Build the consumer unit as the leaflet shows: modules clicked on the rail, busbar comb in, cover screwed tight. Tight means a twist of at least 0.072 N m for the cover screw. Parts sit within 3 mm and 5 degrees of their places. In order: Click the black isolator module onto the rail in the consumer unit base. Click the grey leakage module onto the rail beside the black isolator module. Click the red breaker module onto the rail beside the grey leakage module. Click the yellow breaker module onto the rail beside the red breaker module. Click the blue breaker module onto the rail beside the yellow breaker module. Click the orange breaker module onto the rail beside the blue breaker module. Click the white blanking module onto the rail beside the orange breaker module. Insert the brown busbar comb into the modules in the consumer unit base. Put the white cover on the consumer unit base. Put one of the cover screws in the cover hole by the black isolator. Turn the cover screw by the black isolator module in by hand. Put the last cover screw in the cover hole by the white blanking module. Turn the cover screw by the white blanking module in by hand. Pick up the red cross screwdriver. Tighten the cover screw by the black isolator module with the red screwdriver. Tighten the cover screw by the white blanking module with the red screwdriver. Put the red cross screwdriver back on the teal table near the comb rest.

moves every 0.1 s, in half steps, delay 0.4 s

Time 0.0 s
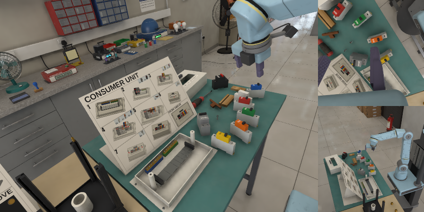C533 R568563376531593518539505408072e592502295

hold
B500495494
B500484480
B500469462
B501457448
B503451441
B505453441
B507460448
B506471463
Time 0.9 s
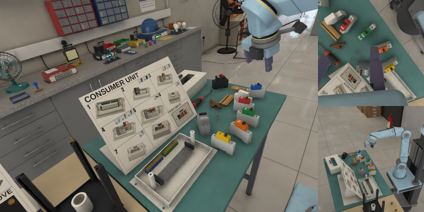C533 R582563385532593516531505405072e598502301

B503485481
hold
hold
hold
hold
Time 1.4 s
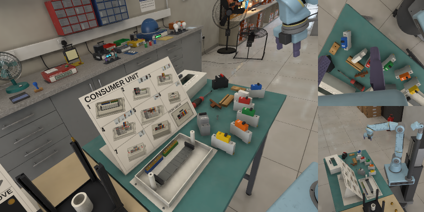C533 R615563405534594509513505401072e616502320

hold
E504501
E524505
E555511
E586518
E601521
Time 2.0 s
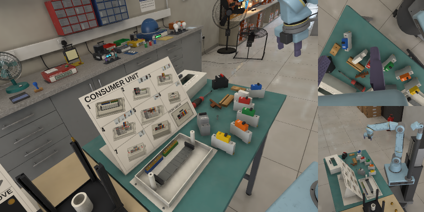C533 R614563405534593510513505401072e617502321

E596520
E570514
hold
hold
hold
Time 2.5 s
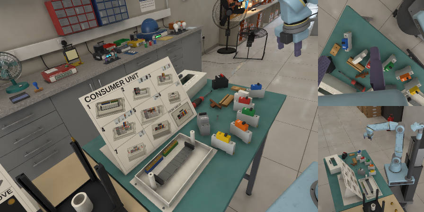C533 R615563405534593510513505401072e617502321

hold
hold
hold
R498502503500498500500
R486514527498484503500
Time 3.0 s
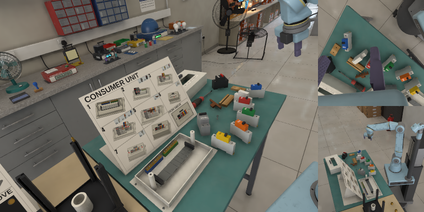C533 R615563405534593510513505401072e617502321

R472526553495468504480
R460538576492456505500
R453544588494448506500
R450548596494442506500
R450548596497442505500
R449550598498440503500
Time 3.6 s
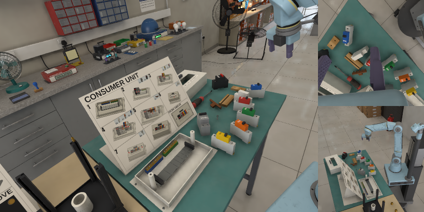C533 R610567413531594512529503404066e616503326

R448550599501440503500
R448550599502440501500
R447548597502440501500
R448548599504440500500
R450546596507442500500
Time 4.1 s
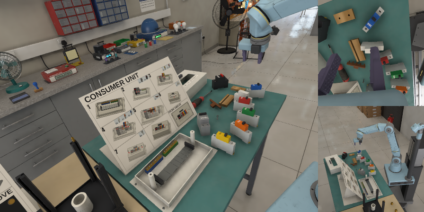C533 R597580438518596520573501432052e610507349

R451546594508444498500
R455540585508450498500
R461534570508458498500
R472526553507468497500
R487514529506482499500
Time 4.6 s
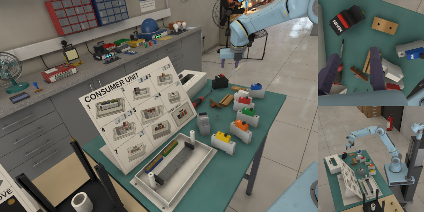C533 R583593464504596529598502480052e608519373

R495504511
hold
hold
hold
hold
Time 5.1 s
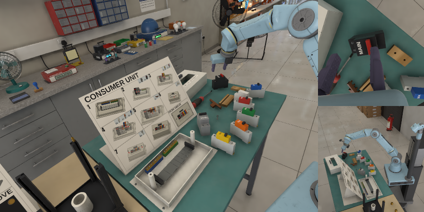C533 R576601478497594534600500509052e607530387

R498500499
hold
hold
hold
R513522498498498499500e524506508
R524542496e534508514
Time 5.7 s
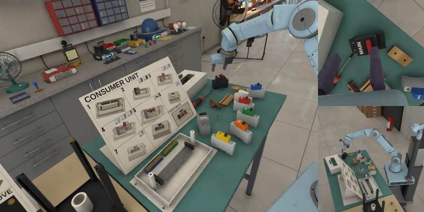C533 R575600478497594534600500509052e607530387

R522548499e521510511
R503538499e504510509
R499534502
R501530503500502500495
R497522501
R491510499
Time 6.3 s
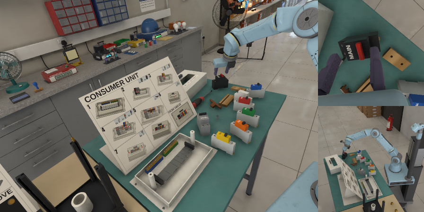C533 R579607478497594534599500510052e611532389

R496504500
hold
hold
R500500500500498500460
R500500500500498500460
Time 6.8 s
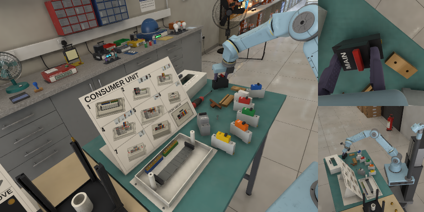C533 R578614478497594534600500509047e610534391

R500500500500500500460
R500500500500500500490
R500500500500500500490
R500500500500500500490
hold
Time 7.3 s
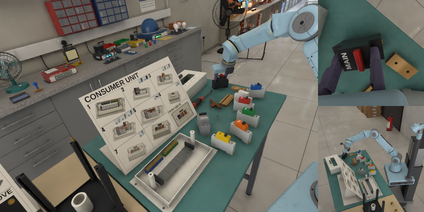C533 R577614478497594534599500510045e611534391

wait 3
R491468476500504500500
R483438447500510500500
R471434414500514500500
R465460394497516501500
R456472381497518501500
R451474381497520501500
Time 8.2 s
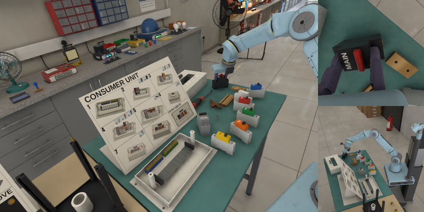C533 R577613476497594533600500509044e610532389

R445476384497518501500
R444478385497518501500
R441480386497518501500
R438480387499518502500
R435480389500520500500
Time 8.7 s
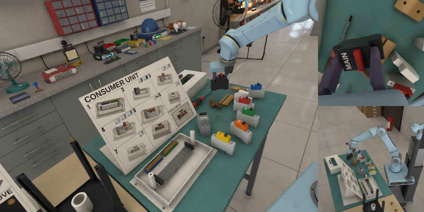C533 R567600448502594533600500494044e605517368

R435482392498518499500
R432484392498518499500
R432482392500518500500
R428482392500518500500
R430484396500518500500
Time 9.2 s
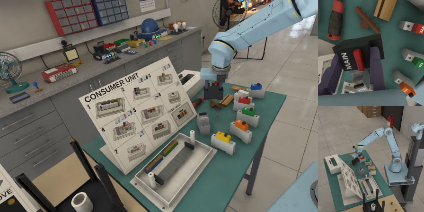C533 R551595418507595531597500477044e599509349

R429486398500518500500
R426484395500518500500
R427484398500518500500
R427486398500518500500
R425486397500516500500
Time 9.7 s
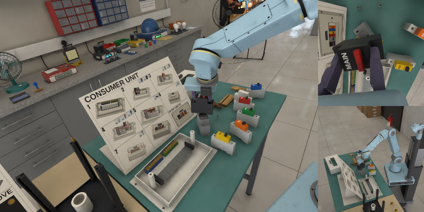C533 R532590388513595529592500460044e593508340

R422488398500516500500
R422498398500518500500
R426516403501518498500
R439548420501516498500
R454574441503512499500
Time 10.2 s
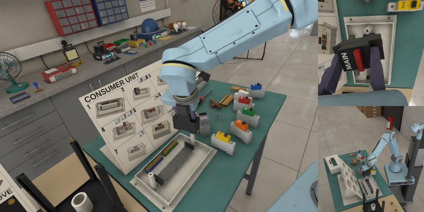C533 R512586360518595527584500446044e581511336

R475578468502506501500
R488566485
R497536498
hold
R502500501
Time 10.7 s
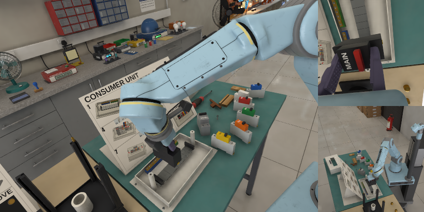C533 R495595337523594526575500434044e561521332

hold
R498502499
R490512496
R481524493
R484524495
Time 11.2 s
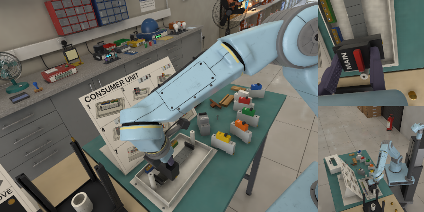C533 R493604335523594526574500433044e557524333

R495518497
R500514500
R498512499
R500508500
hold
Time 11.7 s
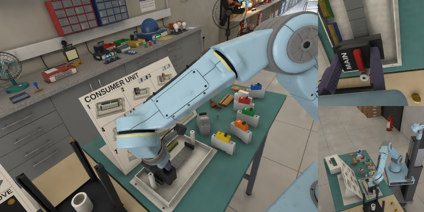C533 R490609334523594526574500433044e553527333

R500508500
hold
R500506500
R500502500
R500498500
R500496500
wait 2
R500498500500500500515
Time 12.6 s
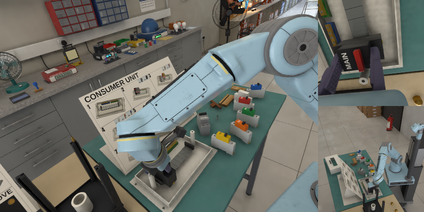C533 R490610334523594526574500433044e552528333

R501500498500500500508
hold
R504502498
R504500498
hold
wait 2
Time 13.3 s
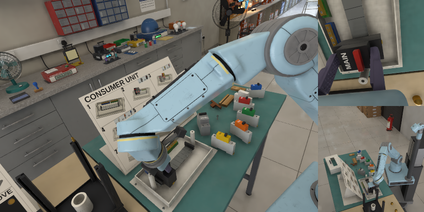C533 R490610334523594526574500433053e553528333

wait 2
R504470505501504503500
R508444510501512506500
R513444513503528514500
R514464516505542519500
R519474523507552523500
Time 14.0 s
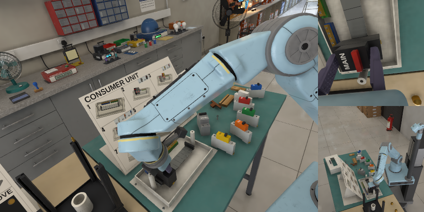C533 R491610333523594526574500433053e553527333

R523480531508560526500
R528488534504564528500
R530496535502564527500
R531500538502564527500
R530502535500564526500
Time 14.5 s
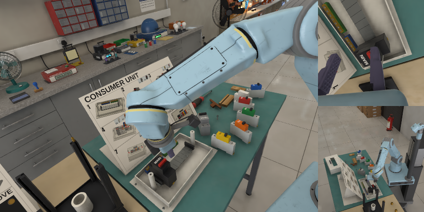C533 R495598338516596523545514412053e562520332

R530502535498566527500
R529504537496564526500
R529504537494564525500
R529504537492566524500
R529502537492564524500
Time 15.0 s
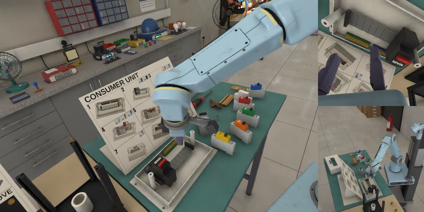C533 R503597348503598519482519404053e575513332

R529504537490564524500
R527502536486564522500
R528504538485566521500
R528504538485564521500
R526502537485562521500
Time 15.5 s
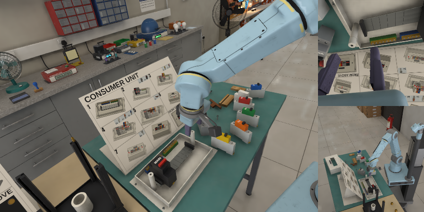C533 R511598358490598515427503432053e585509332

R526502537481564519500
R526504537480562518500
R525504539478562520500
R525504539477562519500
R527504540475562518500
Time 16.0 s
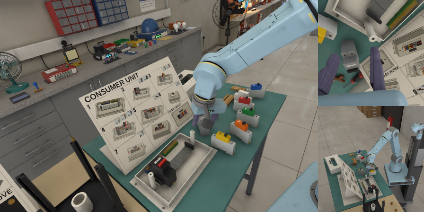C533 R518599368478597510403479488053e592507332

R524506541472560518500
R523504542471560517500
R523506542469560516500
R520506540469560516500
R516506543467558515500
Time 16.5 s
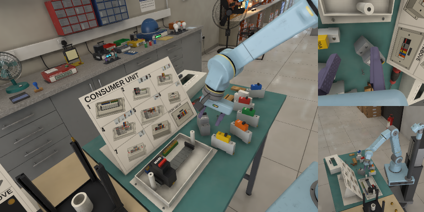C533 R525600379466594506419468549053e597506334

R509508546466558514500
R505510545466554514500
R501510536471544513500
R498508529476536509500
R495504516488520504500
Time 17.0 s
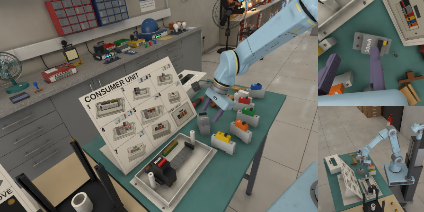C533 R531602391454589501465481592053e597507339

R499502506496506502500
hold
hold
R496518500
R492536502501498498500
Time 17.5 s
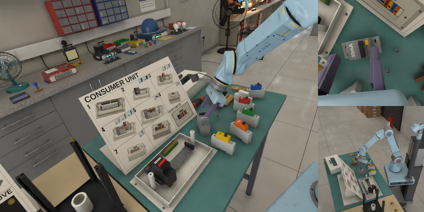C533 R530604398448585499498500600053e595509346

R492542502
R494534499500500500495
R496520495500500500500
R497510493
hold
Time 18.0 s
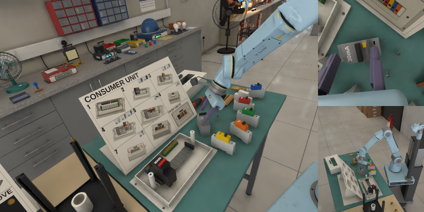C533 R529609399448585498497500600052e593510349

hold
hold
R500500500500500500460
R500500500500500500460
R500500500500500500460
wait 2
R500500500500500500490
R500500500500500500490
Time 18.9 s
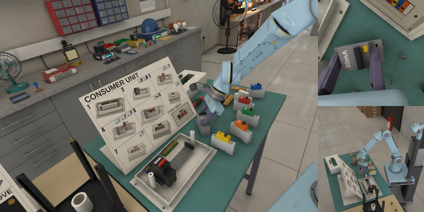C533 R529613398448585498497500600048e591512351

R500500500500500500490
hold
hold
hold
hold
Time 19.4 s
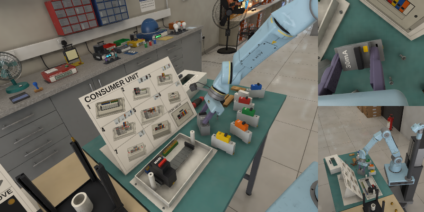C533 R529613397448585498497500600044e591512351

R495476492503494499500
R492456486509486496500
R491456480519474493500
R488470481528462489500
R486478477534450486500
R486478473536444484500
R486482470535444482500
R483484471533444481500
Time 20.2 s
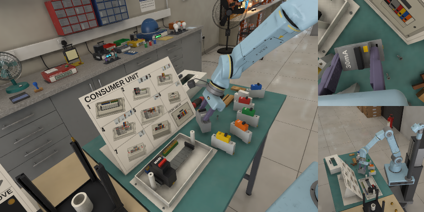C533 R527606394452588500481490598044e593510346

R481486470529442480500
R482488468527440479500
R482488468527438479500
R482490468527440479500
R482492468525440478500
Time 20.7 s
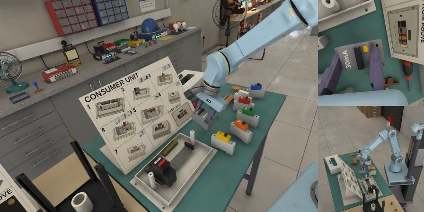C533 R523601387464593507433469567044e593508338

R482492465522438476500
R482492468520440475500
R482492468519440474500
R483494466517438473500
R482494468514438473500
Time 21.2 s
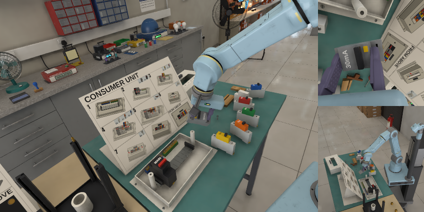C533 R518598378478597513403477510044e591508334

R481492467512438472500
R481490467512438470500
R482492468509438470500
R482492468507438469500
R482492468506436468500
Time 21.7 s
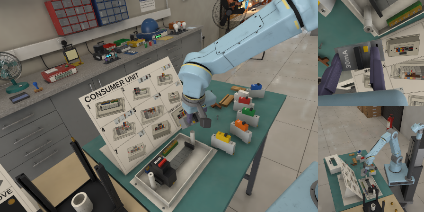C533 R513597369493598520412503452044e586509333

R481492467504438467500
R482494468501438468500
R481494467499440467500
R482496465498440466500
R482498465496440465500
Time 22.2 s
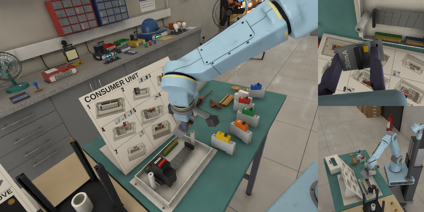C533 R508594360507596527459527413044e579511332

R482500468494440464500
R481502467493440463500
R482506468491442461500
R483510471490444463500
R486514477489454468500
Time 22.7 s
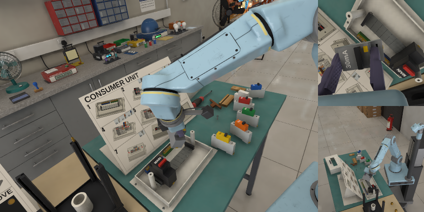C533 R503593351521592533522528406044e570515331

R490518482491462473500
R489534484495478485500
R492546483499492494500
R495532490
hold
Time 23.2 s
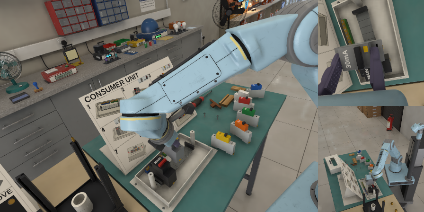C533 R499596344534586538569505428044e559522329

hold
hold
hold
R497514498
R495526497
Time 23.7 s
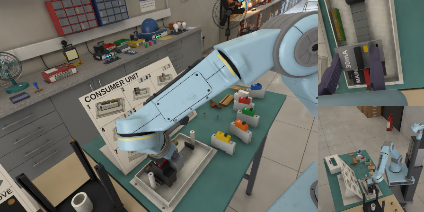C533 R497603341535585539574500433044e554526329

R496528495
R499518497
R498514499
R497514501
hold
R498506499
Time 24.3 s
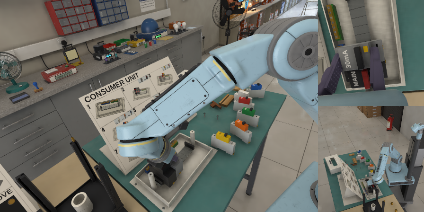C533 R496608340535585539574500433044e552527329

hold
hold
R500502500
R500498500
R500496500
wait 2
R499498497499498502515
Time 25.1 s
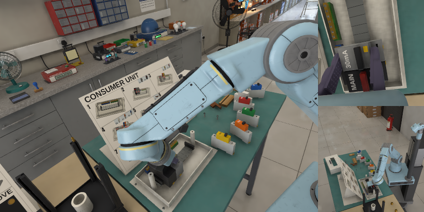C533 R496610340536585539574500433044e551528329

R501500498499498502508
R501502498
R503502499
R504500498
hold
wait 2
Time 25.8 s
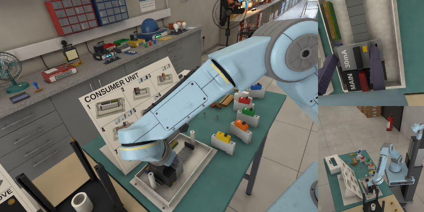C533 R497610340535585539575500433053e551528329

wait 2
R510464506
R528432515
R564444533500498500500
R589484550500496500500
R602502563500496500500
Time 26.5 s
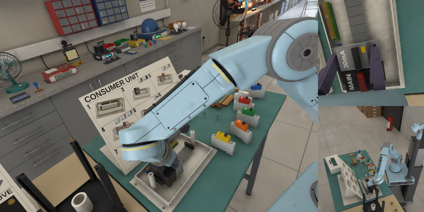C533 R497609340535585539575500433053e552528329

R603506566
R600508571500498500500
R594506572500496500500
R595504575500496500500
R593504574500496500500
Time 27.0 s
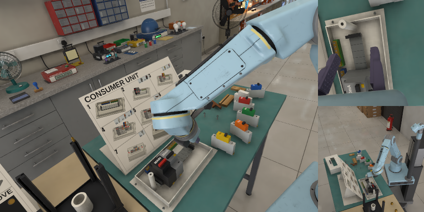C533 R518601352534585540576500435052e569516331

R592506576
R592504580500496500500
R589504581
R587504580503496499500
R589504581503496499500
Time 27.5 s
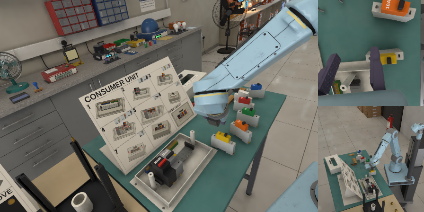C533 R544602373532586540578500438052e588508333

R588502582500496500500
R584502580500496500500
R577502573
R565502562500498500500
R548502548
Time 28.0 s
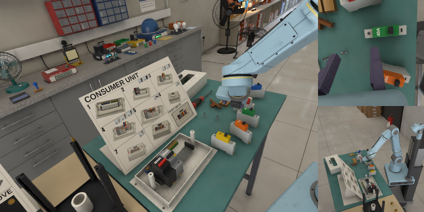C533 R568603395531585542580500440052e599505334

R526500526
hold
hold
hold
R499520502
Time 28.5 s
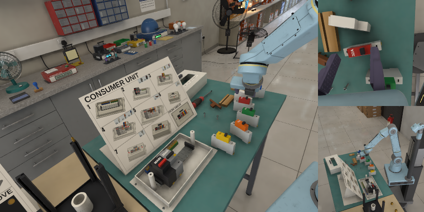C533 R585604412530586542581500442053e604505338

R501540503501498498500
R501544506
R504534505500500500495
R501520506
R496510507
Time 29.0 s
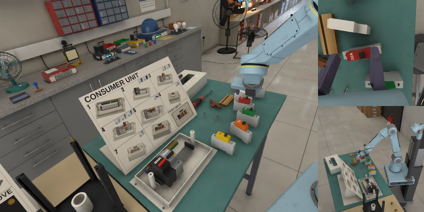C533 R586607412530586542582500442053e603506339

R495504504
hold
hold
R500500500502500501460
R500500500502500501460
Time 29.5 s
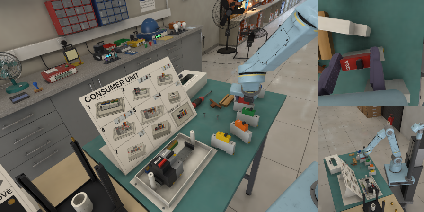C533 R586613414530585542582500443048e599508345

R500500500500500500460
R500500500500500500490
R500500500500500500490
R500500500500500500490
hold
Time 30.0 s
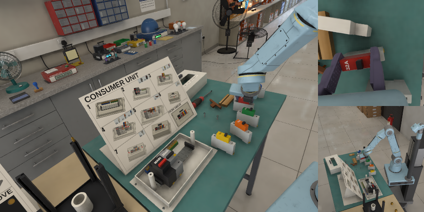C533 R586614414530585543582500443045e599508345

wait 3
R494458494
R485416486
R463402468
R440416453498502499500
R421440437498504499500
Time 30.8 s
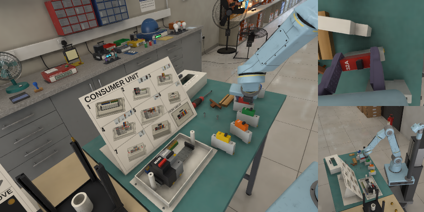C533 R585613414530585542582500442044e599508345

R409464427500506500500
R404486424500506500500
R398496421
R400500422499504502500
R400500422499504502500
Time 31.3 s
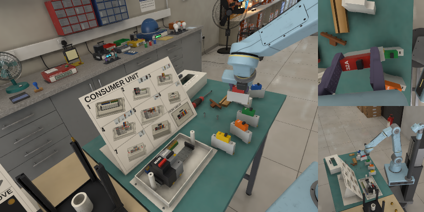C533 R571592402531585542581500441044e605504332

R400498422498504499500
R402498423498504499500
R402500423500504500500
R402500423500504500500
R402502423500506500500
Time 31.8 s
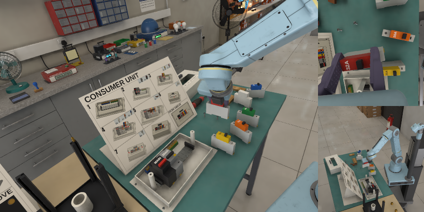C533 R544590380532586541578500438044e596506332

R402510423
R412528429500504500500
R425544442
R450556462499502502500
R475556480
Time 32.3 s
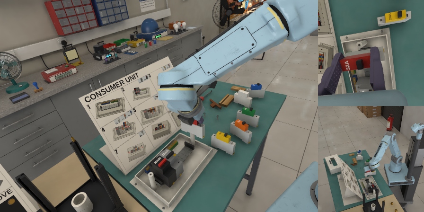C533 R517591359534585539575500434044e577512333

R491534495
R497510498500500500500
R500500500
hold
hold
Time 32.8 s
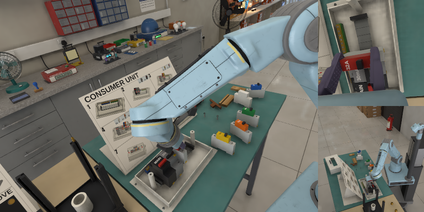C533 R503603347535586538574500433044e560522332

hold
R498514499
R497528498
R497528498
R498518499
R498516499
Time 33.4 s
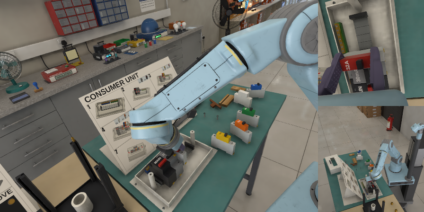C533 R503604347535586538574500433044e559523332

R500516500
hold
hold
hold
R500500500
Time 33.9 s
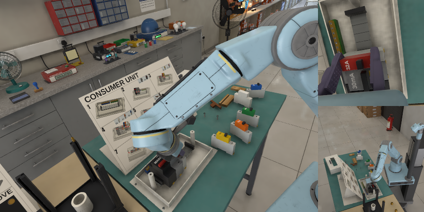C533 R502610347535585538574500433044e556525333

R500498500
R500496500
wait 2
R500498500499500502515
R500500500499500502508
R501500498
R502502497
hold
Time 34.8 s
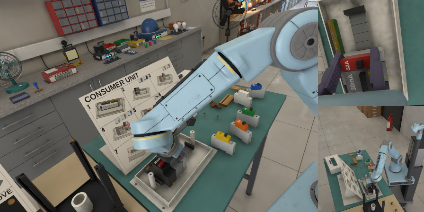C533 R502610347535585539574500433044e556525333

hold
hold
hold
hold
R520472505
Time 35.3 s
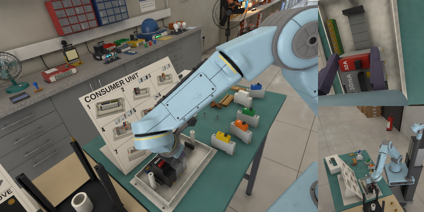C533 R503610347534586539574501433052e556525333

R544448513496500502500
R575456520492500505500
R594478527490500508500
R603496528490500508500
R605504527492500509500
R598510528490502508500
R590508525490502508500
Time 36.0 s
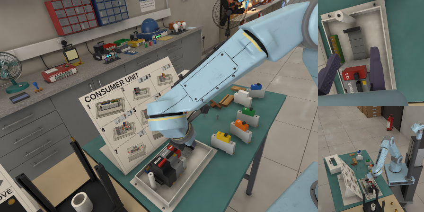C533 R514603350532588535574500433052e567517333

R573508522493500507500
R556506516494500506500
R530504509
hold
R500500500
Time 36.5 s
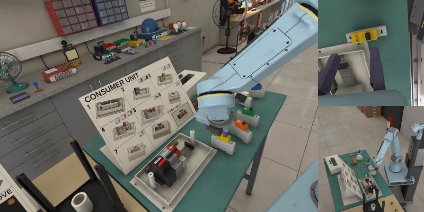C533 R541604358525593527574500432052e591507331

hold
R500502500
R500516500
R500532500
R500536500
R500532500501498498495
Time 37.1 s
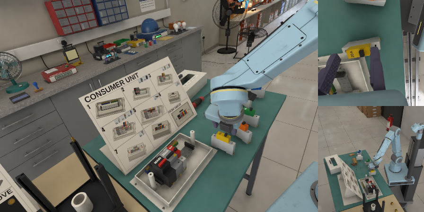C533 R546604359523594525574500432052e597505329

R498522503
R494512506500500500500
hold
R499500502
R500500500500500500460
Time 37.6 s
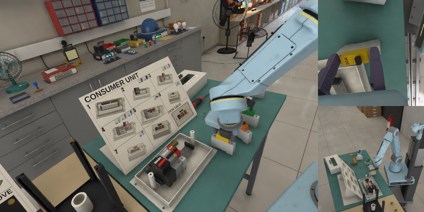C533 R547611359523594525574500433050e593507332

R500500500500500500460
R500500500500500500490
R500500500500500500490
R500500500500500500490
hold
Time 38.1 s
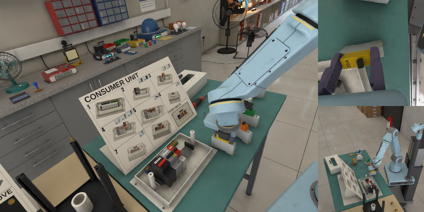C533 R546613360524594525574500433045e591507333

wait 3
R493464496
R481432488
R452440471
R418468458
R395488456
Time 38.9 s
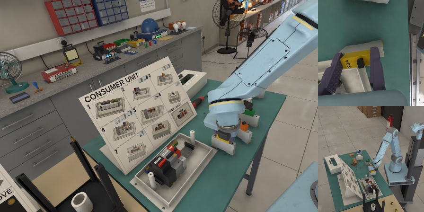C533 R546612360524594525574499433044e591507333

R393496464499500502500
R395498480
R403500494
R421508503
R446516507
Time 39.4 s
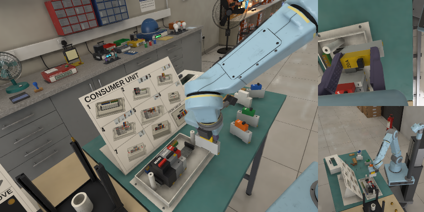C533 R527601351524594526574500433044e586508332

R471512505
hold
hold
hold
R498516499
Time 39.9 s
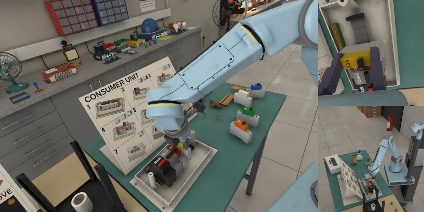C533 R506604350523594525574500433044e568517336

R497528498
R495528497
R497520498
R500516500
R500514500
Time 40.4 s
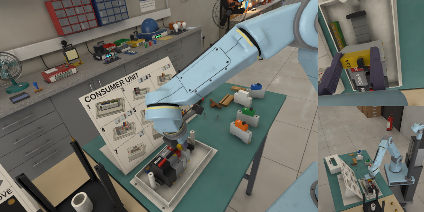C533 R505606350523594525574500433044e567518337

R500510500
hold
R500510500
hold
hold
R500504500
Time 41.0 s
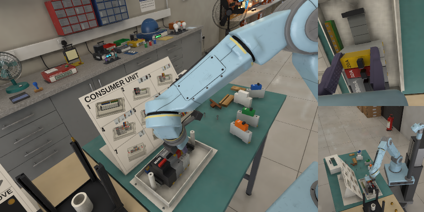C533 R505610350523594526574500433044e564520338

R500498500
R500496500
hold
hold
R500498500500498500515
R500500500500498500508
R501500498
R502502497
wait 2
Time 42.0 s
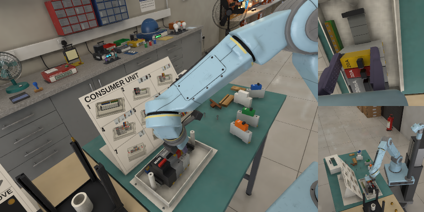C533 R505610350523594526574500433052e564520338

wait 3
R517462511500498500500
R538430521502494501500
R571446541503490502500
R596484562504486498500
R607504573504484498500
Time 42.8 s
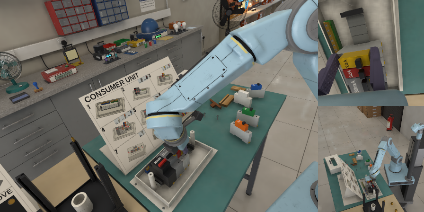C533 R505610349523594526575500433052e564520337

R606506575506484499500
R606506580506484499500
R600504581506486499500
R599504583506486499500
R600504585507484497500
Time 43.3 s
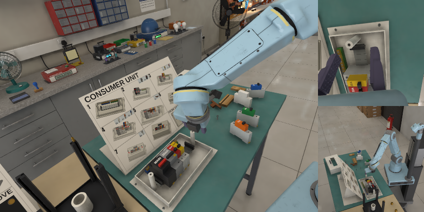C533 R525601362520593530581501442052e584510335

R597504586507484497500
R598504589507484497500
R596504588507484497500
R597502590507486497500
R592502590507486497500
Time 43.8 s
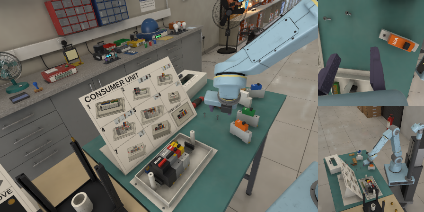C533 R550602382517592537588503453052e601505332

R592502590507484497500
R594502591505484496500
R591502592507486497500
R588502590508486495500
R583500582508488495500
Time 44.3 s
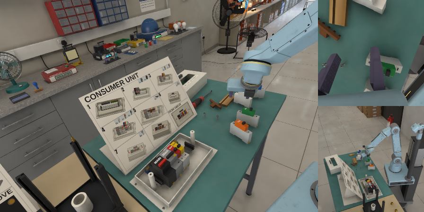C533 R579603409513589544595503468052e608504334

R569500571505490496500
R552500553504492498500
R527500528
R509500508
hold
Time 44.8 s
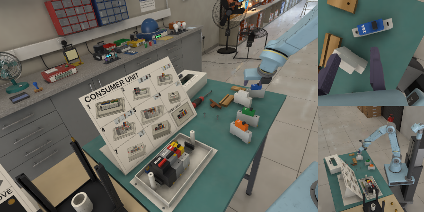C533 R603604433509586551598501481052e612507346

hold
R502520501500498500500
R502538504
R500540507
R500532504500500500495
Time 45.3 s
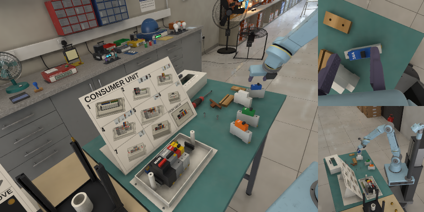C533 R611604441508585552599500485052e615508351

R497522505
R493512503
R496504502
hold
R500500500
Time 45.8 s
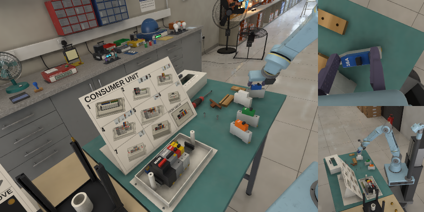C533 R611611442508585552599500485052e612510356

R500500500500500500460
R500500500500500500460
R500500500500500500490
R500500500500500500490
R500500500500500500490
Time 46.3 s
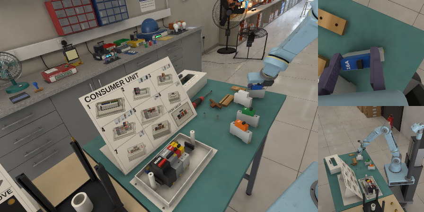C533 R610613442508585552599500485047e611511358

hold
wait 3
R496456495
R488412485500502500500
R468396464500508500500
R445412448497512501500
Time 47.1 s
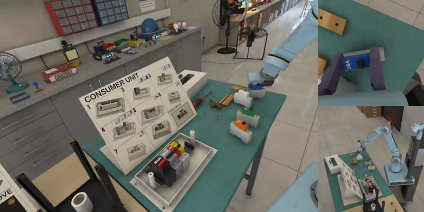C533 R610613442508585552599500485044e611511358

R426444429497514501500
R415472412499516502500
R408492410499516502500
R408498410497516501500
R409502411497516501500
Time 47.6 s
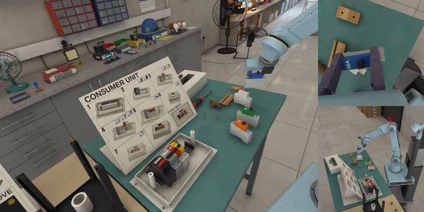C533 R602592434511585551598500479044e614505342

R404502408498516499500
R406500412500516500500
R404500412500516500500
R403500414497516501500
R403500417497514501500
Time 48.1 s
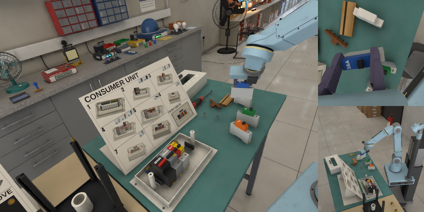C533 R577590409518586548594500465044e611503329

R402500416500514500500
R401498417500516500500
R401498420500516500500
R400500422500516500500
R396500424501514498500
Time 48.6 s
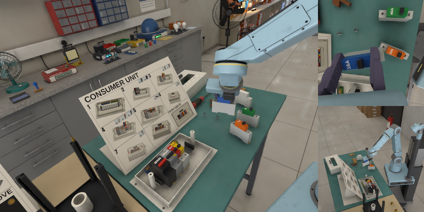C533 R551590385525586545588500452044e604504330

R395502430501514498500
R404522438500514500500
R423546453500514500500
R455562474e435540518
R480562490e460528520
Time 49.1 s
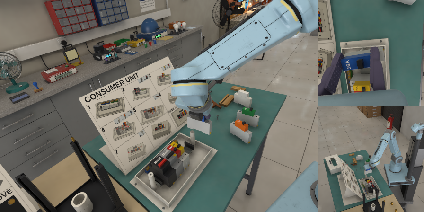C533 R523590363532585542580500439044e584510337

R497538498500500500500
R500514500
hold
hold
hold
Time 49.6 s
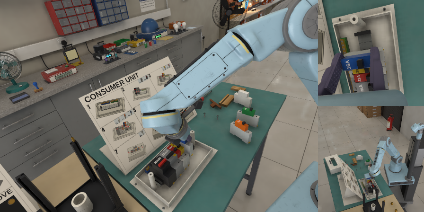C533 R509603354535585539575500433044e564521341

hold
R497514498
R495530497502502501500
R495530497
R497520498500500500500
R498514499
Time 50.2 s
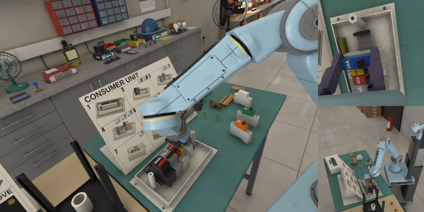C533 R509604354535585539575500433044e564521341

R500514500
R500512500
hold
hold
R498504499
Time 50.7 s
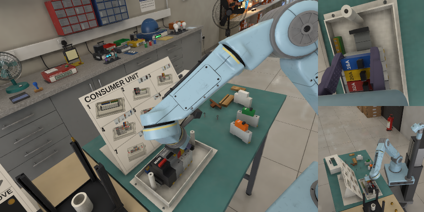C533 R508610354536584540574500433044e560524342

R498498499
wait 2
R498498499499500502515
R500500500499500502508
R501500498
R502502497
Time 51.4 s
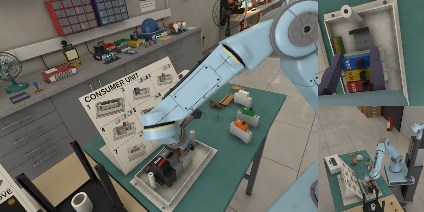C533 R508610354536584540574500433044e560524342

hold
hold
R502500501
hold
hold
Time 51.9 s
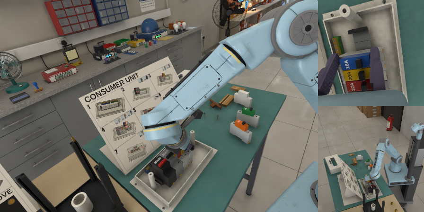C533 R509610353535585539574500433052e561524342

hold
R509484505501508506500
R518470509504518512500
R523472512505530522500
R522482514504542531500
R527488517505552534500
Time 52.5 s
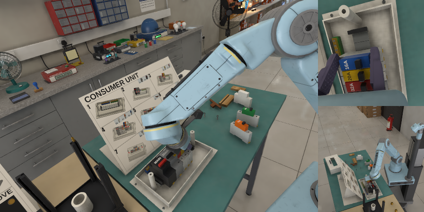C533 R509610353535585539574500433052e561523342

R530490516504556535500
R528492515502558534500
R530492516501558533500
R532492517499560532500
R532494517498560529500
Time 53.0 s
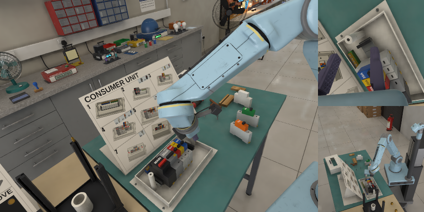C533 R516604357526591532541519411052e572516342

R530496516497560528500
R532496517495562527500
R532494517491562525500
R531496519490560524500
R531496519488562523500
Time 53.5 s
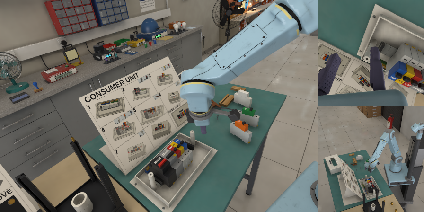C533 R524602362512597521481523405052e586510339

R532496517486562522500
R530496516485562521500
R532496517483562520500
R532496517480562518500
R532496517479562515500
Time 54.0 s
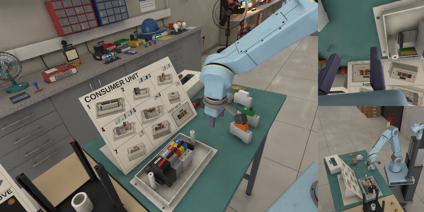C533 R532601366499599510432507427052e597506335

R529496518477562514500
R532496517474562512500
R532498517472558511500
R532498517472558511500
R531498519469560509500
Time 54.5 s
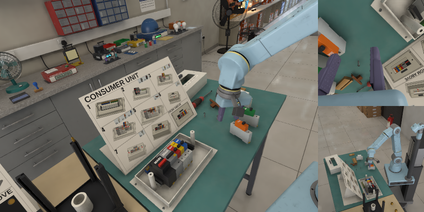C533 R541599371482598497403482486052e605504331

R532500517468558506500
R531502519466556505500
R532504517465556504500
R527506517466550502500
R524510515468544502500
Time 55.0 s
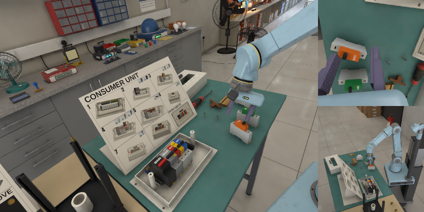C533 R550599376468594485414478546052e609503331

R520520513478530501500
R520528510488518500500
R511520505
hold
R500500500500500500500
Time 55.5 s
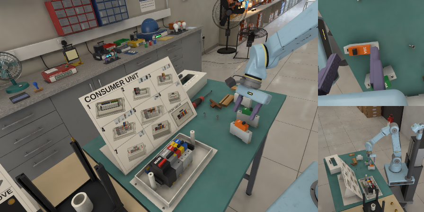C533 R557601381457587475446497584052e610504336

hold
R499502502
R496514502
R492528502
R491532499499500502500
R495530497499500502495e498508527
R499522494
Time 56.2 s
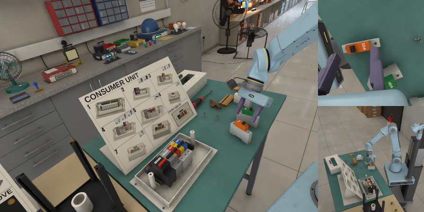C533 R559604382455586475451500587052e609505339

R501512494
hold
hold
R501500498500500500460
R501500498500500500460
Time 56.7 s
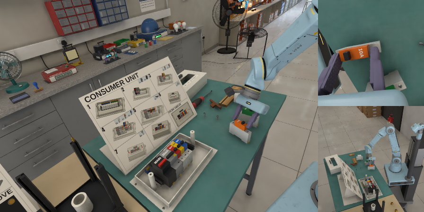C533 R558611381455585474451500587047e608507345

R500500500500500500490
R500500500500500500490
R500500500500500500490
hold
hold
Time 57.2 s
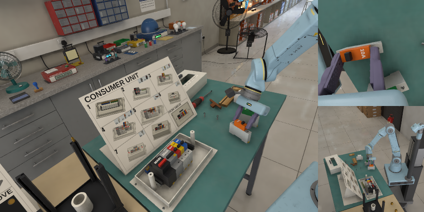C533 R558612380455585474451500587045e608507345

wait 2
R481470481501496498500
R459444460501490498500
R434450436500486500500
R414476426500484500500
R399486424500484500500
R390484430500484500500
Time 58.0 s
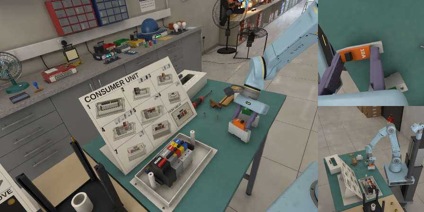C533 R555608378456586474449500586044e608506343

R384484452500482500500
R379484475499482502500
R382482505499484502500
R393488528499484502500
R422512534499488502500
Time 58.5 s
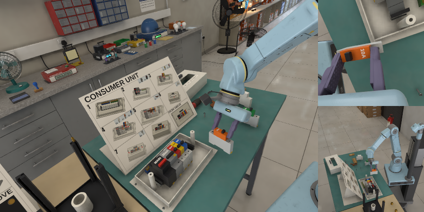C533 R530601359461586468436500577044e603505336

R455534527499494502500
R483528513
R497510505500500500500
R501500503
hold
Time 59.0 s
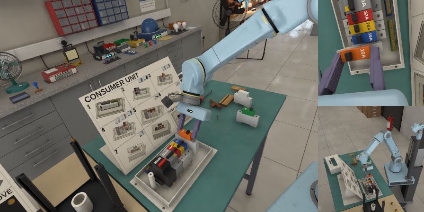C533 R503601362465586462426500568044e585513349

R500502500
R500510500
R498520499500498500500
R498522499
R499518497
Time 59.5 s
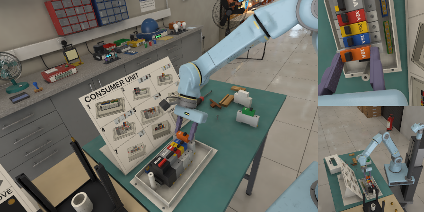C533 R502603363465586462426500567044e583515352

R501516498
R500514500
R500508500
hold
hold
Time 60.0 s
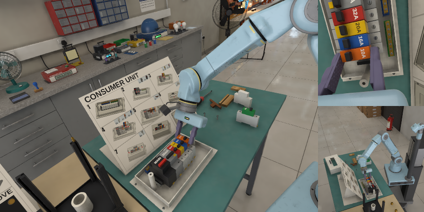C533 R502608362466586462426500567044e581516354

R500502500
R500498500
hold
hold
R500500500500500500515
R499500502500500500508
R498502503
R496502502
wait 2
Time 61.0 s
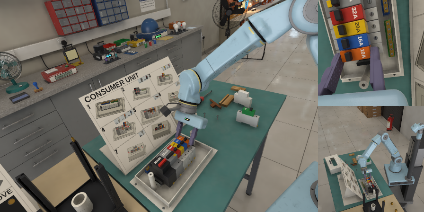C533 R502609362465586462426500567048e581517354

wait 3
R503468502503496499500
R510438504506492501500
R520436505515480502500
R530452512522464502500
R549478519528452501500
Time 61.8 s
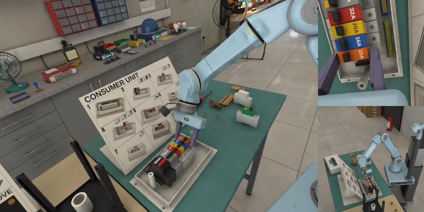C533 R501609363465586462426500567052e580517355

R569498526529446502500
R573510531531444500500
R571512534529442499500
R573512538526440495500
R574512541525438494500
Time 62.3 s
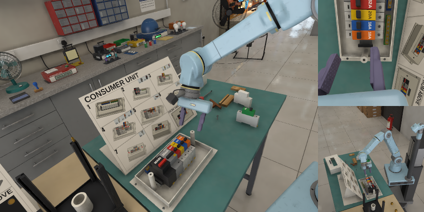C533 R508596366473591468411489545052e587512348

R569510540523440493500
R568510542521440492500
R569510545518438490500
R568510546517438487500
R567508548516438486500
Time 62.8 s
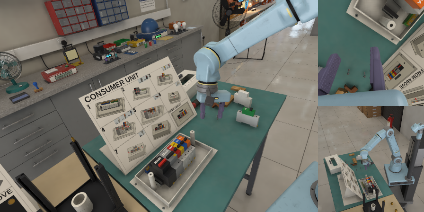C533 R528598376488597481402486488052e595509346

R565506547512438484500
R567508551512438481500e517500511
R564506549510440480500
R565506552505438480500
R562506552504440479500
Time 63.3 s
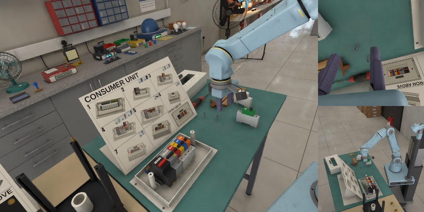C533 R546601388504600495424500435052e600508345

R562506552503440476500
R562504552502440473500
R563504553499440471500
R563504553497442470500
R561504554496444469500
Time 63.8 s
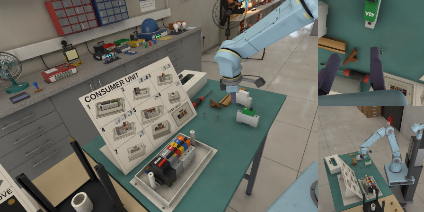C533 R564602402520598509474514404052e603508348

R556502551493448470500
R550502545493456472500
R538502533495466478500
R522500518497480486500
hold
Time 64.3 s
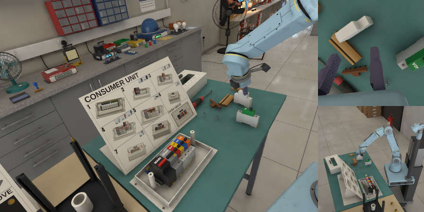C533 R581603416536590523532511406052e605509352

hold
hold
R504518500
R507534500
R508540503
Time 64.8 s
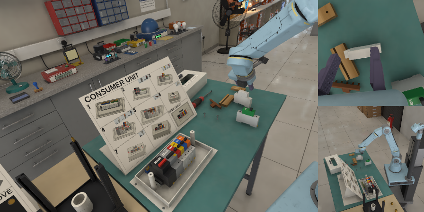C533 R589604424544585530557500418052e605510355

R505534503500500500495
R501520506
R499510506
R497504505
R499502502
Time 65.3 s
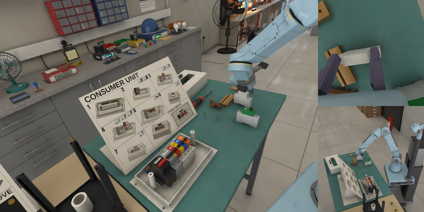C533 R590610424544585530557500418052e605512358

hold
R500500500500500500460
R500500500500500500460
R500500500500500500460
R500500500500500500490
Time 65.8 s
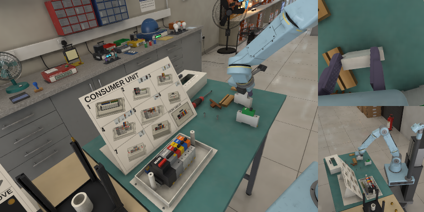C533 R590613425544585530557500418047e604513361

R500500500500500500490
R500500500500500500490
hold
hold
hold
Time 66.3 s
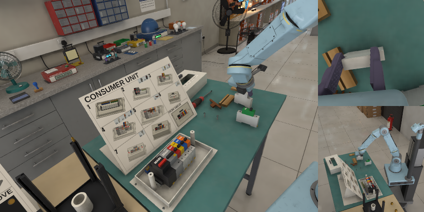C533 R590613425544585530557500418044e604513361

hold
R483464485500498500500
R463430468499496502500
R436426444501494503500
R418446431500494500500
R406460421498492499500
R404470420498492499500
R402476418500492500500
R401476417500492500500
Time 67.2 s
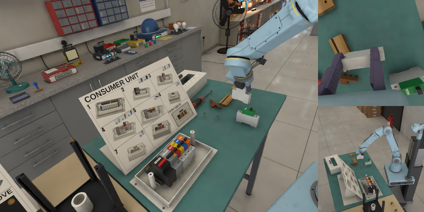C533 R582602419541585531559501419044e604509352

R403476417500492500500
R402476418500492500500
R404476420498492499500e463510503
R402478418497492501500
R402488418500492500500
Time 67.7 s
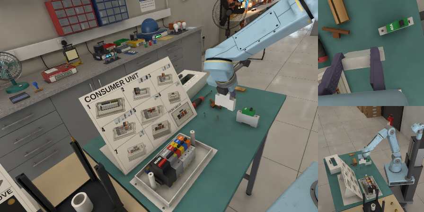C533 R556593397540585535565500424044e598508343

R407502422500492500500
R420536432500492500500
R437566447500494500500
R461576469
R484566488
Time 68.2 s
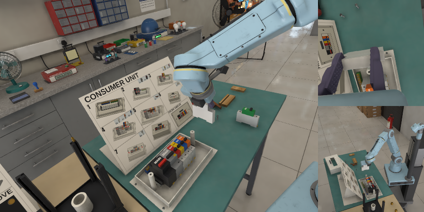C533 R530587374537585537571500430044e586511343

R495540497
hold
hold
hold
R497500498
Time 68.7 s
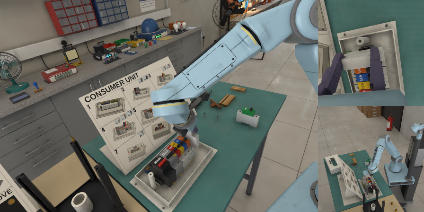C533 R516602361536585539574500433044e570519346

R494502494500498500500
R496512495
R501522498
R500524500
R500518500
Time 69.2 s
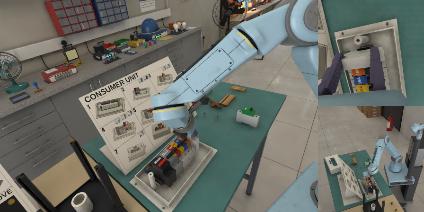C533 R515603361535585539574500433044e569520346

R500516500
R500514500
R500510500
hold
hold
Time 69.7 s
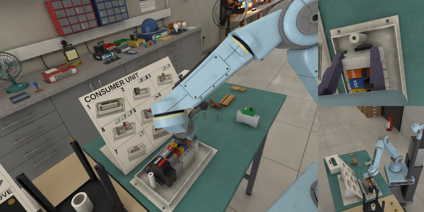C533 R515608360535585539574500433044e567521347

R500502500
R500498500
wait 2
R500498500500500500514
R500500500500500500509
R501500498
R504500498e505500508
hold
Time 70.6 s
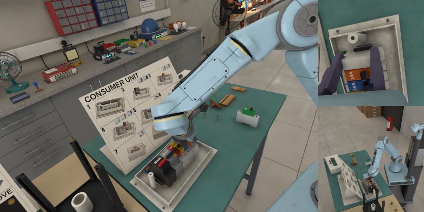C533 R514609360535585539574500433044e566522347

hold
hold
hold
hold
R504462505499502502500
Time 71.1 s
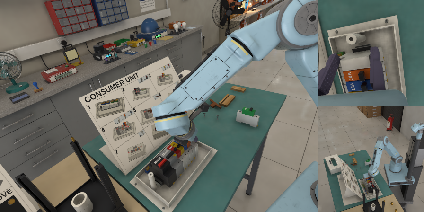C533 R515609360535585539574500433053e567522348

R512424512499504502477
R535422535498510503500
R554448561497516505500
R569484583496518507500
R574512586496518507500
R575528591497520505500
R573530592497520505500
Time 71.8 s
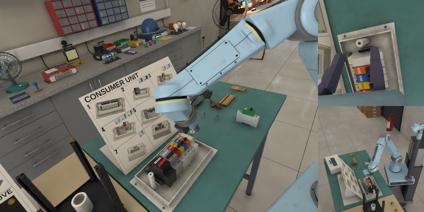C533 R518597363535586537572501431038e574517346

R565532592497520505500
R561534596497520505500
R554540599497520505500e518520558
R545544598497518505500
R527548597498518503500
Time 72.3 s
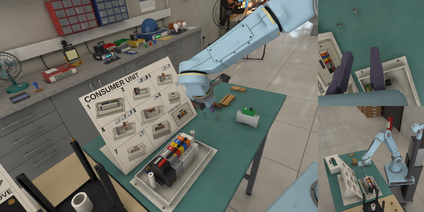C533 R537599387536589528558501419030e587513351

R509550588498518503500
R494546571499514502500
R486536553499510502500
R486520527
R495508509500502500500
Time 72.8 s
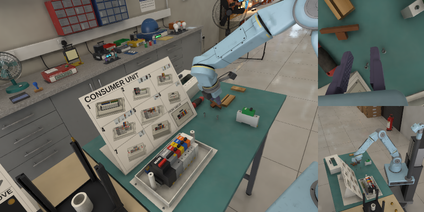C533 R550611414536591518542501409030e590519367

hold
hold
R505516503
R510532504
R511534505
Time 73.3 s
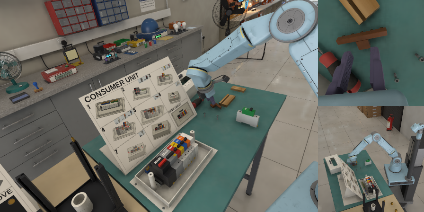C533 R549619425537592513534500406030e586528377

R508524503500498500494
R504514505
R502508508
R501504506
hold
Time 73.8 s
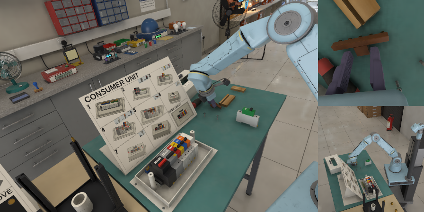C533 R550624426537592513535500406030e586529379

R500500500500500500476
hold
hold
hold
hold
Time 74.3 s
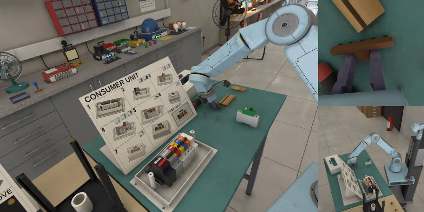C533 R551626427537592514535500406024e586531380

hold
R503470492496492500500
R508442479490480501500
R516436451485464502500
R519446427479450504500
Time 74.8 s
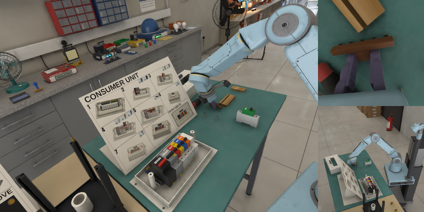C533 R551626427537592514535500406021e586531380

R506450407476442504500e550450442
R489456397476438504500e539458444
R468462391476434504500
R456466393475432506500
R444470397477432507500
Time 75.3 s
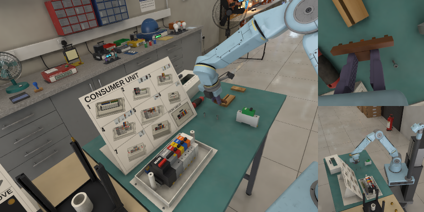C533 R554614417532594512558491419021e594521371

R437472400480432506500
R434474401483434508500
R431476403483434508500
R428478406486432508500
R423480408488432509500
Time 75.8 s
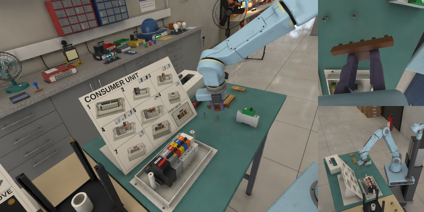C533 R545603390520598508594483471021e600512357

R423482408488432512500
R423490412490434513500
R435510427492440509500
R449532445495452509500
R469550467497472505500e462528531
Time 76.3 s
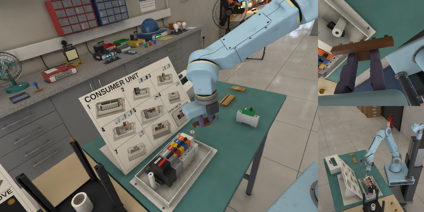C533 R527597364509599504593490534021e596511353

R484556483
R494536494
R499512497499500502500
hold
hold
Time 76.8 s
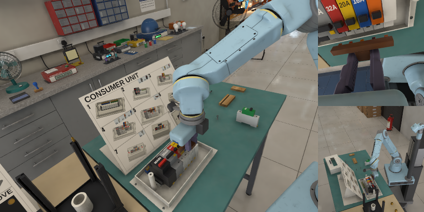C533 R511601346501600500567499574021e585517359

R495502504504500505500
R490506508507500507500
R492506505
R496506502
R501506503
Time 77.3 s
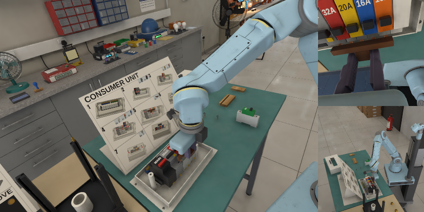C533 R511606345500600500567500574021e583519361

R500506500
R500504500
R500504500
hold
hold
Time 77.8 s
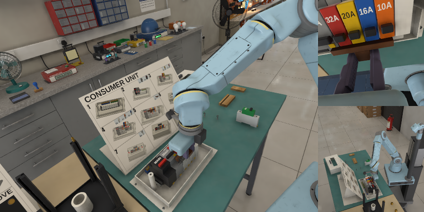C533 R509608346497600503567500574021e582519360

hold
R501502503
hold
R499502502
hold
R498502499
R499502497
hold
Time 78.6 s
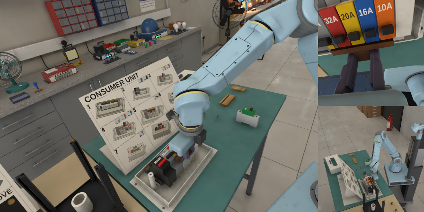C533 R509608346497600503567500574021e582519361

R503502499
R504502500
R503502502
hold
R499504502
hold
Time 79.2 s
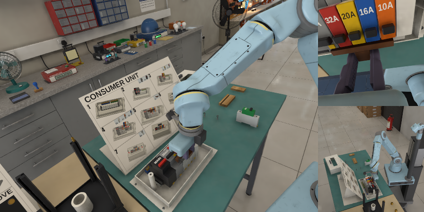C533 R509608346496600503567500574021e582519360

hold
R499498502
R500492500
R502486497
R504486493
R504492498
hold
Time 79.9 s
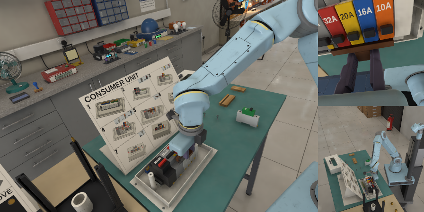C533 R510608346497600503567500574021e582519361

R500498500
hold
R498500499
R497506501
R495510504
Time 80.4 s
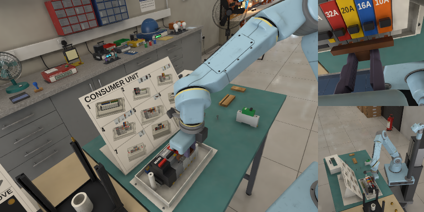C533 R510606346497600503567500574021e584518359

R496508502
R499506502
R500506500
R500506500
R500504500
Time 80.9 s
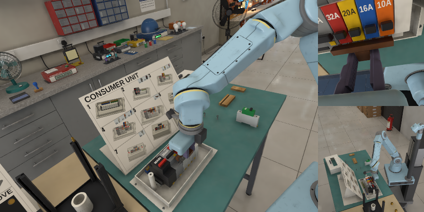C533 R509607346497600503567500574021e583519360

R500504500
hold
R500504500500498500500
hold
hold
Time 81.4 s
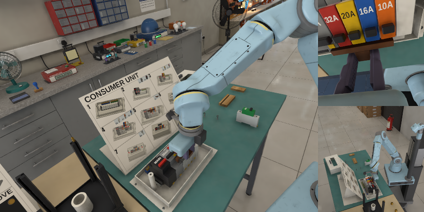C533 R509608346497600503567500574021e582519360

R502502501
hold
R501502503
hold
R499502502
R498502499
R499502497
R502502497
R504502498
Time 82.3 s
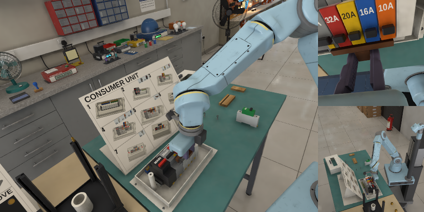C533 R509608346496600502566501575021e582519361

R504502500
R502502504
hold
hold
R497502501
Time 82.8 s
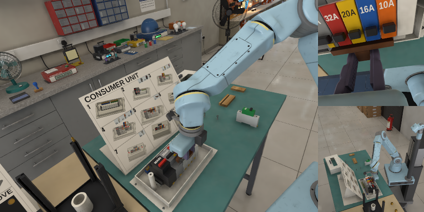C533 R510608346496600503566500575021e582519360

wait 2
R497506501
R500510500
R499514502
R499512502
R499504502502500501500
R499502502
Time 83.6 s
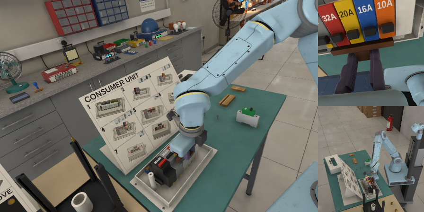C533 R510609346497600503566500575021e582519360

hold
hold
R499500502500500500515
R499500502500500500509
hold
hold
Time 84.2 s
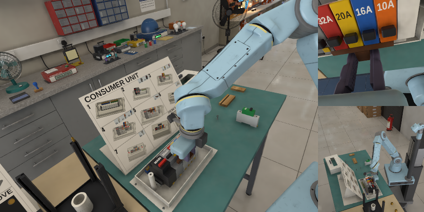C533 R510611346496600503567500575021e582520361

hold
R503500502
hold
hold
hold
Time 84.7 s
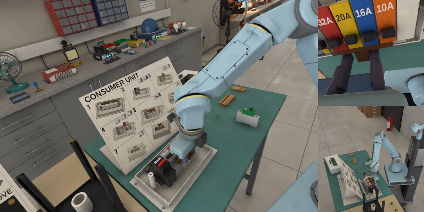C533 R510611346496600503567500575030e582520361

R503462507500502500500
R506430513500508500500
R509432515501524503500
R509456520501542506500
R513468532501556506500
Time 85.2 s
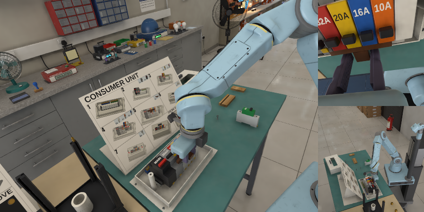C533 R510611346496600503567500575030e582519361

R517470541500564507539
R520478548499568509500
R523488550498568511500
R522496551498568511500
R524500552498568511500
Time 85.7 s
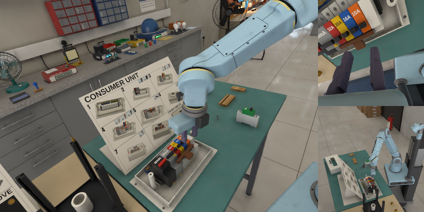C533 R513596353494600505588503547030e591513354

R524502552495566511500
R521502553495566511500
R520502555495568511500
R520502552495566511500
R520500555494566513500
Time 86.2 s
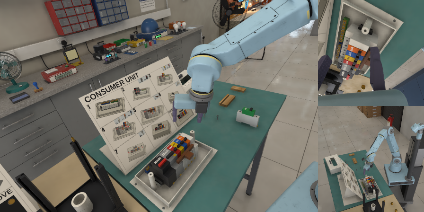C533 R519593367489599509598512485069e598509348

R519502554494566513500
R519502554493566515500
R516502554493566515500
R517502555493566515500
R515502556491564515500
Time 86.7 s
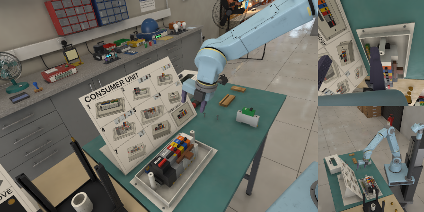C533 R525594382484598512568519429069e601508346

R513500555491564515500
R513502555489566517500
R513502555489564517500
R512502557489562517500
R509502557489564517500
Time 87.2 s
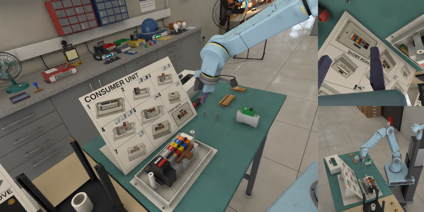C533 R529594397480597515510518402069e602508348

R509502555487564518500
R509502555486564519500
R509502557486562519500e499510528
R506500558486564519500e497512528
R504500559486562519500
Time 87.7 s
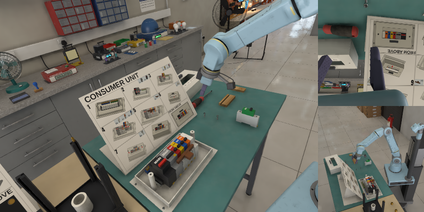C533 R532595412475595519450504414069e601510353

R502502558485562521500
R503502556485562521500
R502502558484562523500
R500502557482560522500
R501502559482562522500
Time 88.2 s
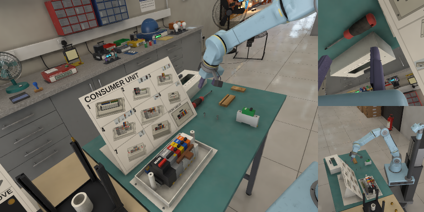C533 R534596428471593522411482458069e599513360

R498500557482560522500
R495500558481560523500
R495502558480560525500
R495502558480560525500
R495502558480560525500
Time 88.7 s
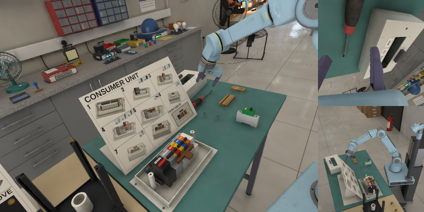C533 R534596444466591526410461518069e595518367

R490502558478558524500
R489502556477558526500
R488502558477560526500
R486500557478558529500
R486502557478556529500
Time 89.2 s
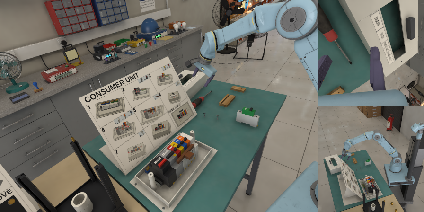C533 R532597459462588529446453570069e590525375

R487502555476556527500
R482502555474556526500
R482504555475556529500
R484508553476554527500
R486508550477550526500
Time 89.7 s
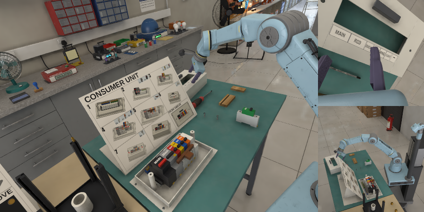C533 R529597475457585532503466594069e583535384

R487516539483538520500
R491522530489526514500
R495514516495512509500
hold
R500498500500500500500
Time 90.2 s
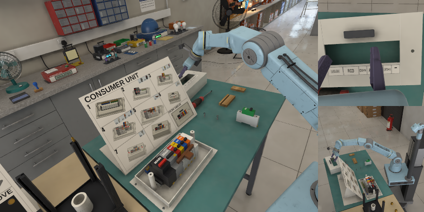C533 R524599489454582535554494584069e577550393

hold
hold
R495518509
R487534513501500498500
R485538517
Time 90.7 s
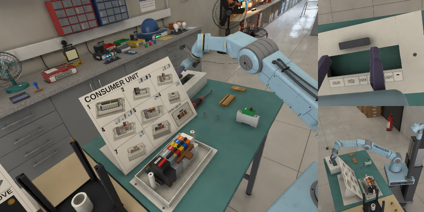C533 R524602491453581536561500579069e576555396

R486522510500500500494
R491514504
R491508499
R495502497
hold
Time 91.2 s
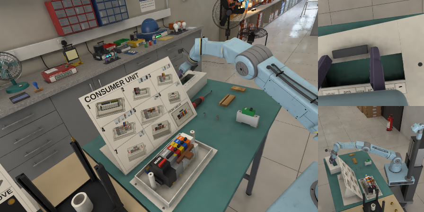C533 R521608494454581536561499579069e575561399

hold
R500498500500500500460
R500500500500500500460
R500500500500500500460
R500500500500500500490
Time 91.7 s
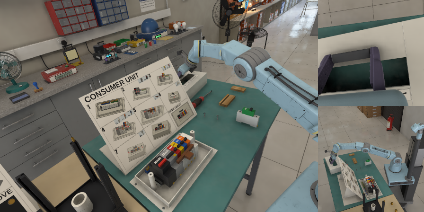C533 R520609494454581536561500579063e574564400

R500500500500500500490
R500500500500500500490
hold
hold
hold
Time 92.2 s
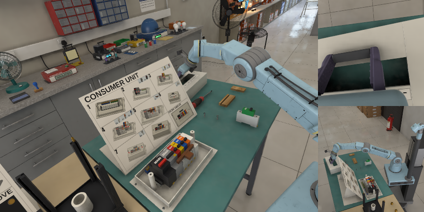C533 R520609494454581536561500579060e574563400

hold
R505470496
R513438487
R530410471
R546408456
R558422444500502500500
R565444437
R573464432498502499500
R581474426
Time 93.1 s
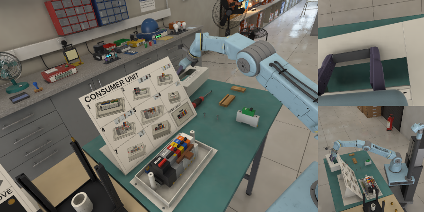C533 R523598491454581536561499579059e576555396

R586480417
R586486414498502499500
R583486408
R569486399497502501500
R542488390497502501500
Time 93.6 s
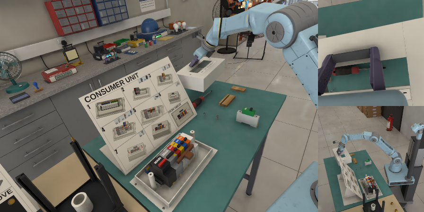C533 R541584474454581537562499579059e587528377

R510490384
R477492385498502499500
R451492392
R431496399497502501500
R422498405
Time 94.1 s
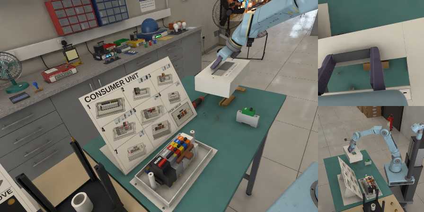C533 R560580448454581538563499578059e601510353

R419496407
R419496410498502499500
R423496415
R431496425
R439496434
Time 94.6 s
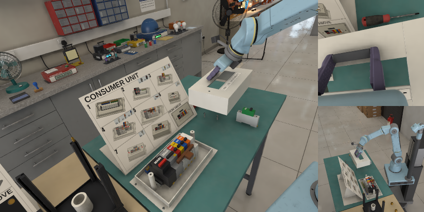C533 R546578420455581538564499577059e606504333

R455498451
R476500471497500501500e488500485
R488498485e486500484
R486498484e484500483
R484500483499502502500e486502484
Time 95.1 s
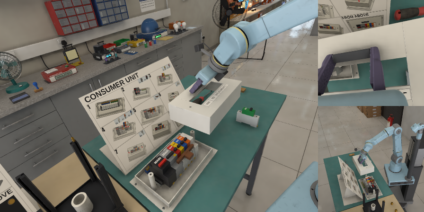C533 R527577398456581539565499576059e605503327

R486500484e488502485
R488498485e490502486
R490498486e488500488
R488500485e488502488
R490500486498500499500e490502489
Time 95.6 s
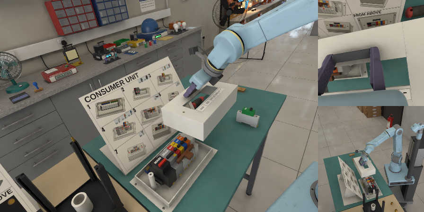C533 R522577393456581539565500576059e602504324

R490500486e490502489
R490498486e490502489
R487498487e490502489
R485498486e488502488
R475500473e476504474
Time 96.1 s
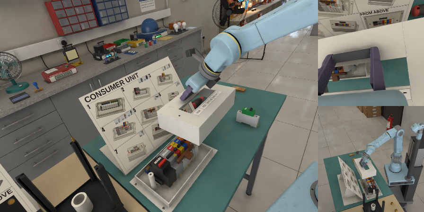C533 R518577389456581539566500575059e599504320

R458498453e465510455
R447498441500502500500e458514446
R437500431e449520433
R427502420e440530423
R431528425e432538423
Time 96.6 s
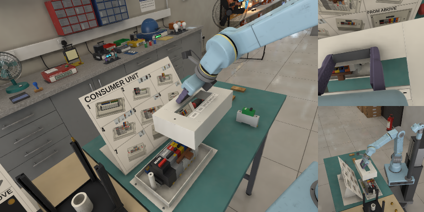C533 R514577384456581539566500575059e595505316

R449564445500502500500e431544434
R473580472e442538457
R491576488e455530477
R503562499e468520492
R503548502e476514497
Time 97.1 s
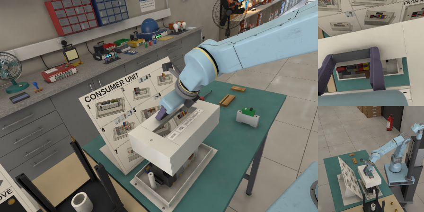C533 R497579365456581539567500575059e580512297

R502526501e486508501
R502510501e494504501
Re499500502
hold
R501500498
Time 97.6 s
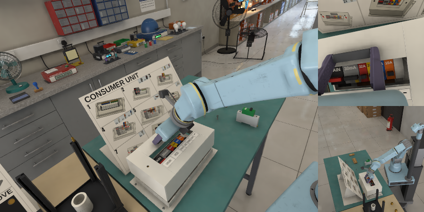C533 R493598361457581540567500574059e568520290

R503506499
R504512498e497504498
R503512499e493506496
R501510498e491506495
R502510501e494504499
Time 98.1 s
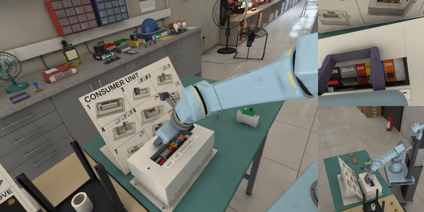C533 R494599361457581540567500574059e567520290

R500512500
R500510500
R501510498
R503508499
R500506500
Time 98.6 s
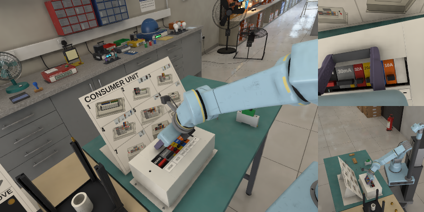C533 R494602361457581540567500574059e566521289

R500506500
hold
hold
R500506500497500501514
R500504500497500501509
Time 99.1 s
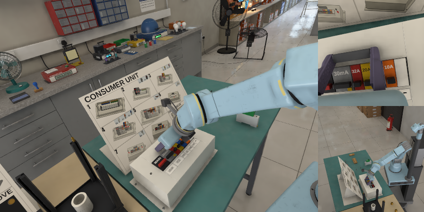C533 R494605361457581541567498574059e565522289

R502504501
R503500502
R503500502
hold
hold
hold
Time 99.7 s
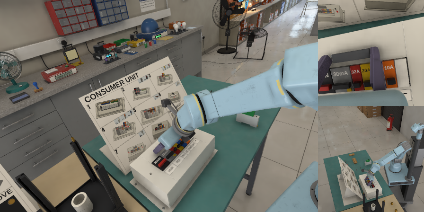C533 R494605361457581540567499574069e565522290

hold
R504472505502496497500
R510446511504488493500
R521448520508474484500
R529470530512458472460
R538490542517442466460
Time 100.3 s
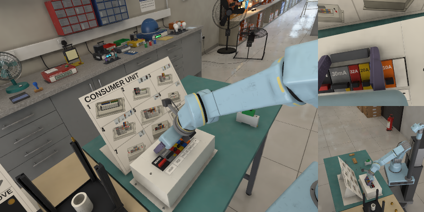C533 R495605362457581539567499574069e565521291

R548504548518432459460
R554512554516426458462
R552516553515424460500
R552518556513422463500
R551520555510420464500
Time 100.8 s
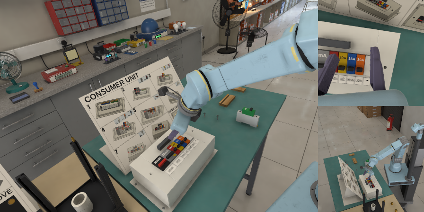C533 R502596370462586534532478592049e572515298

R550520557509420466500
R547522553507422469500
R547524553505420470500
R546526554503418472500
R542528554501418475500
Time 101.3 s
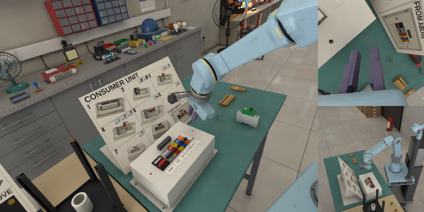C533 R517601385475594522454469583017e576511318

R539530555498418477500
R531534552496422479500
R523540550494422482500
R515538540492434486500
R507534530495448490500
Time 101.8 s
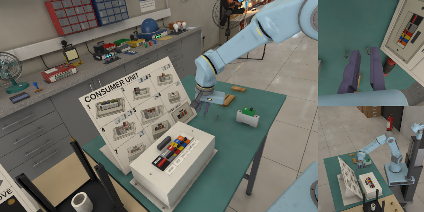C533 R529608399489599510404487525017e575513335

R501522517497466493500
hold
hold
hold
R500510500
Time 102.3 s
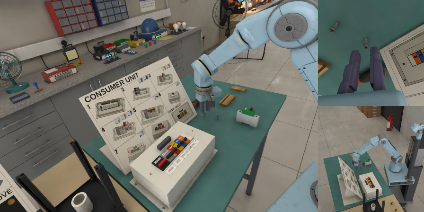C533 R533618410499600500406500466017e571520351

R500520500
R500520500
R500512500500500500494
R503504502
R506502501
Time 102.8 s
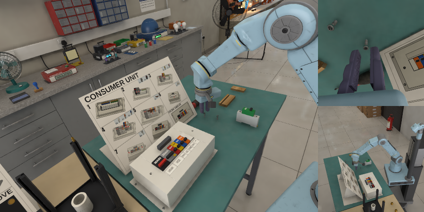C533 R534620411500600500407500464017e570521353

R506500501
hold
hold
R500500500500500500489
hold
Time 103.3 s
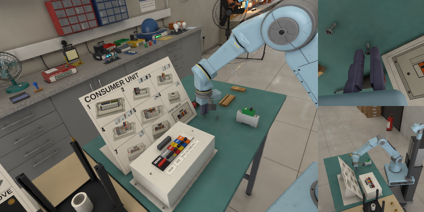C533 R534622411500600500407500464011e569522354

hold
hold
hold
hold
R500472496500492500500
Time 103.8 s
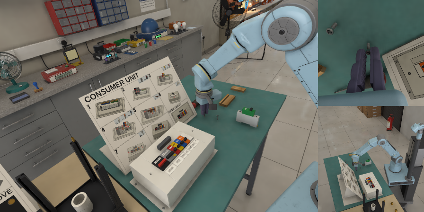C533 R534622411500600500407500464008e570522354

R502446489500480500500
R503436472500462500500
R502444452500444500500
R486452428501430498500
R469458410501418498500
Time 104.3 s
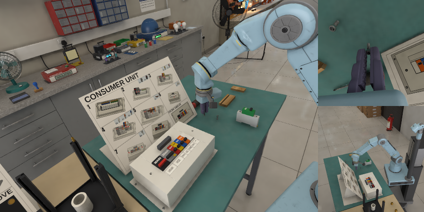C533 R534618410500600500409500460007e571521353

R452466402500412500500
R446470405500414500500
R437474407500414500500
R433476407500412500500
R433480411500414500500
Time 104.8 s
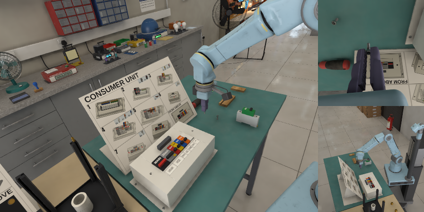C533 R530604393500600500449501414007e581513343

R431480413500414500500
R429482414500414500500
R429482414500414500500
R428484415500414500500e462514486
R428486415499414502500
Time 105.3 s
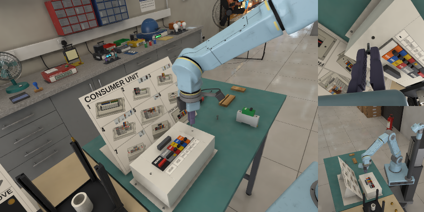C533 R513597367500600500529500404007e581511336

R426488414499414502500
R431494425500420500500
R441506435500430500500
R455518451500446500500
R472532466500466500500
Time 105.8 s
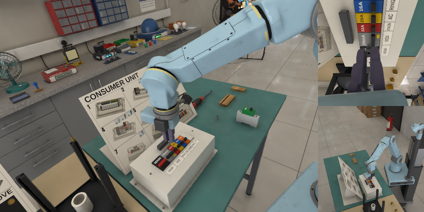C533 R493593344500600500590500457007e572515333

R482542480500484500500
R491530492
hold
R500500500499500502500
hold
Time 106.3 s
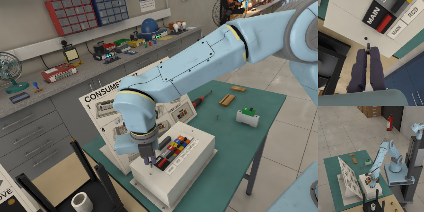C533 R481597329501600500600499506007e560522332

hold
R497506501498500496500
R494510501495500492500
R495512504497500493500
R499510502
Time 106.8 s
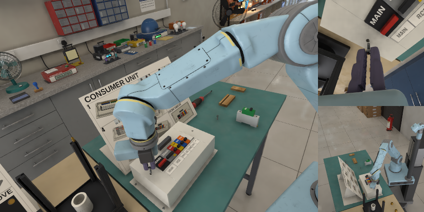C533 R480600329500600500600500508007e558523333

R500510500
R500510500
R500506500
hold
hold
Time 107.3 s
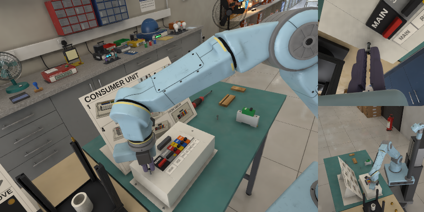C533 R479603329504600498600496508007e555525334

R500506500
R500514500
R500514500
R500512500
hold
hold
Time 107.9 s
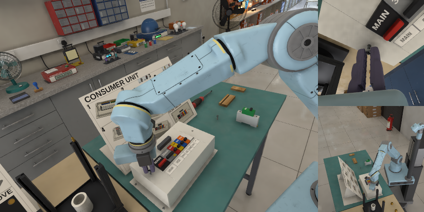C533 R479604329504600498600496508007e555526334

R501504498502534504500
R500504496506570506500
R500504496505594503500
R499504494500604500500
R499504494500610500500
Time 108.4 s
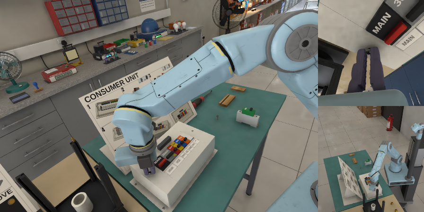C533 R479606329503600498600497508007e554526334

R498504496500610500500
R498504496498612499500e494502464
R495504497498612499500
R495504497498610499500
R496504500498612499500
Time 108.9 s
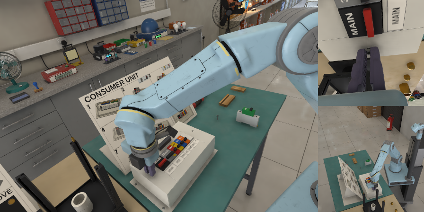C533 R479606328500600500572500431007e556524327

R496504500498612499500
R494504501498614499500
R496504502498616499500
R495504504498618499500
R498504503498608499500
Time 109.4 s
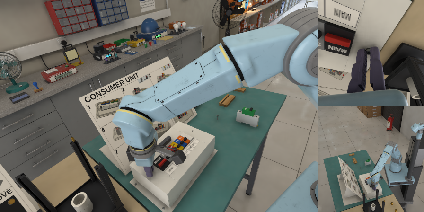C533 R478606328500600500476500403007e555525319

R498504503498592499500e491508469
R498504503500562500500
R499504502500528500500
hold
hold
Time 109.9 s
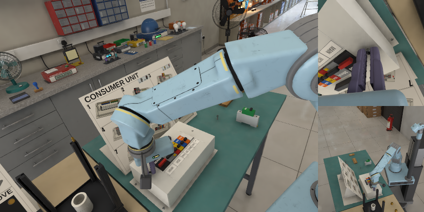C533 R477606328500600500404500473007e553526311

R499504502500500500514
R499504502500500500510
hold
hold
R501500498500494500500
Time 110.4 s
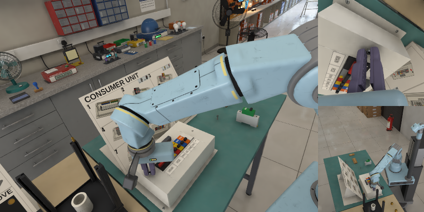C533 R477606329500600500400500500007e552527308

R497500498500464500500
R495498497500430500500
R498498496502406501500
R503498492502392501500
R504500493502386501500
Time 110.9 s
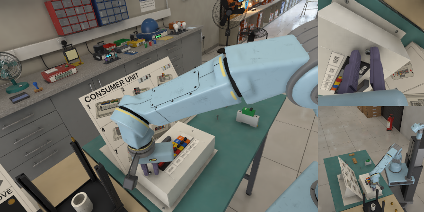C533 R477607329500600500400500499017e552527308

R505500496502384501500
R508500498500386500500
R508500498500386500500
R507500500502388501500
R507500500502390501500
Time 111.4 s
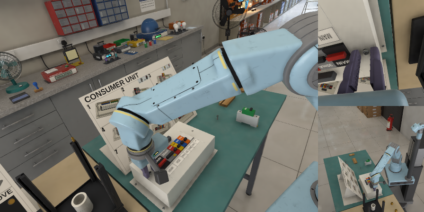C533 R477606327500600500437500422017e553525315

R508500503500392500500
R506500506500390500500e507500523
R506500506502390501500
R504500505502390501500
R502500508500402500500
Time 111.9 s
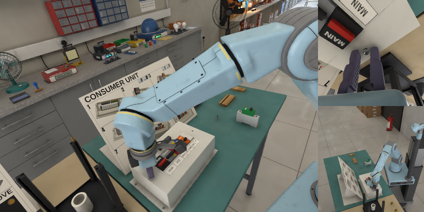C533 R479606327500600500538500407017e555524324

R500500507500414500494
R498500503500444500500
R494502501500480500484
hold
R500502500
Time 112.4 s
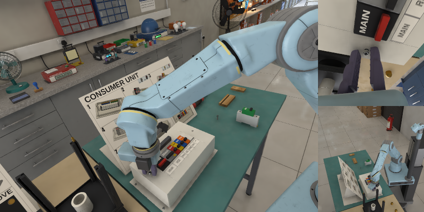C533 R480606328500600500597500475017e557524331

hold
hold
R501502498500528500500
R501502498500562500500
R499502497498588499500
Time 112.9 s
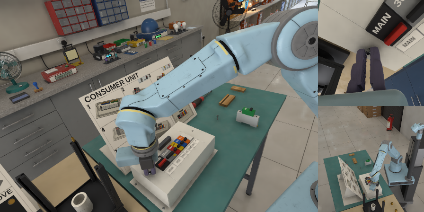C533 R479606329500600500600500508008e556525333

R499502497498602499500
R498502496500608500500
R498504496500612500500
R497504498498610499500
R496504500498610499500
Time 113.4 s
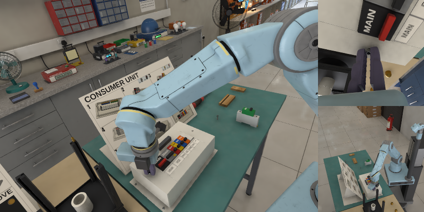C533 R479606329500600500595500468007e556525330

R496504500498608499500e492504464
R494504501498610499500
R494504501499610497500
R495504504498614499500
R495504504500614500500
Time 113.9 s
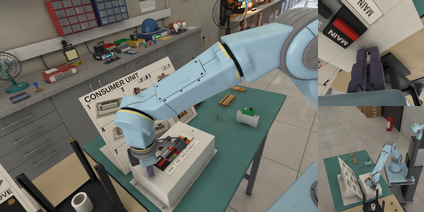C533 R479606328500600500522500402007e555524323

R495504504498616499500
R497504505498610499500
R497504505498596499500
R499504506500570500500
R500504504500532500500
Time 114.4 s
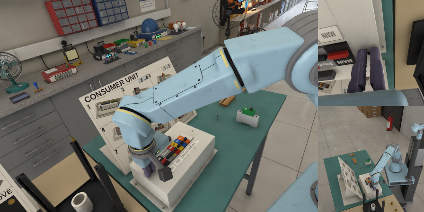C533 R478606328500600500426500433007e553525314

hold
hold
R499504502500500500515
R499504502500500500510
hold
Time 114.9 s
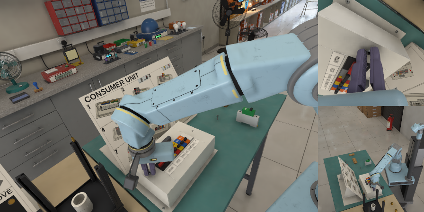C533 R477606329500600500400500500007e552527309

hold
R499504502501494498500
R497502501501468498500
R495502497502436501500
R497500493502408501500
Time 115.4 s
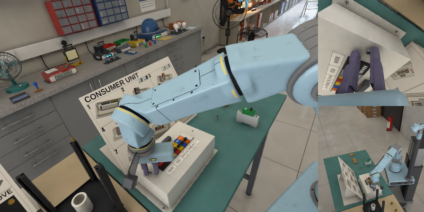C533 R477606329500600500400500501017e552527309

R501498494502392501500
R503500495500386500500e507492523
R508500495500384500500
R508500495502384501500
R507498500502386501500
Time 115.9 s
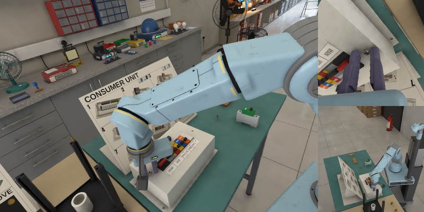C533 R477607328500600500409500459017e552527312

R507498500502386501500
R509502501500388500500
R508502503500392500500
R506500506502390501500
R506498506502390501500
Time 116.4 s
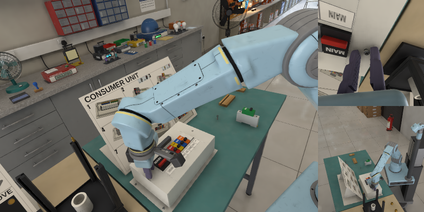C533 R478606327500600500493500400017e554524320

R504500505500392500500
R503500507500400500500
R500500507500410500494
R498500503500438500500
R494502501500472500485
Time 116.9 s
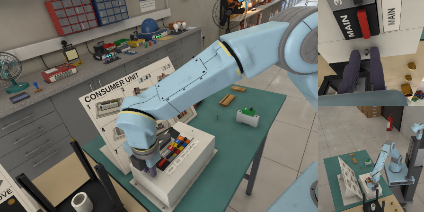C533 R480607328500600500583500444017e556524328

R496502500
hold
hold
hold
R501502498500522500500
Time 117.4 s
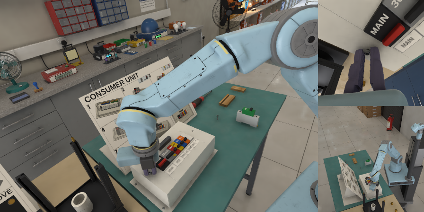C533 R479607329500600500600500508009e556525334

R501502498500554500500
R499502497498584499500e497498470
R499502497498602499500
R498502496500610500500
R497502498500610500500
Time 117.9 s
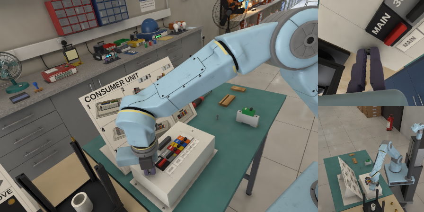C533 R479607329500600500600500502008e556525333

R497502498500610500500
R496502500498608499500
R496502500498610499500
R494502501498614499500
R493502503499614497500
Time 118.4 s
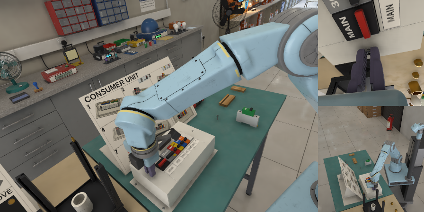C533 R479607328500600500562500422008e556524326

R495502504499614497500
R495502504500614500500
R496502507500616500500e491508461
R496504507500608500500
R497504508500598500500
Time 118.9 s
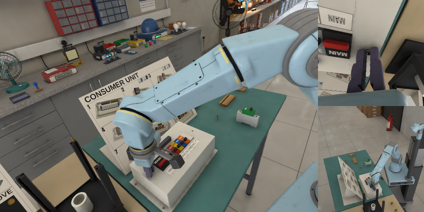C533 R478607328500600500463500407008e554525318

R499502506500572500500
R500502504500538500500
R500502504
hold
hold
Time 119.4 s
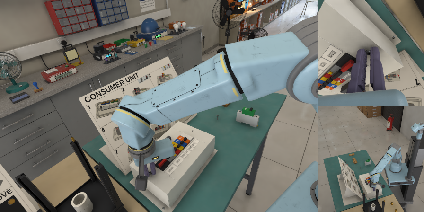C533 R477607328500600500403500475008e552527310

R500502504500500500515
R500502504500500500509
R501502503
hold
R500500500500486500500
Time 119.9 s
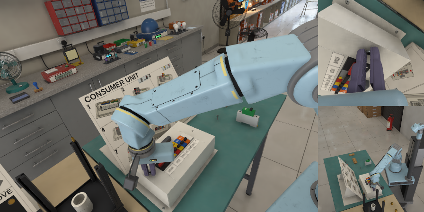C533 R477607329500600500400500499008e552527308

R497498498500456500500
R494498494502426501500
R498500492502402501500
R504500493503390499500
R507500497503388499500
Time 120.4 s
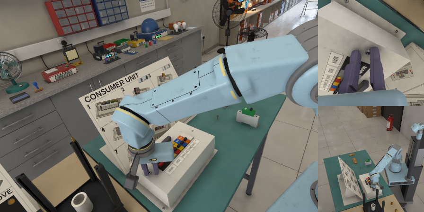C533 R477607329500600500400500496017e552527309

R506500494500384500500
R507500497500384500500
R507498500502384501500
R509500501502390501500
R509500501500390500500
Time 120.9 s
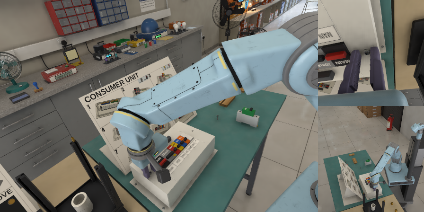C533 R477607328500600501441500419017e553526316

R507500504500390500500e507498523
R506500506502392501500
R504500505502392501500
R503500507500394500500
R503500507500404500500
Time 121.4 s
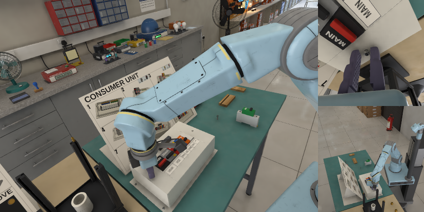C533 R479607327500600500543500409017e555524324

R501500506500420500494
R496502502500452500500
R493502500500484500485
R496502500
hold
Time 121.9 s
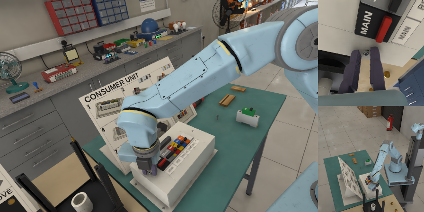C533 R480607329500600500599500486017e557524332

hold
R500502500500506500500
R501502498500534500500
R501502498500566500500
R499502497500590500500
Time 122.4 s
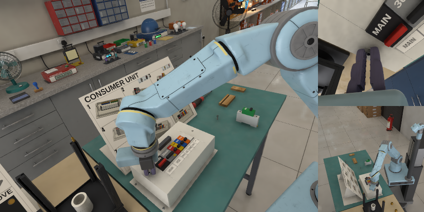C533 R479607329500600500600500507008e556525333

R499502497498604499500
R498502496498608499500
R497502498500610500500
R496502500500608500500
R496502500500608500500e493502465
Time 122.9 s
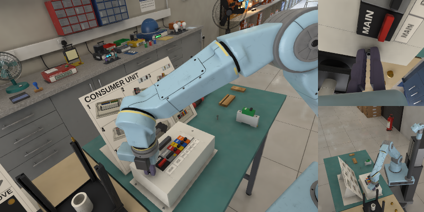C533 R479607329500600500593500464008e556525330

R494502501498612499500
R493502503498614499500
R493502503498614499500
R494502506500614500500
R494502506501616498500
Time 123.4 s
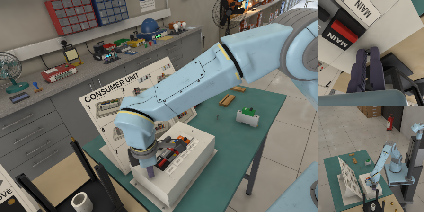C533 R479607328500600500518500402008e555524322

R496502507499614497500
R497502508500604500500e492508467
R497502508500590500500e493508470
R499502506500558500500e495506481
R499502506500524500500
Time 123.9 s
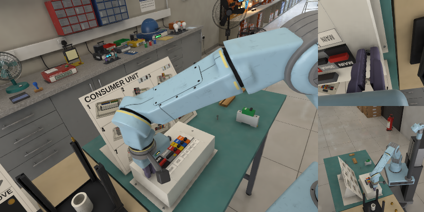C533 R478607328500600500422500438008e553526314

hold
hold
R500502504502500501514
R500502504502500501509
hold
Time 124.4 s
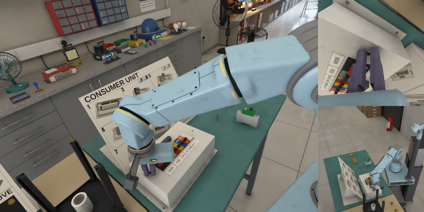C533 R477607328500600500400500499008e552527308

hold
R500500500500488500500
R497500498500458500500
R495498497500428500500
R499498494500404500500
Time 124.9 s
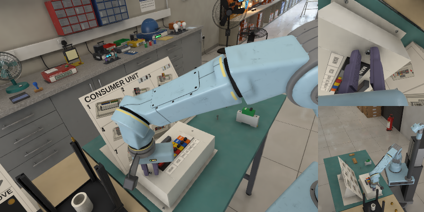C533 R477607329500600500400500500017e552527308

R504500493502390501500
R506500494502386501500
R505500496502386501500
R507500497502386501500
R508500498502384501500
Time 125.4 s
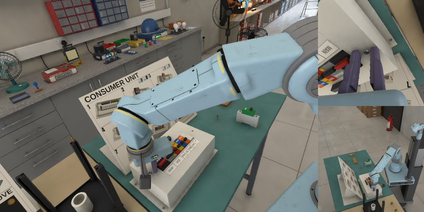C533 R477607328500600500412500453017e552527313

R507500500502386501500
R508500503501390498500
R508500503501390498500
R507500504502394501500
R506500506501390503500e507496523
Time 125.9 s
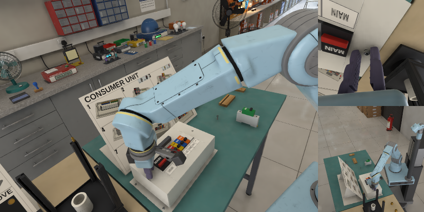C533 R478607327500600500500500400017e555525321

R503500507500390500500
R501500506500402500500
R500500507500418500494
R498500503500450500500
R493502500500482500485
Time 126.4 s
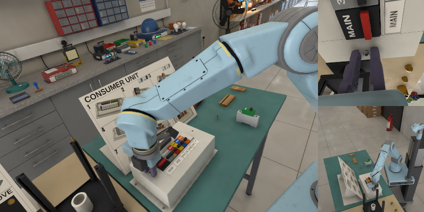C533 R480607328500600500586500449017e556524329

R496502500
hold
hold
R502502501500504500500
R501502498500532500500
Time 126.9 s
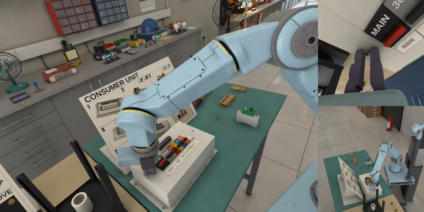C533 R479607329500600500600500508009e556525333

R501502498498564499500
R499502497498588499500
R499502497500602500500
R498502496501610498500
R497502498498612499500
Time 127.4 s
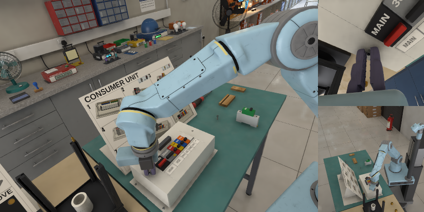C533 R479607329499600500600501498008e556525333

R496502500498610499500
R496502500500610500500
R494502501501612498500e493504463
R493502503500614500500
R493502503500614500500
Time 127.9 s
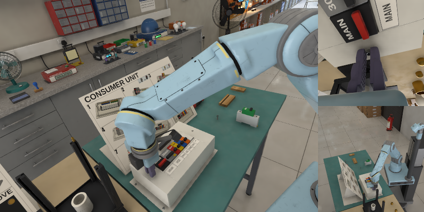C533 R479607328500600500558500418008e555524326

R494502506500614500500
R496502507498614499500
R495502509498614499500
R496502510500606500500
R497502508500592500500
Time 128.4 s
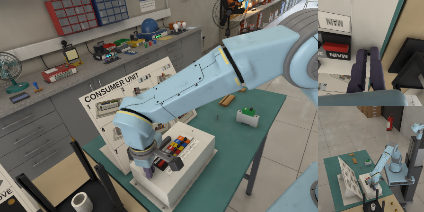C533 R478607328500600500457500410008e554525317

R499502509500564500500e493508477
R500502507500528500500
hold
hold
R500502507501500498515
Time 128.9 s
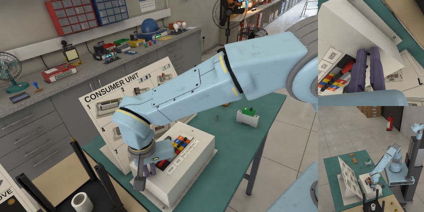C533 R477607328500600500401500486008e552527310

R500502507503500499509
hold
R502502501500498500500
R501502498500490500500
R498500496500462500500
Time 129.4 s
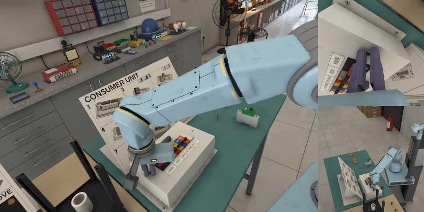C533 R477607329500600500400500499008e552527308

R496500495500430500500
R496500495500406500500
R501500494502390501500
R506500494502384501500
R508500495502384501500
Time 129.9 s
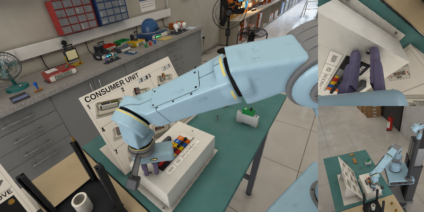C533 R477607329500600500401500487017e552527309

R507500497502386501500
R507500497502384501500
R507500500500390500500
R508500503500392500500
R507500504502390501500
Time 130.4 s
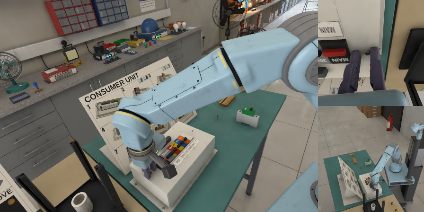C533 R477607327500600500456500410017e554525317

R507500504502390501500
R504500505500392500500e505498522
R503500507501392498500
R504500505500400500500
R503500507500414500494
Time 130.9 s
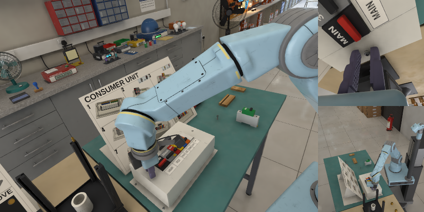C533 R479607328500600500557500418017e556524326

R497500505502446501500
R493502500500480500484
R496502500
hold
hold
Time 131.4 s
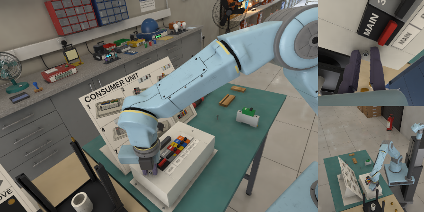C533 R480607329500600500600500498016e557524332

R501502498500504500500
R501502498500528500500
R502502497500562500500
R500502496500588500500
R500502496498602499500
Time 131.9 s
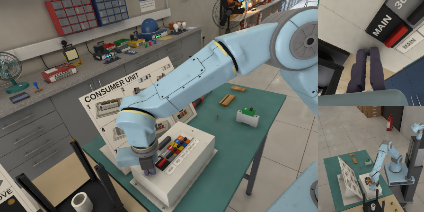C533 R479607329500600500600500508008e556525333

R498502496498610499500
R497502498498612499500
R495502497500610500500
R494502499500610500500
R493502500500610500500
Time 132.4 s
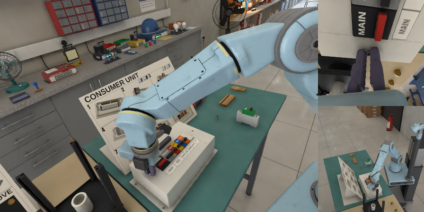C533 R479607329500600500587500451008e556524329

R493502503498614499500e492506464
R492502505498614499500
R492502505500616500500
R493502507500616500500
R495502509500618500500
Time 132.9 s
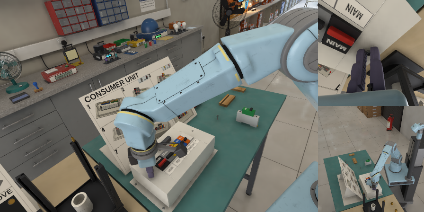C533 R479607328500600500502500400008e555524322

R496502510500610500500
R496502510500594500500
R499502509500568500500
R499502509500532500500
hold
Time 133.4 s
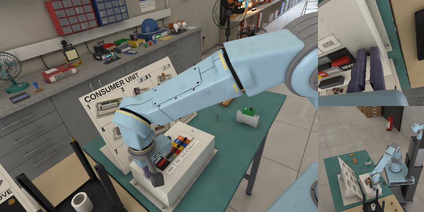C533 R478607328500600500413500450008e553526313

hold
R500502507503500499514
R500502507503500499509
hold
hold
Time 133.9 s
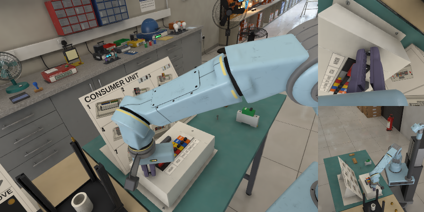C533 R477607328500600499400500498008e552527309

R500502500500494500500
R498502499500466500500
R495500497500434500500
R496500495502408501500
R501500494502392501500
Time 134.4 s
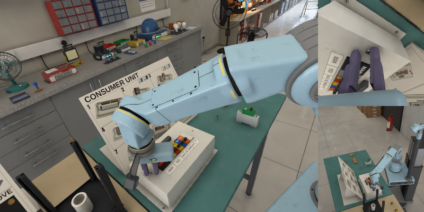C533 R477607329500600500400500498017e552527309

R506500494502388501500
R505500496502386501500
R507500497500386500500e507494523
R508500498500386500500
R508500498502388501500
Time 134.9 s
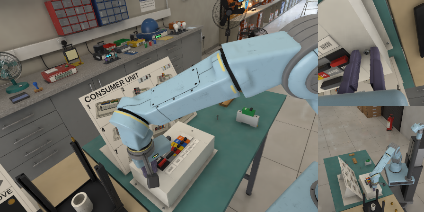C533 R477607328500600500422500438017e553526314

R508500503502390501500
R507500504500392500500
R507500504500392500500
R504500505502392501500
R503500507502392501500
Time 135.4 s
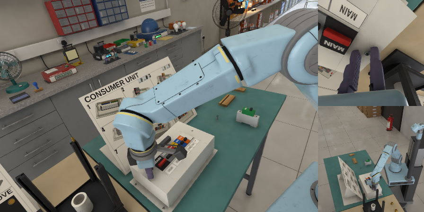C533 R479607327500600500518500402017e555524322

R503502507500400500500
R501502506500412500494
R498502503500442500500
R494502501500478500483
R494502501500496500500
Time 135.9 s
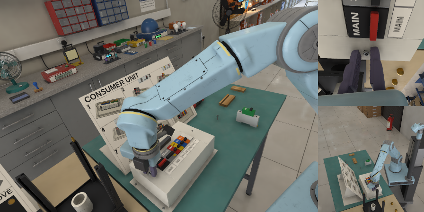C533 R480607328500600501593500464017e556524330

hold
hold
hold
R503502499500526500500
R501502498500558500500
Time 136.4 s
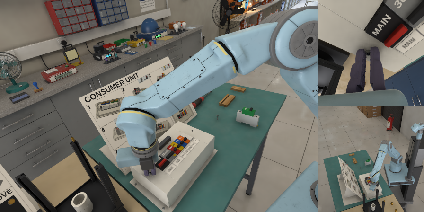C533 R479607329500600500600500508008e556525334

R501502498498586499500
R499502497498604499500
R499502497498610499500e496498465
R497502498500612500500
R496502500501612498500
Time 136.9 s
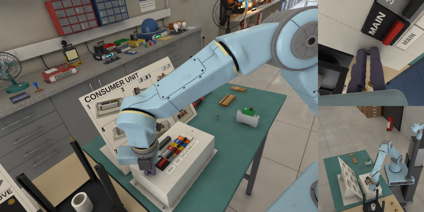C533 R479607329499600500599501488008e556525332

R496502500498612499500
R494502501500612500500
R494502501500614500500
R495502504498616499500
R494502506498616499500
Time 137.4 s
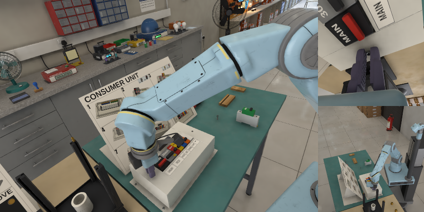C533 R479607328500600500544500410008e555524324

R496502507500616500500
R496502507500616500500e492508464
R497502508498610499500e492508464
R497502508500594500500
R500502507500570500500
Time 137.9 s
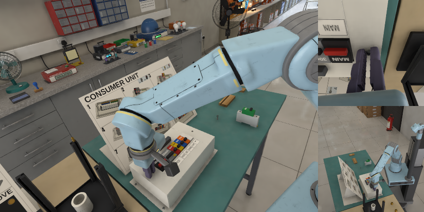C533 R478607328500600500442500418008e554525317

R500502507500536500500
hold
hold
R500502504500500500514
R500502504500500500509
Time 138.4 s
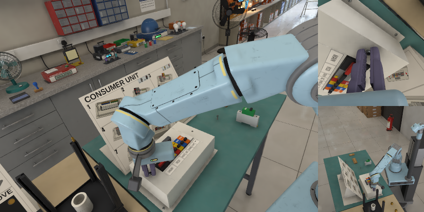C533 R477607328500600500400500495008e552527309

hold
hold
R502502501500496500500
R498502499500470500500
R495500497502436501500
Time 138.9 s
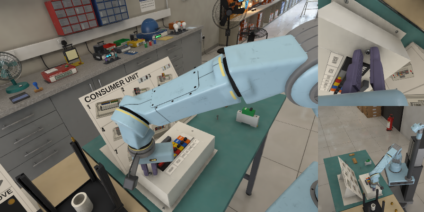C533 R477607329500600500400500500017e552527309

R496500495502408501500
R501500494502392501500
R504500493502386501500
R506500494502386501500
R507500497500386500500
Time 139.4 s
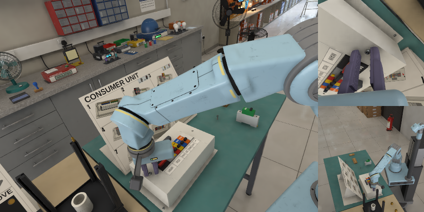C533 R477607329500600500403500477017e552527311

R507500500500386500500
R507500500502386501500
R507500500502388501500
R508500503500388500500
R507500504500390500500
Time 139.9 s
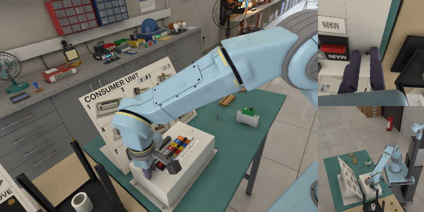C533 R478607327500600500471500404017e554525319

R506500506502390501500e505498522
R504500505502392501500
R504500505500398500500
R502502508500410500494
R497502505500440500500
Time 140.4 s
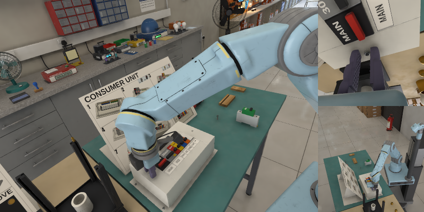C533 R480607328500600500569500428017e556524327

R494502501500474500485
R496502500
hold
hold
hold
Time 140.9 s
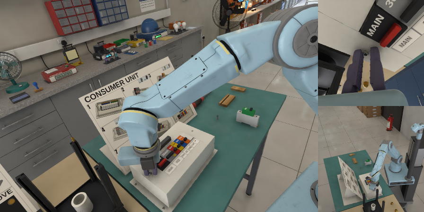C533 R480607329500600500600500505012e556524333

R501502498500522500500
R501502498498556499500
R500502496498586499500
R500502496500604500500
R498502496500610500500
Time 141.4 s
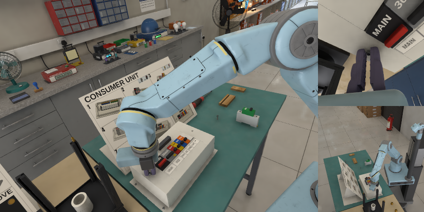C533 R479607329499600500600501507008e556525334

R498502496498614499500
R497502498498614499500
R494502499500614500500
R493502500500612500500e493504463
R494502501498610499500
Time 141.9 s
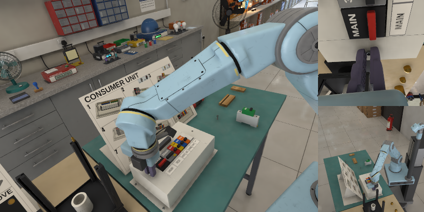C533 R479607328500600500577500436008e556524328

R493502503498610499500
R492502505500612500500
R494502506500612500500
R496502507500614500500
R495502509500614500500
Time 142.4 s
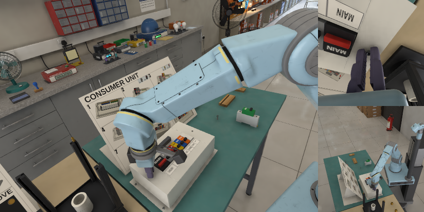C533 R478607328500600500482500402008e554525319

R497502508500600500500
R497502508499582502500
R500502504499546502500
R500502504500516500500
hold
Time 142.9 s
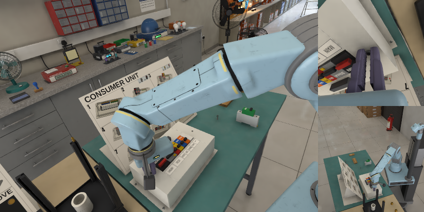C533 R477607328500600500406500467008e552526312

hold
R501502503500500500514
R501502503500500500509
hold
hold
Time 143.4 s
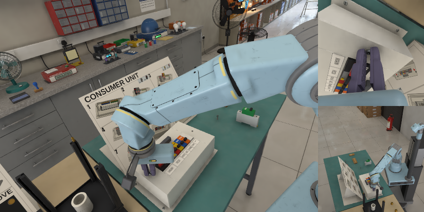C533 R477607329500600500400500505008e552527309

R500502500
R497502501e495504492
R494502501500498500500
hold
hold
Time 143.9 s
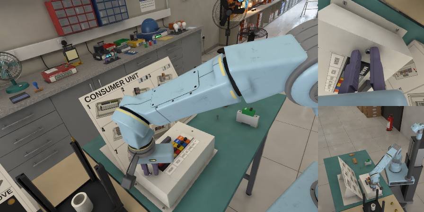C533 R477607329500600500400500506016e552527309

R502496501
R507468507500496500500
R517440518500492500500
R535440535502476501500
R551462550502460501500
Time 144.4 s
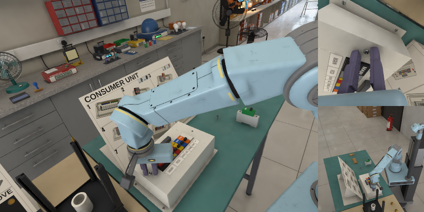C533 R476607329500600500400500506017e551528308

R567484567500446500500
R580500580500438500500
R586514586500434500500
R587520584503434499500
R584522585503434499500
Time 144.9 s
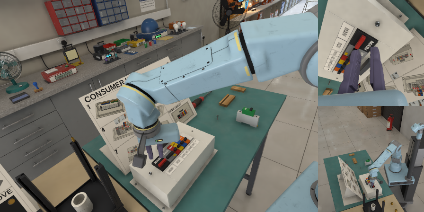C533 R483596336500600501401500488017e559521313

R582522584500434500500
R584524585500434500500
R585524583503434499500
R585522583503434499500
R584522585501434498500
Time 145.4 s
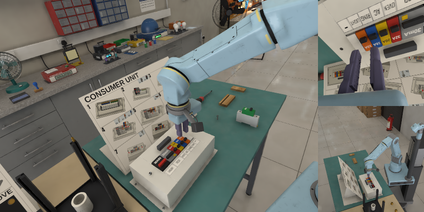C533 R506599359500600500426500433017e573513326

R583524586500434500500
R582528584502436501500
R574532574502442501500
R563536562503448499500
R544542546501464498500
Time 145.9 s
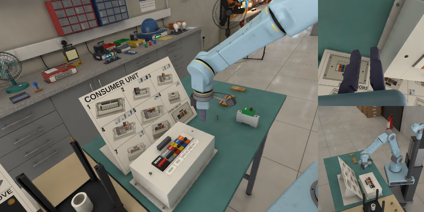C533 R529606382500600500479500402017e582511337

R526542526500480500500e489514526
R513528513
hold
hold
R500500500
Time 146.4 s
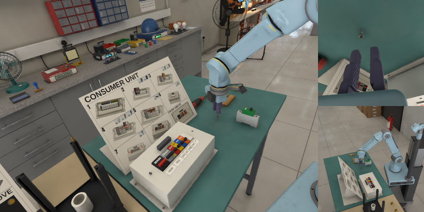C533 R546614400500600500526500403017e586512349

R500502500
R500510500
R500518500
R500518500
R502512501500498500494
R500504504
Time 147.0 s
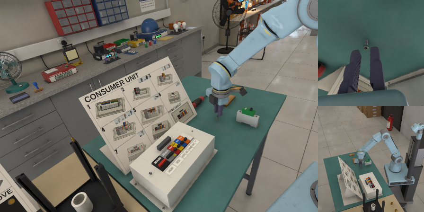C533 R549618402500600500531500405017e585514351

R497500508
hold
hold
R500500500500500500489
hold
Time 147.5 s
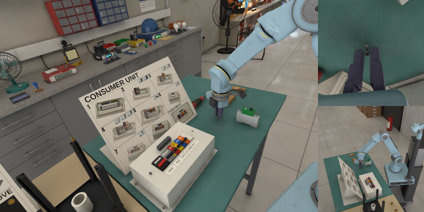C533 R549622403500600500532500405011e584515353

hold
hold
hold
hold
R492484490501488498500
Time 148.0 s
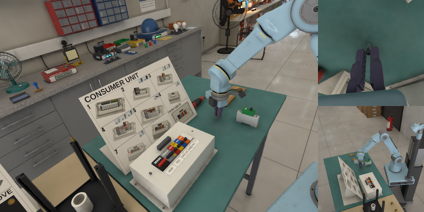C533 R549622403500600500532500405008e584515353

R483468482501472498500
R474462474500454500500
R468464468500436500500
R461464460500424500500
R456464454500416500500
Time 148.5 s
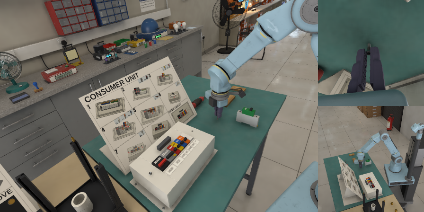C533 R548621403500600500536500407007e584515352

R453464454500412500500
R451466453500412500500
R452468452500412500500
R451468451500410500500
R451470451500412500500
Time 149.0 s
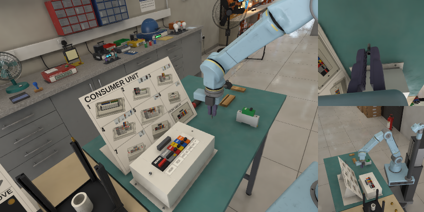C533 R539610393500600500583500444007e588511347

R451474453500414500500
R456480457500422500500
R462488462500436500500
R468502468500456500500
R475514475500474500500
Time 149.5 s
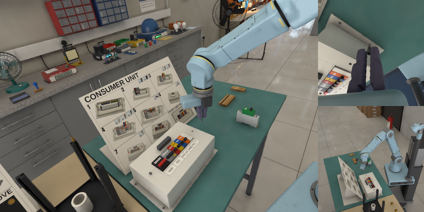C533 R525601380500600500597500525007e588510344

R485512486500488500500
hold
R500500500
hold
hold
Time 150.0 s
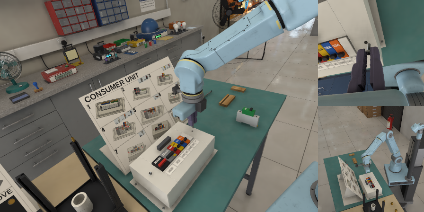C533 R516600370500600500571500570007e585512344

hold
R501504498
R501510498
R499510497
R500508500
R500510500
R500510500
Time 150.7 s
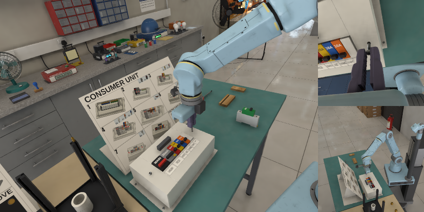C533 R515601370500600500571500571007e584512345

R500506500
hold
hold
hold
R500508500
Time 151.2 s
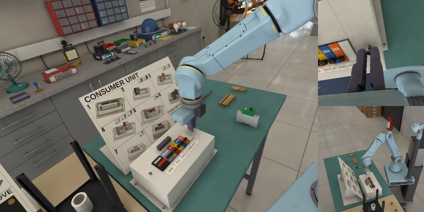C533 R515604369500600500571500571007e584512345

R500514500
R500514500
R500510500
Re493502496
hold
hold
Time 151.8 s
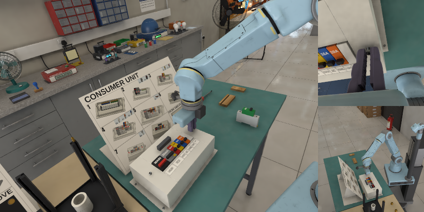C533 R515605369500600500571500571007e583513346

hold
R503504499498532499500
R504502498498566499500
R504502498500588500500
R504502498500600500500
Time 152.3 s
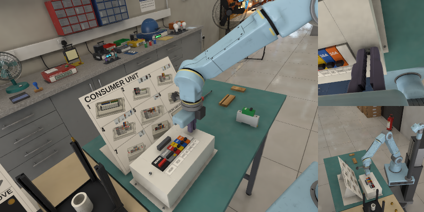C533 R515606370499600500571500571007e582513345

R502502497498604499500
R500502496498608499500
R500502496500606500500
R498502496500606500500
R498502496500606500500e487500475
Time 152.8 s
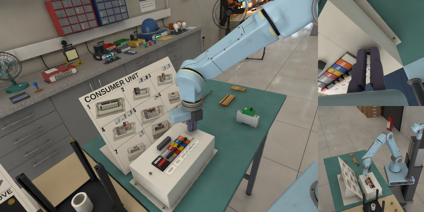C533 R515606369500600500598500518007e581512342

R495502497500606500500
R495502497499608502500
R494502499499608502500
R493502500497608501500
R493502500498610499500
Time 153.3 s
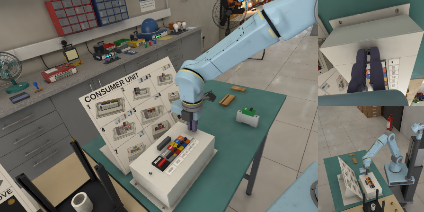C533 R516606368500600500569500427007e579512337

R493502503498610499500
R492502505500614500500e480506476
R494502506499614502500e480506476
R494502506499612502500e480506478
R496502507500610500500
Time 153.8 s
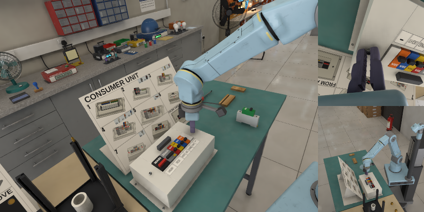C533 R515606368500600500475500403007e576512332

R497504508500612500500
R497504508498614499500
R499504509497612501500
R499504509500612500500
R502504508500612500500e475514468
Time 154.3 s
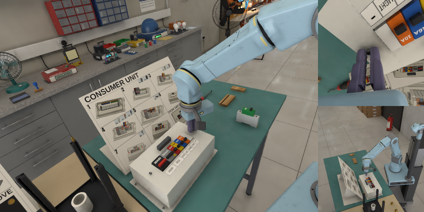C533 R514606368500600500404500473007e572514326

R502504508500612500500
R503504507500610500500
R504506505498614499500
R504506505498614499500
R505506503498614499500
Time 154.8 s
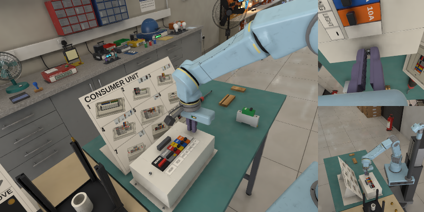C533 R514606369500600500429500571007e567516319

R506506501500612500500
R504506500501604498500e462534455
R504506500499590497500
R503506499500564500500
R502506501500532500500
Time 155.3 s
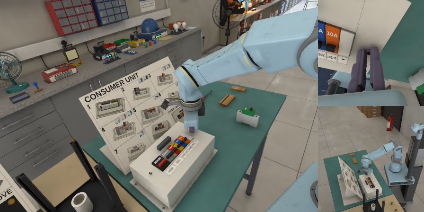C533 R515606370500600499526501597007e560521310

hold
hold
R502506501501500498514
R500506500501500498510
hold
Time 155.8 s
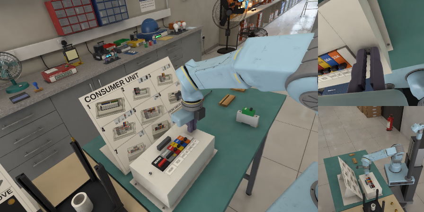C533 R515606369500600500581500559007e553527302

R500506500
R500506500500494500500
R502504504500466500500
R503504507500434500500
R502504508502410501500
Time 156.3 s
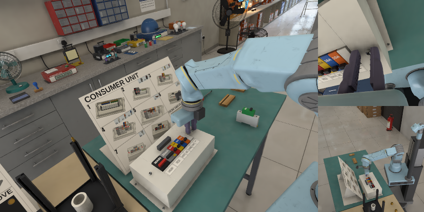C533 R516606369500600500581500558017e553527302

R495498504502396501500
R493498500502390501500
R493498500500392500500
R494498499500390500500
R491498499502390501500
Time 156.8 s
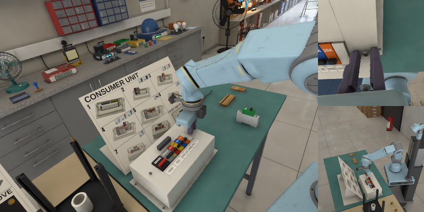C533 R516606371500600500549500587017e557523307

R493500496502390501500
R494500494502390501500
R496500495502388501500
R497498493501390498500
R498500492501390498500
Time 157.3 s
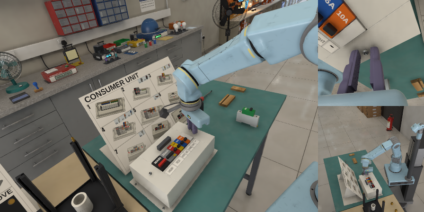C533 R514606371500600500449500586017e565517318

R501500491502392501500
R503500492502388501500
R504498493500388500500
R506500494501390498500e513496513
R508500495502390501500e514494511
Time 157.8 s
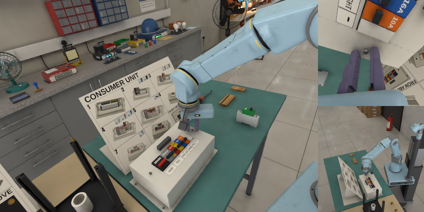C533 R513606369500600500400500500017e570515326

R506500494502392501500
R507500500502392501500
R507500500500392500500
R507500500501392498500
R506500501503396499500
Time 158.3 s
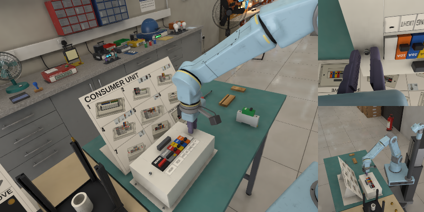C533 R514606367500600500451500413017e575513330

R507500504502396501500
R507500507500394500500
R506500506500394500500
R503500507500394500500
R502500508500394500500
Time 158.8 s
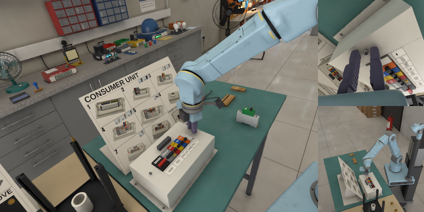C533 R516606367500600500548500412017e579512335

R500500507500394500500
R499500506500396500500
R499500506500400500500e503504514
R497502505500414500500
R494502501502436501494
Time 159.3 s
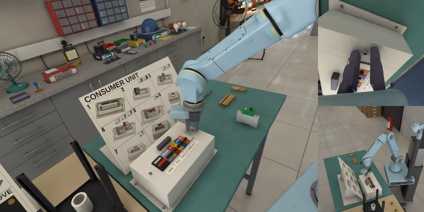C533 R517606368500600500599500483017e582512341

R496502500500472500500
R496500495500494500485
R497500498
hold
hold
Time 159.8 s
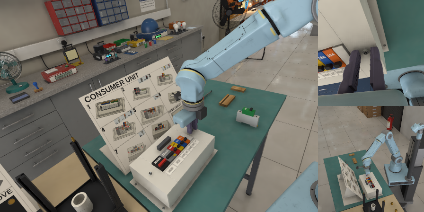C533 R516606370500600500572500569015e583513345

hold
hold
R502500501500534500500
R503500499500568500500
R503500499500590500500
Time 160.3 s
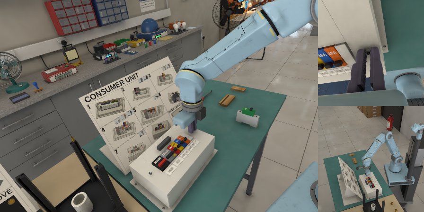C533 R515606369500600500570500571008e582513345

R503500499500602500500
R501500498500606500500
R501500498500606500500
R501500498500608500500
R501500498500606500500
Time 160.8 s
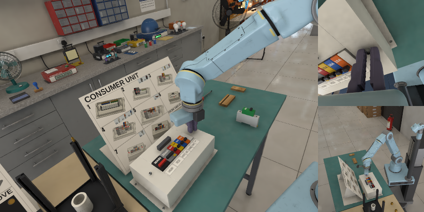C533 R516606369500600500593500536008e582513343

R500500500499608502500e489498477
R500500500498608499500
R500500500498608499500
R500500500498606499500
R499500502498608499500
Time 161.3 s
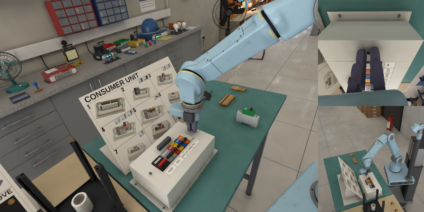C533 R515606368500600500581500442008e580512338

R499500502498610499500
R499500502499612497500
R499500502498614499500e482506475
R499502502498614499500
R501502503498610499500
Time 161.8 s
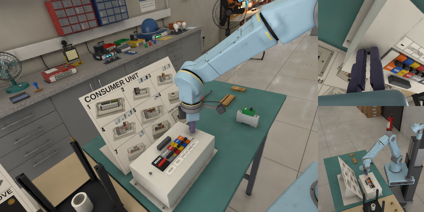C533 R515606368499600500505500400008e577512333

R501502503498610499500
R501502503498612499500
R501502503496610500500
R501502503496612500500e476510474
R502502504498610499500
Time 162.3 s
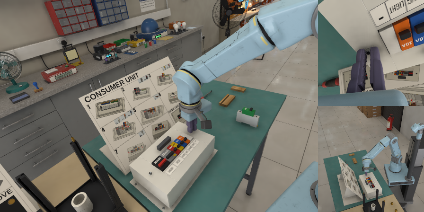C533 R514606368500600501416500446008e573514327

R502502504498610499500
R502502504498614499500
R503504502498610499500
R503504502500612500500
R503504502500612500500e470522458
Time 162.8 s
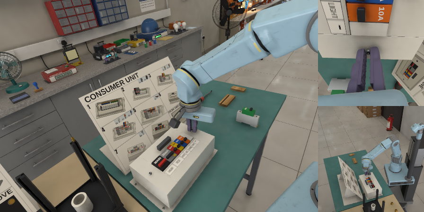C533 R514606369500600500416500554008e568516321

R502504501498612499500
R503504499498612499500
R503504499500604500500
R502504501500588500500
R500504500500564500500
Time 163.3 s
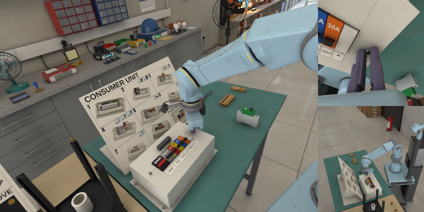C533 R515606370500600500506500600008e561520312

R499504502501530498500
hold
hold
R499504502502500501514
R499504502502500501509
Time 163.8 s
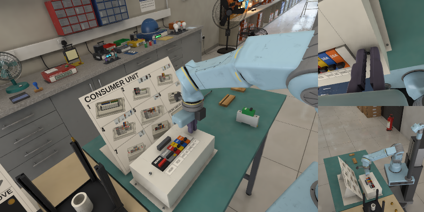C533 R516606369500600499580501560008e554527303

hold
hold
R499502502500492500500
R502502504500466500500
R503500507500434500500
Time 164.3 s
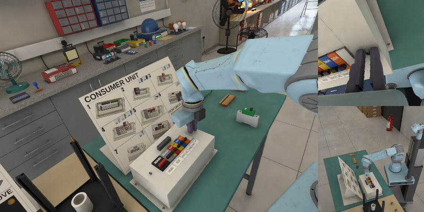C533 R516606369500600500582500557014e553527302

R500500507502408501500
R494500506502394501500
R493500503502390501500
R492500502502390501500
R494500499500390500500
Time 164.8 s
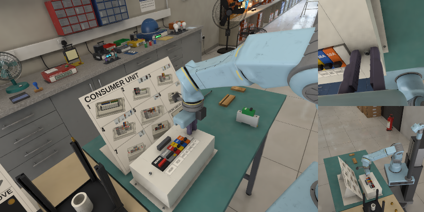C533 R516606370500600500565500576017e556525305

R493500496500390500500
R493500496502388501500
R493498496502390501500
R496498495502390501500
R497500493500388500500
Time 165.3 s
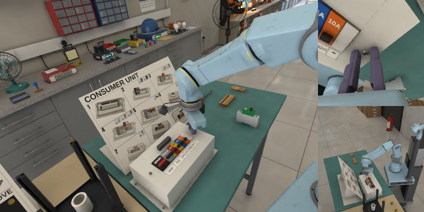C533 R515607370500600500470500595017e564518316

R498500492501392498500
R500500493503390499500
R503498492502390501500
R504500493500390500500
R504502493500390500500e513494513
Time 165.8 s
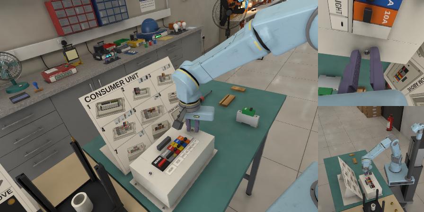C533 R513607369500600500402500521017e570515324

R506500494502388501500
R508498495502390501500
R508500498502392501500
R507500500503392499500
R509500501501392498500
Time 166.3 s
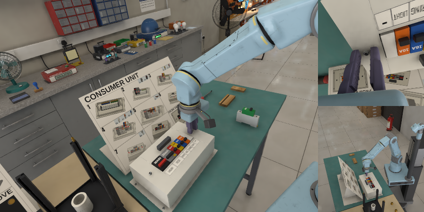C533 R514607367500600500433500426017e574513330

R508500503500392500500
R507500504500396500500
R506500506502396501500
R503500507502394501500
R503500507500394500500
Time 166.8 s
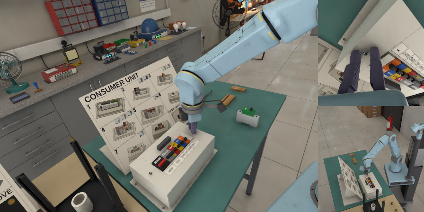C533 R515607367500600500520500402017e578512335

R501500506500394500500
R500500507500394500500
R500500507501394498500e505502515
R497500508501402498500
R497500505500412500500
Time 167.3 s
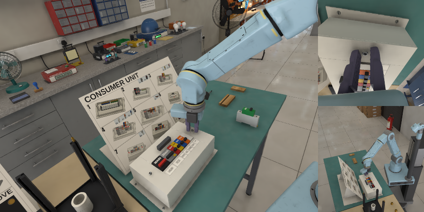C533 R517607368500600500596500473017e581512340

R498502503500436500494
R495502497500470500500
R493502496500494500485
hold
hold
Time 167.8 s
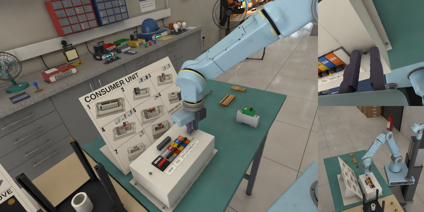C533 R517606370500600500579500561017e583513345

hold
hold
hold
R502500501500534500500
R503500499500568500500
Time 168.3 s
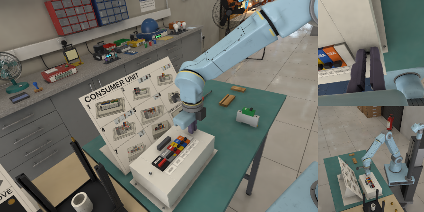C533 R516607369500600500570500571008e582513346

R503500499500590500500
R503500499499602502500
R503500499499608502500
R501500498500608500500
R501500498501608498500e488498474
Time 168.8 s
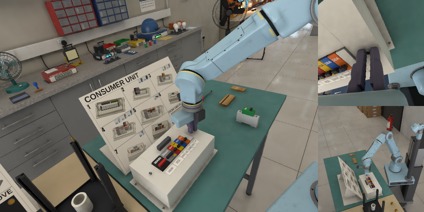C533 R516607369500600500589500546008e582513344

R501500498500610500500
R501500498498610499500
R501500498498610499500
R500500500499610497500
R500500500499606497500
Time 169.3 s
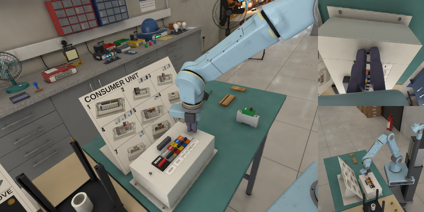C533 R515607368500600500587500451008e580512339

R500500500498610499500
R502500501498612499500e485502474
R502500501498614499500
R502500501498614499500
R502502501497614498500
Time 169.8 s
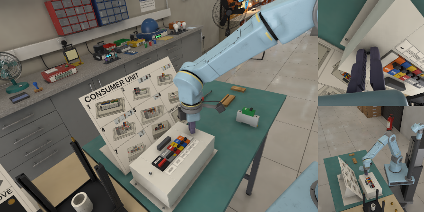C533 R514607368500600500506500400008e577512335

R502502501497614498500
R502502501498612499500
R502502501497614501500
R502502501497614501500e482508472
R502502501497614501500
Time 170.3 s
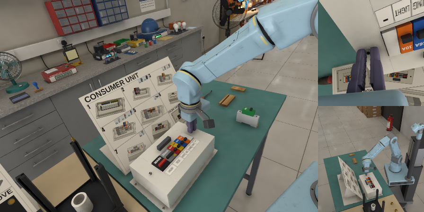C533 R514607368500600501416500445008e573513329

R502502501497614501500
R502504501497612501500
R503504499497614501500
R503504499497614501500e473516464
R503504499497612501500
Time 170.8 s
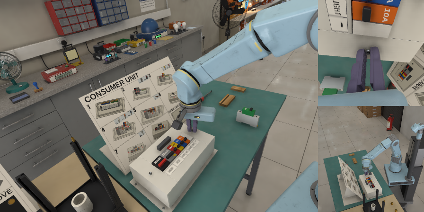C533 R514607369500600501411500546008e569515322

R503504499498616499500
R503504499498616499500
R503506499498614499500
R501506498499606502500
R501506498500594500500
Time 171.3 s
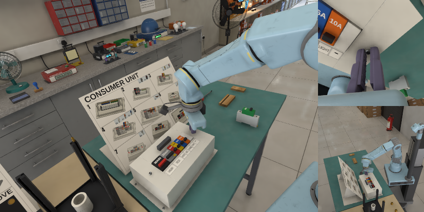C533 R515607370500600500495500600008e563518314

R500506500500566500500
R500506500500532500500
hold
hold
R499506502500502500515
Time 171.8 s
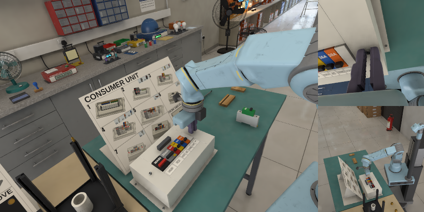C533 R516606369500600500577500563008e555525304

R499506502500502500509
hold
hold
R499506502500494500500
R501504506500466500500
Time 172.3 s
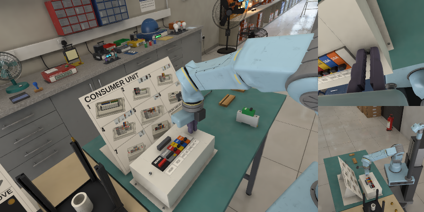C533 R516606369500600500582500557011e553527302

R502504508502434501500
R499504509502408501500
R496504507502396501500
R492502505502388501500
R492502502502388501500
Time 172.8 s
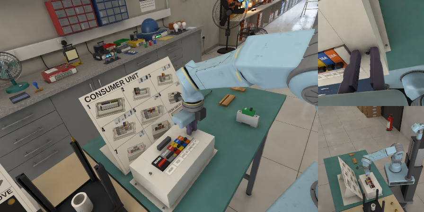C533 R516606369500600500571500570017e554526303

R490502501502388501500
R492502497500390500500
R490502496500388500500
R493502496502390501500
R493502493502388501500
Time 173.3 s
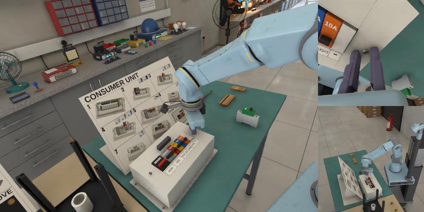C533 R515607371500600500481500598017e563519314

R497502493502388501500
R500502496502390501500
R501502494502388501500e514494516
R501502494502390501500
R501502494502388501500
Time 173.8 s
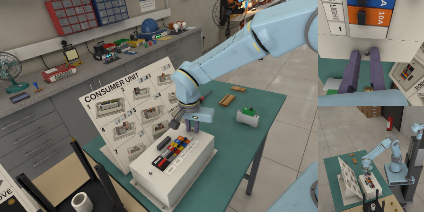C533 R513607369500600500405500532017e568515323

R505502496503388499500
R508500495503388499500
R507500497500388500500
R507500500500390500500
R507500500502390501500
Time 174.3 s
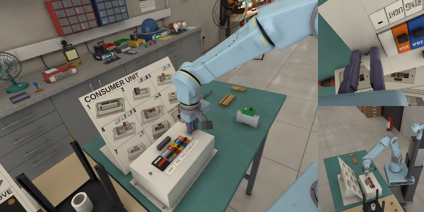C533 R513607367500600500425500434017e573513328

R507500500502392501500
R508500503500392500500
R507500504501394498500
R507500504502394501500
R504500505502396501500
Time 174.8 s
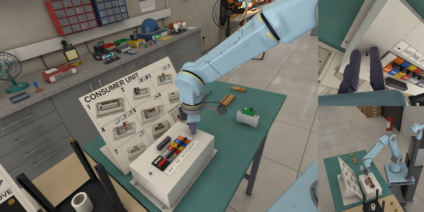C533 R515607367500600500519500402017e577512334

R503500507500396500500
R500500507500394500500
R502500508500396500500e505502515
R500500507501396498500
R497502505501402498500
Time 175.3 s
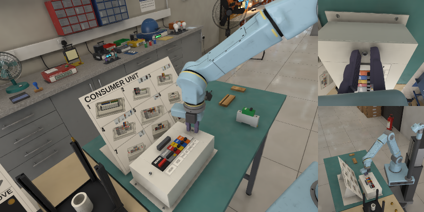C533 R517607368500600500593500464017e581512339

R497502508500412500500
R496500502500436500494
R495502497500470500500
R496502495500494500483
hold
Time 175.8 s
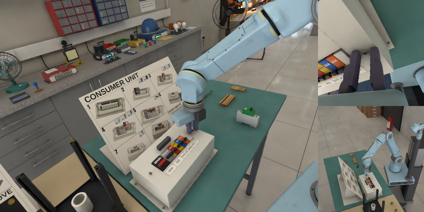C533 R517607370500600500584500555017e582512344

hold
hold
hold
hold
R502502501500534500500
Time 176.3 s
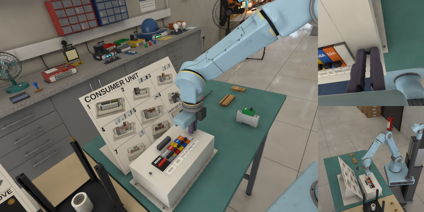C533 R516607369500600500570500572008e583513346

R503502499500570500500
R503502499500592500500
R503502499500604500500
R501502498500608500500
R501502498500610500500
R501502498499610502500
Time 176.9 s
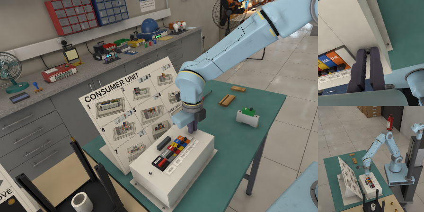C533 R516607369500600500585500553008e582513345

R501502498500610500500e490498475
R501502498500610500500
R501502498500610500500
R500502500498610499500
R500502500498612499500
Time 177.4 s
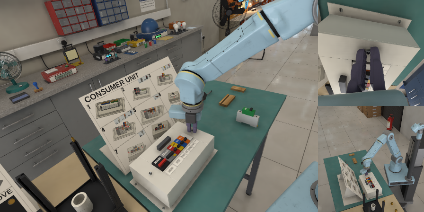C533 R515607368500600500591500458008e580512340

R500502500498610499500
R500502500498608499500e484504476
R500502500498610499500
R502502501498614499500
R502502501497616498500
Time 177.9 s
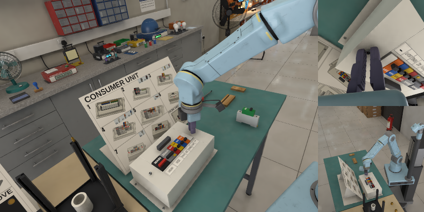C533 R515607368499600500512500401008e577512335

R502502501496618500500
R502502501496618500500
R502502501498614499500e479508473
R502504501498616499500
R503504502497618501500
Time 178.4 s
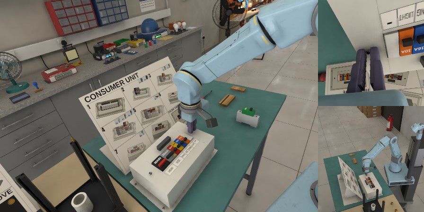C533 R514607368500600501422500437008e573513329

R503504502497618501500
R503504502497616501500
R504504500497616501500e474514465
R503504499498616499500
R503504499498616499500
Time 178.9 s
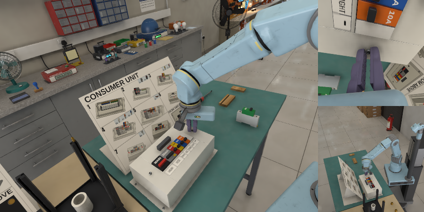C533 R514607369500600501408500538008e569515323

R503504499498616499500
R503504499497616501500
R503506499499616502500
R503506499500610500500
R501506498498598499500
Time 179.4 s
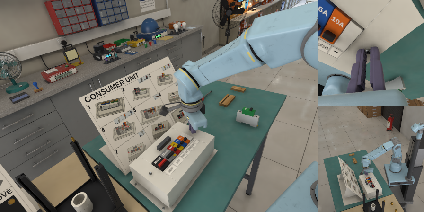C533 R515607370501600500488500599008e563519314

R501506498500572500500
R500506500500536500500
R502506501500512500500
hold
hold
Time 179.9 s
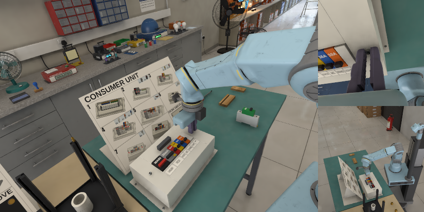C533 R516606369500600500577500564008e554526303

R502506501501502498514
R502506501501502498509
hold
hold
hold
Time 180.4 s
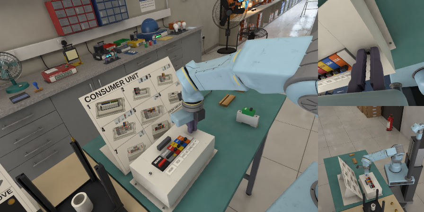C533 R516606369500600500586500551008e553527302

R503506502
R505506503
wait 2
R507488511500492500500
R511474523500480500500
R510474530500464500500
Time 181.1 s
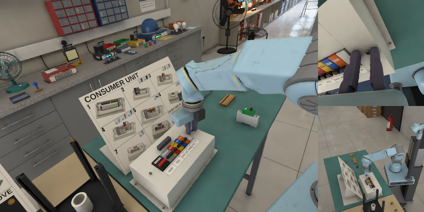C533 R516606369500600500586500551017e553528301

R508488529502446501527
R509496531502430501500
R513496536502420501500
R511500540502414501500
R513502541500412500500
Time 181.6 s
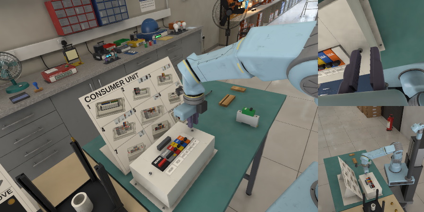C533 R518602374500600500574500567017e556524306

R511504540500414500500
R511506540502414501500
R514508539502414501500
R513508541502412501500
R511508540503414499500
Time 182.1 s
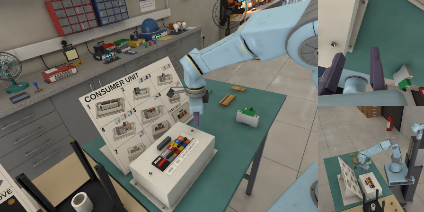C533 R521603384500600500506500600044e562519320

R512510538503416499500
R512510538500414500500
R512510538500412500500
R511510540503412499500
R512510538503414499500
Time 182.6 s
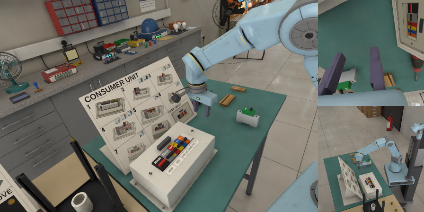C533 R524605395500600501431500573044e566518333

R512510538500416500500
R512508538500414500500
R514508539502414501500
R512508538502414501500
R511510540503412499500
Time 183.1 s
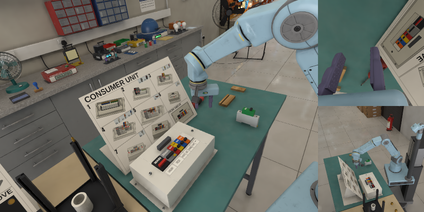C533 R527608405500600500400500499044e570519344

R511512540503414499500
R512510538500416500500e511512535
R514508539500416500500
R512510538503412499500
R512510538502414501500
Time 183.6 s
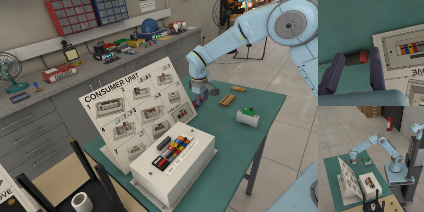C533 R530610416500600500433500426044e574521356

R511510540500414500500
R513510541500416500500
R513510536502418501500
R511508532502426501500
R508506526501440498500
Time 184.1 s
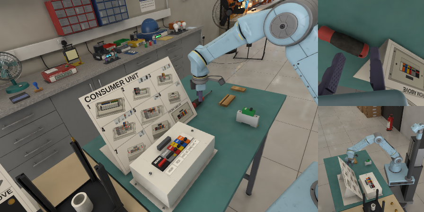C533 R534613427500600500507500400044e578525366

R506504520501454498500
R504502512500474500500
hold
hold
hold
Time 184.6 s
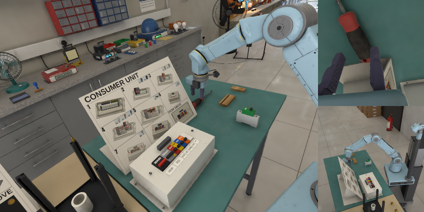C533 R536615435501600500568500427044e582529376

R499526497
R499550497
R498554499
R500540500500500500492
R498526503
R496514507
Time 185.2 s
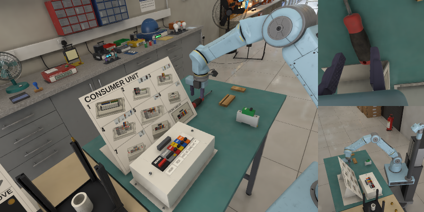C533 R537617436500600500573500432044e583530378

hold
hold
R500500500502500501462
hold
hold
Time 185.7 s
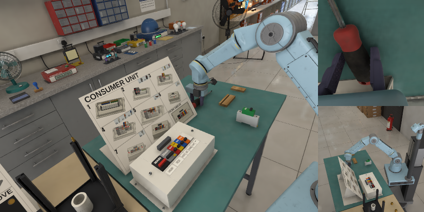C533 R536627437500600500573500432044e581534381

hold
R500500500
hold
hold
R504494500500498500500
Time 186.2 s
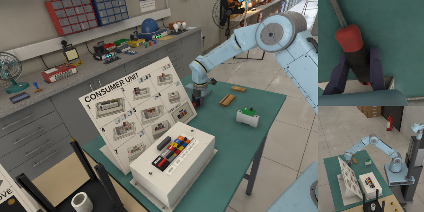C533 R536627437500600500573501432033e581534381

R514488504
R538488511500494500500
R555496518500492500500
R546506517500494500500
R523510509
R506508501
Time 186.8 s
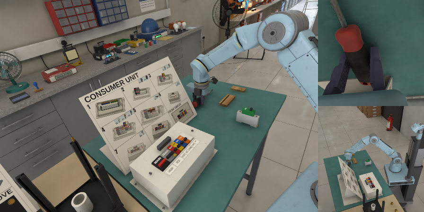C533 R537626437500600500574500432032e582533381

hold
hold
hold
R500500500500500500515
R500500500500500500511
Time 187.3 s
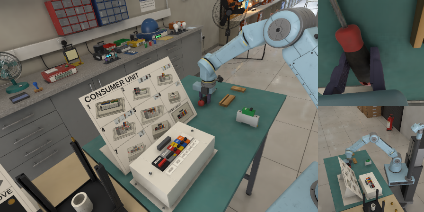C533 R546627440500600500577500436032e587532383

hold
hold
R501498498506500494500
R505494496516500486500
R505488496525500478500
R504484500535500470500
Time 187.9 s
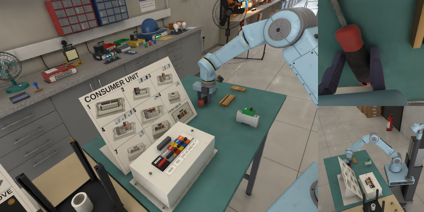C533 R546627440500600500577500436044e587532383

R502484501541500464500
R500484500545500462500e417498430
R502486501543500465500
R500490500536500468500
R501494503525500478500
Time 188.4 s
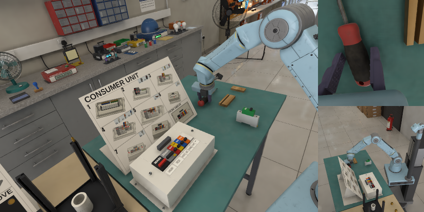C533 R547624440518596522577500436044e580529375

R499498502
hold
R500500500501500498500
hold
hold
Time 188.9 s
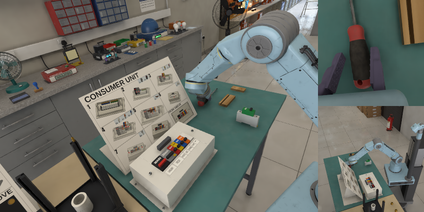C533 R547621440541577549577500436044e562531361

R500510500
R499520497
R498520499
R499512502500498500492
R498508503
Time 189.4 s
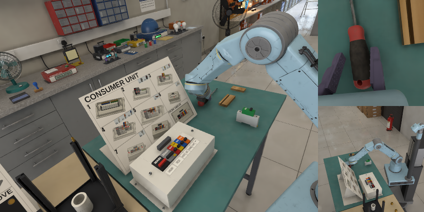C533 R547622440541576550577500436044e561531360

R495504504
hold
hold
hold
R500498500500500500464
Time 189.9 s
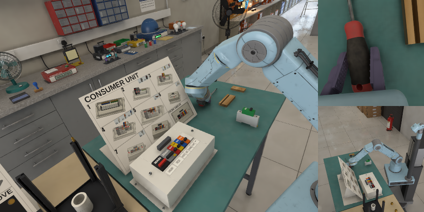C533 R547625440541576550577500437036e559533361

hold
R500500500
hold
hold
hold
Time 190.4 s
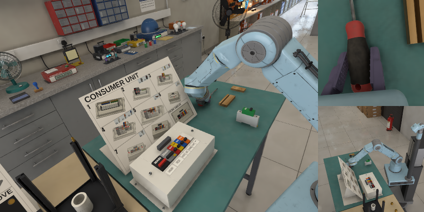C533 R546625441541577550577500437033e559533361

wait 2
R509464496
R519424493497500501500
R527396484487500506500
R525392471475498510500
R518396448470496514500
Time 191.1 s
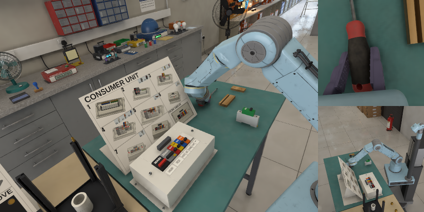C533 R546625441541576550577500437032e559533361

R507408424467494515500
R483422405466494514500
R464432395464494516500
R445442391464494516500
R438446391466494517500
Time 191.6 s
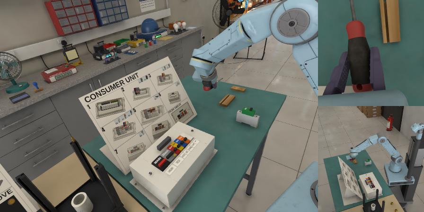C533 R552600434535586538578496438032e577519355

R434454391466494517500
R435460392466494517500
R433464395466494517500
R430466393465494518500
R428468397467494519500
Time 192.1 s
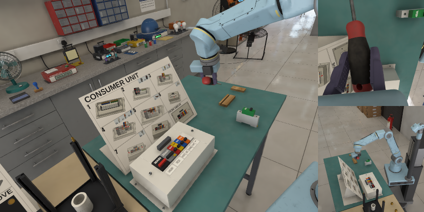C533 R542582406520597511583489445032e588510344

R427468398469494521500
R422468398469494521500
R422470398467494519500
R421470400467496519500
R420472401469496521500
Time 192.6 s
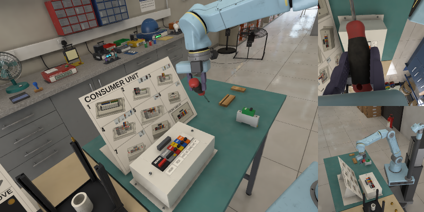C533 R526573381506599484587487453032e589509340

R417472399467496522500e468510494
R418476405469496523500e466512493
R421486407470496522500e464514497
R426498414472496518500
R442518434480498513500
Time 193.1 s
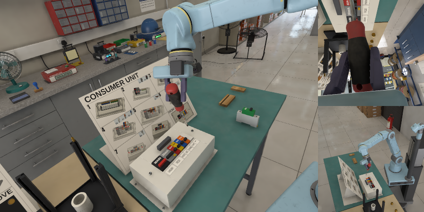C533 R506565353490589456592491461032e584511339

R462534458488500509500
R482526480
hold
hold
R500502500
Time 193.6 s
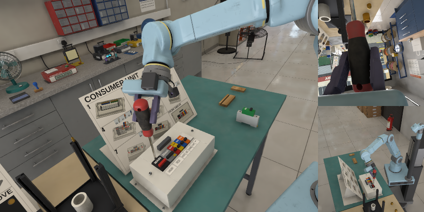C533 R484562328477571433594499467032e575514339

hold
R506506499502502504500
R508512498504502505500
R506512499503502502500
R496512502
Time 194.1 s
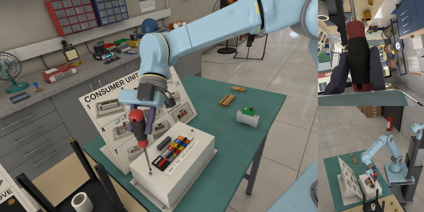C533 R482566325476569432594500466032e573515339

R493508503
R493506503
R494506501
hold
R500502500
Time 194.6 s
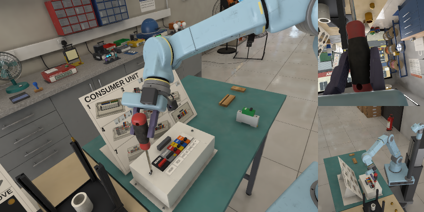C533 R483569325474570433594502465032e574514338

R503502499
hold
hold
hold
R499506497502514501500
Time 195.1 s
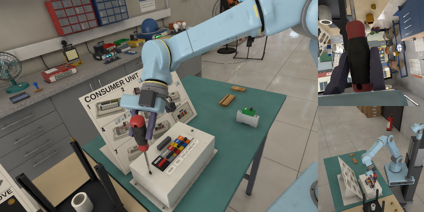C533 R482570325474570433594502465032e573515339

R498510496501530503500
R495512497502542501500
R493510500501548498500
R493512500501550498500
R493512500499552497500
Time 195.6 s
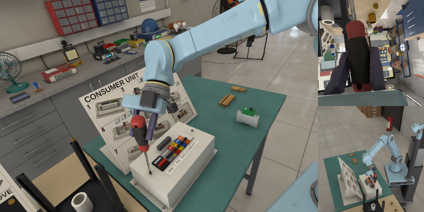C533 R482570325468570436591504459032e575514338

R490512501500552496500
R492512502500550496500
R492512502499550497500
R493512503500550496500
R492512502500546496500
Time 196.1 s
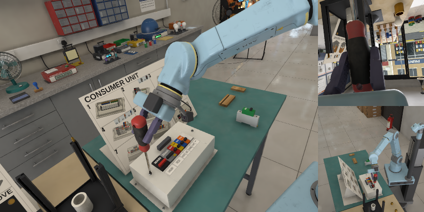C533 R480570324442569456564504423032e585508329

R492512505499544497500
R494512506499540497500
R494512506499536497500
R493512507499534497500
R493512507498534496500
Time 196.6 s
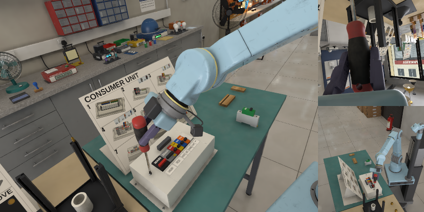C533 R479570323429569485525504403032e591506322

R493514507499534497500
R493514507499536497500
R493516507499538497500e479510450
R492516509500544496500e474514444
R493516512499548497500e468520433
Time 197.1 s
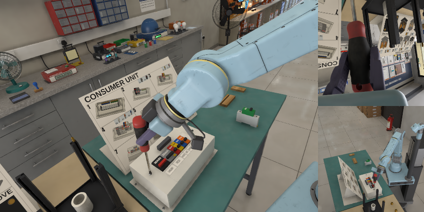C533 R477570324428569506494503400032e591506314

R494516510499546497500
R495516509499538497500
R495516509499524497500
R497516508
hold
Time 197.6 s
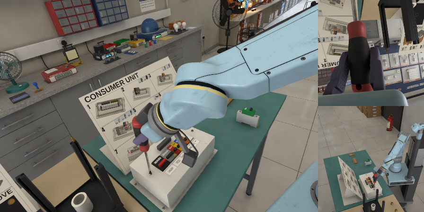C533 R476570325435569531460503408032e588508301

hold
R500502504501496498500
R502486504501484498500
R507468507501470498500
R515456509503460499500
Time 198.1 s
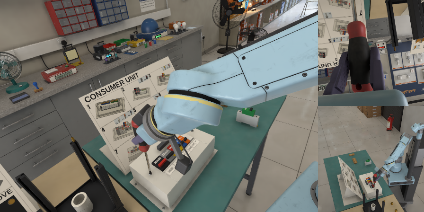C533 R476569325439569538449503414032e585511294

R522468514500460500500
R526484519500464500500
R527492521500468500500
R525494520502468501500
R527496521502468501500
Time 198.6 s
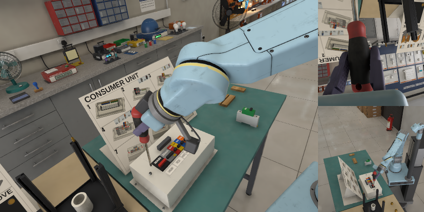C533 R478563327433570523471504404033e590507305

R527498521502470501500
R525500520500470500500
R525498520500470500500
R527500524502466501500
R533500527502462501500e507500523
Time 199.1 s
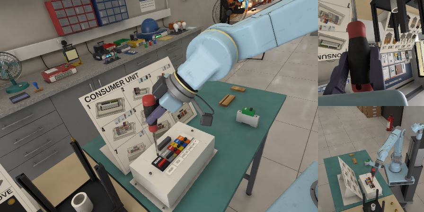C533 R485562333429570503500504400033e599504317

R533500530500460500500
R542498538502450501500
R549498547501442503500
R550498548500440500500
R551500550501440498500
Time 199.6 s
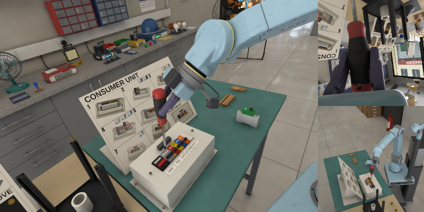C533 R492562338431570482528504404033e602503321

R553502554501438498500
R552502556500436500500
R551504555500436500500
R551508555501438498500
R540518546501446498500
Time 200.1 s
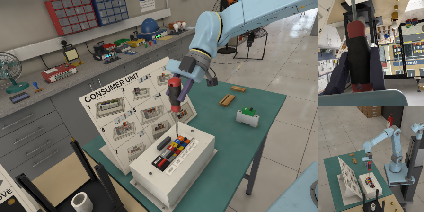C533 R505561351449570450573504432033e597505329

R527530533501456498500
R515528518501472498500e485518540
R505516508501486498500
hold
R501500498
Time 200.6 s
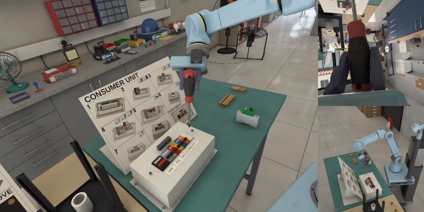C533 R518564365482569430598505479033e587511344

hold
R504504498503500499500
R505510496507500497500
R503512495507500497500e507496497
R500512500504500498500e505500508
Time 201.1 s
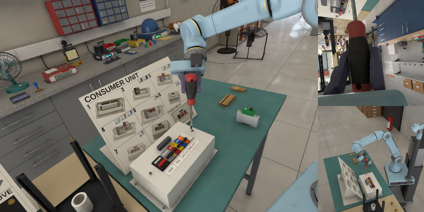C533 R519567366489570429599504489033e585513349

R497510505
R494508506
R495506504
R498504503
R499506502
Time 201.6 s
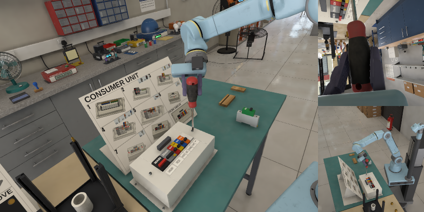C533 R519569366491573432599503489033e586513349

R499508502
R500508500
hold
hold
R497508501502504501500
R497508498500518500500
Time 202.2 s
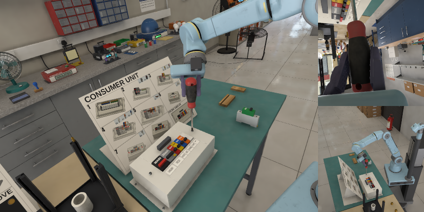C533 R519570366491572431599502489033e585513350

R496510495500534500500
R494510494501550498500
R494510494501560498500
R493510496501562498500
R493510496499562497500
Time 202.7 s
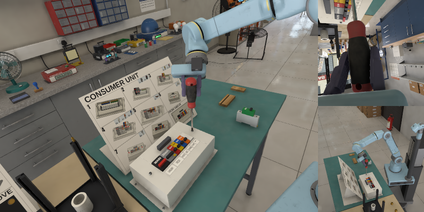C533 R519570366484572432598503480033e586513349

R490508496499562497500
R490508496499564497500
R491508499499564497500
R491508499498564496500
R492508502497564498500
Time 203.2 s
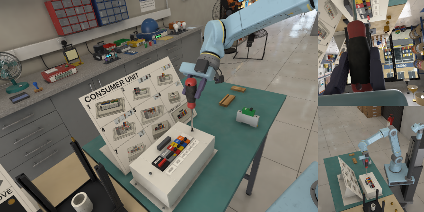C533 R517570365451572450574503432033e597506337

R492508502498564499500
R492508502498558499500
R493508503497548498500
R496508502497528498500
hold
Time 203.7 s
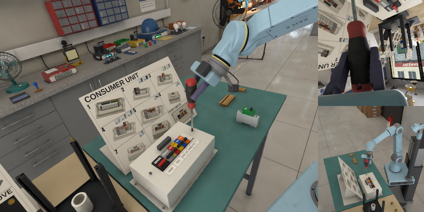C533 R514570364432572485525503403032e608503325

hold
R499508502498504499500
hold
hold
R500490500499498497500
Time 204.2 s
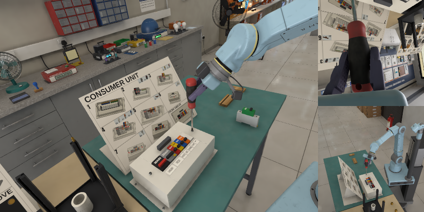C533 R513570364430572503498503400032e613502321

R504476505500492496500
R524474529508490491500
R545490561516490482500
R559514588524488468500
R568530603532484456500
R572538612534480453500
R572540612533480450500
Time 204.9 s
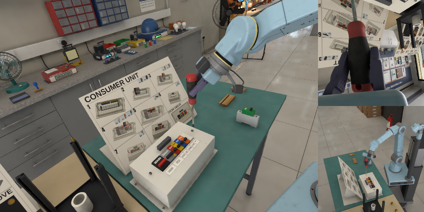C533 R515566367433574502503505400032e614502321

R569542609532478449500
R572542612530478448500
R571544614525478448500
R567546612524478446500e440522552
R554560606522478445500e429530555
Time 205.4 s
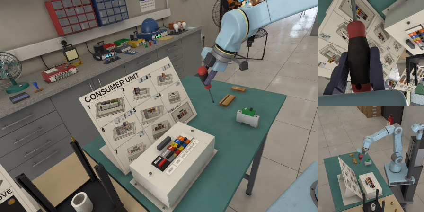C533 R531573391459590514521525405032e607503328

R536578598521476443500
R513596581517478442500
R493606561514480443500
R479602541510482450500
R476592527508486460500
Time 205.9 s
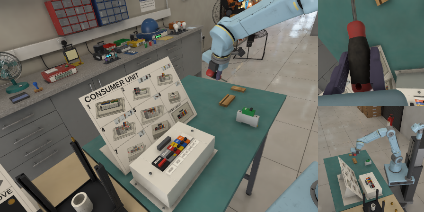C533 R551586424504594535556526422032e592509342

R478580517505492477500
R479570511504496490500
R485554505
R489538503
R493520500
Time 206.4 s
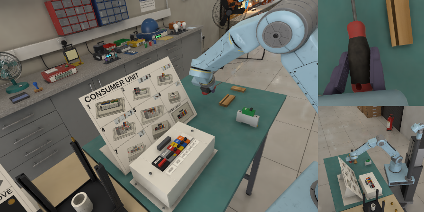C533 R551610439537580547575504434032e566525355

hold
R499502497
hold
R500502500497500501515
R500500500497500501511
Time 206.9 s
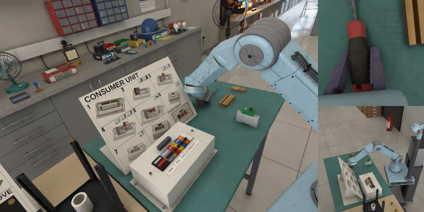C533 R547625441541576550577500436032e557534359

hold
R500500500
hold
R504496498
R508488495
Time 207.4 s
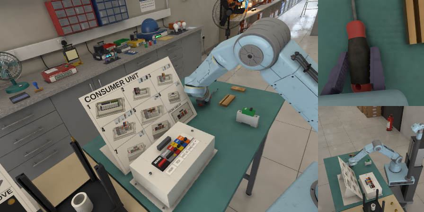C533 R547625441541577550577500437040e557534359

R509460496
R512430500500500500528
R526412495
R544410490
R553418486
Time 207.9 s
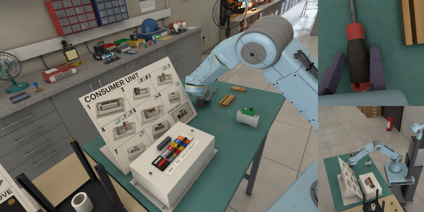C533 R548623440541577549577500436044e558533359

R556430485
R551444487
R540458489
R519478495
R506492499
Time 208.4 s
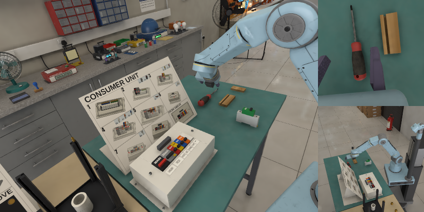C533 R557600438541577550577500437072e571520352

hold
hold
hold
hold
hold
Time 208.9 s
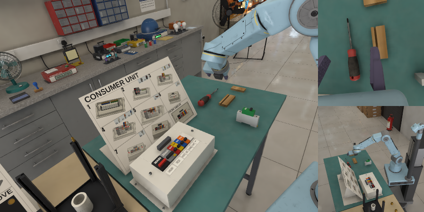C533 R564593436541577549577500436072e580515347

hold
hold
hold
hold
hold
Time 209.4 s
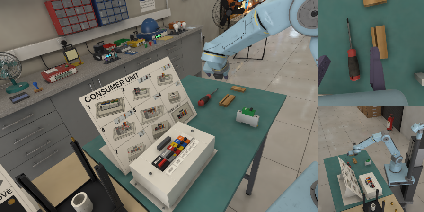C533 R564593436541577549577500436072e579515347

hold
hold
hold
hold
hold
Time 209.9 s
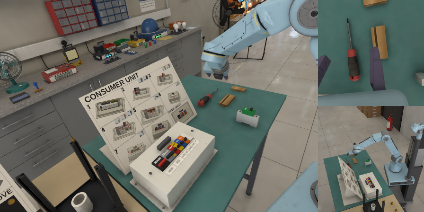C533 R564593436541577549577500436072e579515347

done
